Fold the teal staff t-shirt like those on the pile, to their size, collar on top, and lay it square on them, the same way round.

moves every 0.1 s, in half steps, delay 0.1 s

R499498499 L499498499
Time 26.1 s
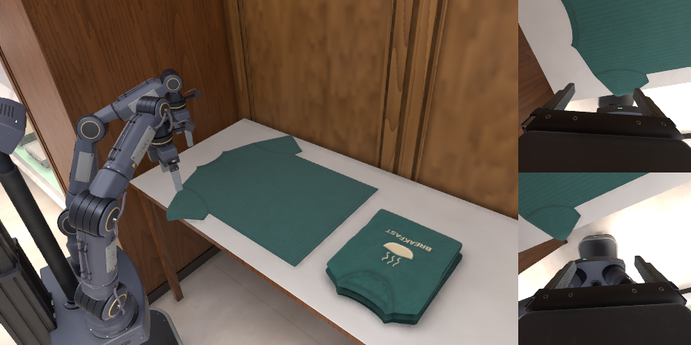C534 R422668494500600500551500414110e394641428 L415682579500600500551500414110e346648553

R499496499 L499496499
R499490499e500490500 L499490499e501490501
R499480499e500478500 L499480499e500480500
R499468499e500468500 L499468499e500468500
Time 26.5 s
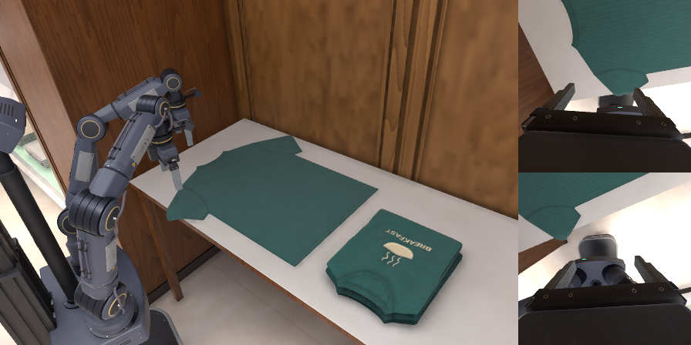C534 R422666494500600500551500414110e394639428 L415680579500600500551500414110e346647553

R499460499e501462501 L499458499e501462499
R499450499e503456503 L499450499e503458500
R499444499e503456506 L499444499e506458500
R497444500e503456506 L499444499e506458500
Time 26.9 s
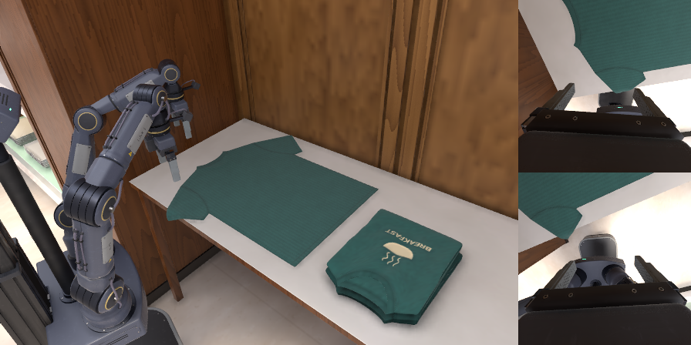C534 R422656494500600500551500414110e394631429 L415670579500600500551500414110e347638553

R497452500e500456503 L499452499e503458500
R499456499e500456500 L497456500e500456500
R499454499e500454500 L497454500e500454500
R497454497e500454500 L497452497e500456500
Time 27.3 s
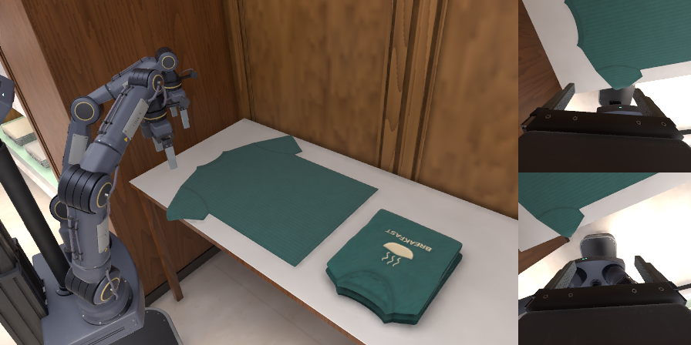C534 R422647494500600500551500414110e394621429 L415661579500600500551500414110e347629553

R499456499e500456500 L499454499e500456500
R499456499e500456500 L499454499e501456501
R497454500e501456501 L499454499e503456500
R496456498e500456500 L499456499e500456500
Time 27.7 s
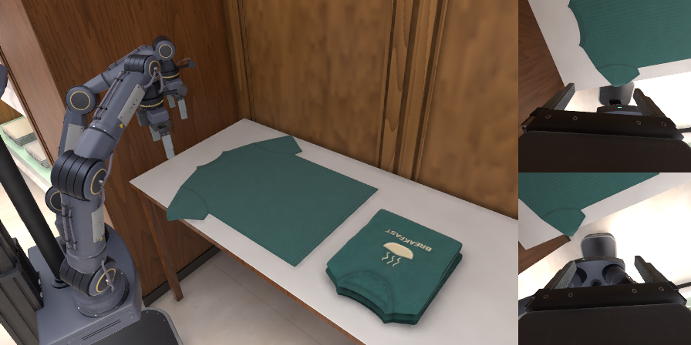C534 R422637494500600500551500414110e394612429 L415651579500600500551500414110e347620553

R499456499e500456500 L499456499e500456500
R499454499e501456501 L499454499e500456500
R499452499e501454501 L499452499e503454500
R499454499e500454500 L497454497e500456500
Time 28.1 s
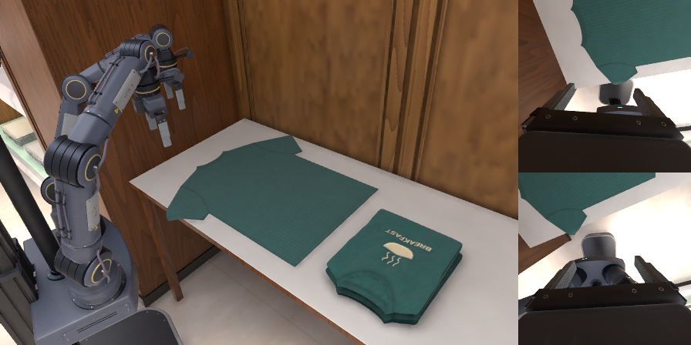C534 R422628494500600500551500414110e394603429 L415642579500600500551500414110e347611553

R499452499e500454500 L497452497e501456501
R497452497e501456501 L497452500e503456500
R499454499e501456501 L497454500e503456500
R499458499e500456500 L499458499e500458500
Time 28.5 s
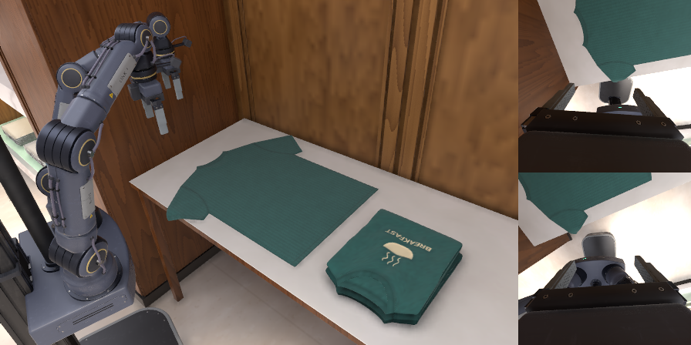C534 R422620494500600500551500414110e394596429 L415634579500600500551500414110e347604553

R497458500e500456500 L499456499e500456500
R496458498e500456500 L499458499e500456500
R497460497e500456497 L499460499e499454501
R499468499e499460496 L497470497e496458501
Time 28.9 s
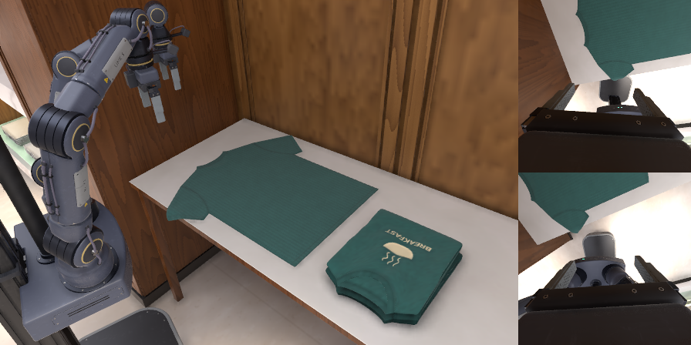C534 R422610494500600500551500414110e394584429 L415624579500600500551500414110e346592553

R499480499e500474497 L497480497e497474500
hold
hold
hold
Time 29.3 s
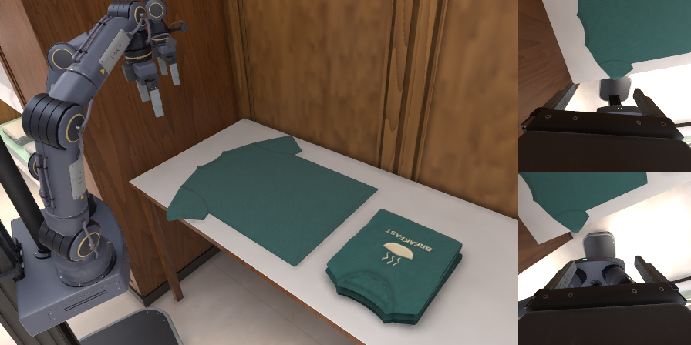C534 R422608494500600500551500414110e394581428 L415622579500600500551500414110e346588553

B502498501
B507491506
B514481513
L503498497 B521471519
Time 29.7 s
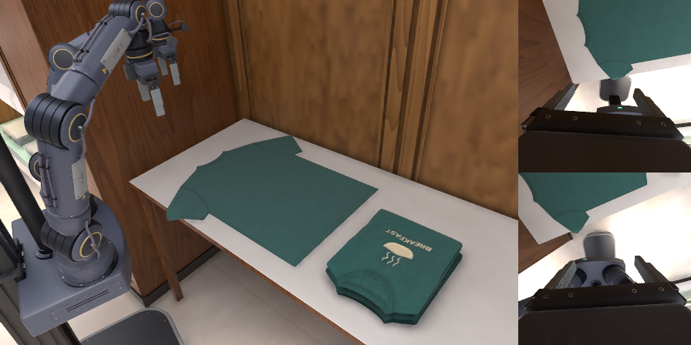C534 R425608495500600500553500415110e399581428 L417622579500600500552500415110e349589552

B529463525
B535456530
B539451533
B541447535
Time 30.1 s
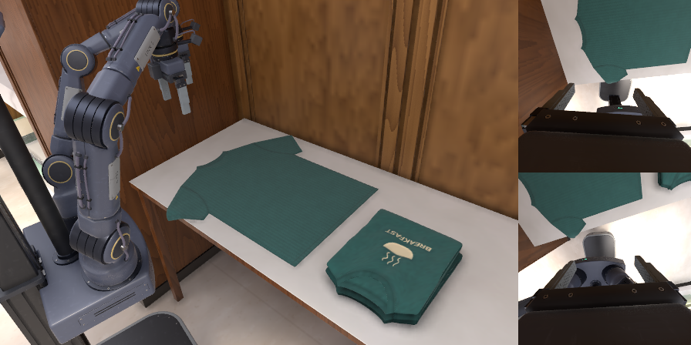C534 R444608494500600500559500419110e422581426 L429622578500600500559500419110e363589545

B542446536
B543446536
B540449534
B537453532
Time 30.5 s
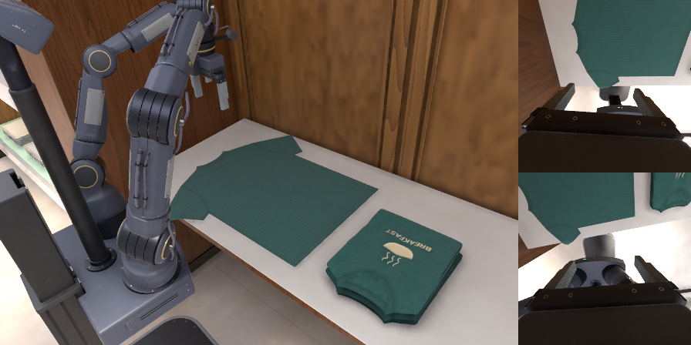C534 R467608496500600500567500426110e452581426 L444622578500600500567500426110e380589539

B532460528
B525469521
B518477516
B509487508
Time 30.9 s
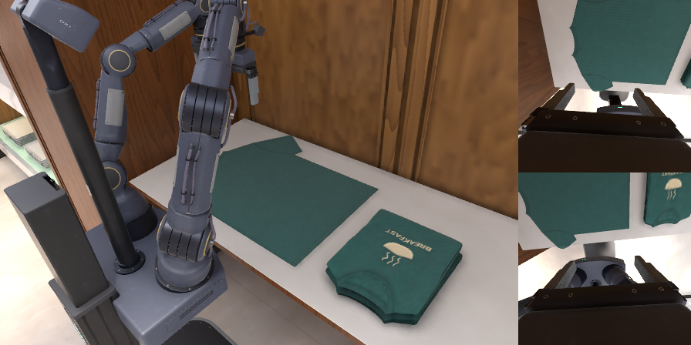C534 R481608498500600500572500430110e468581427 L452622579500600500571500430110e390588536

hold
hold
hold
hold
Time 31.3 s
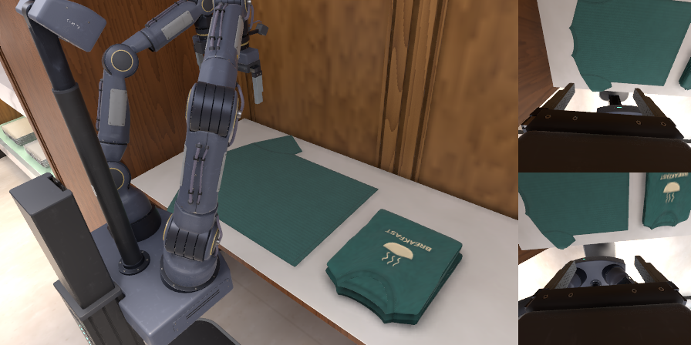C534 R482608498500600500572500431110e473581427 L453622579500600500572500430110e393588535

hold
hold
hold
R500514494500494500500 L492512494500506500500
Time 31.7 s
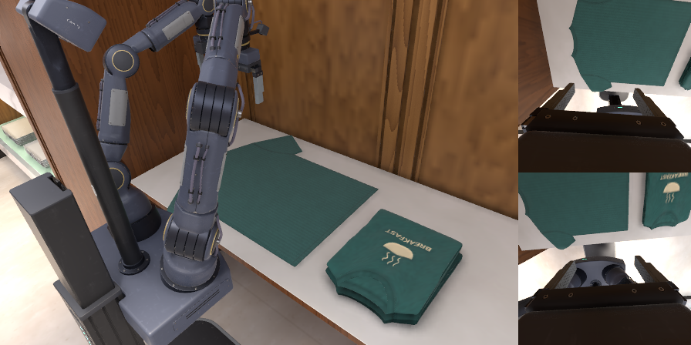C534 R482608498500600500572500431110e473581428 L453622579500600500572500430110e393589535

R506528492500488500495 L486526491500512500496
R509540489500486500500 L482534490500514500500
R510544488500484500492 L481538488500516500493
R512552486500480500500 L476544487500520500500
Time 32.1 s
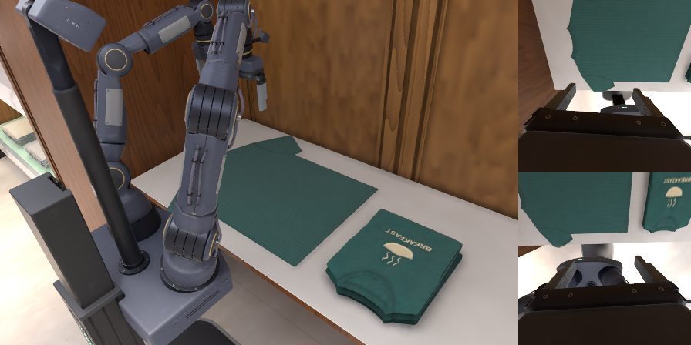C534 R484616497500600500578500438105e473581423 L450629577500600500565500424103e387587534

R513558485500476500494 L474550484500522500497
R515564483500474500500 L471556484501524499500
R516568482500474500495 L469560482501526499496
R518574481501472499500 L467564482500530500500
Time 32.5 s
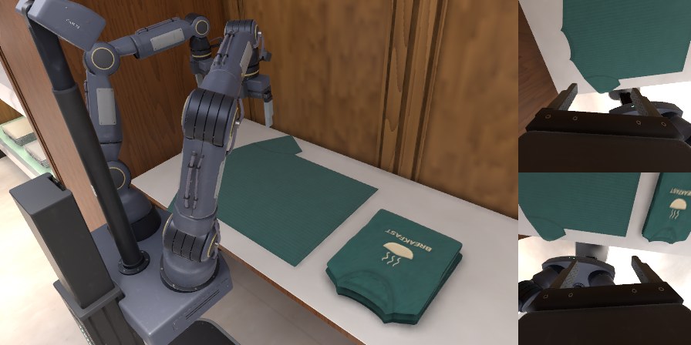C534 R487629494500600499588500453094e472581418 L445640574500600500551500414096e379585531

R519576479501470499495 L465568481500530500496
R519582479500468500500 L462572481500532500500
R520586478500466500495 L461576479500534500495
R522588479500466500500 L461578479500534500500
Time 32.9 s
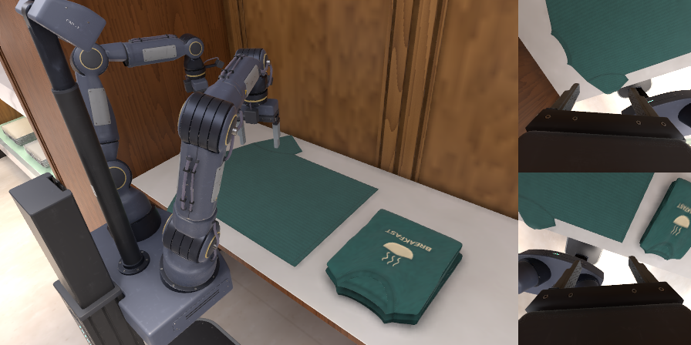C534 R491646490500600500596500474084e472582415 L437655571500600500530500405087e372584529

R523592478500464500494 L460582478500534500495
R522594477500464500500 L458582476500536500500
R522594477501464499495 L458582476500536500496
R522594477501464499500 L460582478500536500500
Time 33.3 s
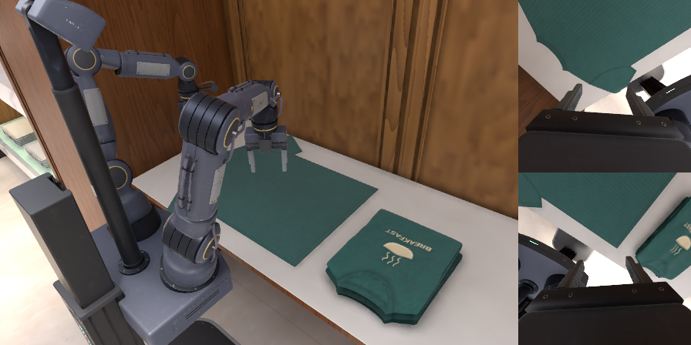C534 R496665486500600500600500499073e473582415 L429672566500600500505500400078e368584528

R523596475500464500495 L458584476500536500495
R523594478500464500500 L458584476500536500500
R522592479500464500495 L460580478500534500496
R520588478501466499500 L461578479500534500500
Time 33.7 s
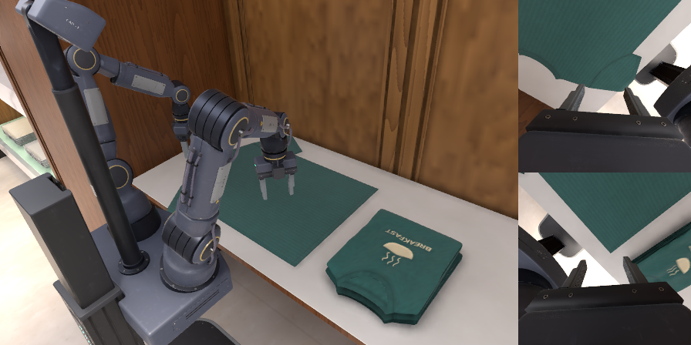C534 R501685482500600499597501525063e478583421 L421690562500600500480500402069e367584530

R520586478501466499495 L462576478500534500496
R520584478501468499500 L462574478500532500500
R519580482500470500496 L465570481500530500497
R518578481500470500500 L464568482500530500500
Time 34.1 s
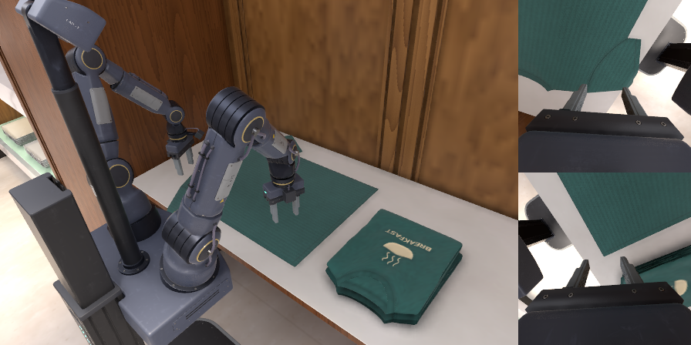C534 R505703477500600500588500547054e486587428 L414706558500600500458500409062e370586535

R517570483500472500497 L468562484500528500497
R516566482501474499500 L471558484500526500500
R515562483501476499500 L474556484500524500500
R512554486500478500500 L476548487501520499500
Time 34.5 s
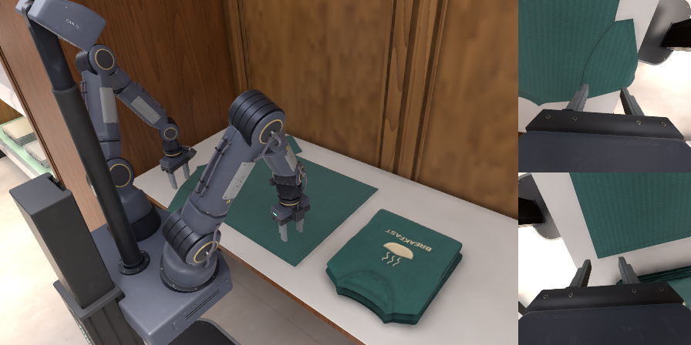C534 R509717474500600500578500563051e495592434 L408718555500600500441499419059e375590542

R510548488500480500495 L478542488501518499496
R510542488501484499500 L479536490500516500500
R507534490501488499500 L485530490500514500500
R504520493500492500500 L490518493
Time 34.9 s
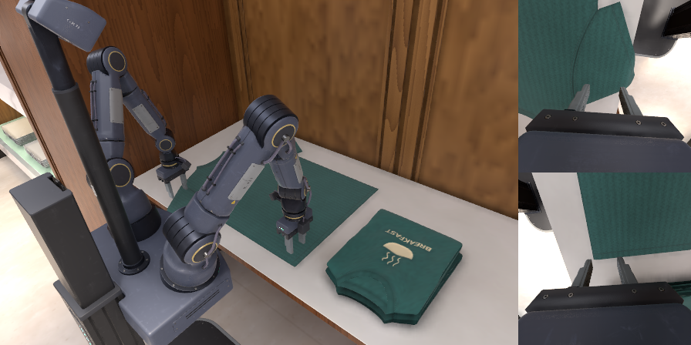C534 R511726472500600500570500571046e501597438 L404726553500600500432500427055e380593547

L496506496
hold
hold
hold
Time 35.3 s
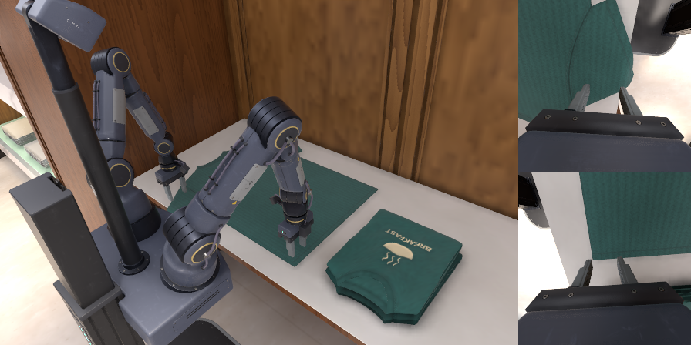C534 R512727472500600500569500573046e502598439 L404727552500600500431500427055e381594547

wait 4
R496508501 L499510499
R496520504 L497522500
R496532504 L497532500
R494536506499500499500 L499534499
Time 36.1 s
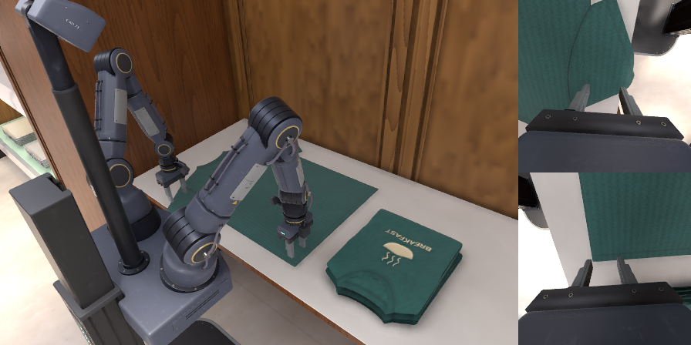C534 R511730473500600500569500573046e504601442 L403730553500600500431500427055e386596549

R494532506 L499532499
R496526507 L499526499
R499514501501500499500 L499514499501500501500
hold
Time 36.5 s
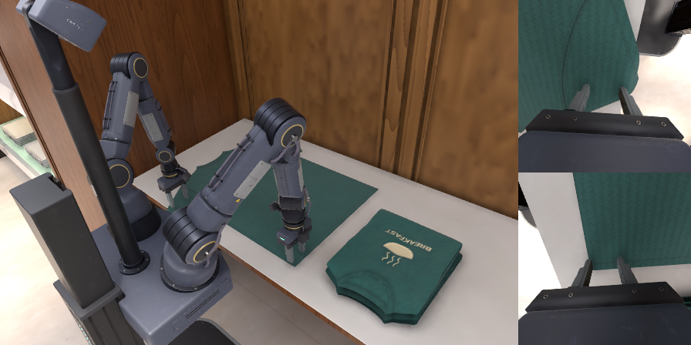C534 R510736474500600499569500573046e505604448 L403736553500600500431500427055e393600551

hold
hold
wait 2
L497498497
hold
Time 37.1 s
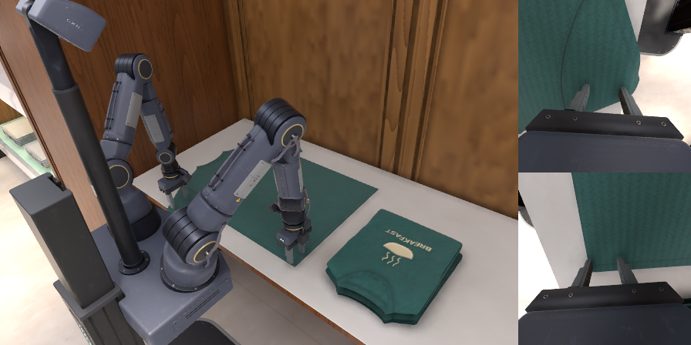C534 R510737474501600500569500573046e505604449 L403737552499600500431500427055e396600551

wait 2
R499500499 L499500499
R499502499 L499502499
R499504499 L499504499
R499504499 L499504499
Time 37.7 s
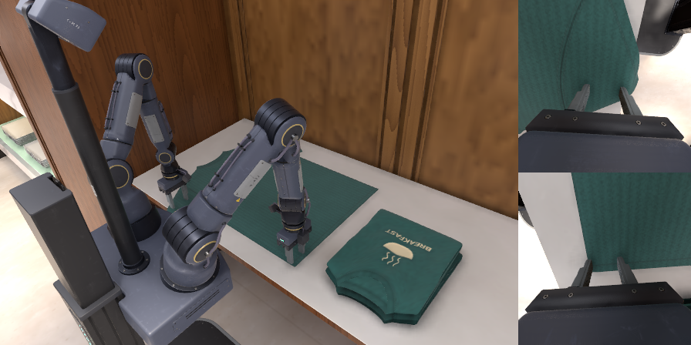C534 R510737474501600500569500573046e505604449 L403737552499600500431500427055e397600551

R499504499 L499504499
R499504499 L499504499
R499504499 L499504499
R499504499 L499504499
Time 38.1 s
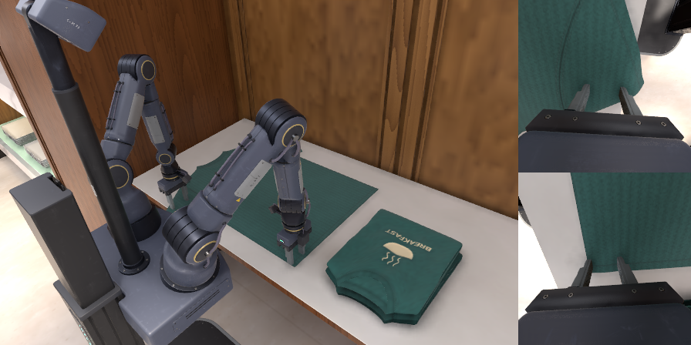C534 R510738474501600500569500573046e505605450 L403738552500600500431500427055e398601551

R500504500500500500495 L500504500500500500493
R501504501 L501504501
R503504503500500500490 L504504504500500500490
R504504504 L506502506500500500490
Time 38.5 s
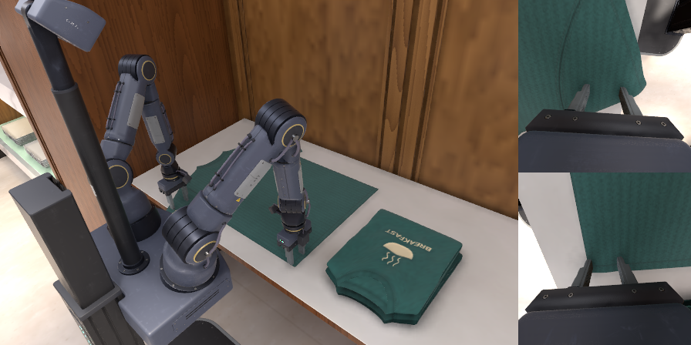C534 R511738474501600500569499573042e505605450 L403738553500600500431500427047e398601551

R501504501499500501496 L504502504500500500490
R503502503 L506502506
R503502503500500500495 L504502504500500500495
R504504504 L506504506
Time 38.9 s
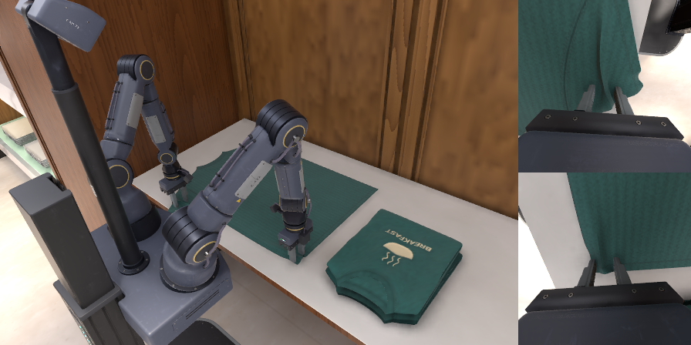C534 R512738475501600500569500573027e506605450 L405738554499600500431500427030e396602552

R503504503500500500495 L503502506500500500494
R503502503 L506502506
R503502503500500500496 L504502504500500500494
R504504504 L506502506
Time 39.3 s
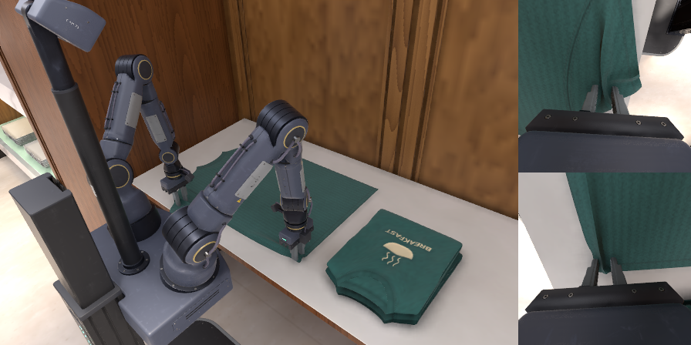C534 R512738476501600500569499573018e506606450 L406738555499600500431500427019e395602553

R503502503500500500495 L504502507501500499494
R503502503 L504504507
R504504504500500500493 L506502506500500500494
R506504506500500500494 L507502507500500500494
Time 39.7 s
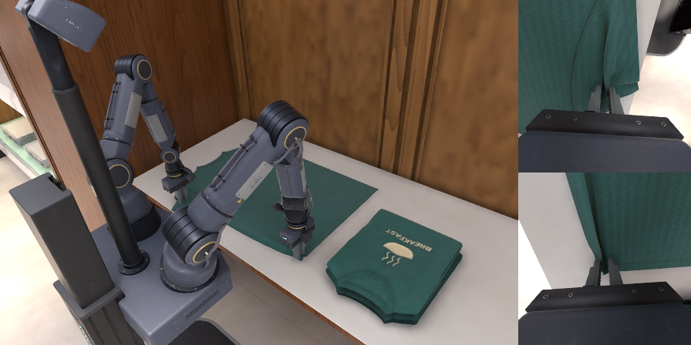C534 R513738476501600500569499573013e506606450 L406738556500600500431500427013e395602553

R506502506500500500495 L506504506
R503504503
L501502501
hold
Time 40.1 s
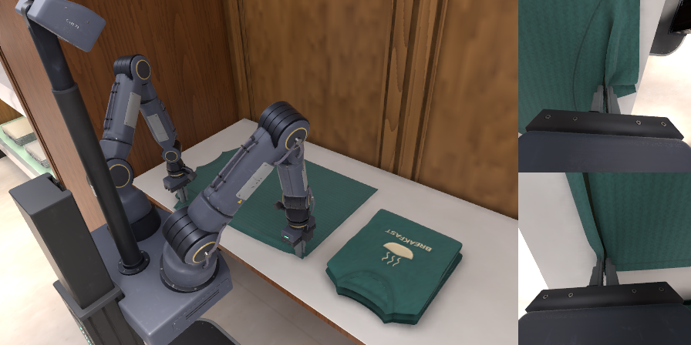C534 R514738478501600500569499573005e507606450 L407738556499600500431500427005e394602554

hold
R499502499
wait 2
R500500500499500501500 L501496504500500500500
R500496500497500503500 L503488506499500501500
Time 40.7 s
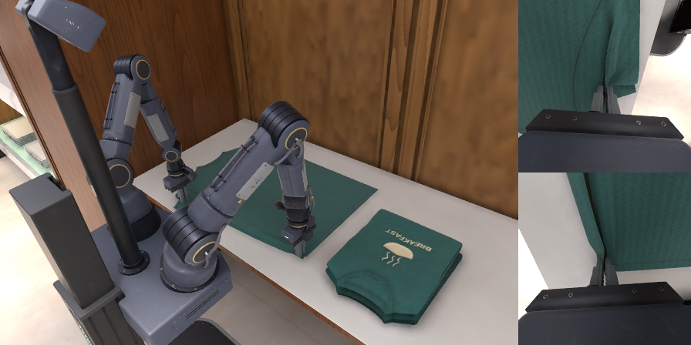C534 R514738478501600500569500573004e507606450 L407738557499600500431500427005e393602554

R501492501496500504500 L504480507
R501488501496500504500 L506474506497500503500
R504486504496500504500 L508468509497500503500
R506484506494500506500 L511466512496500504500
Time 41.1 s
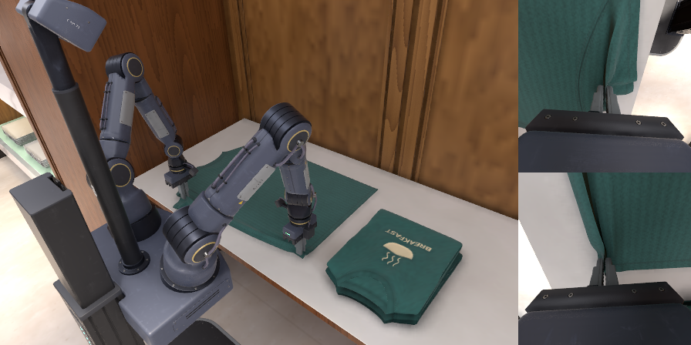C534 R515736478498600496569504573004e508607448 L409733559498600498431497427005e385600554

R508482506493500507500 L515464516496500504500
R507482507493500507500 L518462519496500504500
R510480510491500508500 L522458523496500504500
R511480512491500508500 L525458526494500506500
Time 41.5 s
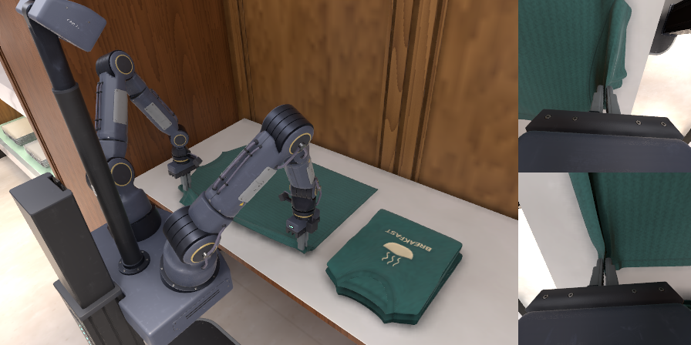C534 R517732480493599491568512572004e509607446 L413725563495600495431493428005e380598552

R514482515493500510500 L529460530493500504500
R515482516491500511500 L533462535493500504500
R517482517490500510500 L539466541494500506500
R518484519490500510500 L543470542493500507500
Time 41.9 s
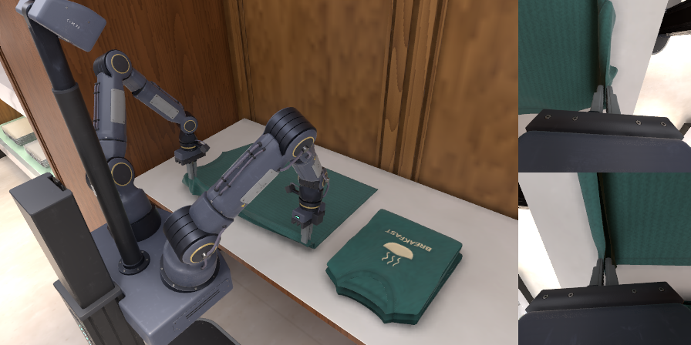C534 R520728484485598485567521571004e511610447 L420717570491599491432487428005e380599553

R519488520490500510500 L544478546493500507500
R521490522488500511500 L545484548494500506500
R521494522488500511500 L545492548494500506500
R519496520488500511500 L544498546494500506500
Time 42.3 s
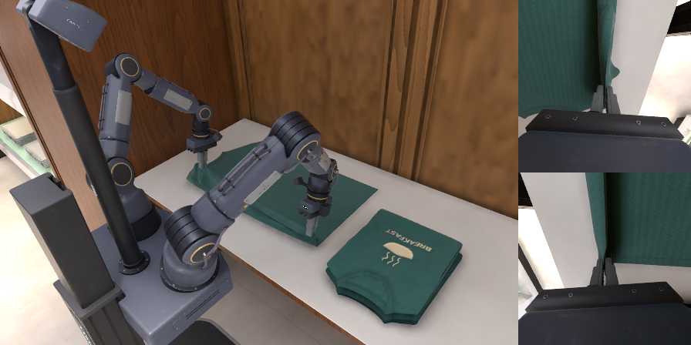C534 R524727488479595478566530569004e513613450 L428714579487598486432481429005e384603557

R519500520490500510500 L544506546494500506500
R519504520490500510500 L543512545494500506500
R518506519490500510500 L540520542494500506500
R517508517490500510500 L537526539494500506500
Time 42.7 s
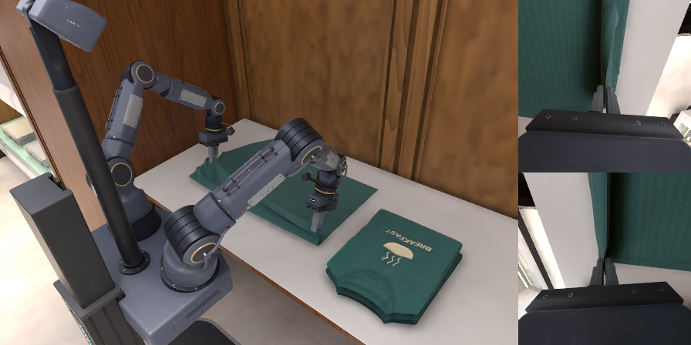C534 R528727493471591471563541566004e516623457 L438716589482597481433474430005e395614564

R514510515491500508500 L532530533494500506500
R511512512490500507500 L528530529494500506500
R510514510490500507500 L523532525496500504500
R508514509491500508500 L519534520497500506500
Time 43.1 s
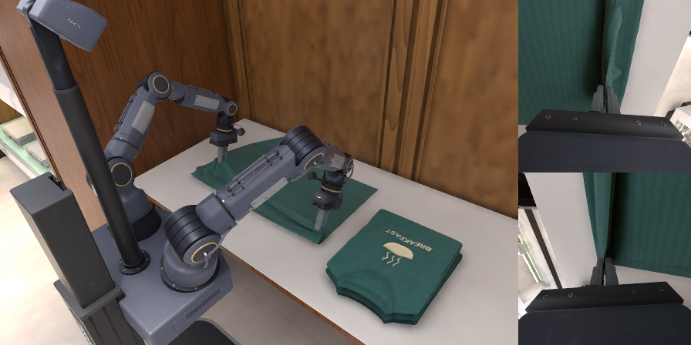C534 R531729496467588465561548563004e517629462 L444722595479595477435469431005e402623567

R508512506493500507500 L515532516497500506500
R506512503494500506500 L512530513497500503500
R503510503494500506500 L510526510497500503500
R501510501494500506500 L505524509
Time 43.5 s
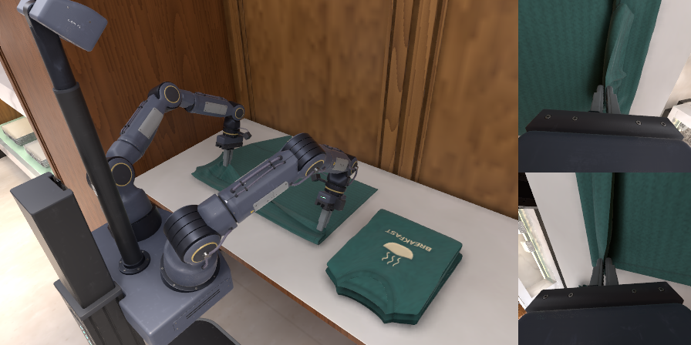C534 R533732497463584461558554561004e518637466 L447729599476594474436465432005e408634570

R501508501496500504500 L506520506499502501500
R501506501497500503500 L503516503499500501500
L501508501499500501500
hold
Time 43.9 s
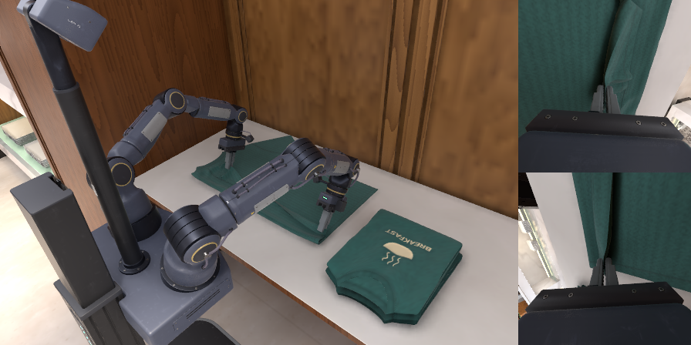C534 R533734498460582459556557559004e518642469 L449733600474593473436463433005e411641570

L499498499
hold
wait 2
R499498499500500500520 L499498499500500500521
hold
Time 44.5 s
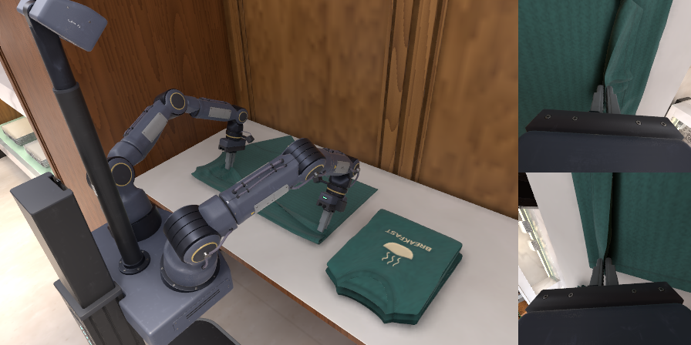C534 R533734498460582459557557559004e518642469 L449733600474593473436463433005e411641570

R499496499 L499496499
hold
R499496499 L499494499
R499494499 L499494499
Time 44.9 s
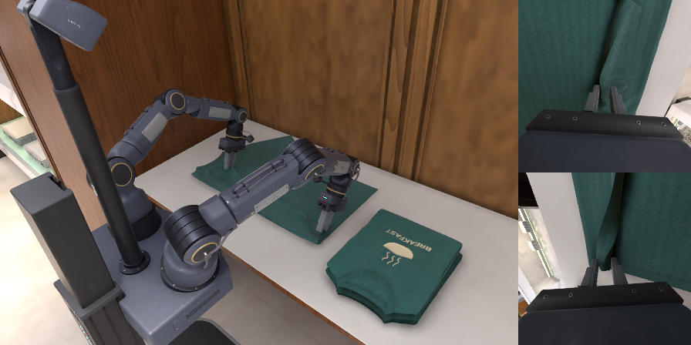C534 R533733498460582459557557559024e518642469 L449733600474593473436463433026e411641570

R506486506503500497500 L503488503503500497500
R514478515507500493504 L506482506504500496503
R522470523512500489500 L510474510506500494500
R525466526513500488506 L514470512507500493503
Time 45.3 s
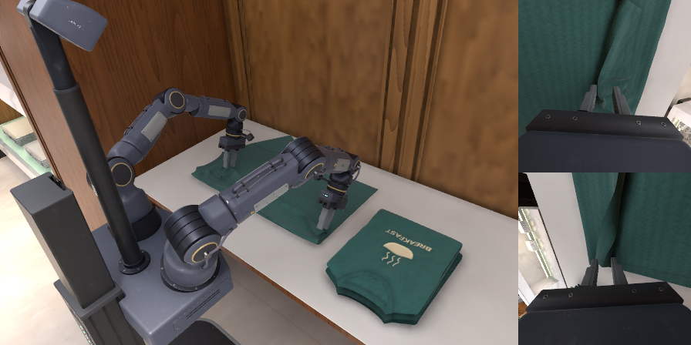C534 R535730500463584461558554561024e518639468 L450730601476594474435465432029e411638570

R526464528516498485500 L518466516509500492500
R526462528517498483503 L518464519510498490506
R528462529519500482500 L518466522512498489500
R528464529520500481500 L519466523513500488505
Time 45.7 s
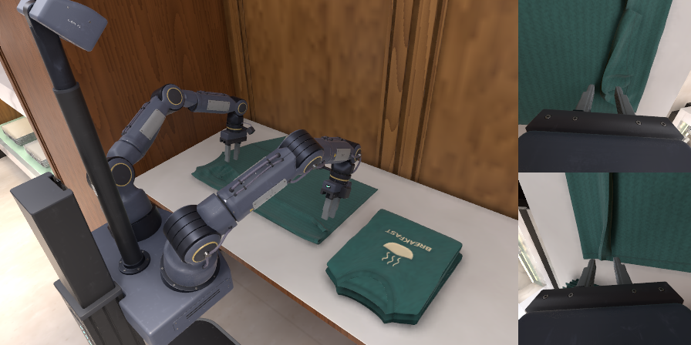C534 R540724505471591469562542566033e516634467 L453724604481596479434472431038e410635569

R526466528522500479500 L521468522514500489500
R525466526522500479504 L523468522516500488505
R521470522520500481500 L522472520515500486500
R518476519519500482500 L519474520512500486505
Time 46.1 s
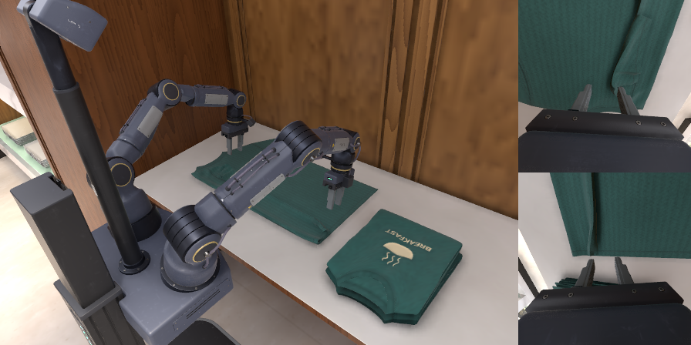C534 R547717512486598485567521571037e514624462 L458717610490599490432486428048e408629567

R514480515517500483500 L518478519512500489500
R511484512516500485503 L517482517510500490500
R507488507512500489500 L512486513509500492500
R504492504510500490500 L510490510507500493500
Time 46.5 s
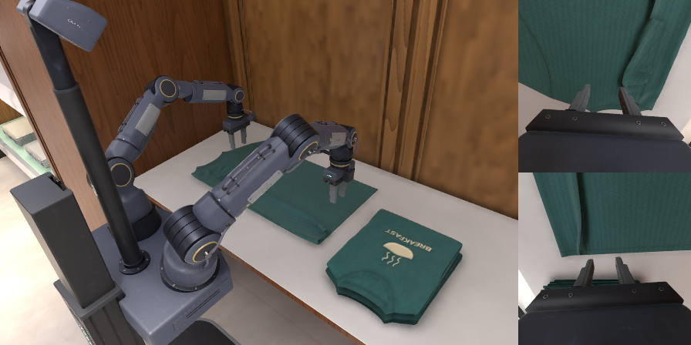C534 R549713515497600496569505573040e513618458 L462713614498600498431497427053e407627567

R501494501 L504494504
L500496500501500499503
hold
hold
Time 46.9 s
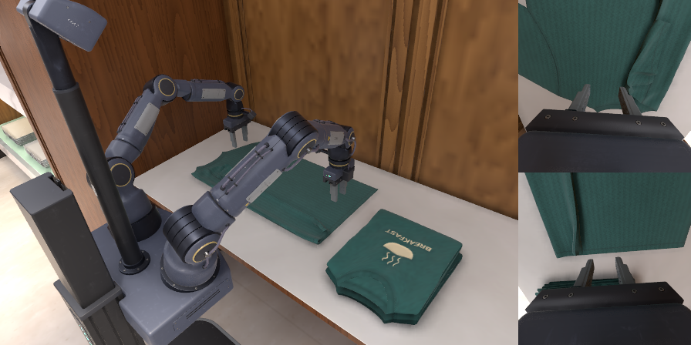C534 R550712515500600500569500573040e512617457 L463712615500600500431500427053e407626567

hold
hold
hold
B503500500
B512500500
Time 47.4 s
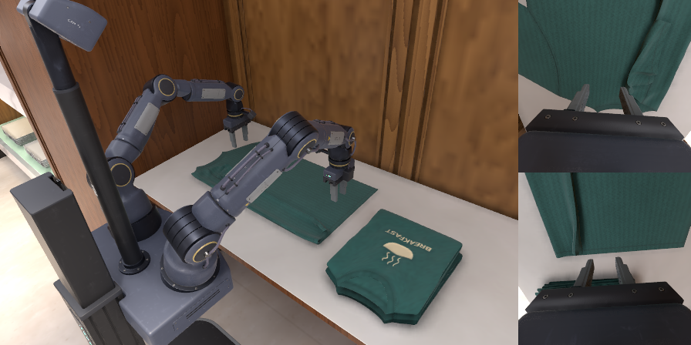C534 R550712515500600500569500573040e512617457 L463712615500600500432500427056e407626567

B525500501
B538500501
B548500501
B555501501
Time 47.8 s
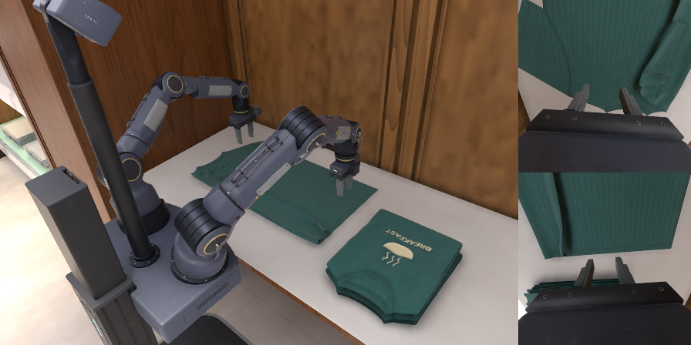C534 R560712526500600500568500573040e522617468 L472712626500600500432500427056e417627577

B559501502
B560501502
B556500502
B551500501
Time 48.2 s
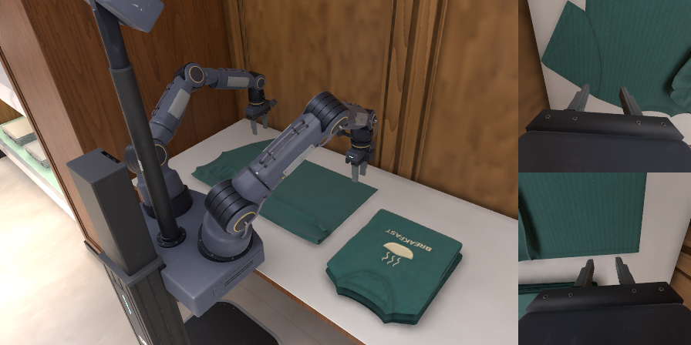C534 R576712544500600499568500573040e538617486 L488712643500600500432500427056e432626594

B541500501
B529500501
B516500501
hold
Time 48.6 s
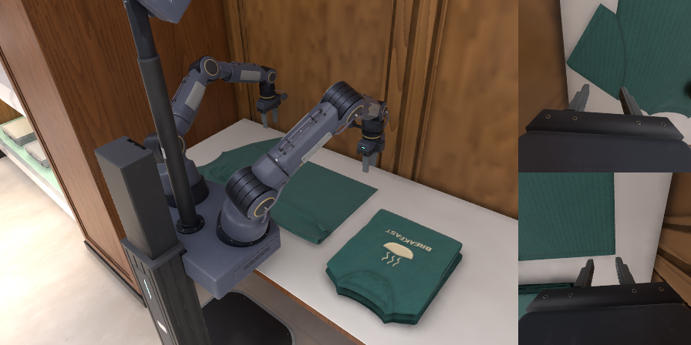C534 R584712554500600499568501573040e547616495 L496712653500600500432500426056e440625604

hold
hold
hold
hold
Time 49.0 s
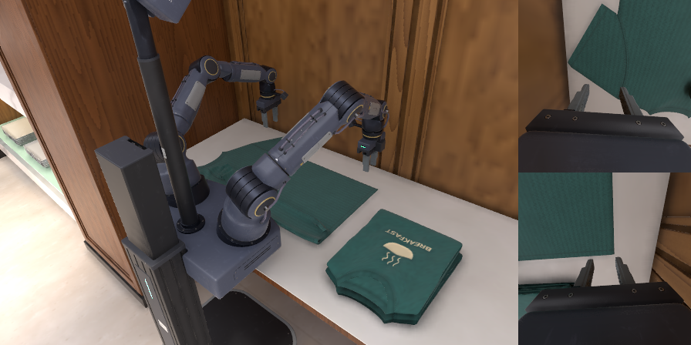C534 R584712554500600500568500573040e547617495 L496712653500600500432500426056e440626604

hold
hold
R500512497 L500512500
R500526497 L504526502500500500496
R502542496 L507542504
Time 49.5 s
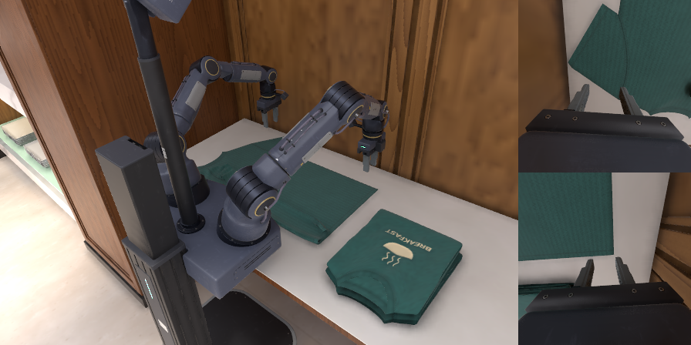C534 R584713554500600500568500573040e547617495 L496713653500600500432500426056e441627604

R502548496 L508548506500502500494
R503556494 L508556506
R502558496500502500500 L511558506500500500497
R502558496 L511560506
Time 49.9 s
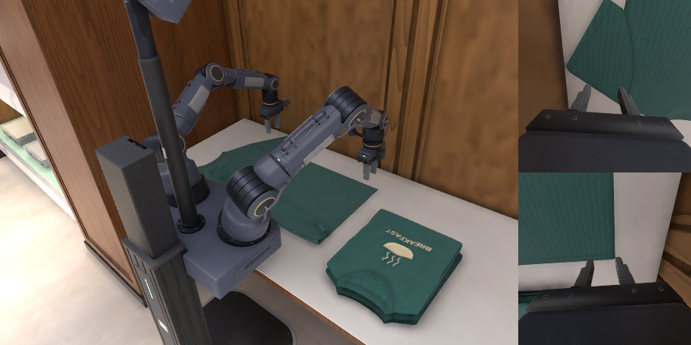C534 R585723553500600499568501573040e550622497 L498723654500600500432500427050e444634606

R502552496 L508554506
R502546496501500499500 L504544504501502499500
R502534496 L504532504
R500518497 L503518500
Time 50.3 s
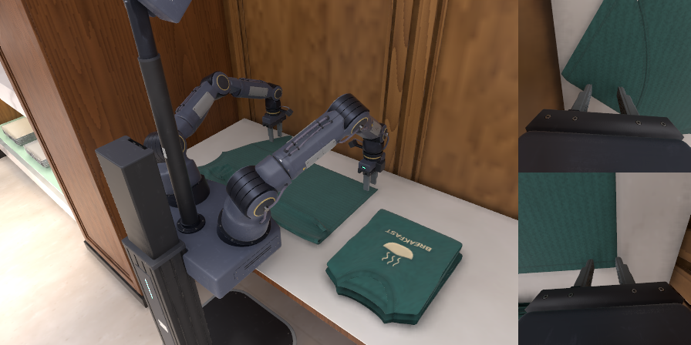C534 R586735553500600500568500573040e552629500 L500735656500600500431500427047e448644607

hold
L499498499
hold
hold
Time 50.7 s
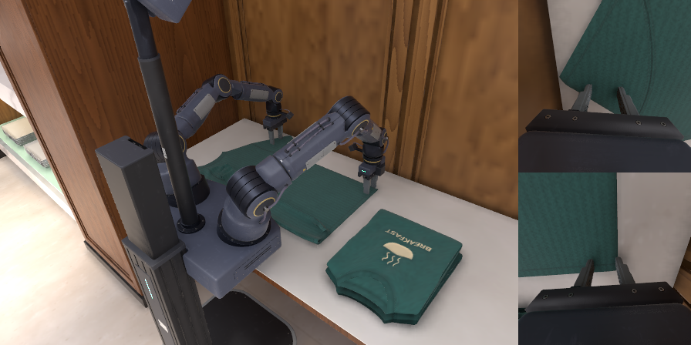C534 R586737553500600500569500573040e552630500 L501737656500600500431500427047e448645607

R499500499 L499500499
R499504499 L499504499
R499506499 L499506499
R499506499 L497506497
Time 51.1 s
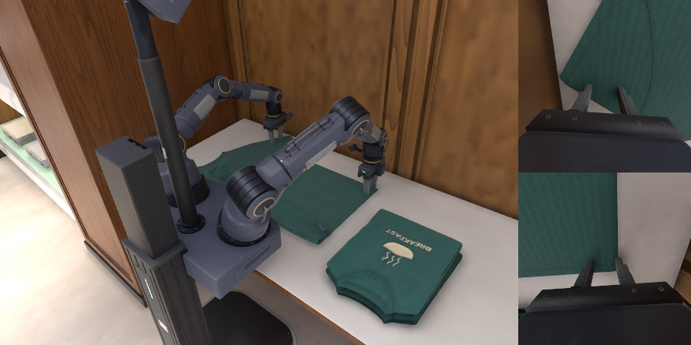C534 R586738553500600500568500573040e553631500 L501738656500600500431500427047e448646607

R499504499 L497506497500500500497
R499506499 L499506499
hold
R499506499500500500495 L497506497500500500493
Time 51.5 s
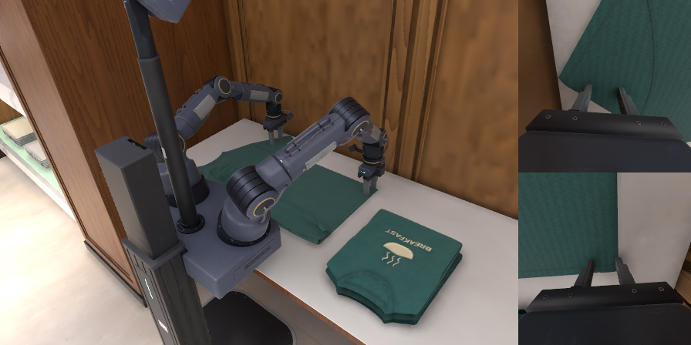C534 R586738553500600500569500573040e553631500 L501738656500600500431500427045e449647607

R497506497 L496506496
R496504496500500500490 L494506494500500500494
R494504494 L493506493
R493506493500500500490 L493506493500500500495
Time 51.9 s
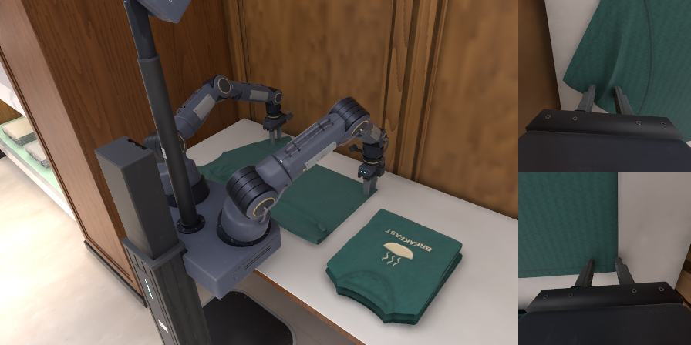C534 R586738552500600499569500573032e553631500 L501738656501600500431501427034e448646607

R494504494501500499496 L492506491
R493504493500500500492 L493504493500500500494
L492504491
R494506494500500500497 L493506493499500501494
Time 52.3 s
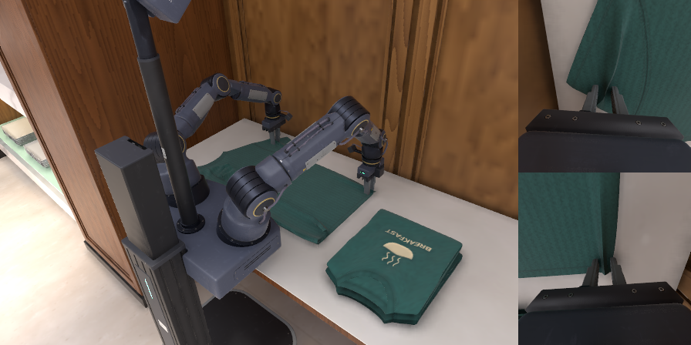C534 R585738552500600500569500573021e553630500 L500738655501600500431501427023e447644607

R493504493 L492506491
R493504493500500500495 L493506490500500500495
R493506493 L492504491
R493506493500500500494 L492504491500500500494
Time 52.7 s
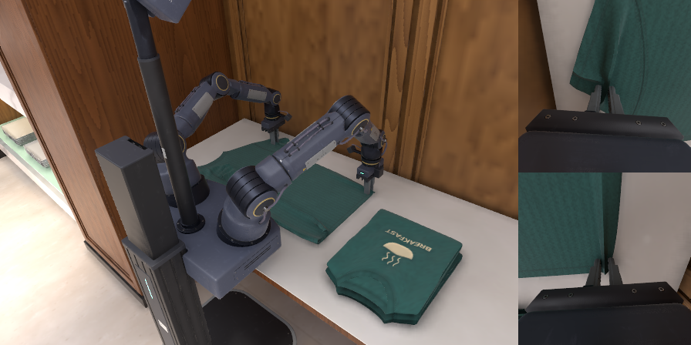C534 R584738551500600500568500573013e552629499 L499738654501600500431501427013e446642607

R492504491500500500494 L490506490499500501494
R492506491 L490506490
R492506491
hold
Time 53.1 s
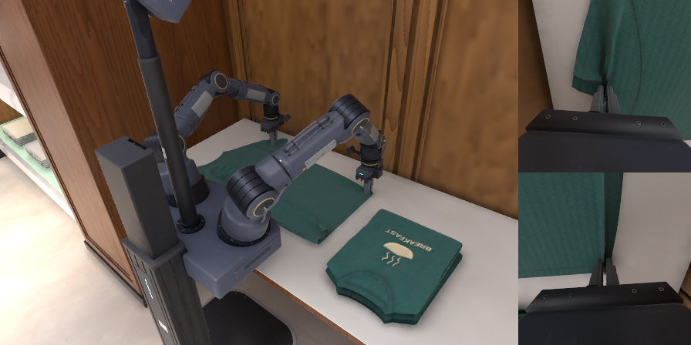C534 R583738550501600500568499573005e552628499 L498738653501600500431500427005e445641607

R496504496 L496504496
hold
L496506496
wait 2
R496502496501500499500 L494498494501500499500
R494498494504500499500 L492490491
R493494493506500497500 L490480490503500497500
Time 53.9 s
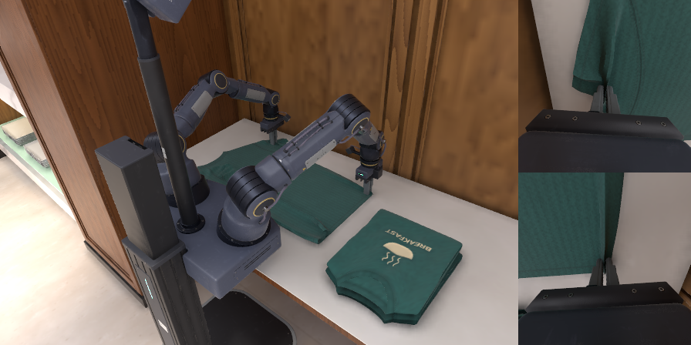C534 R583738550501600501568499573005e552627498 L497738652501600501431501427005e444639607

R492490494504500496500 L490472490504500496500
R493484493506500494500 L489466488506500494500
R493480493507500493500 L485462484506500494500
R493480490509502492500 L482460481507500493500
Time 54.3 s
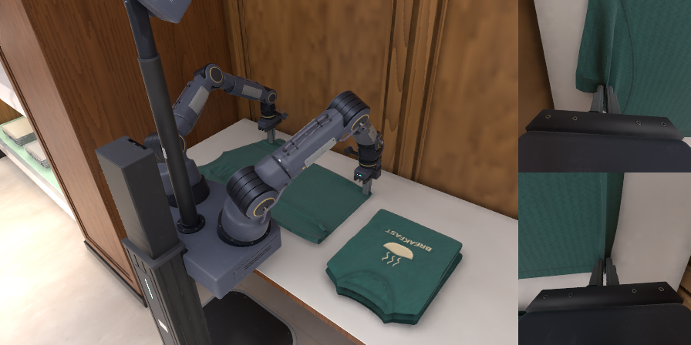C534 R582736548504600505568494573005e551622495 L495732650504600504432505427005e440630606

R488480490510500490500 L481458477509500492500
R486478485510500490500 L474456472509500492500
R483476483510500490500 L470456468509500492500
R482478481510500490500 L466456464509500492500
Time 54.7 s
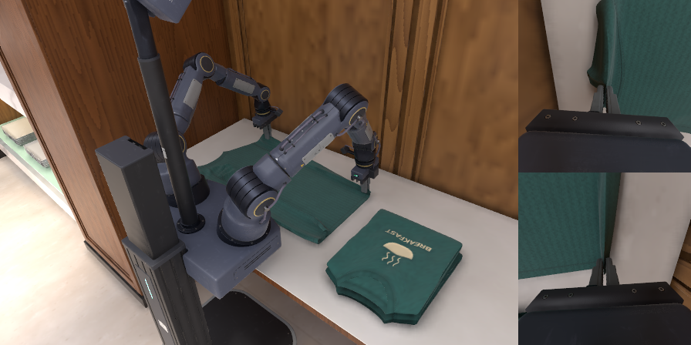C534 R580732546511599511568485572005e547615492 L491724645509599510432514428005e433617602

R479480478512500489500 L461458459509502492500
R478480477512500489500 L457464455509500492500
R477482475513500488500 L455470452510500490500
R475486474513500488500 L452476446510500490500
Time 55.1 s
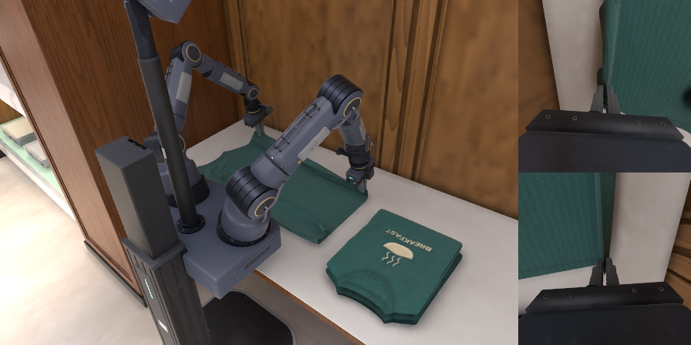C534 R576728542518596519566474570005e542607489 L483716637516597516433522429005e424605594

R474490472513500488500 L449482446510500490500
R474494472513500488500 L449490446510500490500
R471498472513500488500 L449498446510500490500
R471500472512500489500 L449508446510500490500
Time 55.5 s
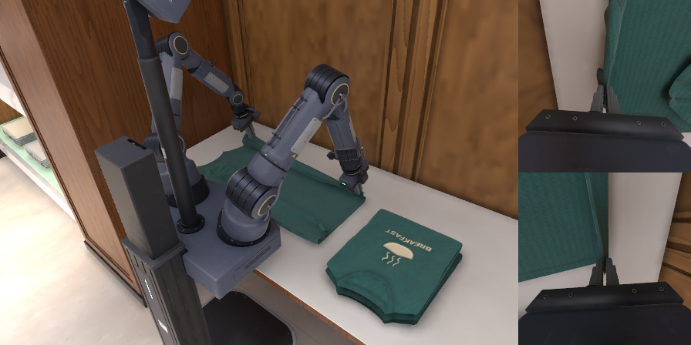C534 R570726537527592528563461567005e532600496 L473713627523594524435533431005e418595585

R475502474512502489500 L455516449510500490500
R481506477512502489500 L460522452509500492500
R482510478512500489500 L463524455509500492500e596492450
R484512480512500489500 L464528462509500492500e601510462
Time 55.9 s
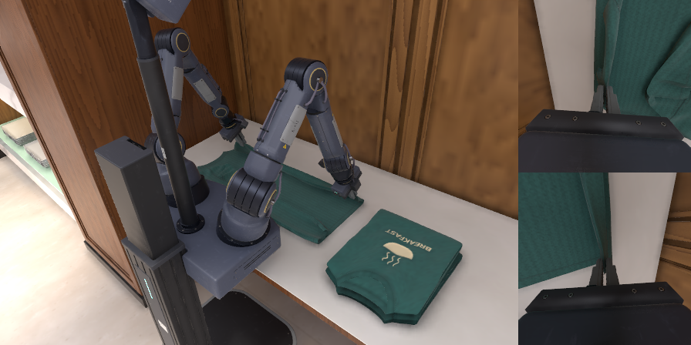C534 R566727532534587536561451563005e522602509 L464717617529591530437541434005e431591575

R483512483512500489500 L465530469510500493500e592526481
R485514487510500490500 L471534472510500493500
R488516487510500490500 L474534475510500493500
R489516488509500492500 L478534480509500492500
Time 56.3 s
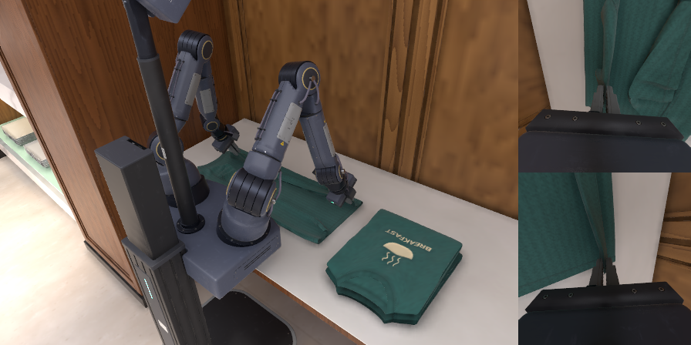C534 R563729529539582542557443559005e521606515 L458722611533588535440548437005e444595572

R489514488507500493500 L483532483507500493500
R492512491507500493500 L488530487506500494500
R493512493507500493500 L489528488504500496500
R496510496506500494500 L490524490504500496500
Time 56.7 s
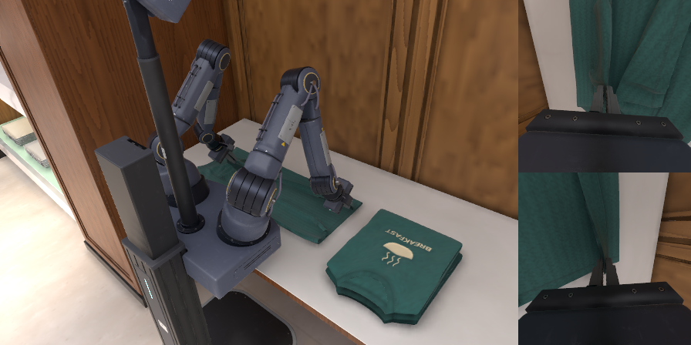C534 R561733527544577546554436555005e522615522 L455730607537584540442555440005e457608578

R497508497504500496500 L493518493504500496500
R497504497 L496510496
hold
hold
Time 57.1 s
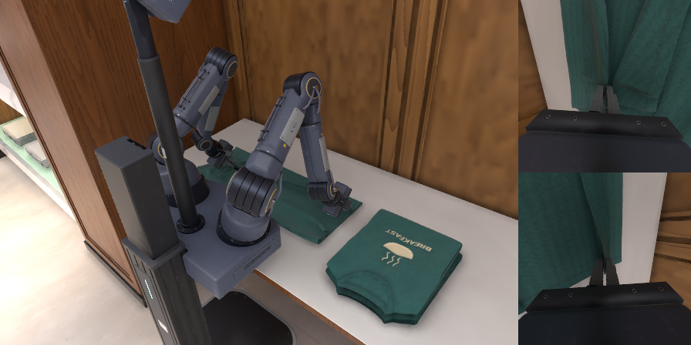C534 R561734526546575548552434554005e523617524 L454733606539582542443557441005e460613580

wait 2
R499498499500500500519 L499498499500500500519
R499496499
L499496499
R500496500
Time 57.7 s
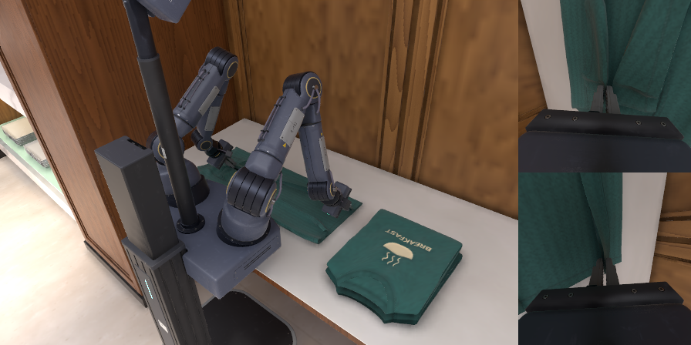C534 R560734526546575548552434554016e523617524 L454733606539582541443557441014e460612580

L499496499
R497494497 L497494497
R485480484499502501500 L489480488496498501500
R474466472497502506504 L481466480493496504504
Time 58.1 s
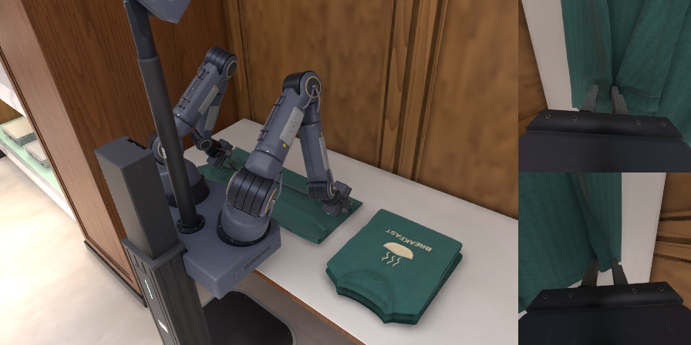C534 R560732525545575548553434554024e522615523 L453732606539583541443556440024e458610580

R468460467494502508500 L478456474491496505500
R474462470493504510500 L482458473489494505503
R483468483495510513500 L494462476487490504500
R494476494495518515504 L506466478486484502503
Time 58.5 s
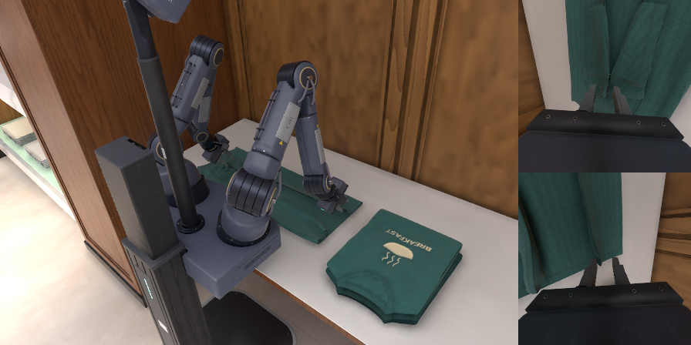C534 R555725520542580543559440554028e518603514 L450723601534587536445549433031e447596572

R506482503497522517500 L516470476486480502500
R508482509500524517500 L518470475486480502500
R506488506500516511500 L513480482491488503500
L504492493496496501500
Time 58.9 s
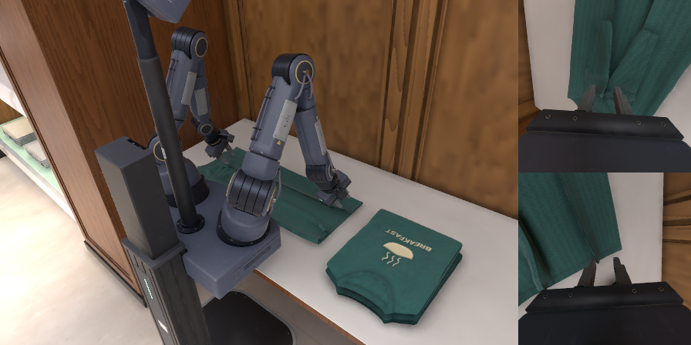C534 R556722521539584537572447545032e516597507 L453718596529590532452543423034e440589564

hold
L497500500
R499498499499502501503 L502496496500498500503
R506492506498510510500 L512486483493490501500
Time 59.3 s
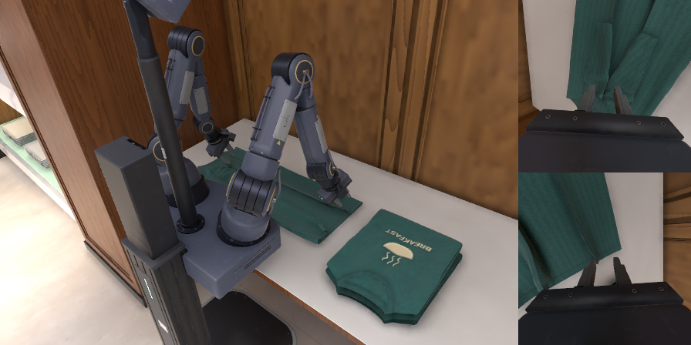C534 R556722521538585536573448545032e516596505 L453718596528591531453541422034e438588563

R514486515498520516505 L526478470486480502507
R521482522498528521500 L536474460483474502500
R522484526497530523508 L541478453480474502508
R526486530498532521500 L545484452480474502500
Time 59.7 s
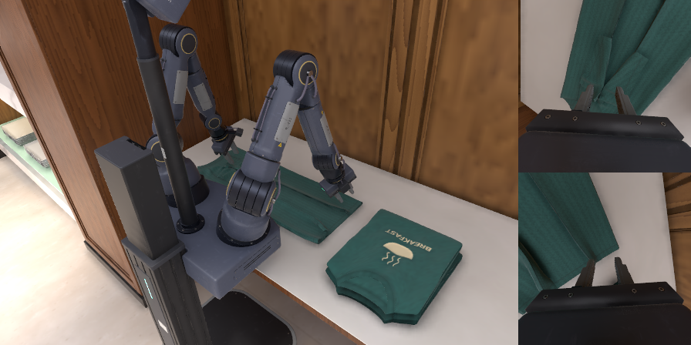C534 R560719526532591528586460532040e519592495 L460713589522594525466531411044e432583556

R525488532498532521500 L547490450482472504500
R525492532498532524500 L552496445484470504500
R522494529498530524500 L550498445489472503500
R514496517498520516500 L532500464494482500500e520504481
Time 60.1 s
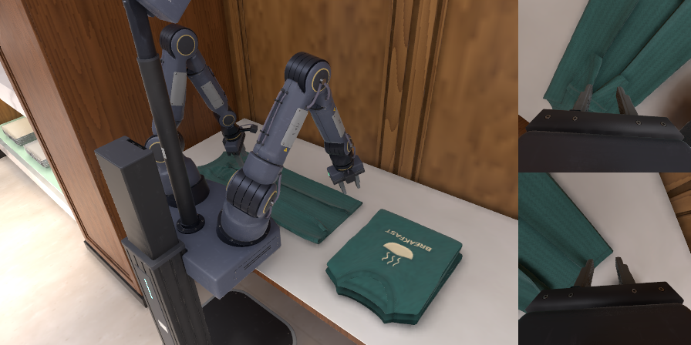C534 R565717532522595520596475512040e526594490 L470712578515597518484520403044e437583548

R503496506500508506503 L512498486e500502506
L499498499499498499500e488500519
R497498500500500500504 L499498499e490500518
R504500507498510504500 L520500478497490500500e508504503
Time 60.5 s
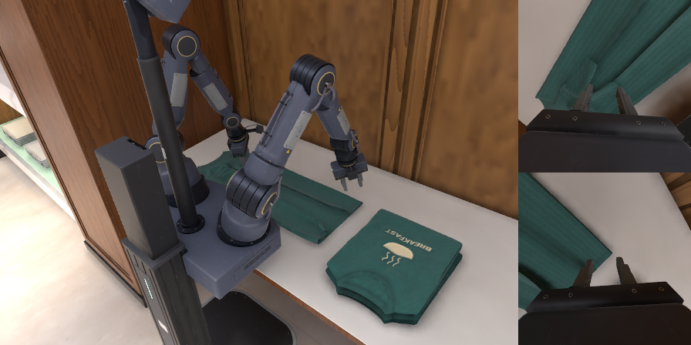C534 R565717533520596519597478508044e527594489 L472712576515597517488519403044e436583550

R512500516498524513500 L548500452493478501500e530508480
R518500522497534514500 L568500433491470503500e545510463
R516502520495538513500 L574500424490468501500e548514457
R514502520495538510500 L576498423490468501500e548516455
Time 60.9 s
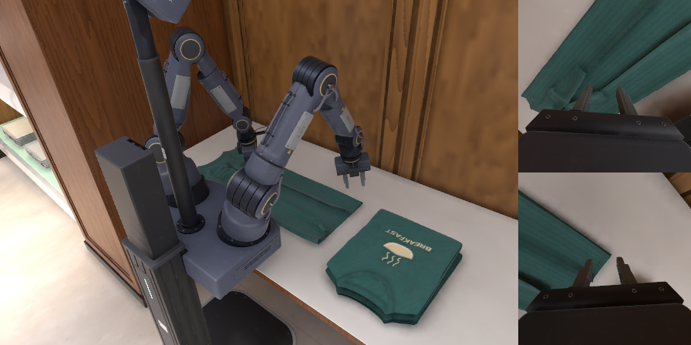C534 R569717537515598513598487488044e529597494 L484712564510598515506514401044e444585543

R512504519495536510500 L577498421489468503500
R514506517495536510500 L580500419489468503500
R514506517495534510500 L577500421490468501500
R509508516495532510500 L574500424490468501500
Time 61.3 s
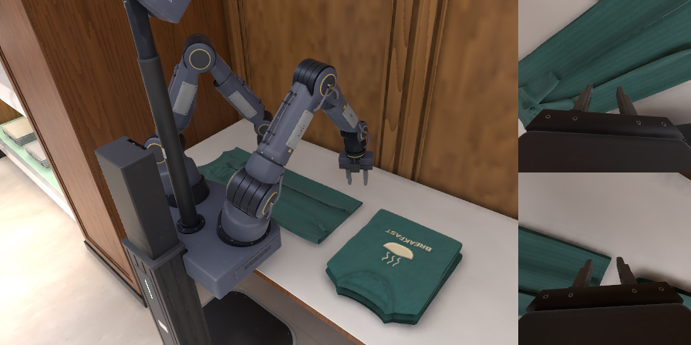C534 R572719541510599507593493463044e530601500 L500712548506599510529508405044e453589534

R508508514497530508500 L574498427490470501500
R508510514497528508500 L571498430490472501500
R508510512496526507500 L568498433492472500500
R505510511496526507500 L563502438493474501500
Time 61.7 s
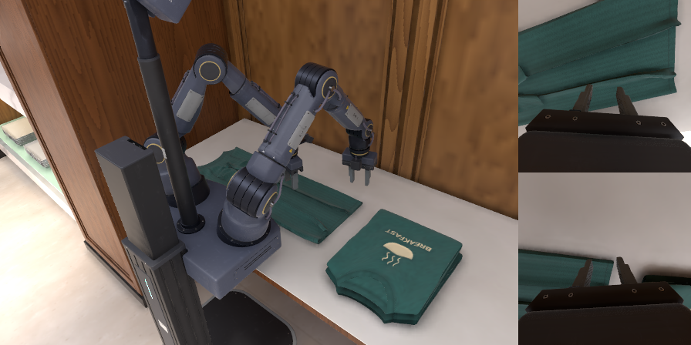C534 R574721543505600503585497447044e531605504 L514712535503600505546503411044e459594528

R504508510497524506500 L558506442496478501500
R504508510497522506500 L555512445497480500500
R503510509498518504500 L552518448497482500500
R500506506500512503500 L547524453497484500500
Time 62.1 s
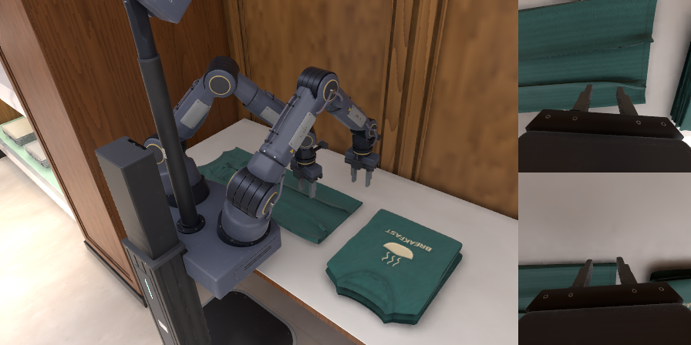C534 R575723546501600500574499433044e533610509 L527715522501600502561501421044e469603519

L542526457497484500500
L541526459497486500500
L538526461497486500500
L533524466500488500500
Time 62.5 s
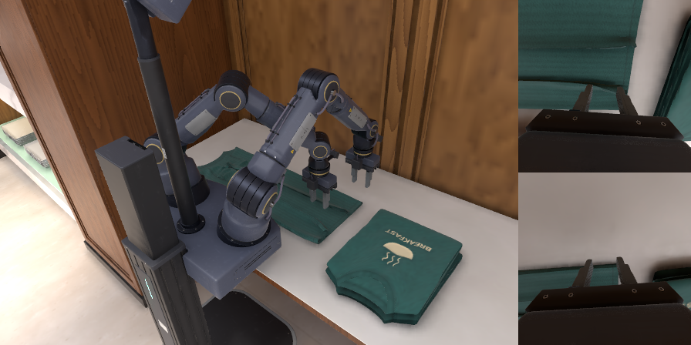C534 R575724546500600500573500431044e533610509 L536721513500600500569500428044e475612514

L528520471500490500500
L519512479499492499500
L506506492499496499500
hold
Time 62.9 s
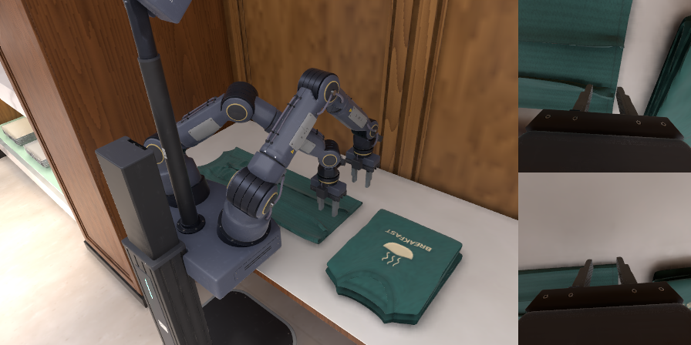C534 R575724546500600500573500431044e533610509 L541724509500600500573500432044e478617511

L497498500
hold
hold
Le506498524
Le509498538
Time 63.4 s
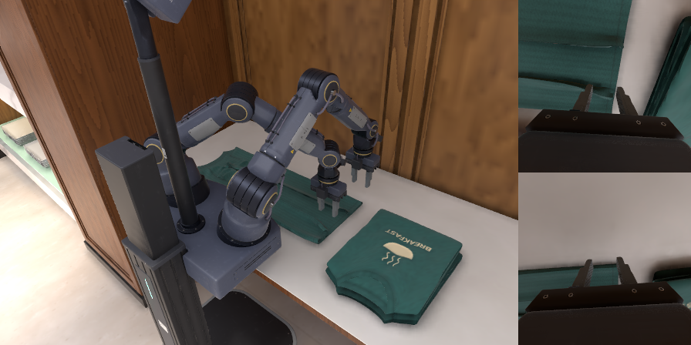C534 R575724546500600500573500431044e533610509 L541724509500600500573500431044e478617511

R499498501 Le509498538
hold
hold
hold
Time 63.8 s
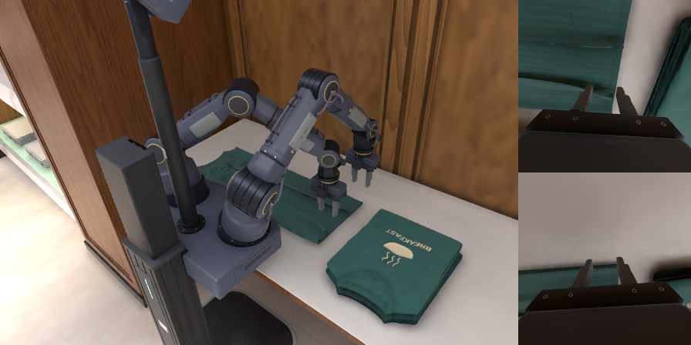C534 R576724546500600500573500431044e533610509 L541724509500600500573500432044e479617517

B498500500
B488500500
B473500500
L494496497 B461500501
B459500501
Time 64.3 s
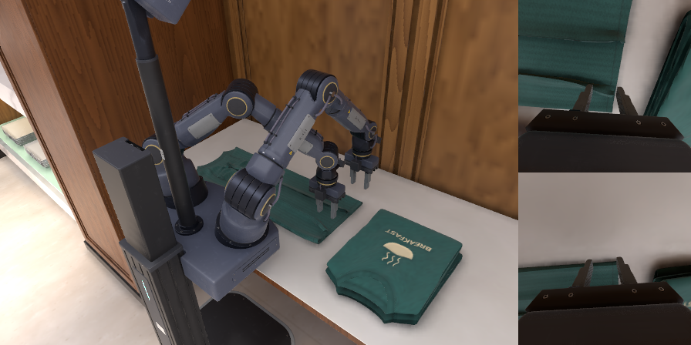C534 R571724541500600500573500431044e526610502 L536724504500600500573500432044e472616510

B468500500
B484500500
hold
hold
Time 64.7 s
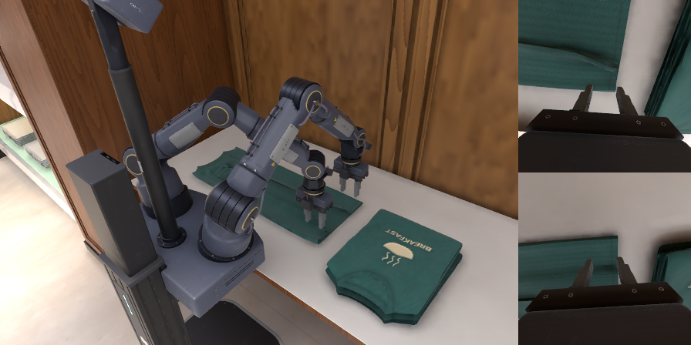C534 R563723533500600500573500431044e521611496 L528723496500600500573500432044e467617505

hold
hold
hold
hold
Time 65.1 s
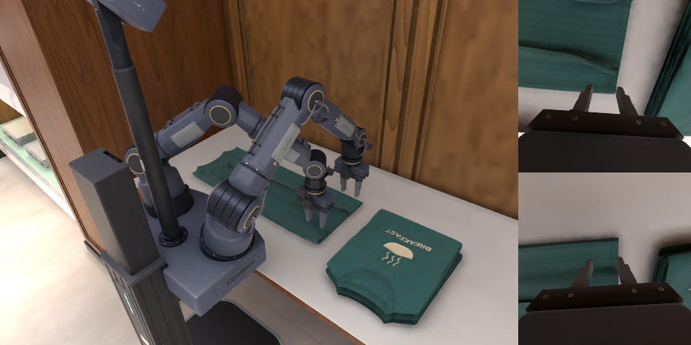C534 R563724533500600500573500431044e521610496 L529723497500600500573500432044e467617505

hold
R500512500 L499512499
R501526499500500500497 L497526497500500500497
R503540497 L499542496
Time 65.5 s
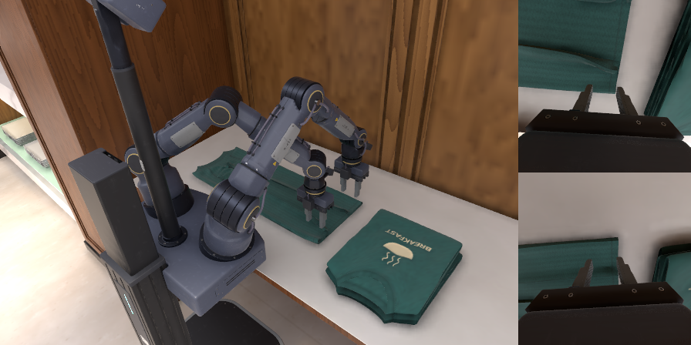C534 R564725534500600500573500431044e522612497 L529725496500600500573500432044e468618504

R504544499 L502546496
R503542500 L499542496
R503534500 L497534497
R500518500 L497520497
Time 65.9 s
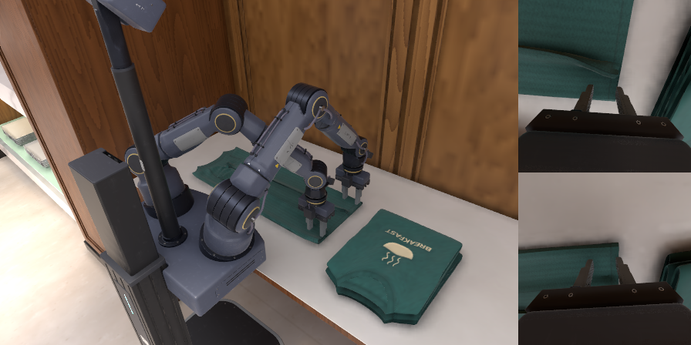C534 R565734533500600500573500431041e525618499 L529734496500600500573500432041e471624503

L499506499500502500500
R497498500500500500497 L499498499500502500497
R497496500500500500509 L497498500500500500496
hold
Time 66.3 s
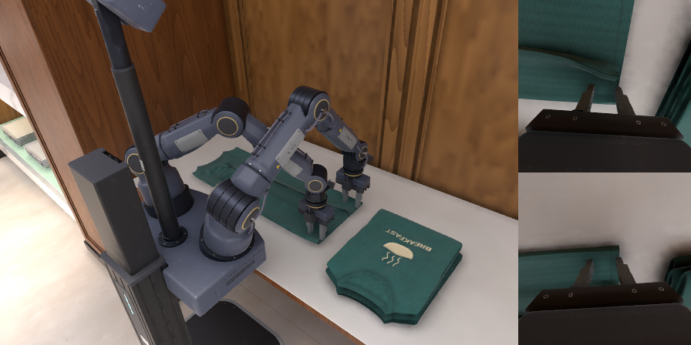C534 R565736533500600500573500431041e525618500 L529736495500600500572500431037e471625503

L499498501500500500503
hold
hold
hold
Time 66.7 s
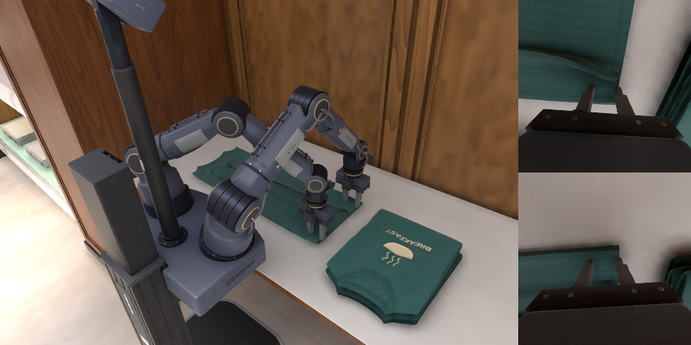C534 R565736533500600500573500431040e525618500 L529736495500600500573500431037e471625504

hold
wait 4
L496498501
hold
hold
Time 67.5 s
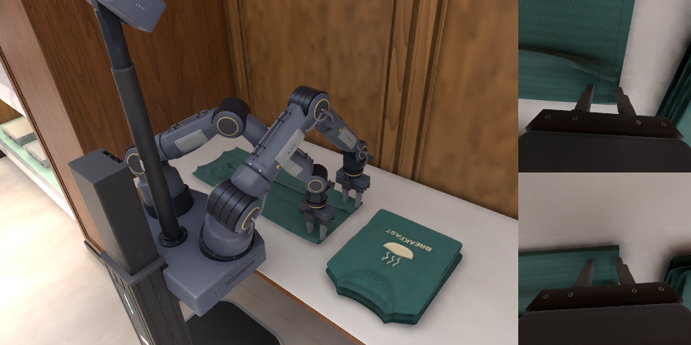C534 R565736533500600500573500431040e525618500 L529736496499600500573500431040e471625504

hold
R497500500 L497500500
R497502500 L497502500
R497504500 L497506500
R497506500 L497506500
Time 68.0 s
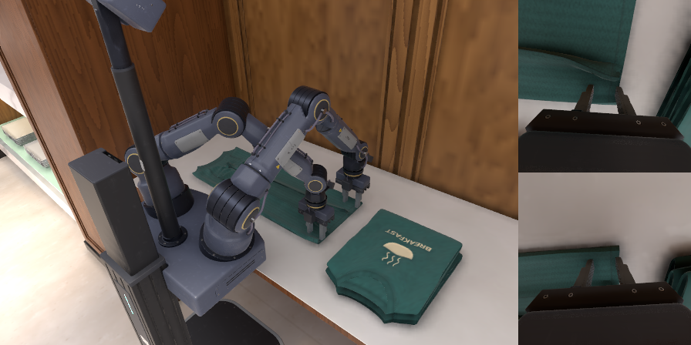C534 R565736533500600500573500431040e525619500 L529737496500600500573500431040e471625504

R497506500 L497506500
R497506500 L497506500
R497506500 L497508500
L497508500
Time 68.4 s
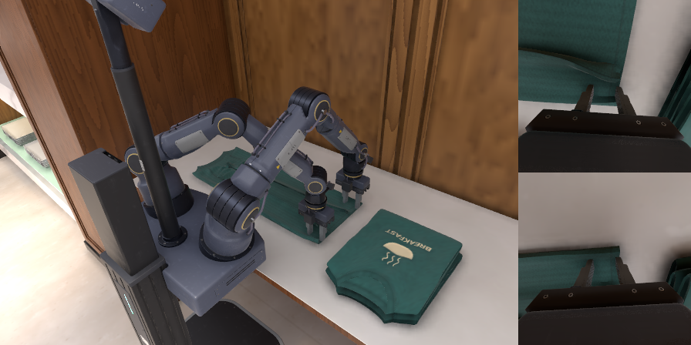C534 R565737533500600500573500431040e526619500 L529737496500600500573500431040e472626504

R497506500500500500495 L496506501500500500495
R496506501
R493504504500500500490 L493506504500500500490
L491506505
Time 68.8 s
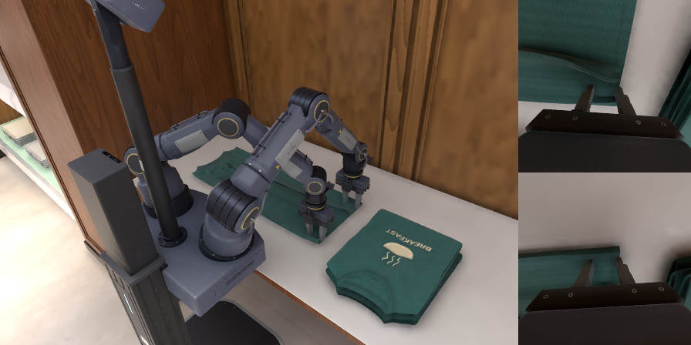C534 R565737534500600500573500431032e525620501 L529738496500600500573500431039e472625504

R491506503500500500494 L491506505501500501490
R491506503 L490504504501500501495
R490504504500500500495 L490506504501500501490
R490504504 L490506507
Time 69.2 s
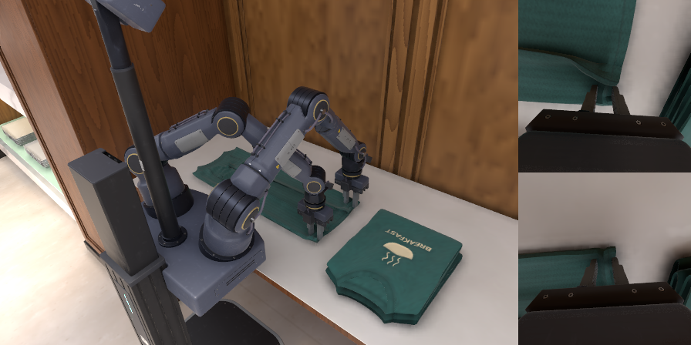C534 R564737535501600500573500431022e525619501 L528738496500600500573500431020e471625504

R491506503501500501496 L490506507500500500497
R490506504 L490506507
R490504504499500501494 L491504505501500501494
R490504504 L490506507
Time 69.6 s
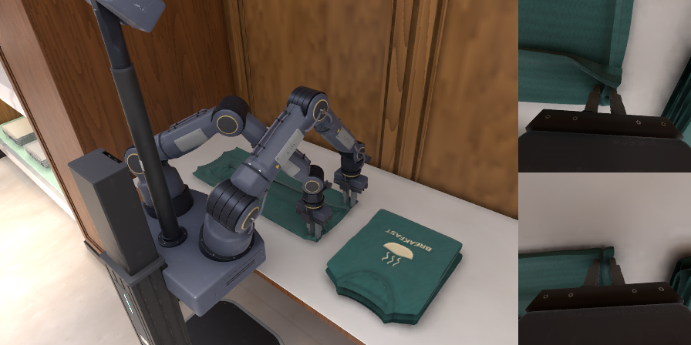C534 R563737535500600500573500431013e524619501 L527737497501600500573499431013e471624505

R490506504500500500494 L490506507501500501494
R489506505501500501494 L486504508500500500494
R489504505
L491506505
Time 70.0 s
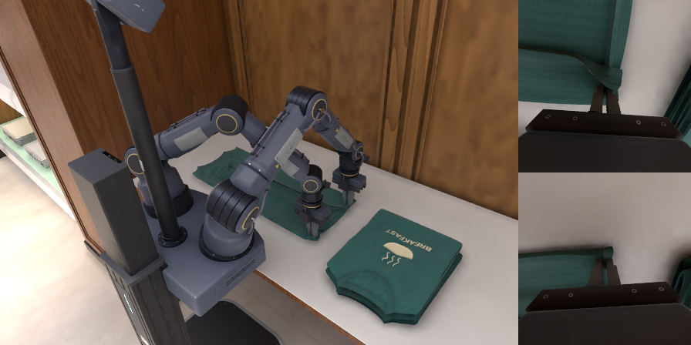C534 R562737536500600500573500431008e524619502 L526738498501600500572499431006e471623505

hold
R494506500500500500500 L494506503501500501490
hold
hold
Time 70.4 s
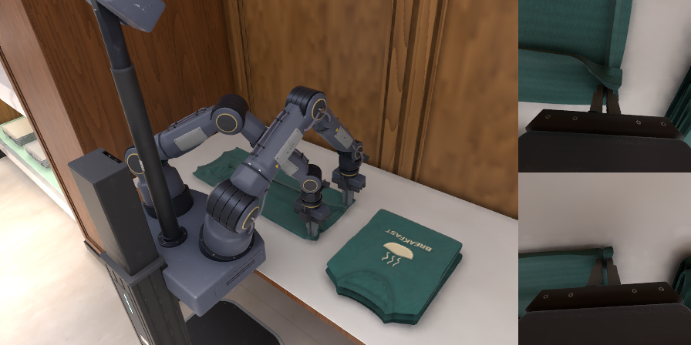C534 R562737536500600500573500431008e524619502 L526738498501600500572499431006e471623505

hold
hold
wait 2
R490494504 L491494505
R487482507 L487484510
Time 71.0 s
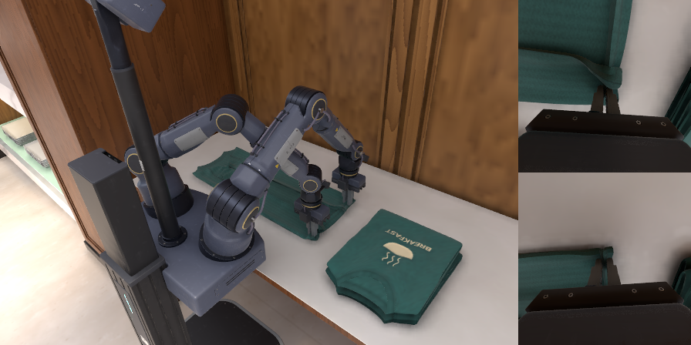C534 R562737536500600500573500431008e524619502 L526738498501600500572499431004e471623505

R484470512 L484470512
R483462514 L484462512499498501500
R481456515 L480456514
R478452518 L477452519500500503500
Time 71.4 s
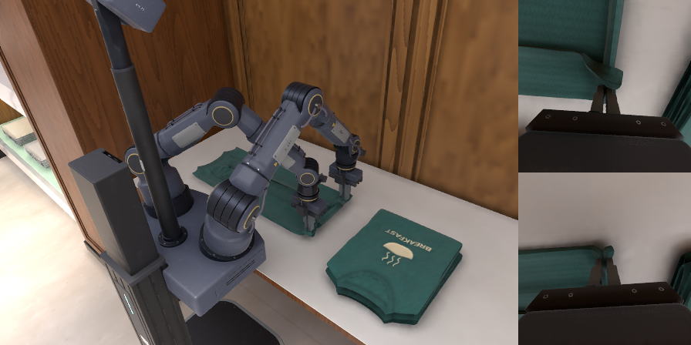C534 R559730539500600500573500431008e520614502 L523731501500600499573500432004e467616507

R475448521 L474448522
R471446525 L472446523
R468444527 L470444526
R467444529 L467444529
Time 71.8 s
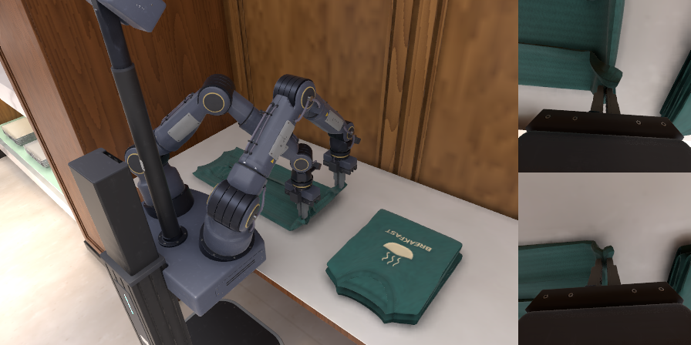C534 R554720544500600500573500431008e514608501 L518720506499600500573500431004e461607511

R465440530 L464442532
R464440532 L462440533
R462442533 L461442534
R462444536 L461444534
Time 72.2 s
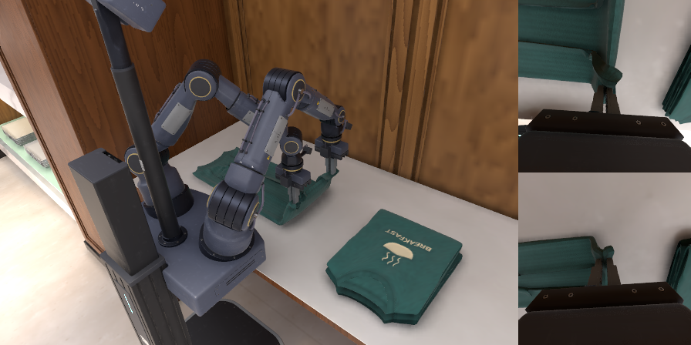C534 R548709550500600500573500431008e509604500 L512709512499600500573500431004e454600514

R459448536 L459448536
R458450537 L459450536
R458454537 L458456537
R461462534 L461462534
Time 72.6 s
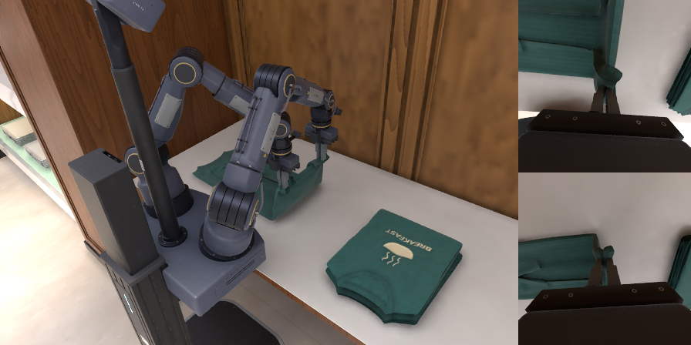C534 R539698558500600500573500431008e502600501 L503698520499600500573500431004e442590521

R462466533 L461466534
R464472532 L464472532
R465476530 L465476530
R468480527501500501500 L468478527
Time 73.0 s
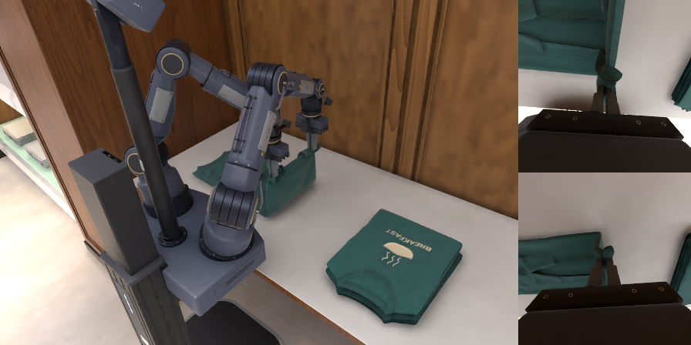C534 R532692565500600500573500431008e498600502 L496692527499600500573500431004e434586525

R472482523 L472482523
R477486519 L478488518
R484492509 L486494508
L494496503
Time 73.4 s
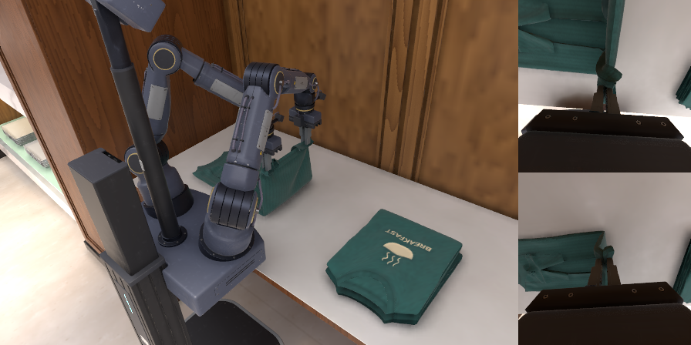C534 R527689569499600500573501431008e496600504 L491689531499600500573500431004e429584527

R499498499
hold
hold
hold
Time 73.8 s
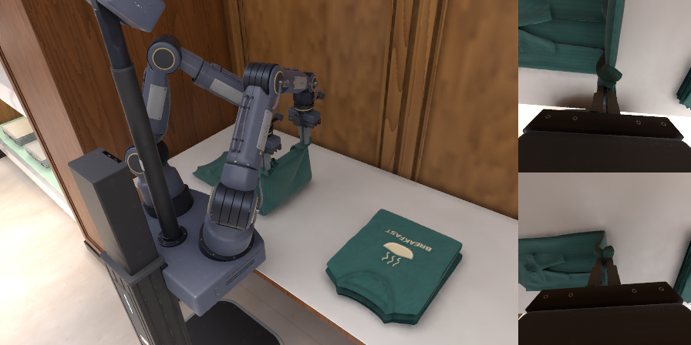C534 R527689569499600500573501431008e496600504 L491689531499600500573501431004e429584527

hold
L500500497
hold
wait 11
B500506500
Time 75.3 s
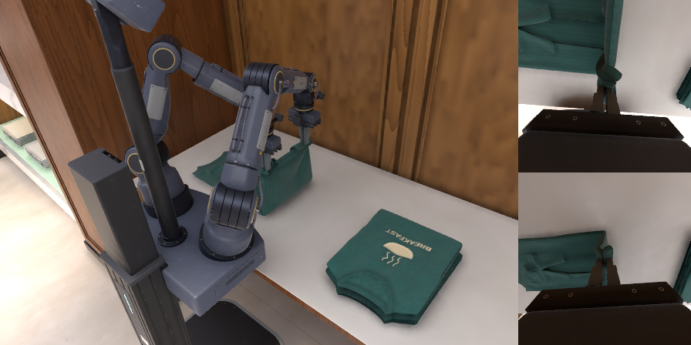C534 R527689569499600500573501431008e496600504 L492689531499600500573501431004e429584527

B500518500
B501534500
B501546500
L493498504 B501556499
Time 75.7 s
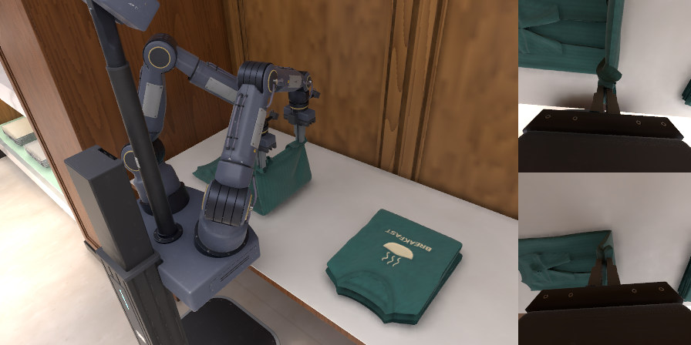C534 R519689577499600500573501431008e487600512 L483689539499600500573501431004e421584536

B501561499
B502564499
B502563500
B501557500
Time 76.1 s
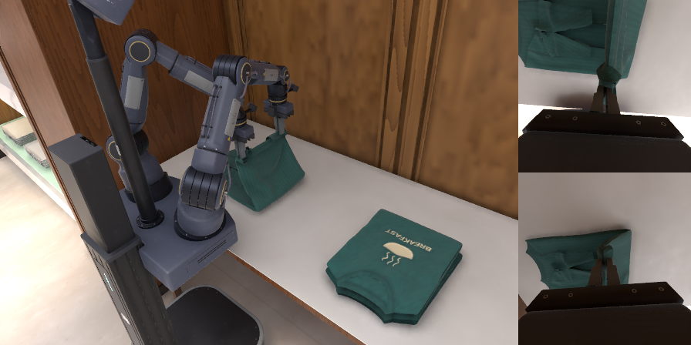C534 R501689595499600500573501431008e469600530 L465689558499600500572501431004e403584554

B501548500
B501537500
B500524500
hold
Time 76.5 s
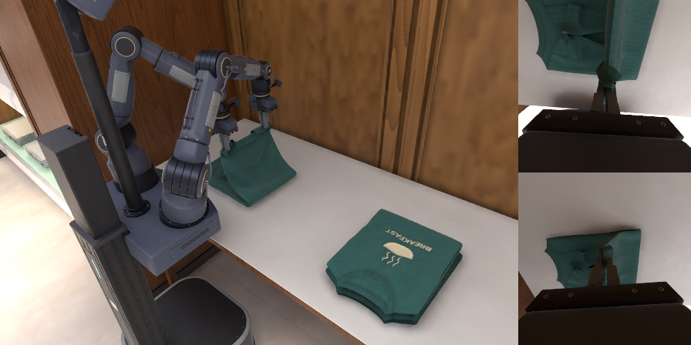C534 R489689607499600500572500431007e458600541 L453689569499600500572500431004e391584565

hold
hold
hold
hold
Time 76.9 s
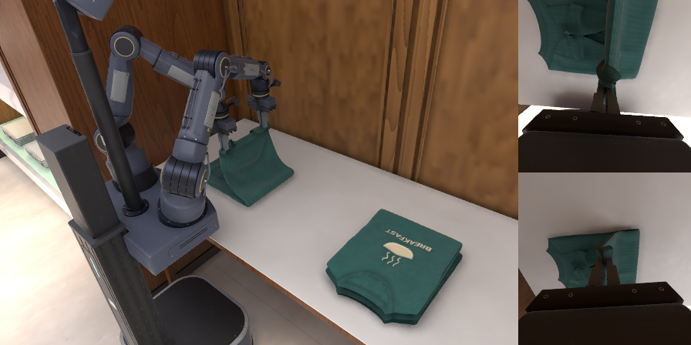C534 R489689606499600500572501431007e458600541 L453689569499600500572501431004e391584565

hold
hold
hold
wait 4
R491502505 L491502505
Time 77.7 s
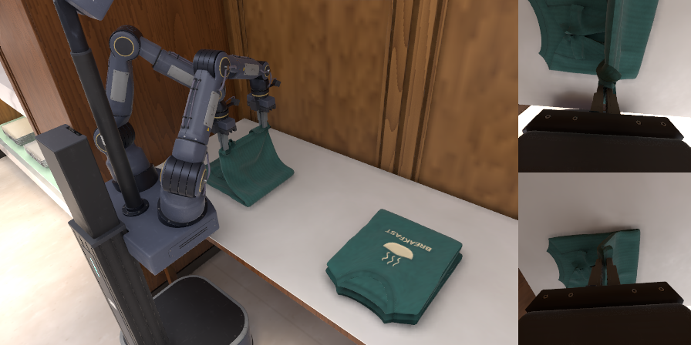C534 R489689606499600500572501431007e458600541 L453689569499600500572501431004e391584565

R486504511499500499500 L484504509499500499500
R475508518 L477508516
R473510520497500497500 L473512520499500496500
R470516523497500497500 L468516525
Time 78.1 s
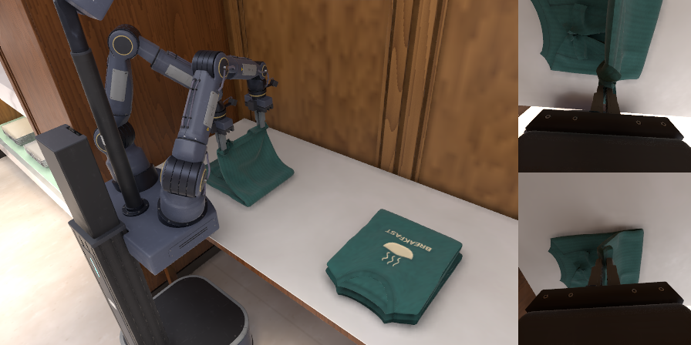C534 R485691610500600499572499431007e456602544 L449691572500600499572499431004e388583567

R468518527499500496500 L465518527497500497500
R464522529499500496500 L465520530497500497500
R461526531496500496500 L461526534499500496500
R459530536496500496500 L458530534497500494500
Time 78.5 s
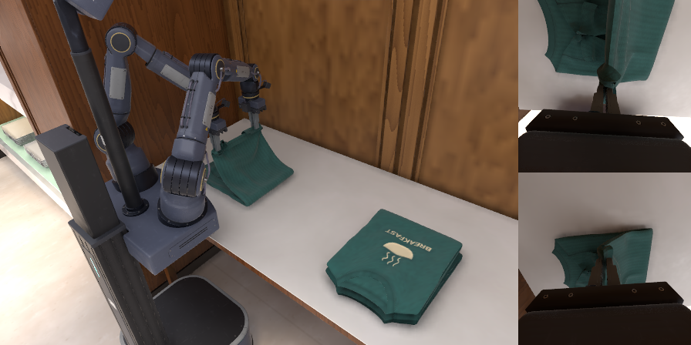C534 R478696616503600497572496431007e451606550 L442696578503600497572496431004e385582572

R459536536496500496500 L458534534496500496500
R459540536497500494500 L461540534496500496500
R461544534497500494500 L462544536496500496500
R464548534496498496500 L461548534496500496500
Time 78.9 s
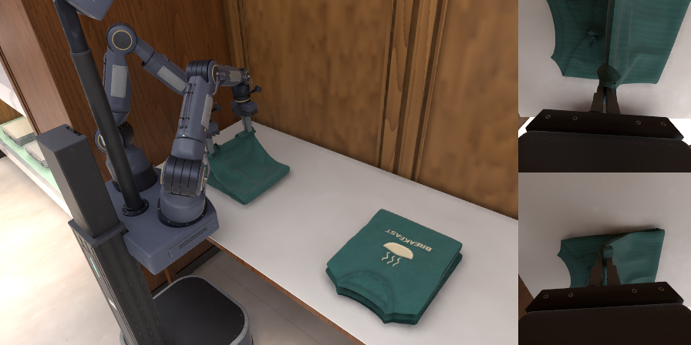C534 R470704624507600494572491431007e446614558 L435704586506600494572491431004e384583579

R465550533496498496500 L462550533496500496500
R465550530494500494500 L467550529494500494500
R468548527496500493500 L470548526496500493500
R471548525496500493500 L471546525496500493500
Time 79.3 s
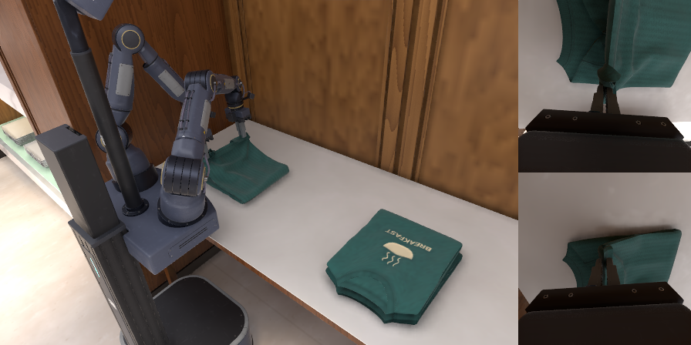C534 R463714631510599490572486432007e441626566 L428714593510599490572486432004e386587589

R474548522494500494500 L472546523494500494500
R478544518496500496500 L478544521494500494500
R481542515496500496500 L481542515496498496500
R486536511 L486536511496500496500
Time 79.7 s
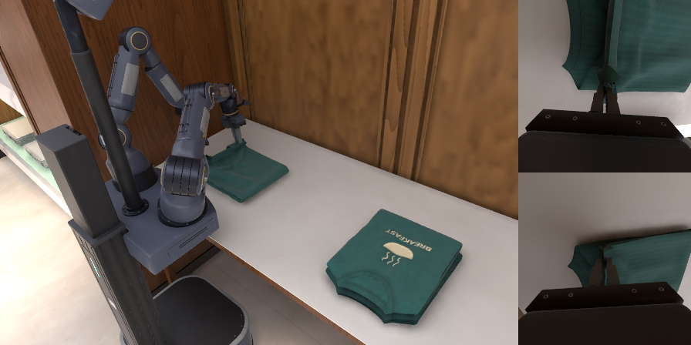C534 R459723635514598487571481433007e439636570 L423723597514598487571481432004e386592598

R488532508497500497500 L488532508497500497500
R490526507 L491526508499500496500
R493522504497500497500 L493522504
R496510501 L496510501499500499500
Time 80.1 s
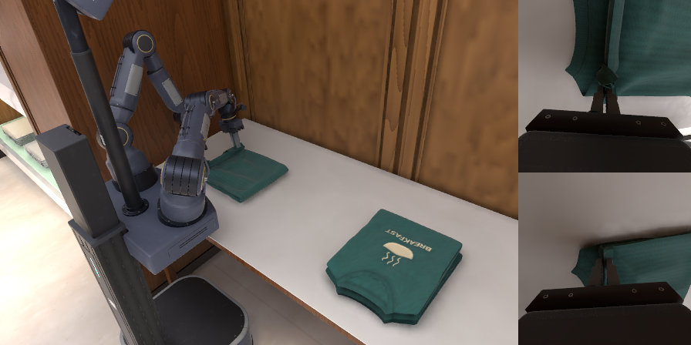C534 R457730637516598485571478433007e437647572 L421730599516598485571478433004e386598607

R499504499
L500498497
hold
hold
hold
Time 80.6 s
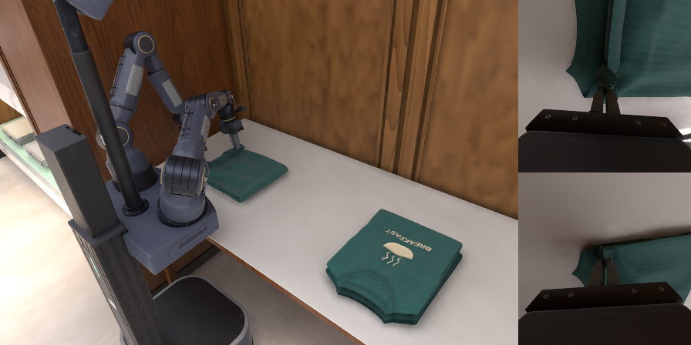C534 R456731637516597484571477433007e437648573 L420731599516597485571478433004e386599608

R502498496
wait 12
R500496497500500500519 L500498497500500500522
hold
R500496497 L500496497
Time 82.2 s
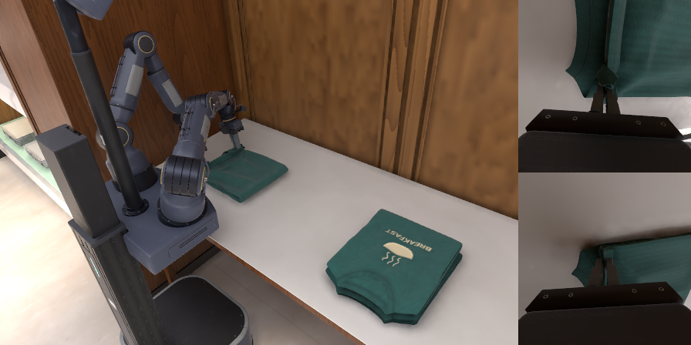C534 R457730637516597484571477433007e437648573 L420730599516597484571478433004e386599608

R500496497
R500494497 L499496499
R500492497 L499494499
R493480501506500503500 L494480503503500503500
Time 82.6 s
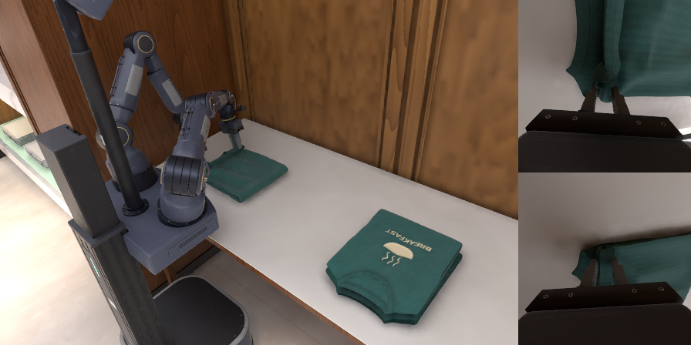C534 R457730637516597484571477433026e437647573 L420730599516597484571477433026e386598608

R487464507508500506503 L491464508507500507503
R484454507510500510500 L488454511511500509500
R490454504510500510504 L490456507511500512507
R496462498510500510500 L497464500510500510500
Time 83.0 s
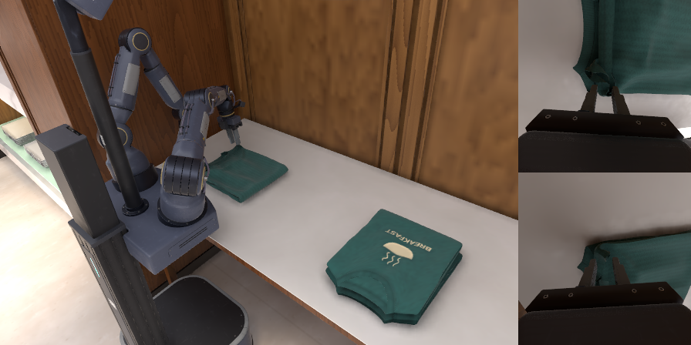C534 R454723639511599489572484432033e438639571 L418723601512599489572484432029e384591598

R504470493508500509506 L506470494510500510506
R519476476507502507500 L519476479508500509500
R531480465507500507500 L531482468507500507500
R525486471 L526488472
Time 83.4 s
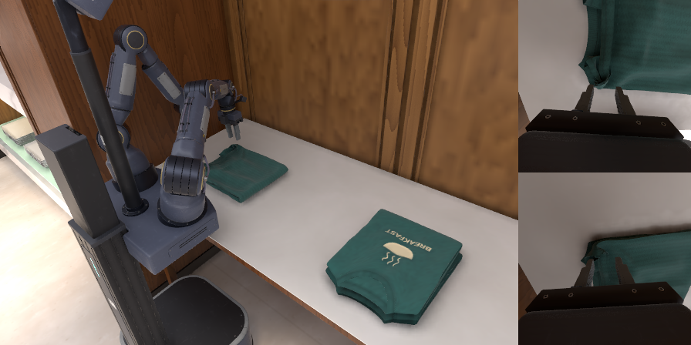C534 R456717636506600495572492431039e441628566 L421717599505600495572493431039e388588588

R510494488501500501500
hold
hold
hold
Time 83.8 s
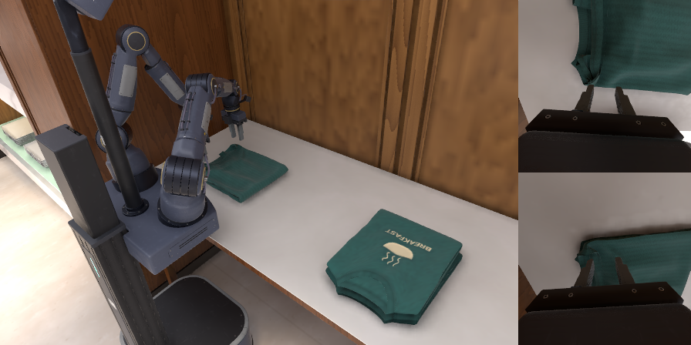C534 R459716634504600496572494431039e442626566 L423716597504600496573494431039e389587586

hold
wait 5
R504498493500500500507 L503498494500500500506
R523494472503500503500 L525494474503500503500
R547490450506500506511 L549490450506500506511
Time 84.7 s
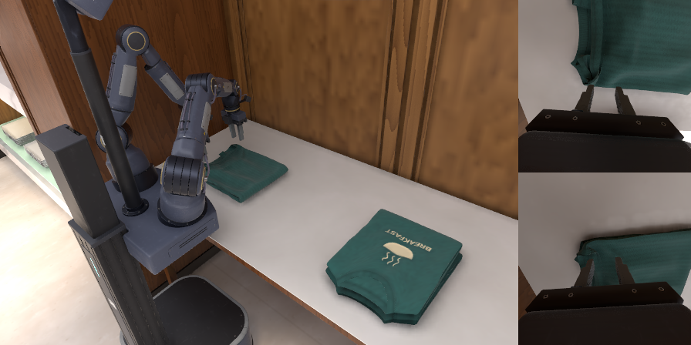C534 R460716633504600496572495431039e443624565 L425716596504600496573495431039e390587585

R561488437506500506500 L563490438506500506500
R561492437504500504500 L562494441504500504500
R557496441503500503500 L560498444
R554500443e530474474 L555500445
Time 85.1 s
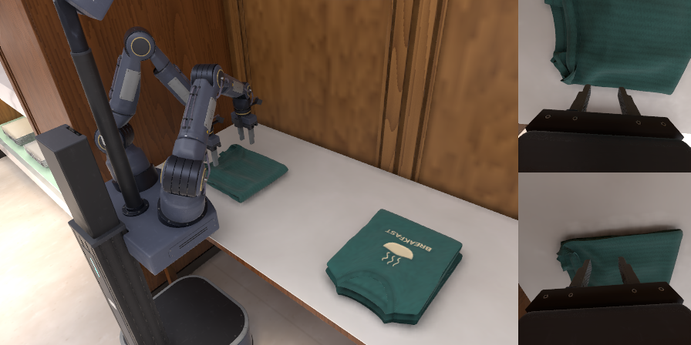C534 R472715620500600500573500431050e452614557 L437715584500600500573500431050e399589573

R554504443e528480477 L554502446500500500500
R552504445e529484478 L555504448
R554506446 L554506449
R551508449 L549508450
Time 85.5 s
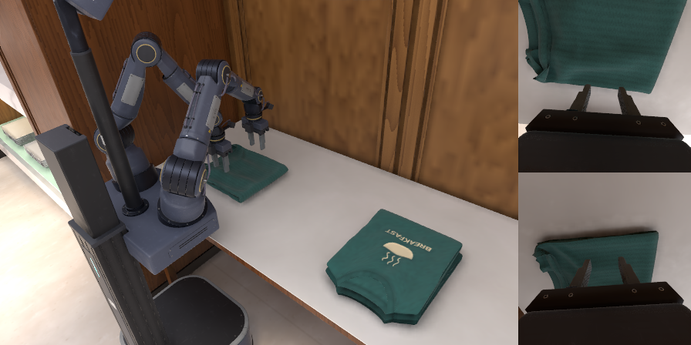C534 R483716609500600500573500431050e458610552 L448716573500600500573500431050e406592566

R548512449 L548512452
R544512453 L547514453
R542514454 L545514457
R541514459 L542514460
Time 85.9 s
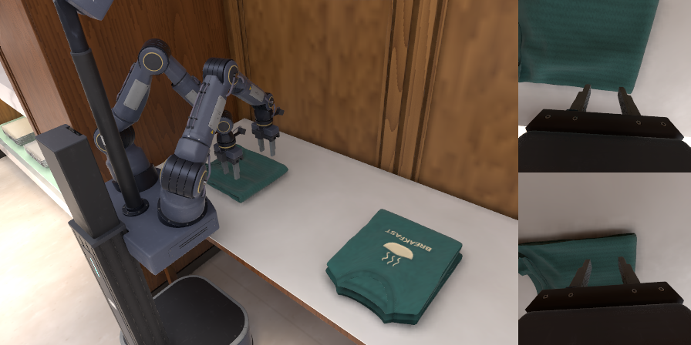C534 R493719599500600500572500431050e464609547 L459719563500600500573500431050e413597559

R536514463 L535516464
R533516466 L533516466
R531514468 L530516471
R523512475 L525512477
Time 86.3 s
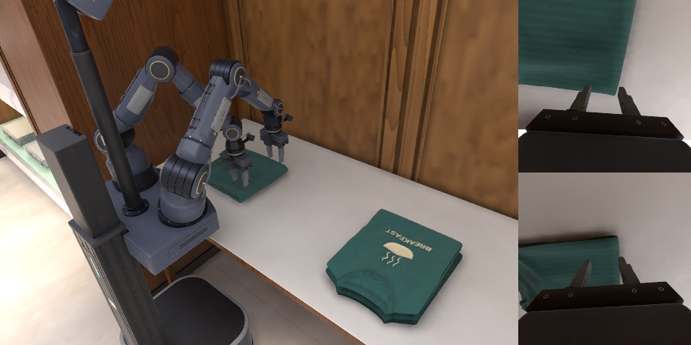C534 R501722592500600500572500431050e469609545 L466722557500600500573500431050e418601555

R512508483 L513508485
R503502494
hold
hold
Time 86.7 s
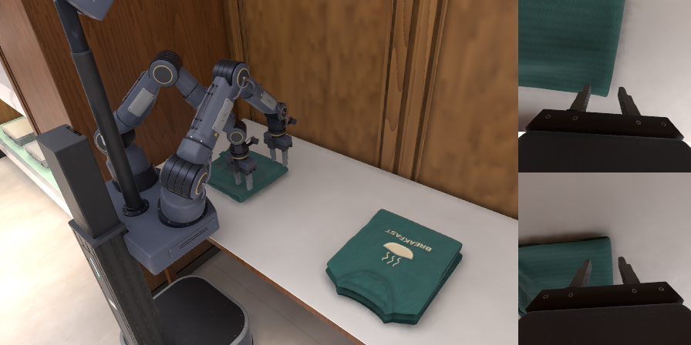C534 R503723590500600500573500431050e471610544 L468724555500600500573500431050e420603554

hold
hold
hold
R496498501 L496498501
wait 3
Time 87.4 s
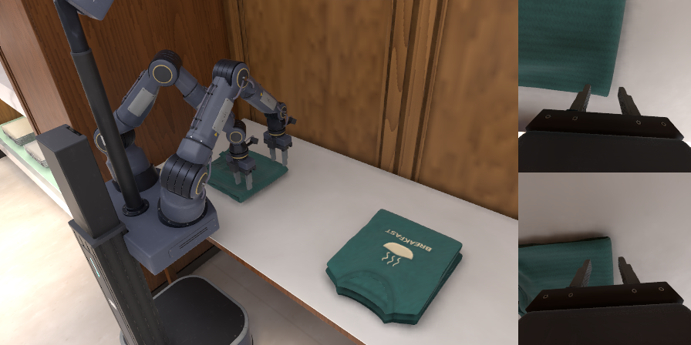C534 R502723591500600500573500431050e470610544 L468723555500600500573500431050e419603554

R499508499 L500508500
R501518499500500500496 L500516497500500500496
R503526497 L500526497
R504530496500500500493 L500530497501500499493
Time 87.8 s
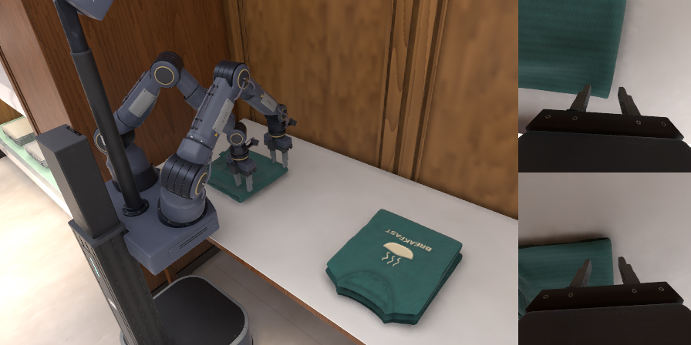C534 R503727590500600500572500431046e472612545 L468727555500600500573500431050e421605554

R503534494 L500534497
R503534494 L499534496
R502528496 L499528496
R503520497 L500522497
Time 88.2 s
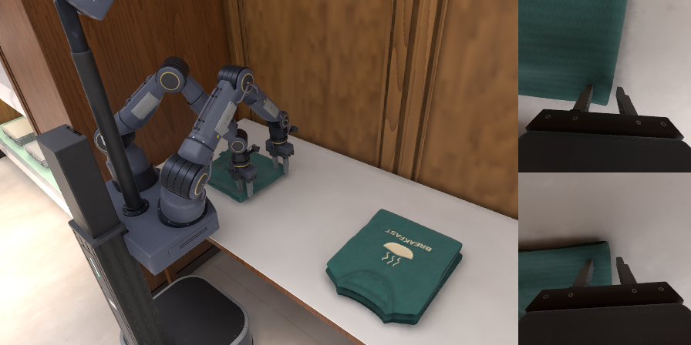C534 R504734589500600500572500431043e474616547 L468734554500600500573500431043e425609553

R500510497
hold
L497498500
L497500500
hold
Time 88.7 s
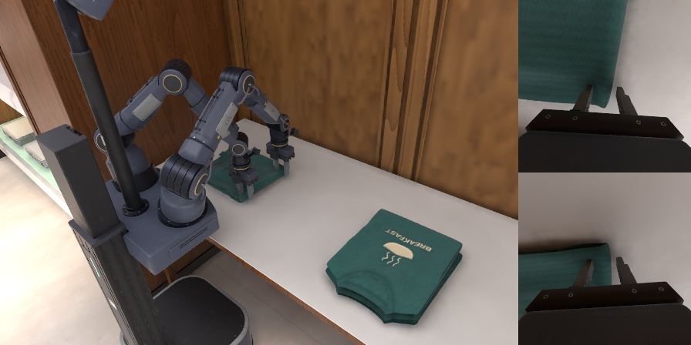C534 R504735589500600500572500431043e474617547 L468735554500600500573500431043e426610553

R499500499
R499502499 L497502500
R497504500 L497504500
R497504500 L497504500
R499504499 L499504499
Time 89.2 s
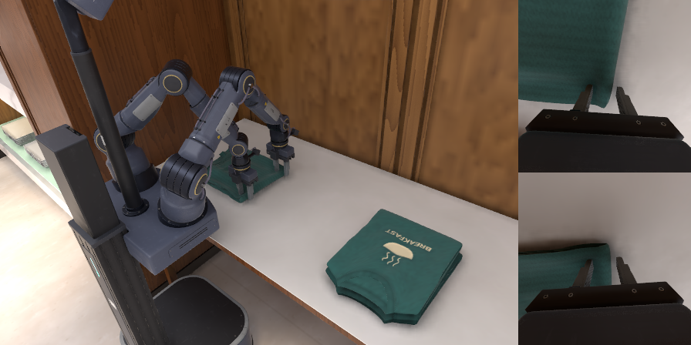C534 R504736589500600500572500431043e474617548 L468736554500600500573500431043e426611553

R499504499 L499504499
R499504499 L497504500
hold
R497502500500500500494 L497502500500500500494
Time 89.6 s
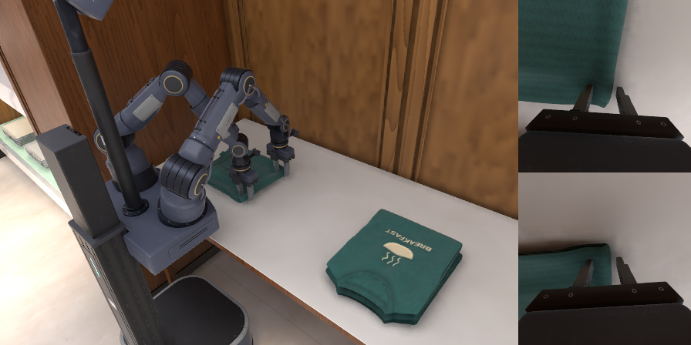C534 R504736589500600500572500431043e475618548 L468736554500600500573500431043e426611552

R496504501 L497502500
R496504501500500500489 L496502501500500500489
R494502503 L494502503
R494502503499500499485 L494502503499500499494
R496502501 L494502503
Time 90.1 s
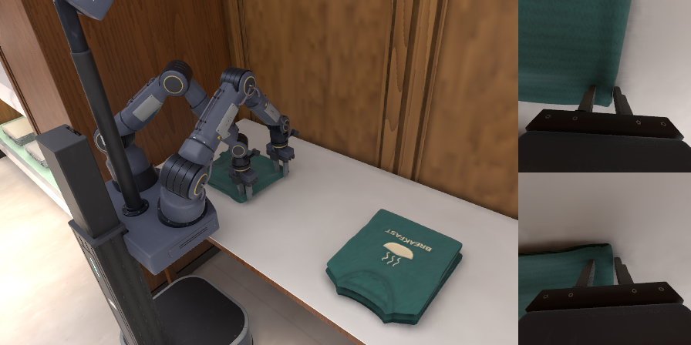C534 R504736590499600501572501431032e475618548 L468736554500600501573501431033e426611553

R496504501499500499494 L494502503500500500495
R494504503 L494504503
R494504503500498500494 L494504503500500500495
R494504503 L493504504
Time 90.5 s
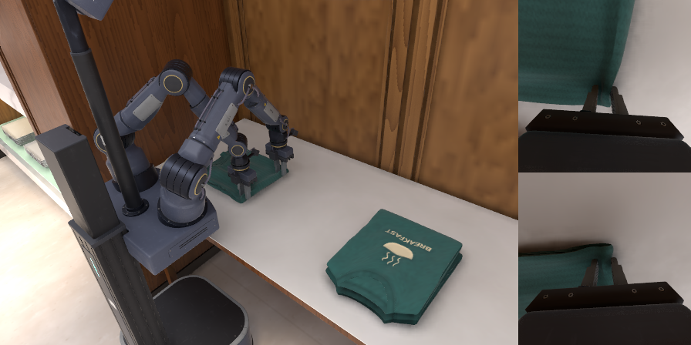C534 R503736590500600500572500431018e474618548 L467736555500600501573500431019e426611553

R494504503500500500494 L493504504500500500493
R493504504 L493504504
R493504504499500499493 L491504505500500500493
R493504504500500500493 L489504505500500500493
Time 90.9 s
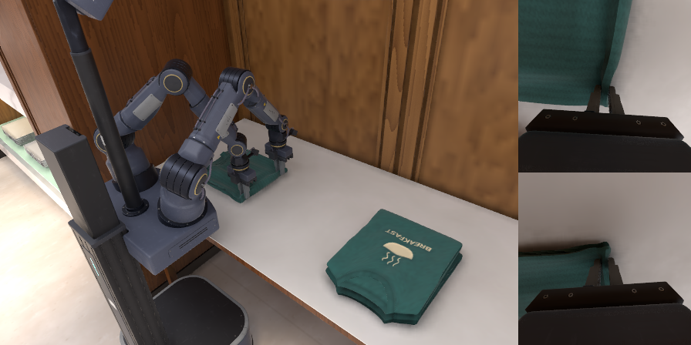C534 R502736591500600500572500431008e474618549 L467736555501600500573500431009e426610554

R491504505500500500500 L489504505
L490504504
hold
hold
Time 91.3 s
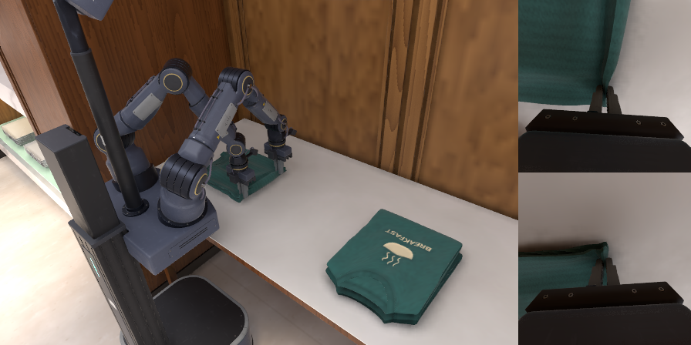C534 R502736591500600500572500431007e473618549 L466736556501600500573500431008e426610554

R497502503
hold
R496504501
R496504501
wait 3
R494498503 L493498501
R493492504 L491492503500500503500
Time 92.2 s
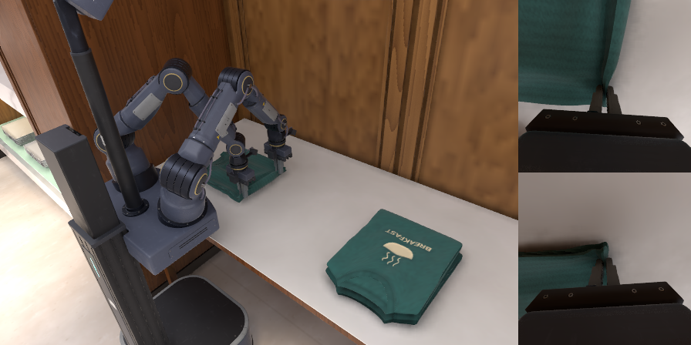C534 R502736592500600500572500431007e473618549 L466736556501600500573500431008e426610554

R493484504 L490482504
R493474504 L491474503
R491466505 L491468503
R490460507 L491462505
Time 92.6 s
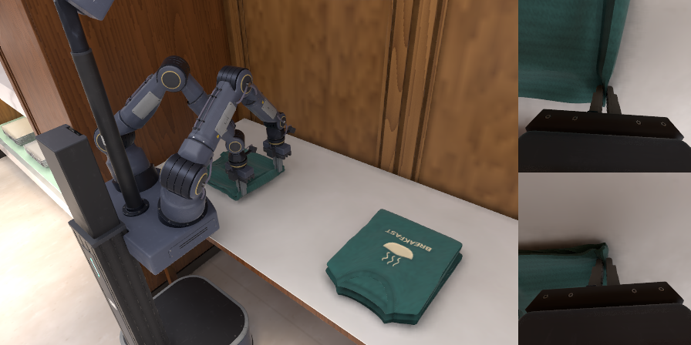C534 R501733592500600500573500431006e471615548 L465733557499600500572501431007e423606555

R487456507 L489458505
R486452508 L487452507
R484446509 L486446508
R484442509 L486442511
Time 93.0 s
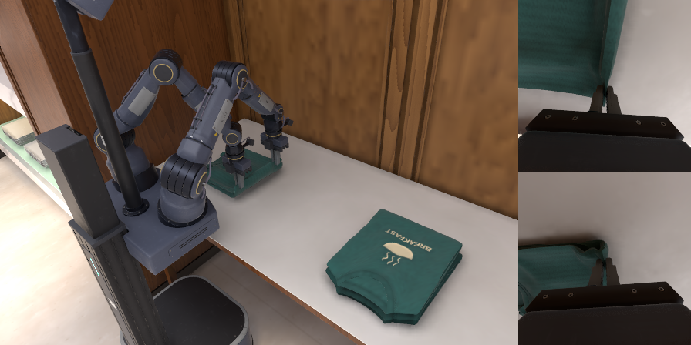C534 R498724594500600500573500431006e468610546 L463724558500600500573500431007e417600556

R483438511 L483438511
R480436514 L481436512
R478430515500502500500 L478432515500502500500
R477428516500504500500 L474428519499504501500
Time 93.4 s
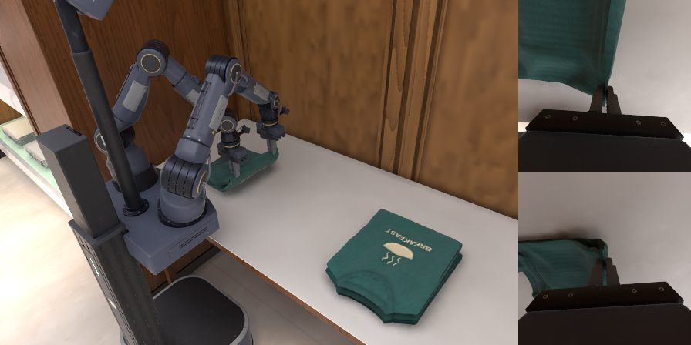C534 R495711597500600500573500431006e464603542 L460711561500600500572500431007e407592558

R478426515500506500500 L470426520499506501500
R477426516500508500500 L470424523500508500500
R477424514500508500500 L468424522500508500500
R478424512500508500500 L470424520501508501500
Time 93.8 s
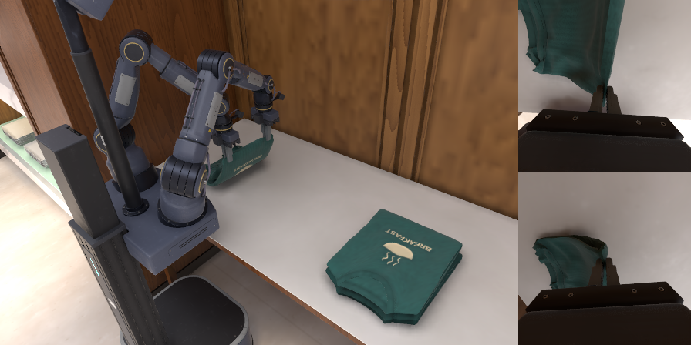C534 R491696600500600500569500428006e459598538 L454696566500600500569500428007e394585563

R480422511500510500500 L470424520501510501500
R480422511500512500500 L471424522500510500500
R481422507500512500500 L471424522500510500500
R483426502500510500500 L473426518501510501500
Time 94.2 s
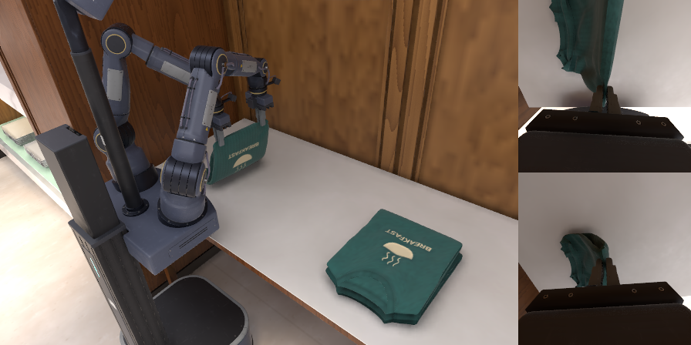C534 R487681602500600500564500423006e455594535 L448680570500600499564500423007e380580567

R486428500500512500500 L473428515501512501500
R486430497499514499500 L473430515500514500500
R486432494499514499500 L473434515500514500500
R486436491500514500500 L473436512500516500500
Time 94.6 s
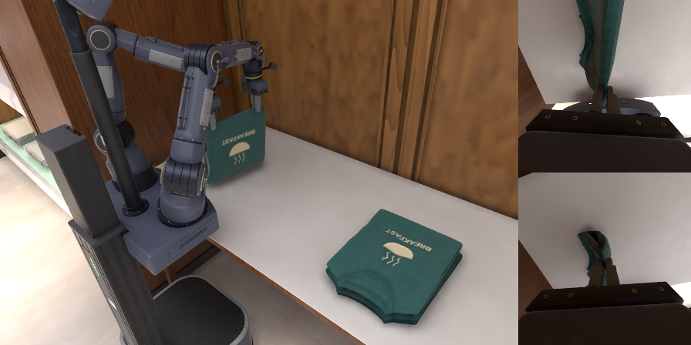C534 R484666602500600500557500418006e452591532 L443666574500600500557500418007e369579570

R489440488500516500500 L474440511500516503500
R489442488500516500500 L476442512500516503500
R489448488500514500500 L477448511500514500500
R490452487500514500500 L479452509500514500500
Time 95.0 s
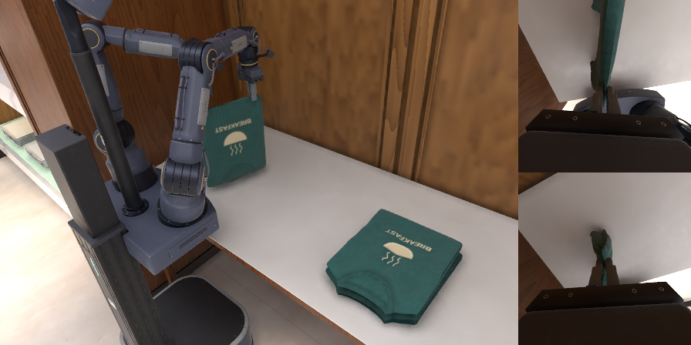C534 R482654600500600500548500412006e450589528 L438654577499600500548500412007e361578573

R492458486500514500500 L481458507500512500500
R492462488500512500500 L486462505501512501500
R495466489500510500500 L487468504501510501500
R496472490500508500500 L489474503500508500500
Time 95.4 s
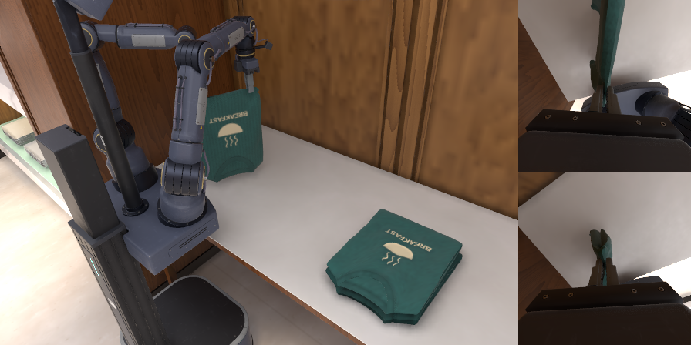C534 R480646598500600500540500408006e449587526 L435645579499600500540500408007e357579574

R496478493500508500500 L490480504500508500500
R494484494 L493484501
L496490498
hold
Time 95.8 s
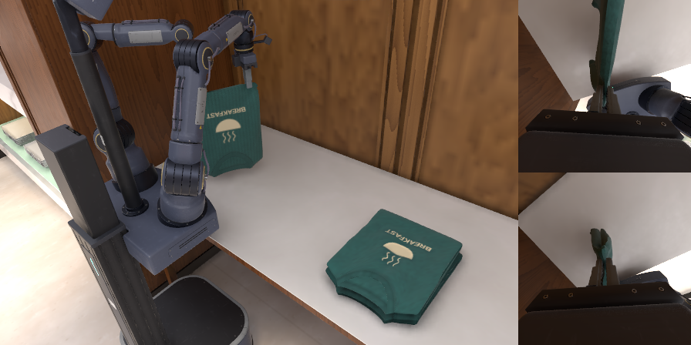C534 R480642597500600500536500407006e449587525 L433642579499600500536500407007e355579574

hold
R500498497500502500500
hold
L499500499500502500500
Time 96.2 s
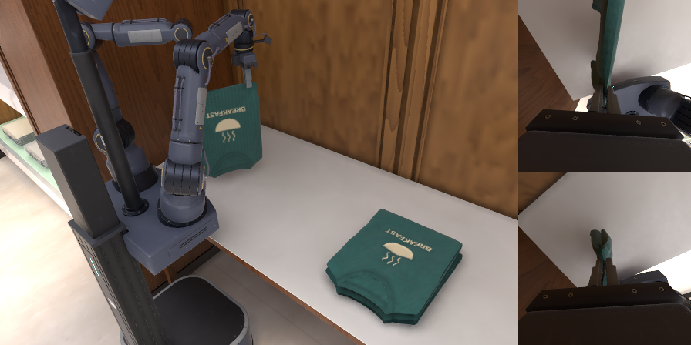C534 R480642597500600500535500406006e449587525 L433642579499600500536500407007e355579574

L500500497
hold
L499498496
hold
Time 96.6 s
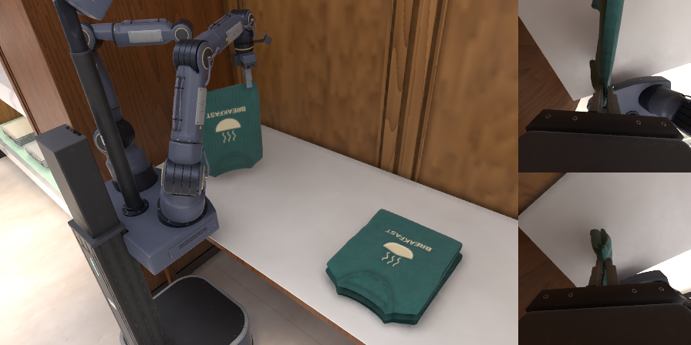C534 R480642597500600500535500406006e449587525 L433642579499600500535500406007e356579574

hold
hold
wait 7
R497496491500502500500 L496494498500502500500
R498490486500506500500 L493490498501506499500
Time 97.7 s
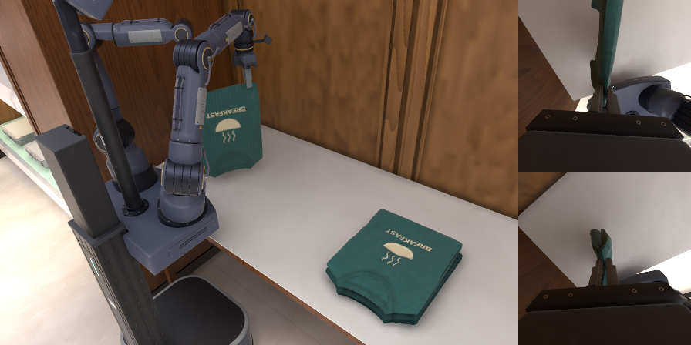C534 R480642597500600500535500406006e449587525 L433642579499600500535500406007e355579574

R496488482500510500500 L487488498500510497500
R494488479500512500500 L484488498500512500500
R492486474500516500500 L484486501500516500500
R491484470500518500490e485488476 L484484501500518500500
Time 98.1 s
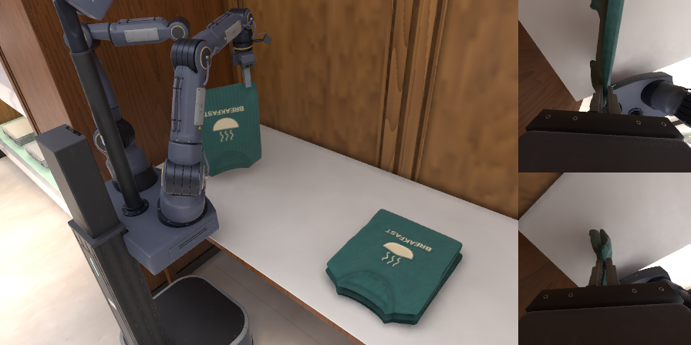C534 R479639593500600500527500404006e448585521 L431639579500600500527500404006e352579575

R490482466500522500500 L480484502500520500500
R485482461500524500500 L477482502500524500500
R484482457500526500500 L477482502500526500500
R483482453500528500500 L479482501501528501500
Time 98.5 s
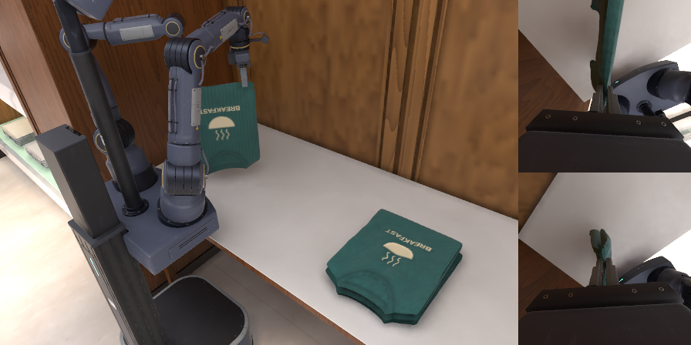C534 R476636585500600500511500401005e445582514 L427636580500600500511500401006e348580576

R479484451500528500500 L477484502501530501500
R477486447500530500500 L476486501500530500500
R475488447500532500500 L476490501500532500500
R473490446500534500500 L479492501500532500500
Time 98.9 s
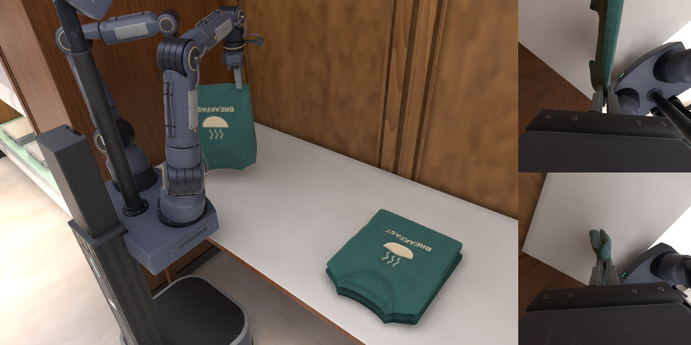C534 R473634577500600500492500400005e444579505 L423633581500600500492500400006e345580577

R470494445500534500500 L480494502500532500500
R469494444499532501500 L482494501500532500500
R468494445499532501500 L482496498501532501500
R466494447500532500500 L483496497501532501500
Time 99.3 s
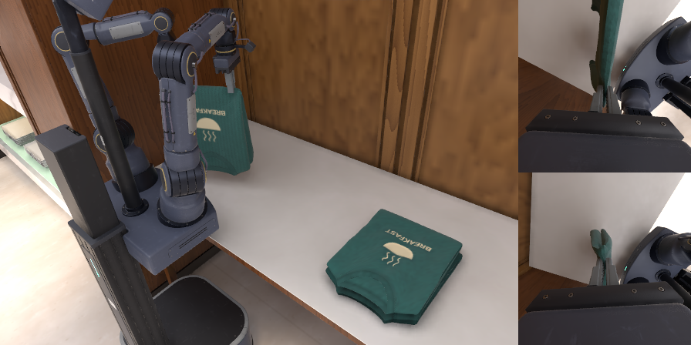C534 R466632565500600500467500406005e444578489 L419632581500600500467500406006e341581578

R465496448499532499500 L486496497500530500500
R465496451500530500500 L487496495500528500500
R466496455500526500500 L489496497500526500500
R466496458500526500500 L490496495500526500500
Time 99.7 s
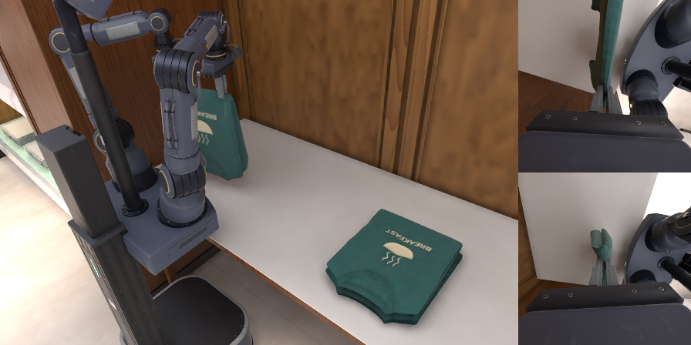C534 R459632555500600501448501415005e448580477 L416632581500600500448500415006e339582579

R470498462499524501500 L490498495500524500500
R473498468499520501500 L493498496500520500500
R477498472500516500500 L493498496500516500500
R481498477500514500500 L496498496500514500500
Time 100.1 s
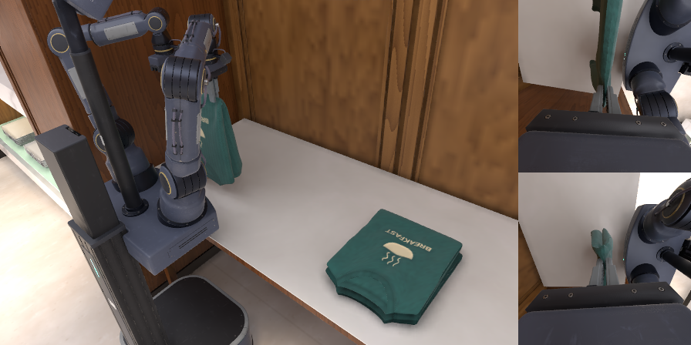C534 R453632548500600500436500423005e452582470 L415631580500600500436500423006e337583579

R485498481500512500500 L496500496500512500500
R488498487500508500500 L497500497500508500500
R492500491
R496500496500502500500
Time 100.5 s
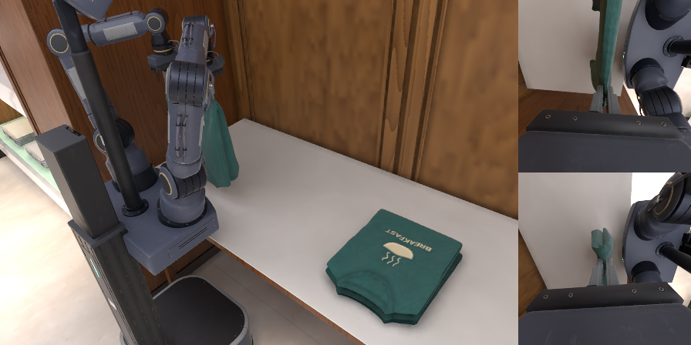C534 R451632546500600501432500427005e454583468 L414632580500600500432500427006e337583579

L499498499
hold
hold
hold
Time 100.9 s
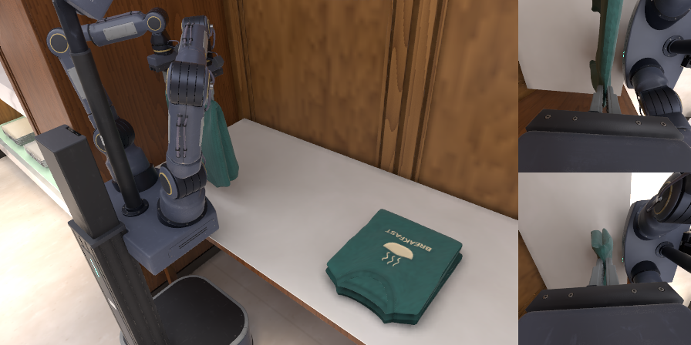C534 R451632545500600501432500427005e455583468 L414632580500600500432500427006e337583579

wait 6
B500499500
B499495500
B498489500
B498482500
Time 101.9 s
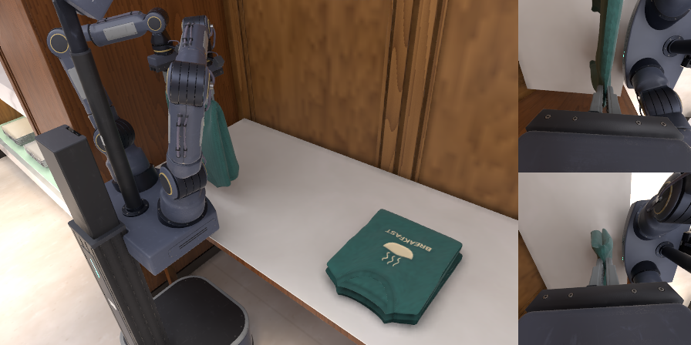C534 R452632544500600500432500427005e456583466 L415632579500600499432500427006e338583577

R502498496500502500500 B497474500
B496468500
B495462500
B495457500
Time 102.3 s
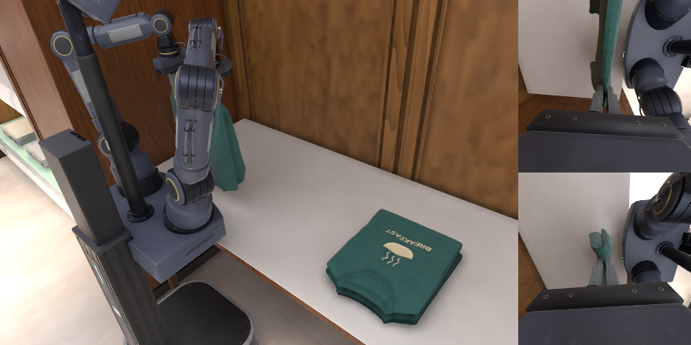C534 R459632536500600500431500427005e461583460 L422632571500600499432500427006e343583571

B494451500
B493446500
B492442500
B492438500
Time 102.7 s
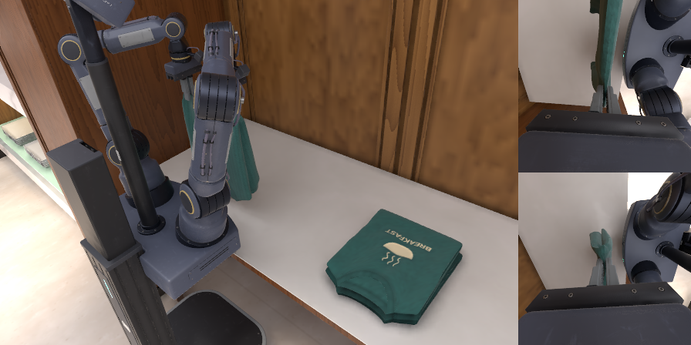C534 R474632518500600500431500427005e477583440 L437632552500600499432500427006e360583551

B491433500
B491429500
B491428500
B490425500
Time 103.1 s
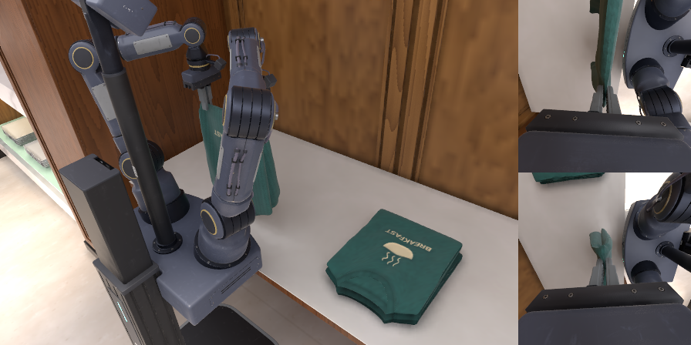C534 R492632496500600500431500427005e495583418 L455632530500600500432500427006e378583529

B490423500
B490422500
B490422500
B490422500
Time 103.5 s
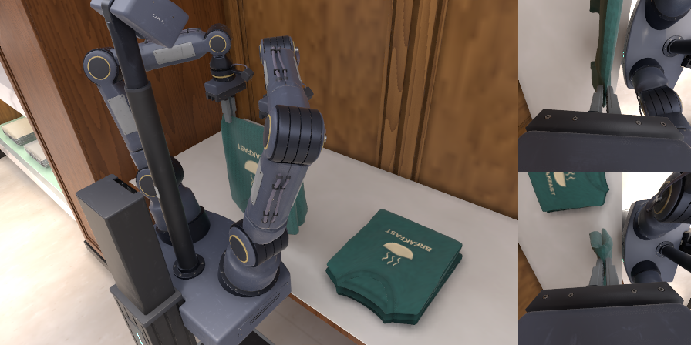C534 R512632471500600500431500427005e515583393 L475632505500600499432500427006e398583504

B490424500
B490427500
B490427500
B491429500
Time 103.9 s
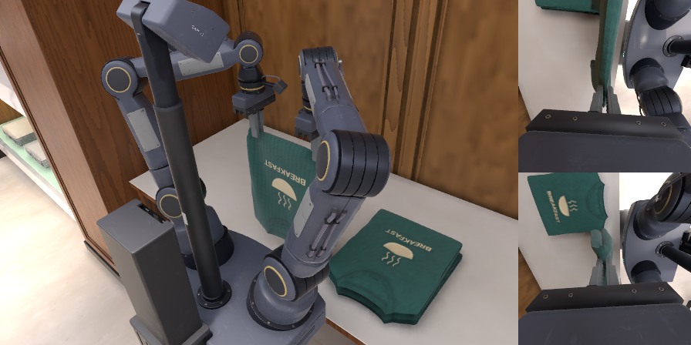C534 R529632450500600500431500427005e530583375 L492632484500600500432500427006e412583486

B492433499
B492439499
B493443500
B493446501
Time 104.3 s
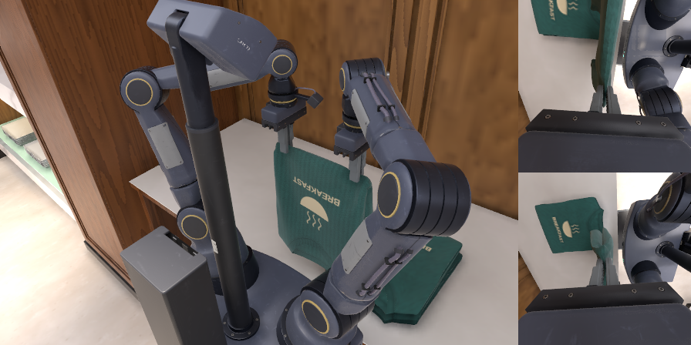C534 R548632426500600500431500427005e551583349 L512632461500600500432500427006e434583460

B494451500
B494456500
B495464500
B496470500
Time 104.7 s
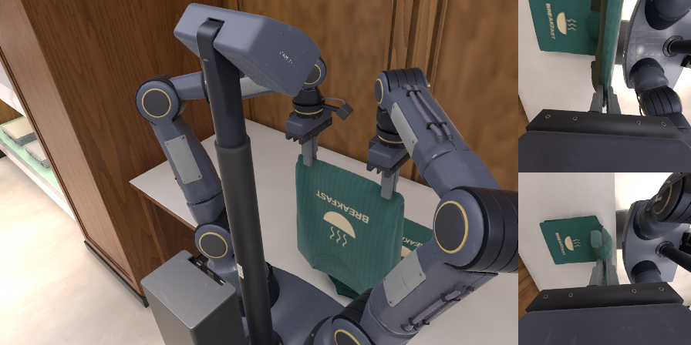C534 R560632412500600501431500427005e563583335 L524631446500600500432500427006e445583446

B497476500
B498483500
B499489500
hold
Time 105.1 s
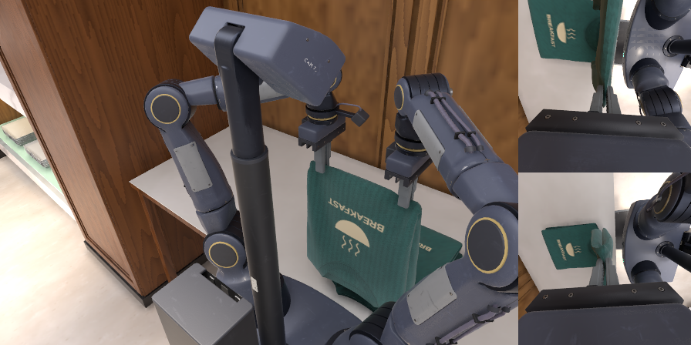C534 R565632406500600500431500427005e568583329 L528631440500600500432500427006e451583440

hold
hold
hold
hold
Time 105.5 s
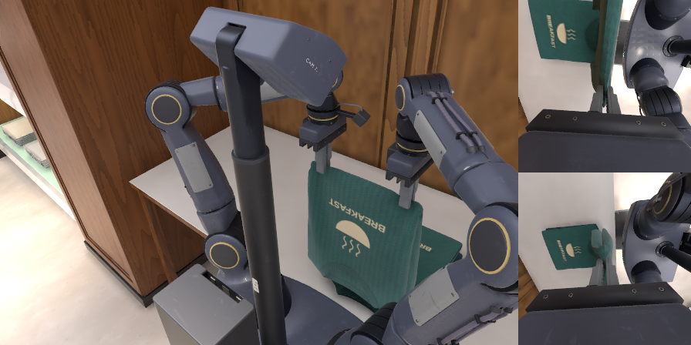C534 R565632406500600500431500427005e568583329 L528632441500600500432500427006e451583440

hold
hold
hold
hold
hold
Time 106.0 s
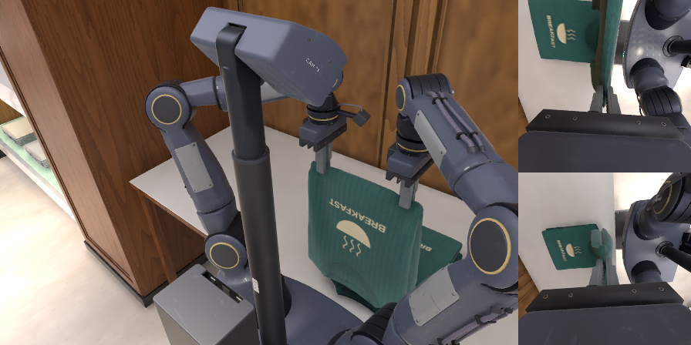C534 R565632406500600500431500427005e568583329 L528632441500600500432500427006e451583440

hold
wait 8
R495508491 L495508491
R489516486 L489516486
R488520481 L488522481
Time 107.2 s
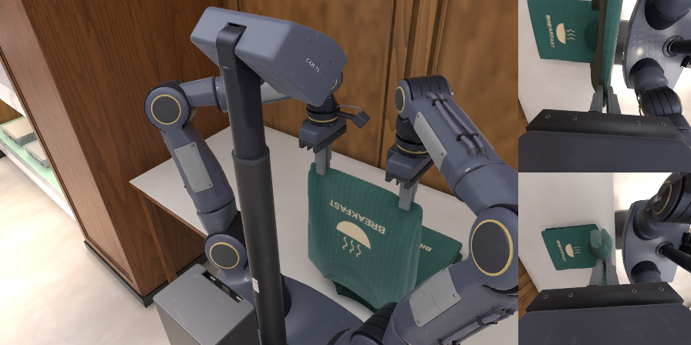C534 R564633405500600500431500428005e568583328 L528633440500600500432499427006e450583440

R488522481 L488524481501502499500
R489528483 L489526483
R491530484 L492528486
R493532487 L493532487
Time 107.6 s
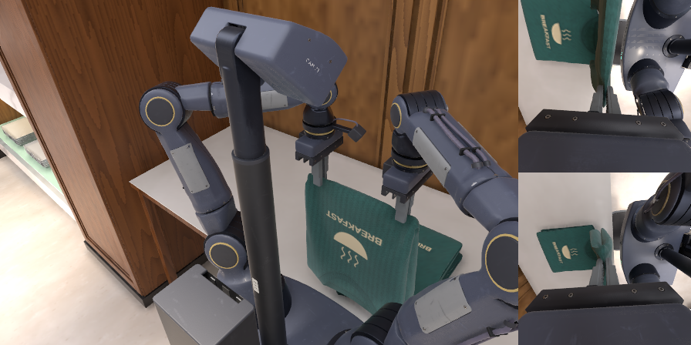C534 R562639402500600500431500427005e571585324 L525639436500600500431500428006e447584440

R496536490 L496536490
R500540494 L497540494
R503542500 L503544500
R510544507 L510546507
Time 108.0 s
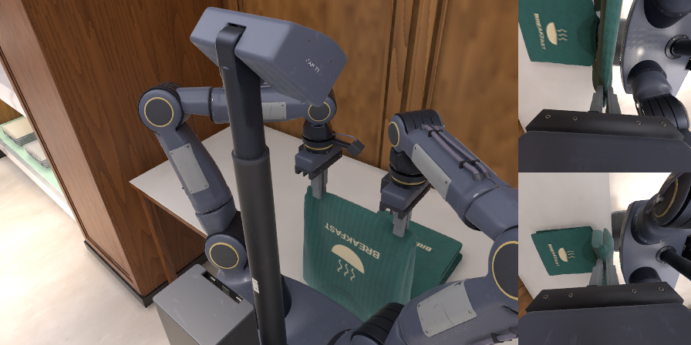C534 R562647401500600500431500427005e572586323 L525647435500600500431500428006e447584440

R515544513 L514544515
R521540519 L519538520
R525532526 L525530526
R532524533 L532524533500500500500
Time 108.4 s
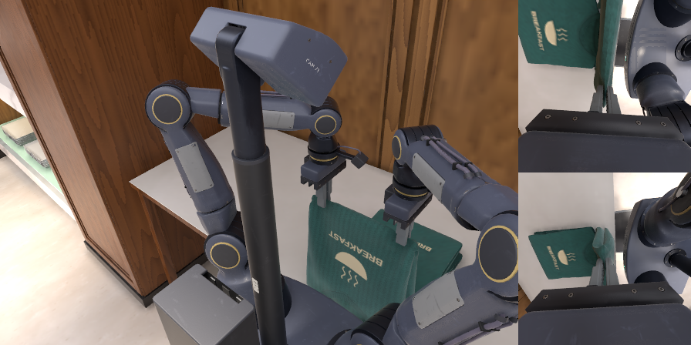C534 R565655404500600500431500427005e570584326 L529655438500600500431500428006e451583440

R539520541 L539522541
R541520544 L540522545
R543520545500500500500 L541520546
R541520544 L541520544500500500500
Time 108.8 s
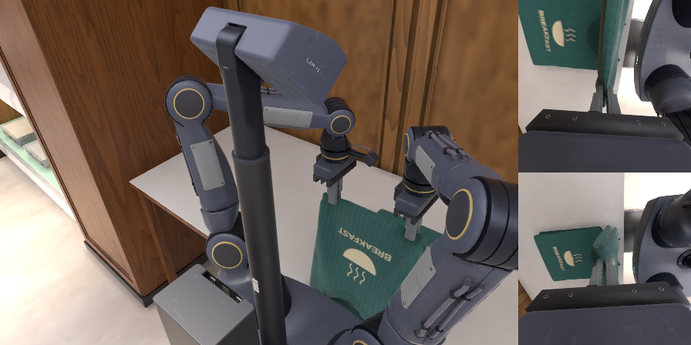C534 R574660413500600500431500427005e562579340 L538660448500600500431499428006e463580439

R541522544499500501500e470490576 L541520544499500501500
R541522544 L541522544
R540522545499500501500 L541524544499500501500
R540526542497500503500 L540526542497500503500
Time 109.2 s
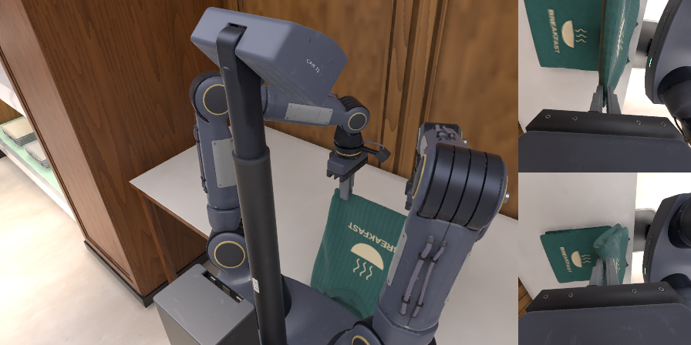C534 R583665423498600498431498427005e557578355 L547665457498600498431498428006e476580440

R540530542497502503500 L540528542497500503500
R539534541497502503500 L540532542497500503500e569512509
R537534539497500503500 L537536539497500503500
R537538536497500503500 L536538538497500503500
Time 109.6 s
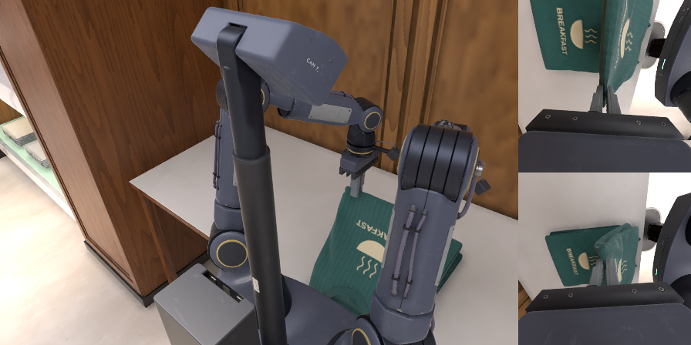C534 R591672432496600495431494428005e558581372 L555672466496600495431494428006e491582442

R534540536497500503500 L534540536497500503500
R533542535496500504500 L533540535497500503500
R530538532 L530538532497500503500
R519524520 L518524519
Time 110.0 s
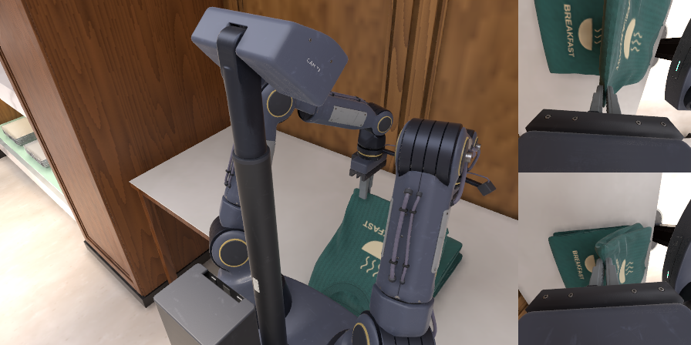C534 R598681439493599492432490428005e563587385 L562680473493599493432490428006e502588447

R507508507500502500500 L506510506
L499498499
hold
R499498499500500500500
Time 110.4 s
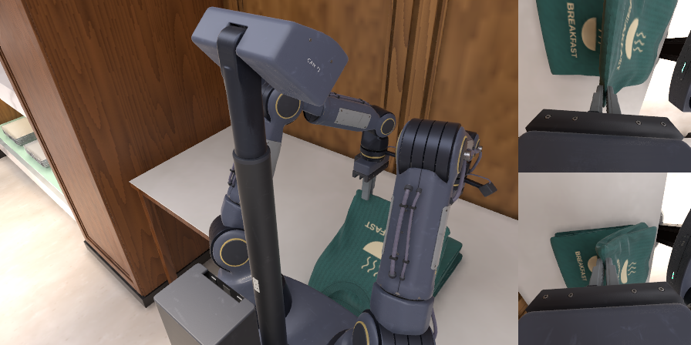C534 R599682440493599493431490428005e563588387 L563682474493599493431490428006e504588447

hold
R500498497
L499496499
hold
hold
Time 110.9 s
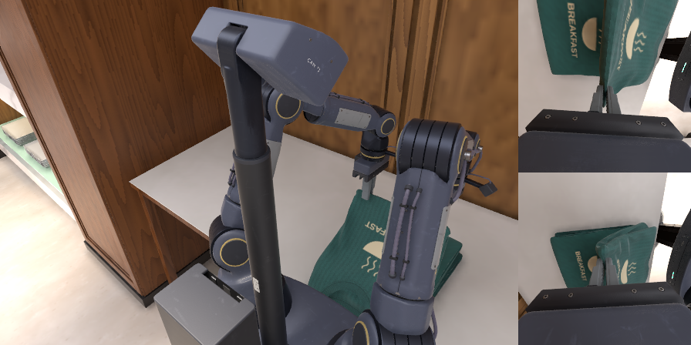C534 R600682440493599492432490428005e563588387 L563682475493599493432490428006e504588447

hold
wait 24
R504502502 L503504503499500501500
R507508507499500501500 L508510509
R511514512 L512516513499500501500
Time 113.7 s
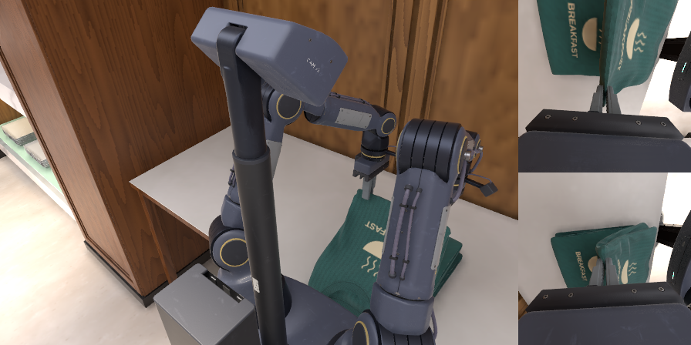C534 R600682441493599492432489428005e564589388 L564683475492599492432489428006e506590448

R512518516499500501500 L514516517499500501500
R517520517499500501500 L515520519
R521524522 L519524520499500501500
R522528523499500501500 L522528523497500503500
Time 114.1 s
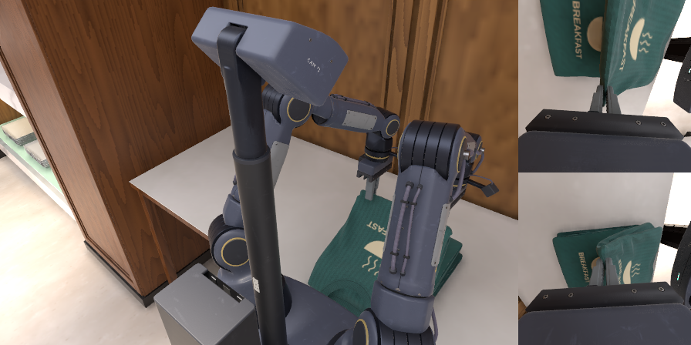C534 R603686444492599491432488428005e566592392 L567686479491599491432488428006e509592450

R523532525498500504500 L522532526
R523534525497500503500 L523534528499500501500
R525536526497502503500 L525536526497500503500
R525538526497502503500 L525538526497500503500
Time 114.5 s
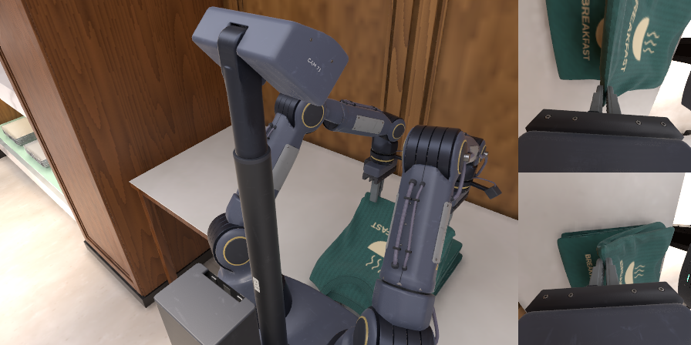C534 R609694450489599489432485428005e572600402 L573694485489599489432484428006e519601456

R526540528497500503500 L525540526497500503500
R525540526497500503500 L525540526497500503500
R523538525497500503500 L525538526497500503500
R523536525497500503500 L523536525497500503500
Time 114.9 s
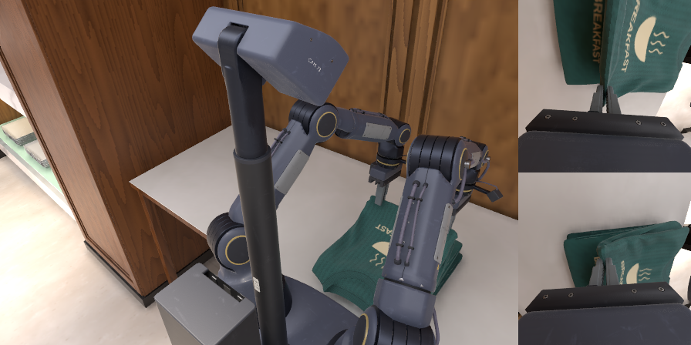C534 R614701456487598487432482429005e576608408 L578702490487598486433481429006e524608460

R523536525497500503500 L522536523497500503500
R521532522497500503500 L521532522497500503500
R519530520497500503500 L519530520
R517524517497500503500 L517524517497500500500
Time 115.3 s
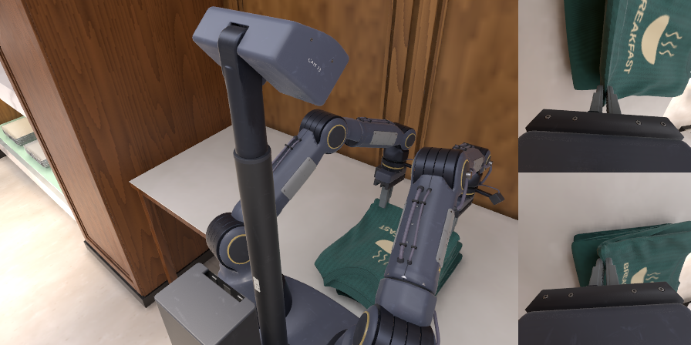C534 R619709461485598484433478429005e582621414 L583710496484597484433478429006e532622465

R514522515 L514522515499500501500
R511518512499500501500 L511518514499500501500
R508514509 L508514509
hold
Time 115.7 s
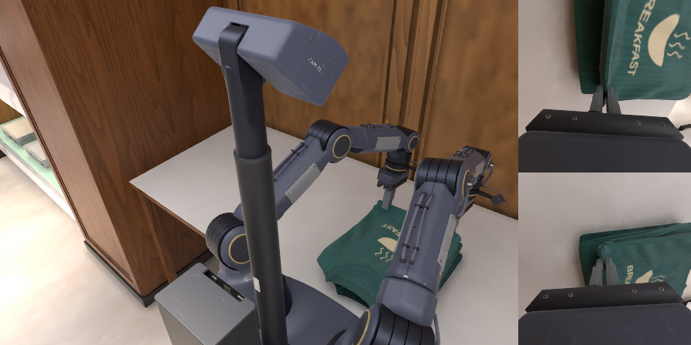C534 R622714464484597483434476429005e585629417 L586714499484597483433476429006e534629467

L500502500500500500500
R499498499 L499498499
hold
hold
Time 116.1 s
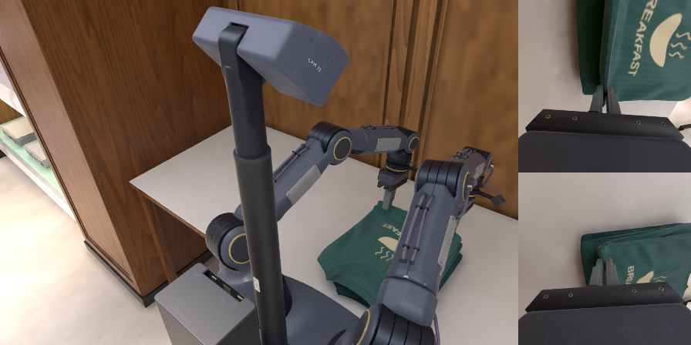C534 R622714464484597483433476429005e585629417 L586714499483597482433476430006e535630467

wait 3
R500500500499500501500 L500500500
R503500503 L501500501499500501500
R507502504 L503502503
R508502506 L504504504
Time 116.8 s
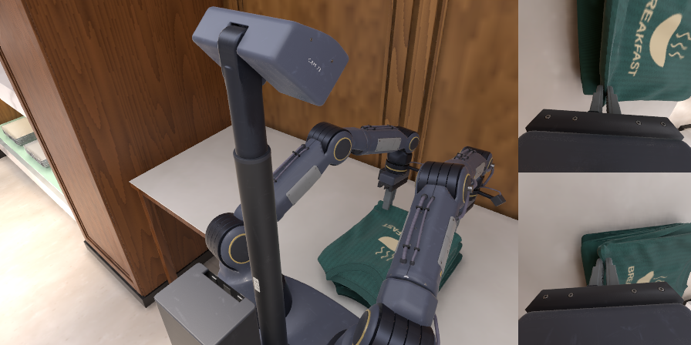C534 R623714465483597482434475429005e586631418 L586714499483597482434475430006e535632468

R508504506499500501500 L506506503499498501500
R507506507 L504508504
R508506509499498501500 L504508504500498503500
R507508507 L504508504
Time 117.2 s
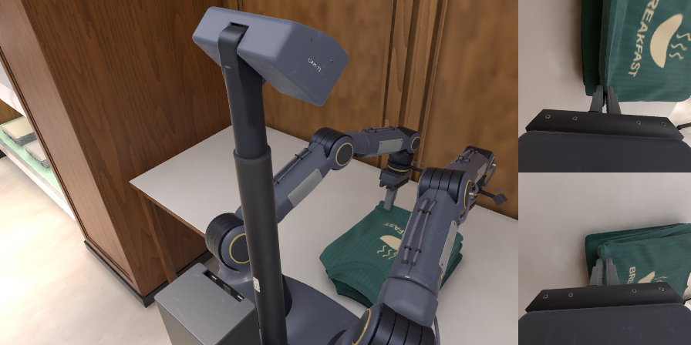C534 R625716467482597481434474429005e588637419 L588716500482596481434474429006e537636468

R508510506499498501500 L504510504
R508510506 L503510503500498500500
R507512504 L503510503
R506512503501500501500 L503510503499498501500
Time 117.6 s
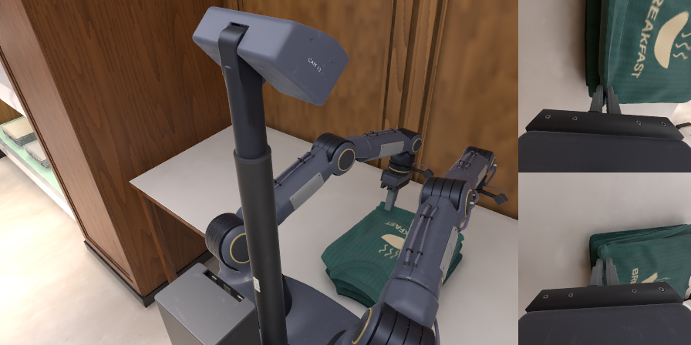C534 R626717469481596480435473429005e590643419 L589718501482596481435473429006e538640469

R503512503 L501510501
R503512503499498501500 L500512500
R501510501 L500508500
R501508501 L499508501
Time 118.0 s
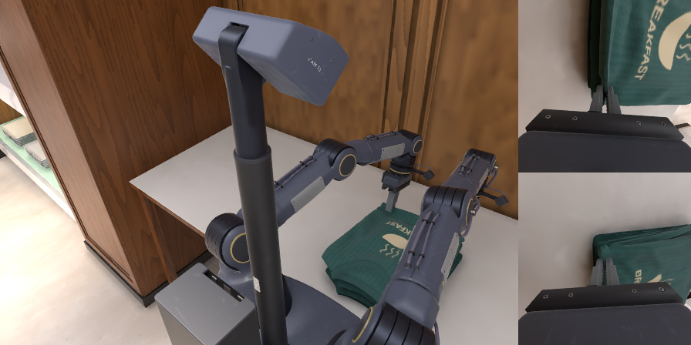C534 R628720470480596479436472428005e593652420 L590720502481596480436473428007e539645469

R501506499
hold
L497504497
hold
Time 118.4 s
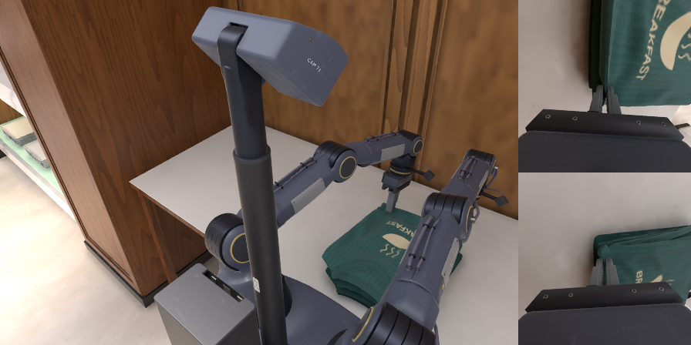C534 R628721470480596479436471428005e593653420 L590720502481596480436472428007e539646470

hold
R499500499 L497500497
R500496500501500499511 L497498497500500500509
R500494500 L499496499
R500496500501500499521 L499496501500500500519
R500494500 L499494501
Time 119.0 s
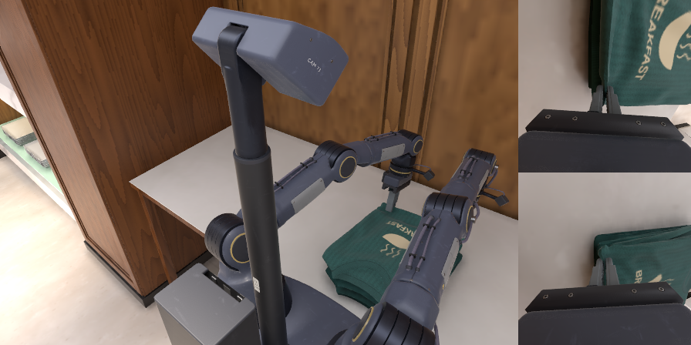C534 R628720470480596479436471428009e593653420 L590720502481596480436472428008e539646470

R499494499501500499514 L499494499500500500516
R499492499 L500492497
R499490499 L499492499
R499490499501500499500 L500490500501500499500
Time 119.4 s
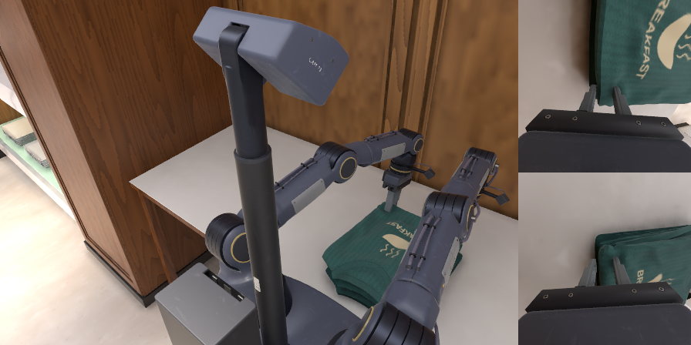C534 R629719471481596480436472428030e593653420 L590719503481596479436472428030e539646470

R499486499504498496504 L500486500504498499504
R499480499506498494500 L500478500506498497500
R500474500506500494504 L499474501506500494504
R501470499506500494500 L499470501506500494500
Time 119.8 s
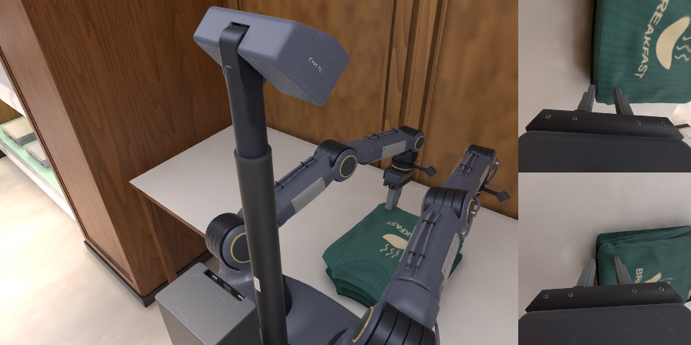C534 R629716471483597483436476427038e592646419 L591716503482597482436475427038e538642469

R500466497506500494506 L500468500506500494506
R497460497507500493500 L499460499506500494500
R496458496507500493500 L496460496507500493500
R494472494 L496472496
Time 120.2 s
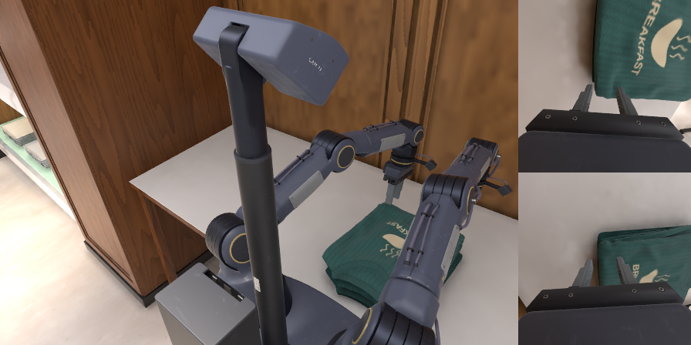C534 R629709471487598487435482426044e589634418 L591709504486598486435480426044e536632467

L496488496
R499500499
hold
hold
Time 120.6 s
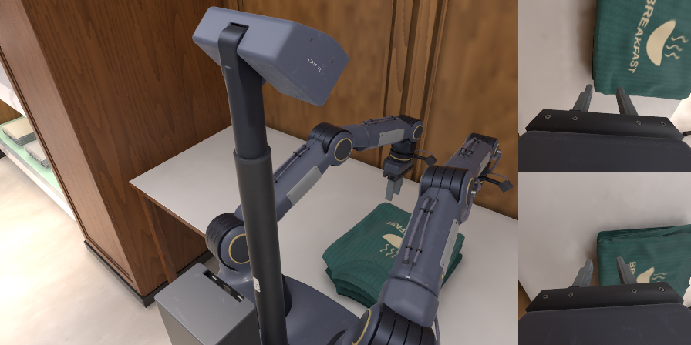C534 R629707471488599488435483426044e588633417 L591707503488598487435482426044e535630467

hold
L499498499
R497492497501500499504 L497492497500500500504
R496480493 L494482494501500499500
R492466488503500497510 L493468490503502497510
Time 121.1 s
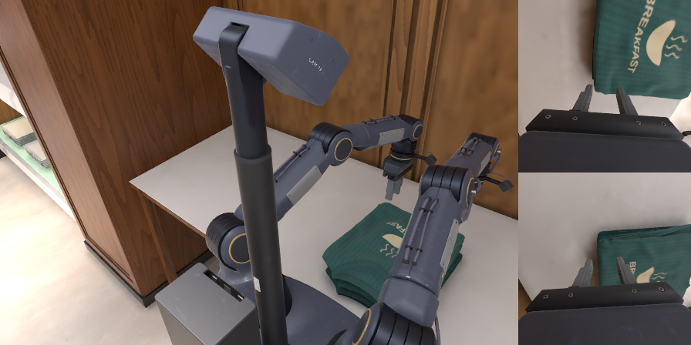C534 R629705471489599488435484426044e588631417 L591705503488598487435482426044e535629467

R490456487503502497500 L492456488504502496500e491462484
R488450484504502496519 L489450486504502496518e488456481
R485444481504502496500 L488442484504500496500e481450480
R482436478504500496510 L484438480506500494510e474444481
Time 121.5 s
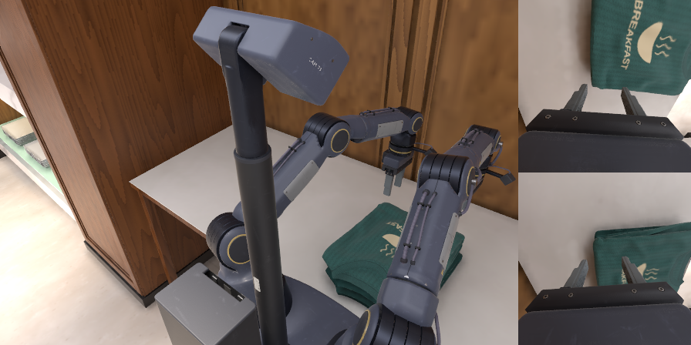C534 R627696468491599491434488426063e584620413 L589696501490599490434487426063e531619463

R479432475506502494500 L481434477504502493500e470442477
R477428470504502493509 L478428474504502493509e464440474
R474426467504502493500 L475426471506502494500
R470426465504500496505 L473426465504502496505
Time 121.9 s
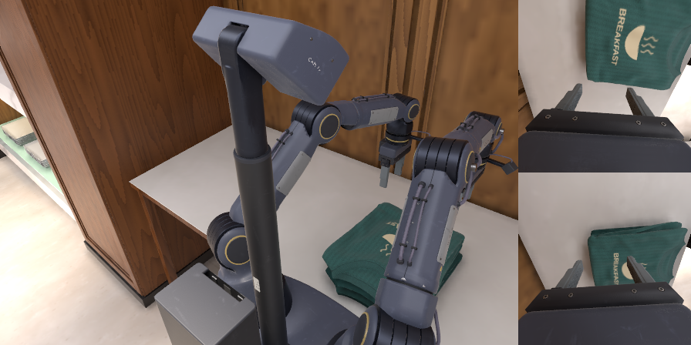C534 R622682463495600495432493427082e577606405 L585682496495600494433492426082e523606457

R467426459503500497500 L467428462503502497500
R463428455501502499505 L464428459503500497505
R460428452501502499500 L462428457
R459432451501500499506e462452445 L460430455501502499505
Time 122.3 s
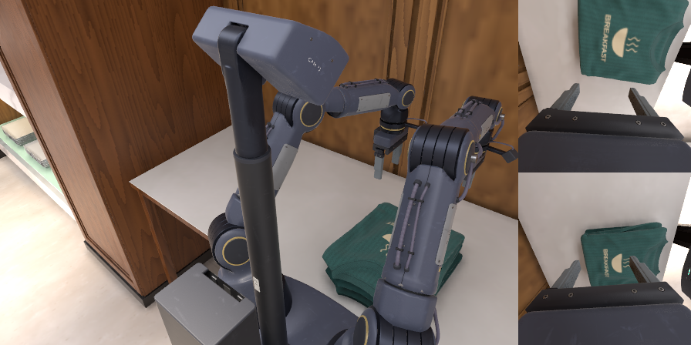C534 R615667454497600497432496427092e570594394 L578667488497600497432496427092e513594451

R458434449501500499500 L459434454501502499500
R456440451501500499504 L457440452501500499505
R458444449501502499500 L457444452501500499500
R459450451500502497504 L459450454503502500503
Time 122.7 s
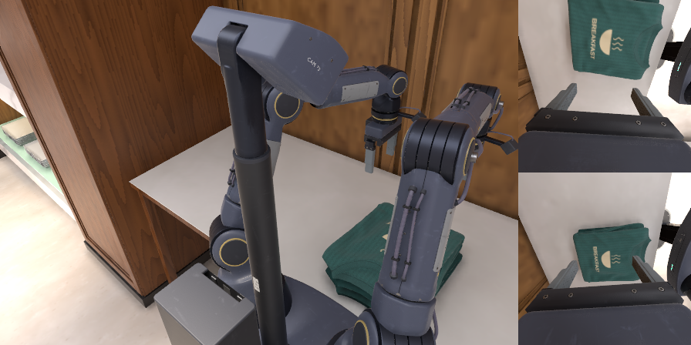C534 R608656445498600499432498427102e565587384 L571656480499600498432497427102e504588446

R459454454500500497500 L460454455501502499500
R463462458501500499500 L463462461501500499503
R467468462 L467468465501500499500
R473472468501500499504 L471472470
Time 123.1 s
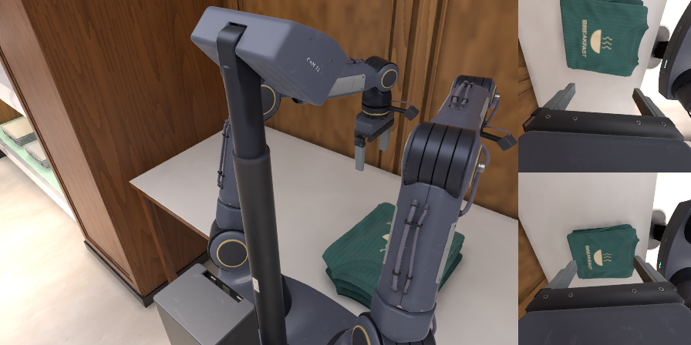C534 R599647435500600500431500427106e560580368 L562647471500600500431500427108e490582441

R475478474 L477478475
R482486481 L483486483500500500500
L492492491
hold
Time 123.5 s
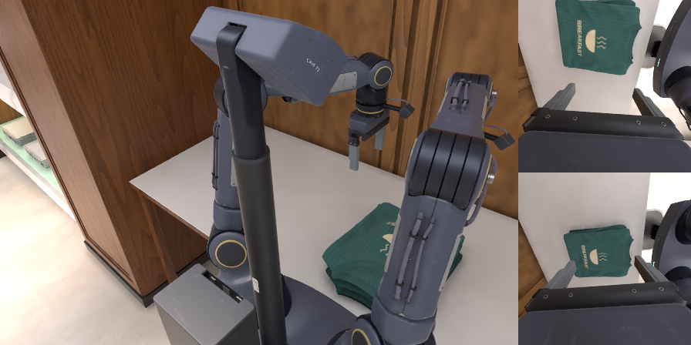C534 R596644432500600500431501427110e559579362 L559643467500600500431500428108e485581440

hold
R499498499 L499500499
hold
hold
R497498497 L497500497
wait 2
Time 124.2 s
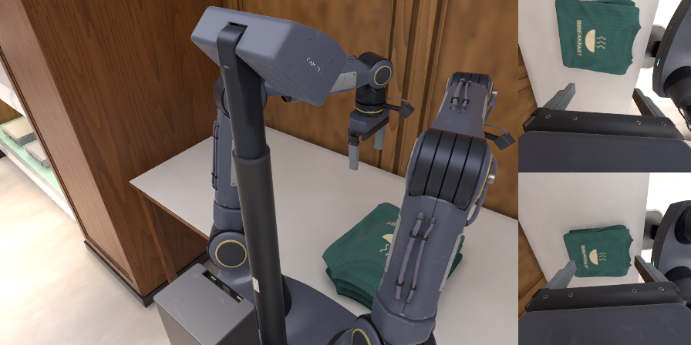C534 R596644432500600500431500427110e559579362 L559644467500600500431500428108e485581440

hold
R500510492500502500497 L492510500500500500497
R502522484500502500493 L486522502500500500493
R503532477500500500500 L477532505
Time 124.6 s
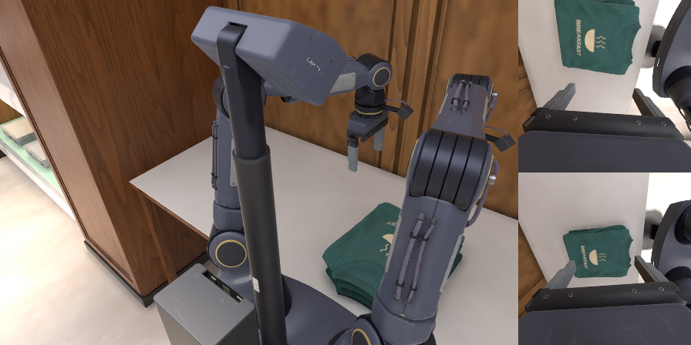C534 R596646430500600500431500428110e559579361 L558646467500600500431500428108e484581440

R505540476500500500487 L474538508501500499487
R505548473 L470548509
R504556469500500500493 L467556509500500500494
R504564466 L466564510
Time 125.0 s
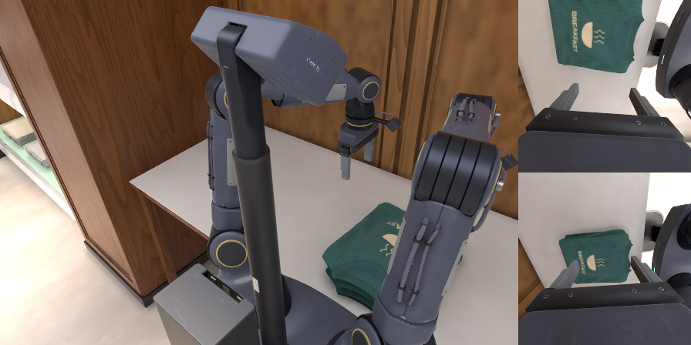C534 R597656425500600500431500428090e560579358 L552656469500600500431500428089e481580441

R505572465500500500492 L464570512500500500492
R504576466 L464576509e499500501
R504580466500500500491 L464580509500500500492
R502586468 L466586508
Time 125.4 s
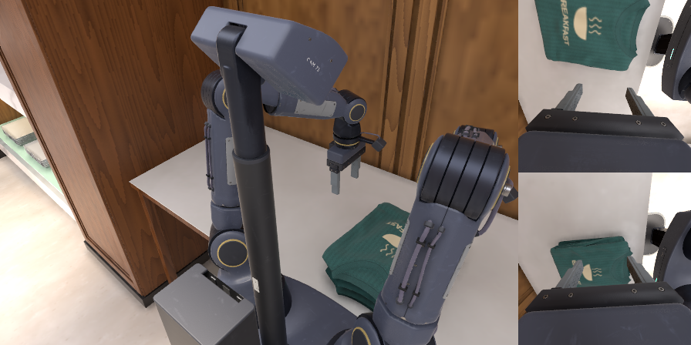C534 R598671419500600500431500428073e562579358 L545671472500600500431500428073e480581442

R501588472500500500491 L466588508501500499493
R498588477 L470588503
R496592476501500499492 L472590502500500500493
R495590480 L474590502
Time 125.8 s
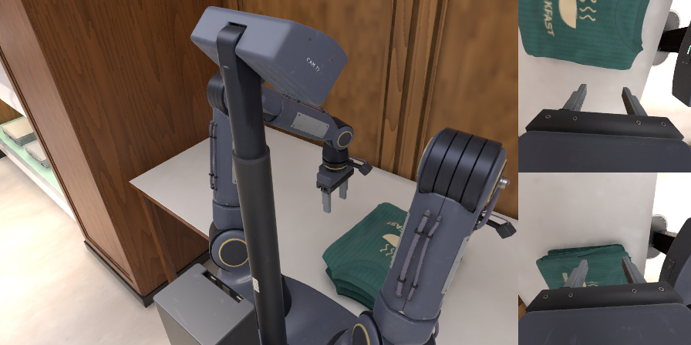C534 R598690414500600500431500428056e564580365 L539690473500600500431500428059e484582446

R495586480500500500492 L476588504500500500494
R493584484 L479584501
R495582489500500500497 L484580501
R496574493 L492574500
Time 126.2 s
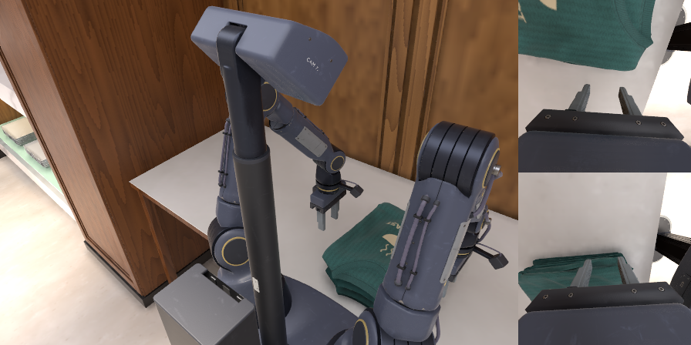C534 R598708411500600500431500428045e569585377 L535708474500600500431500428053e494586451

R499566496 L496568498501500499497
R499558499 L500558497
R499550499 L500550497
R497540500 L499540499
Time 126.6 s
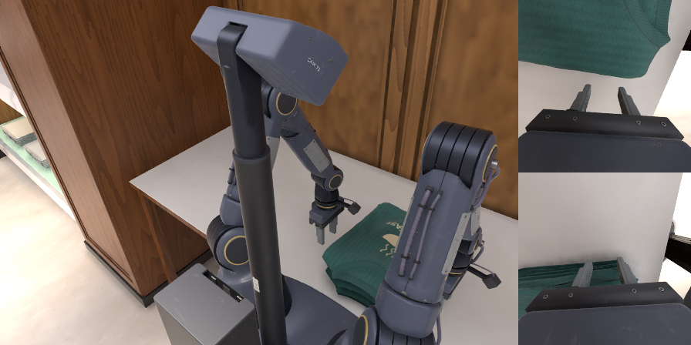C534 R598721410500600499431500428045e575591387 L535721474501600500431501428050e504592456

R497530500 L499532499
R497516500 L499518499
R499504499
hold
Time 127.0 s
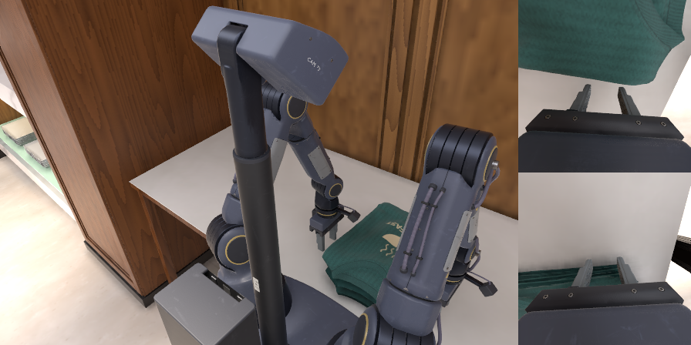C534 R597725410500600500431500428045e577594390 L535725474501600500431501428050e507595458

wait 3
R500500500
L501498499
R500500500
hold
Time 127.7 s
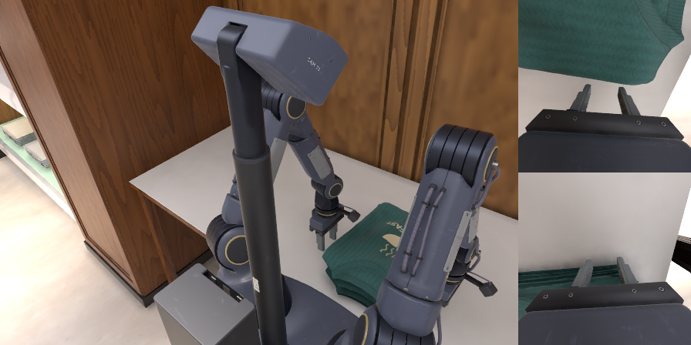C534 R597725410500600500431500428045e577594390 L535725474501600500431501428050e507595458

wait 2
R497498500
R494498503 L503498494
R493498504 L506498492
R491500505 L507500490
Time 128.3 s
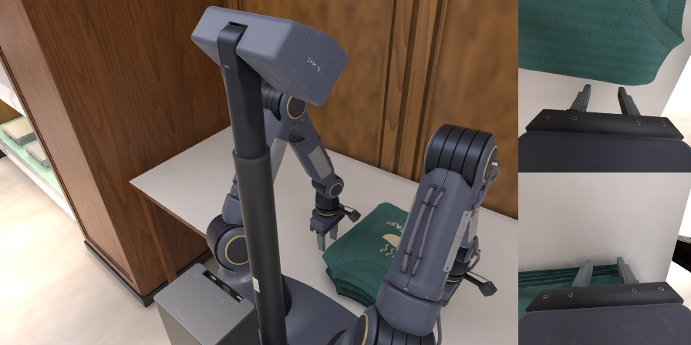C534 R597725411500600500431500428045e576594390 L536725473501600500431501428050e507595457

R491500505 L507500490500500503500e516502488
R490498507501498499500 L507498490
R491498505 L509498489500500500500
R491496505 L506498489
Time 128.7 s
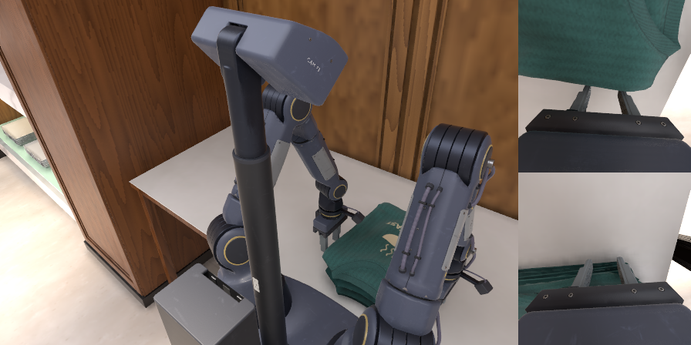C534 R595725413500600500431500427045e575594391 L538725472499600500431500428050e510595455

R491498505 L506498489
R491496505 L507498490
R493496504500500500497 L507498490
R496494504 L506494492
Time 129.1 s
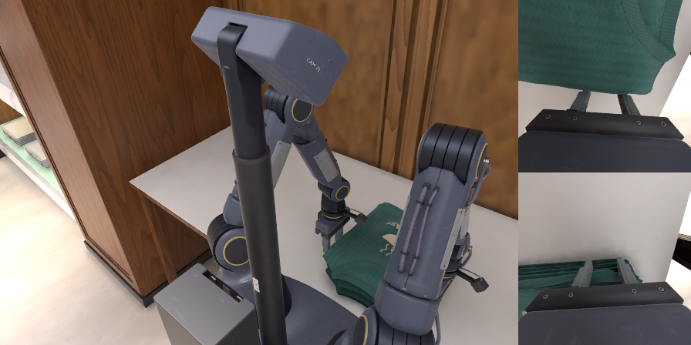C534 R594725414500600500431500427045e573593392 L539725470500600500431500428050e511595454

R496490504 L504490493
R494488503501500501496 L506490494
R494490503501500501509 L504490493
R493492504500500500500 L506492492
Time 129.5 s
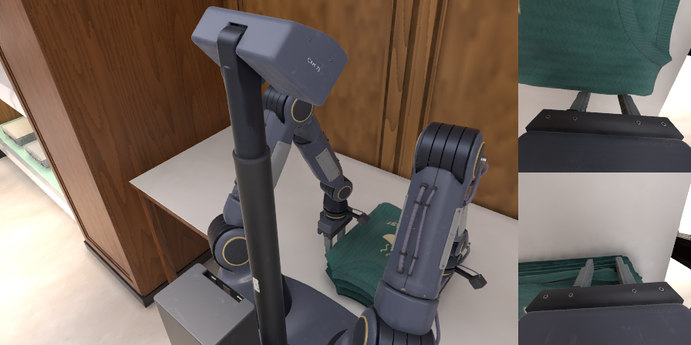C534 R593723415500600501431500427041e573592390 L541723469500600500431500428050e510594453

R493494504 L506492492
R493494504 L507494493
R493496504 L507496493
L504498493
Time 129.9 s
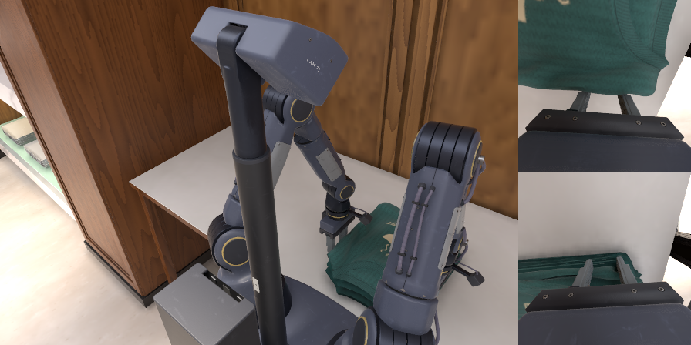C534 R592722416500600500431500427044e571592391 L542722467500600500431500428050e510593451

R496498501
hold
hold
hold
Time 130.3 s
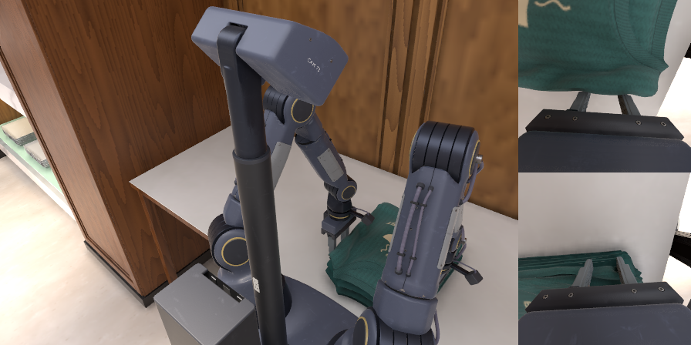C534 R591722416500600500431500427044e570592391 L543722467500600500431500428050e511593451

hold
R506498492 L491496505
R513494485 L484494512
R518490481 L480490516
R518486481500500500503 L481484518
R515476483 L484474515
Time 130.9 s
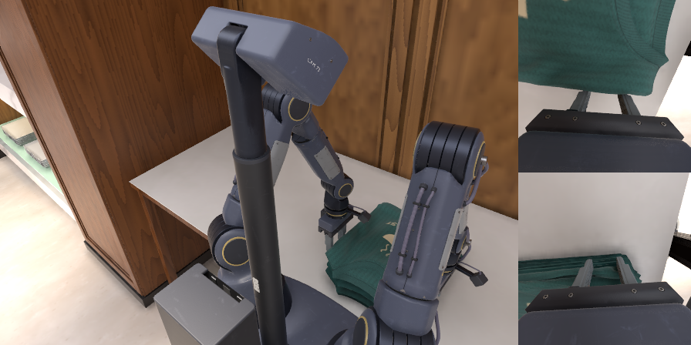C534 R594721414500600500431500427044e572591388 L540721469500600500431500428050e507592453

R510462490500500500505 L488462511500500500504
R504446496 L493448507
R503434497500500500507 L497434506500500500510
R503428500 L499426501
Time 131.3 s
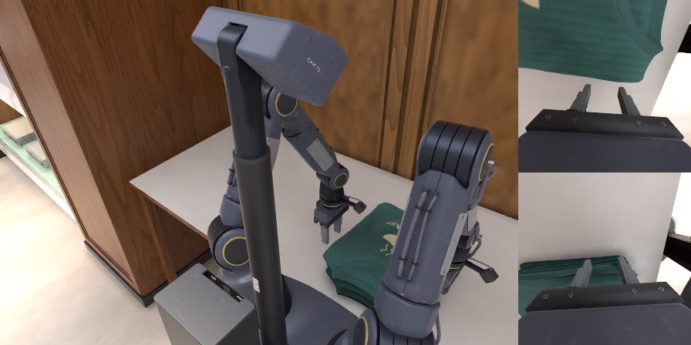C534 R596712412500600501431500427055e569586379 L538712472500600500431500428058e498587451

R503426503500500500508 L501426499500500500507
R501424507 L507424496
R500422511499500499509 L511422495500500500508e462482475
R497420517 L516420493e468486475
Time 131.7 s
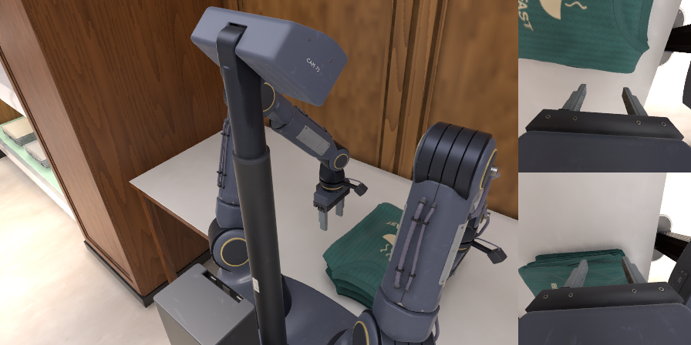C534 R597697413500600501431501427071e564581368 L539696472500600500431500428074e487583446

R497418520499500501509 L520418492500500500508
R495416521 L524416491
R494416522500500500509 L526416489499500501508
R494418522 L523418489
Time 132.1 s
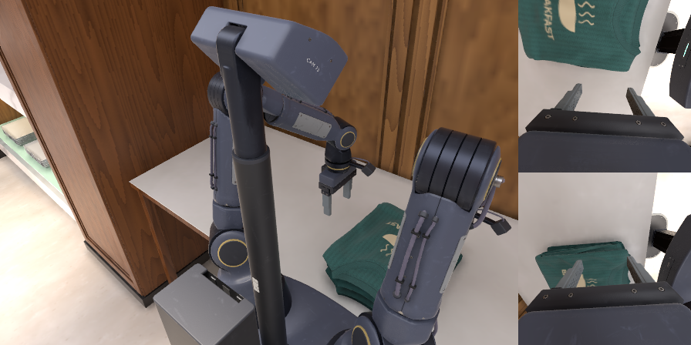C534 R597682417500600500431500427082e562579362 L543682471500600500431500428083e482581443

R494424520500500500505 L521424491500500500505
R494426520 L521426491
R492428518500500500506 L519428491500500500505
R494434517 L516434491
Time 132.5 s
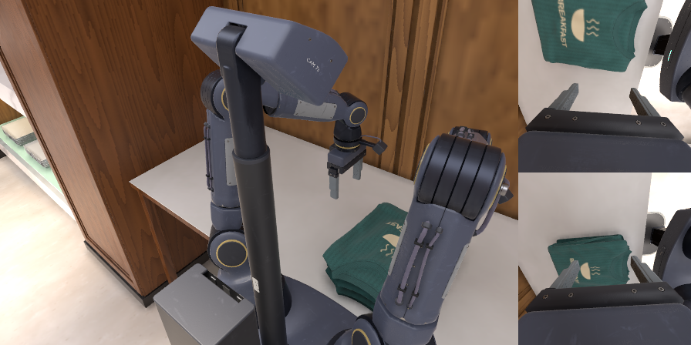C534 R595664422500600500431500427102e560579357 L548664469500600500431500428101e479580441

R494436517500500500503 L516436491500500500504
R494444514 L516444491
R495450513500500500503 L514450492500500500503
R494456511 L512456492
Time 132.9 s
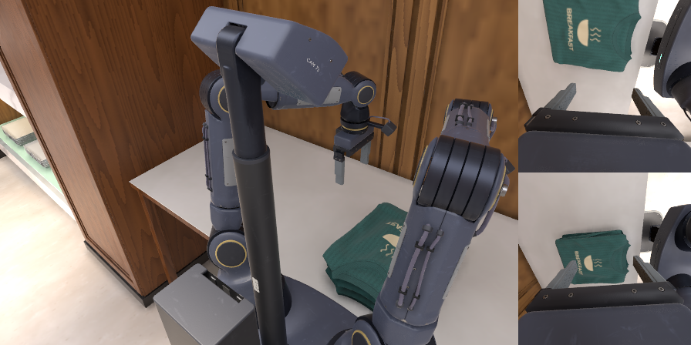C534 R595653425500600500431500427105e560578356 L551653467500600500431500428105e479580440

R494464508 L510464493
R496472507 L507472493
R497478506 L506478494
R497488503
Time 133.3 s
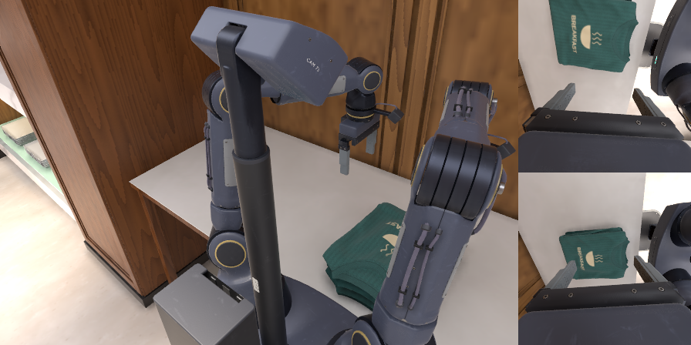C534 R594645427500600500431500427108e559578357 L553645466500600500431500428108e480580440

hold
hold
hold
hold
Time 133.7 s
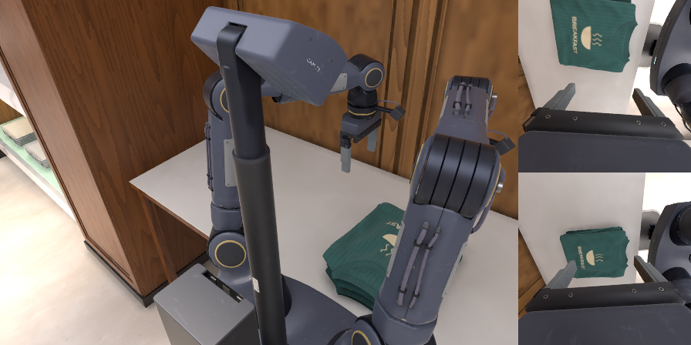C534 R594644428500600500431500427108e559578358 L554644466500600500431500428108e480580440

hold
hold
hold
hold
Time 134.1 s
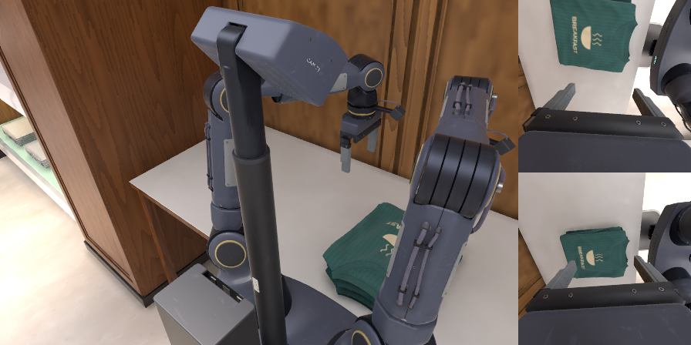C534 R594644428500600500431500427108e559578358 L554644466500600500431500428108e480580440

hold
hold
hold
hold
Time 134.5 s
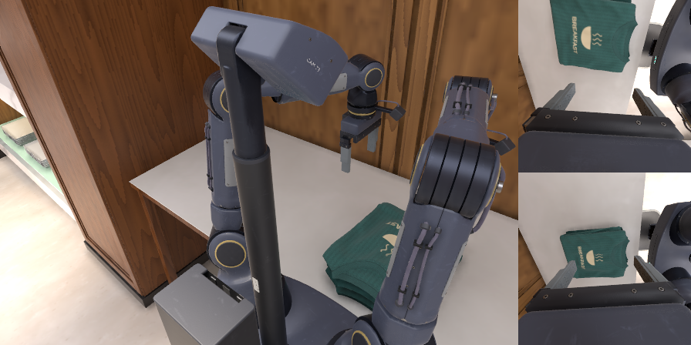C534 R594644428500600500431500427108e559578358 L554644466500600500431500428108e480580440

done
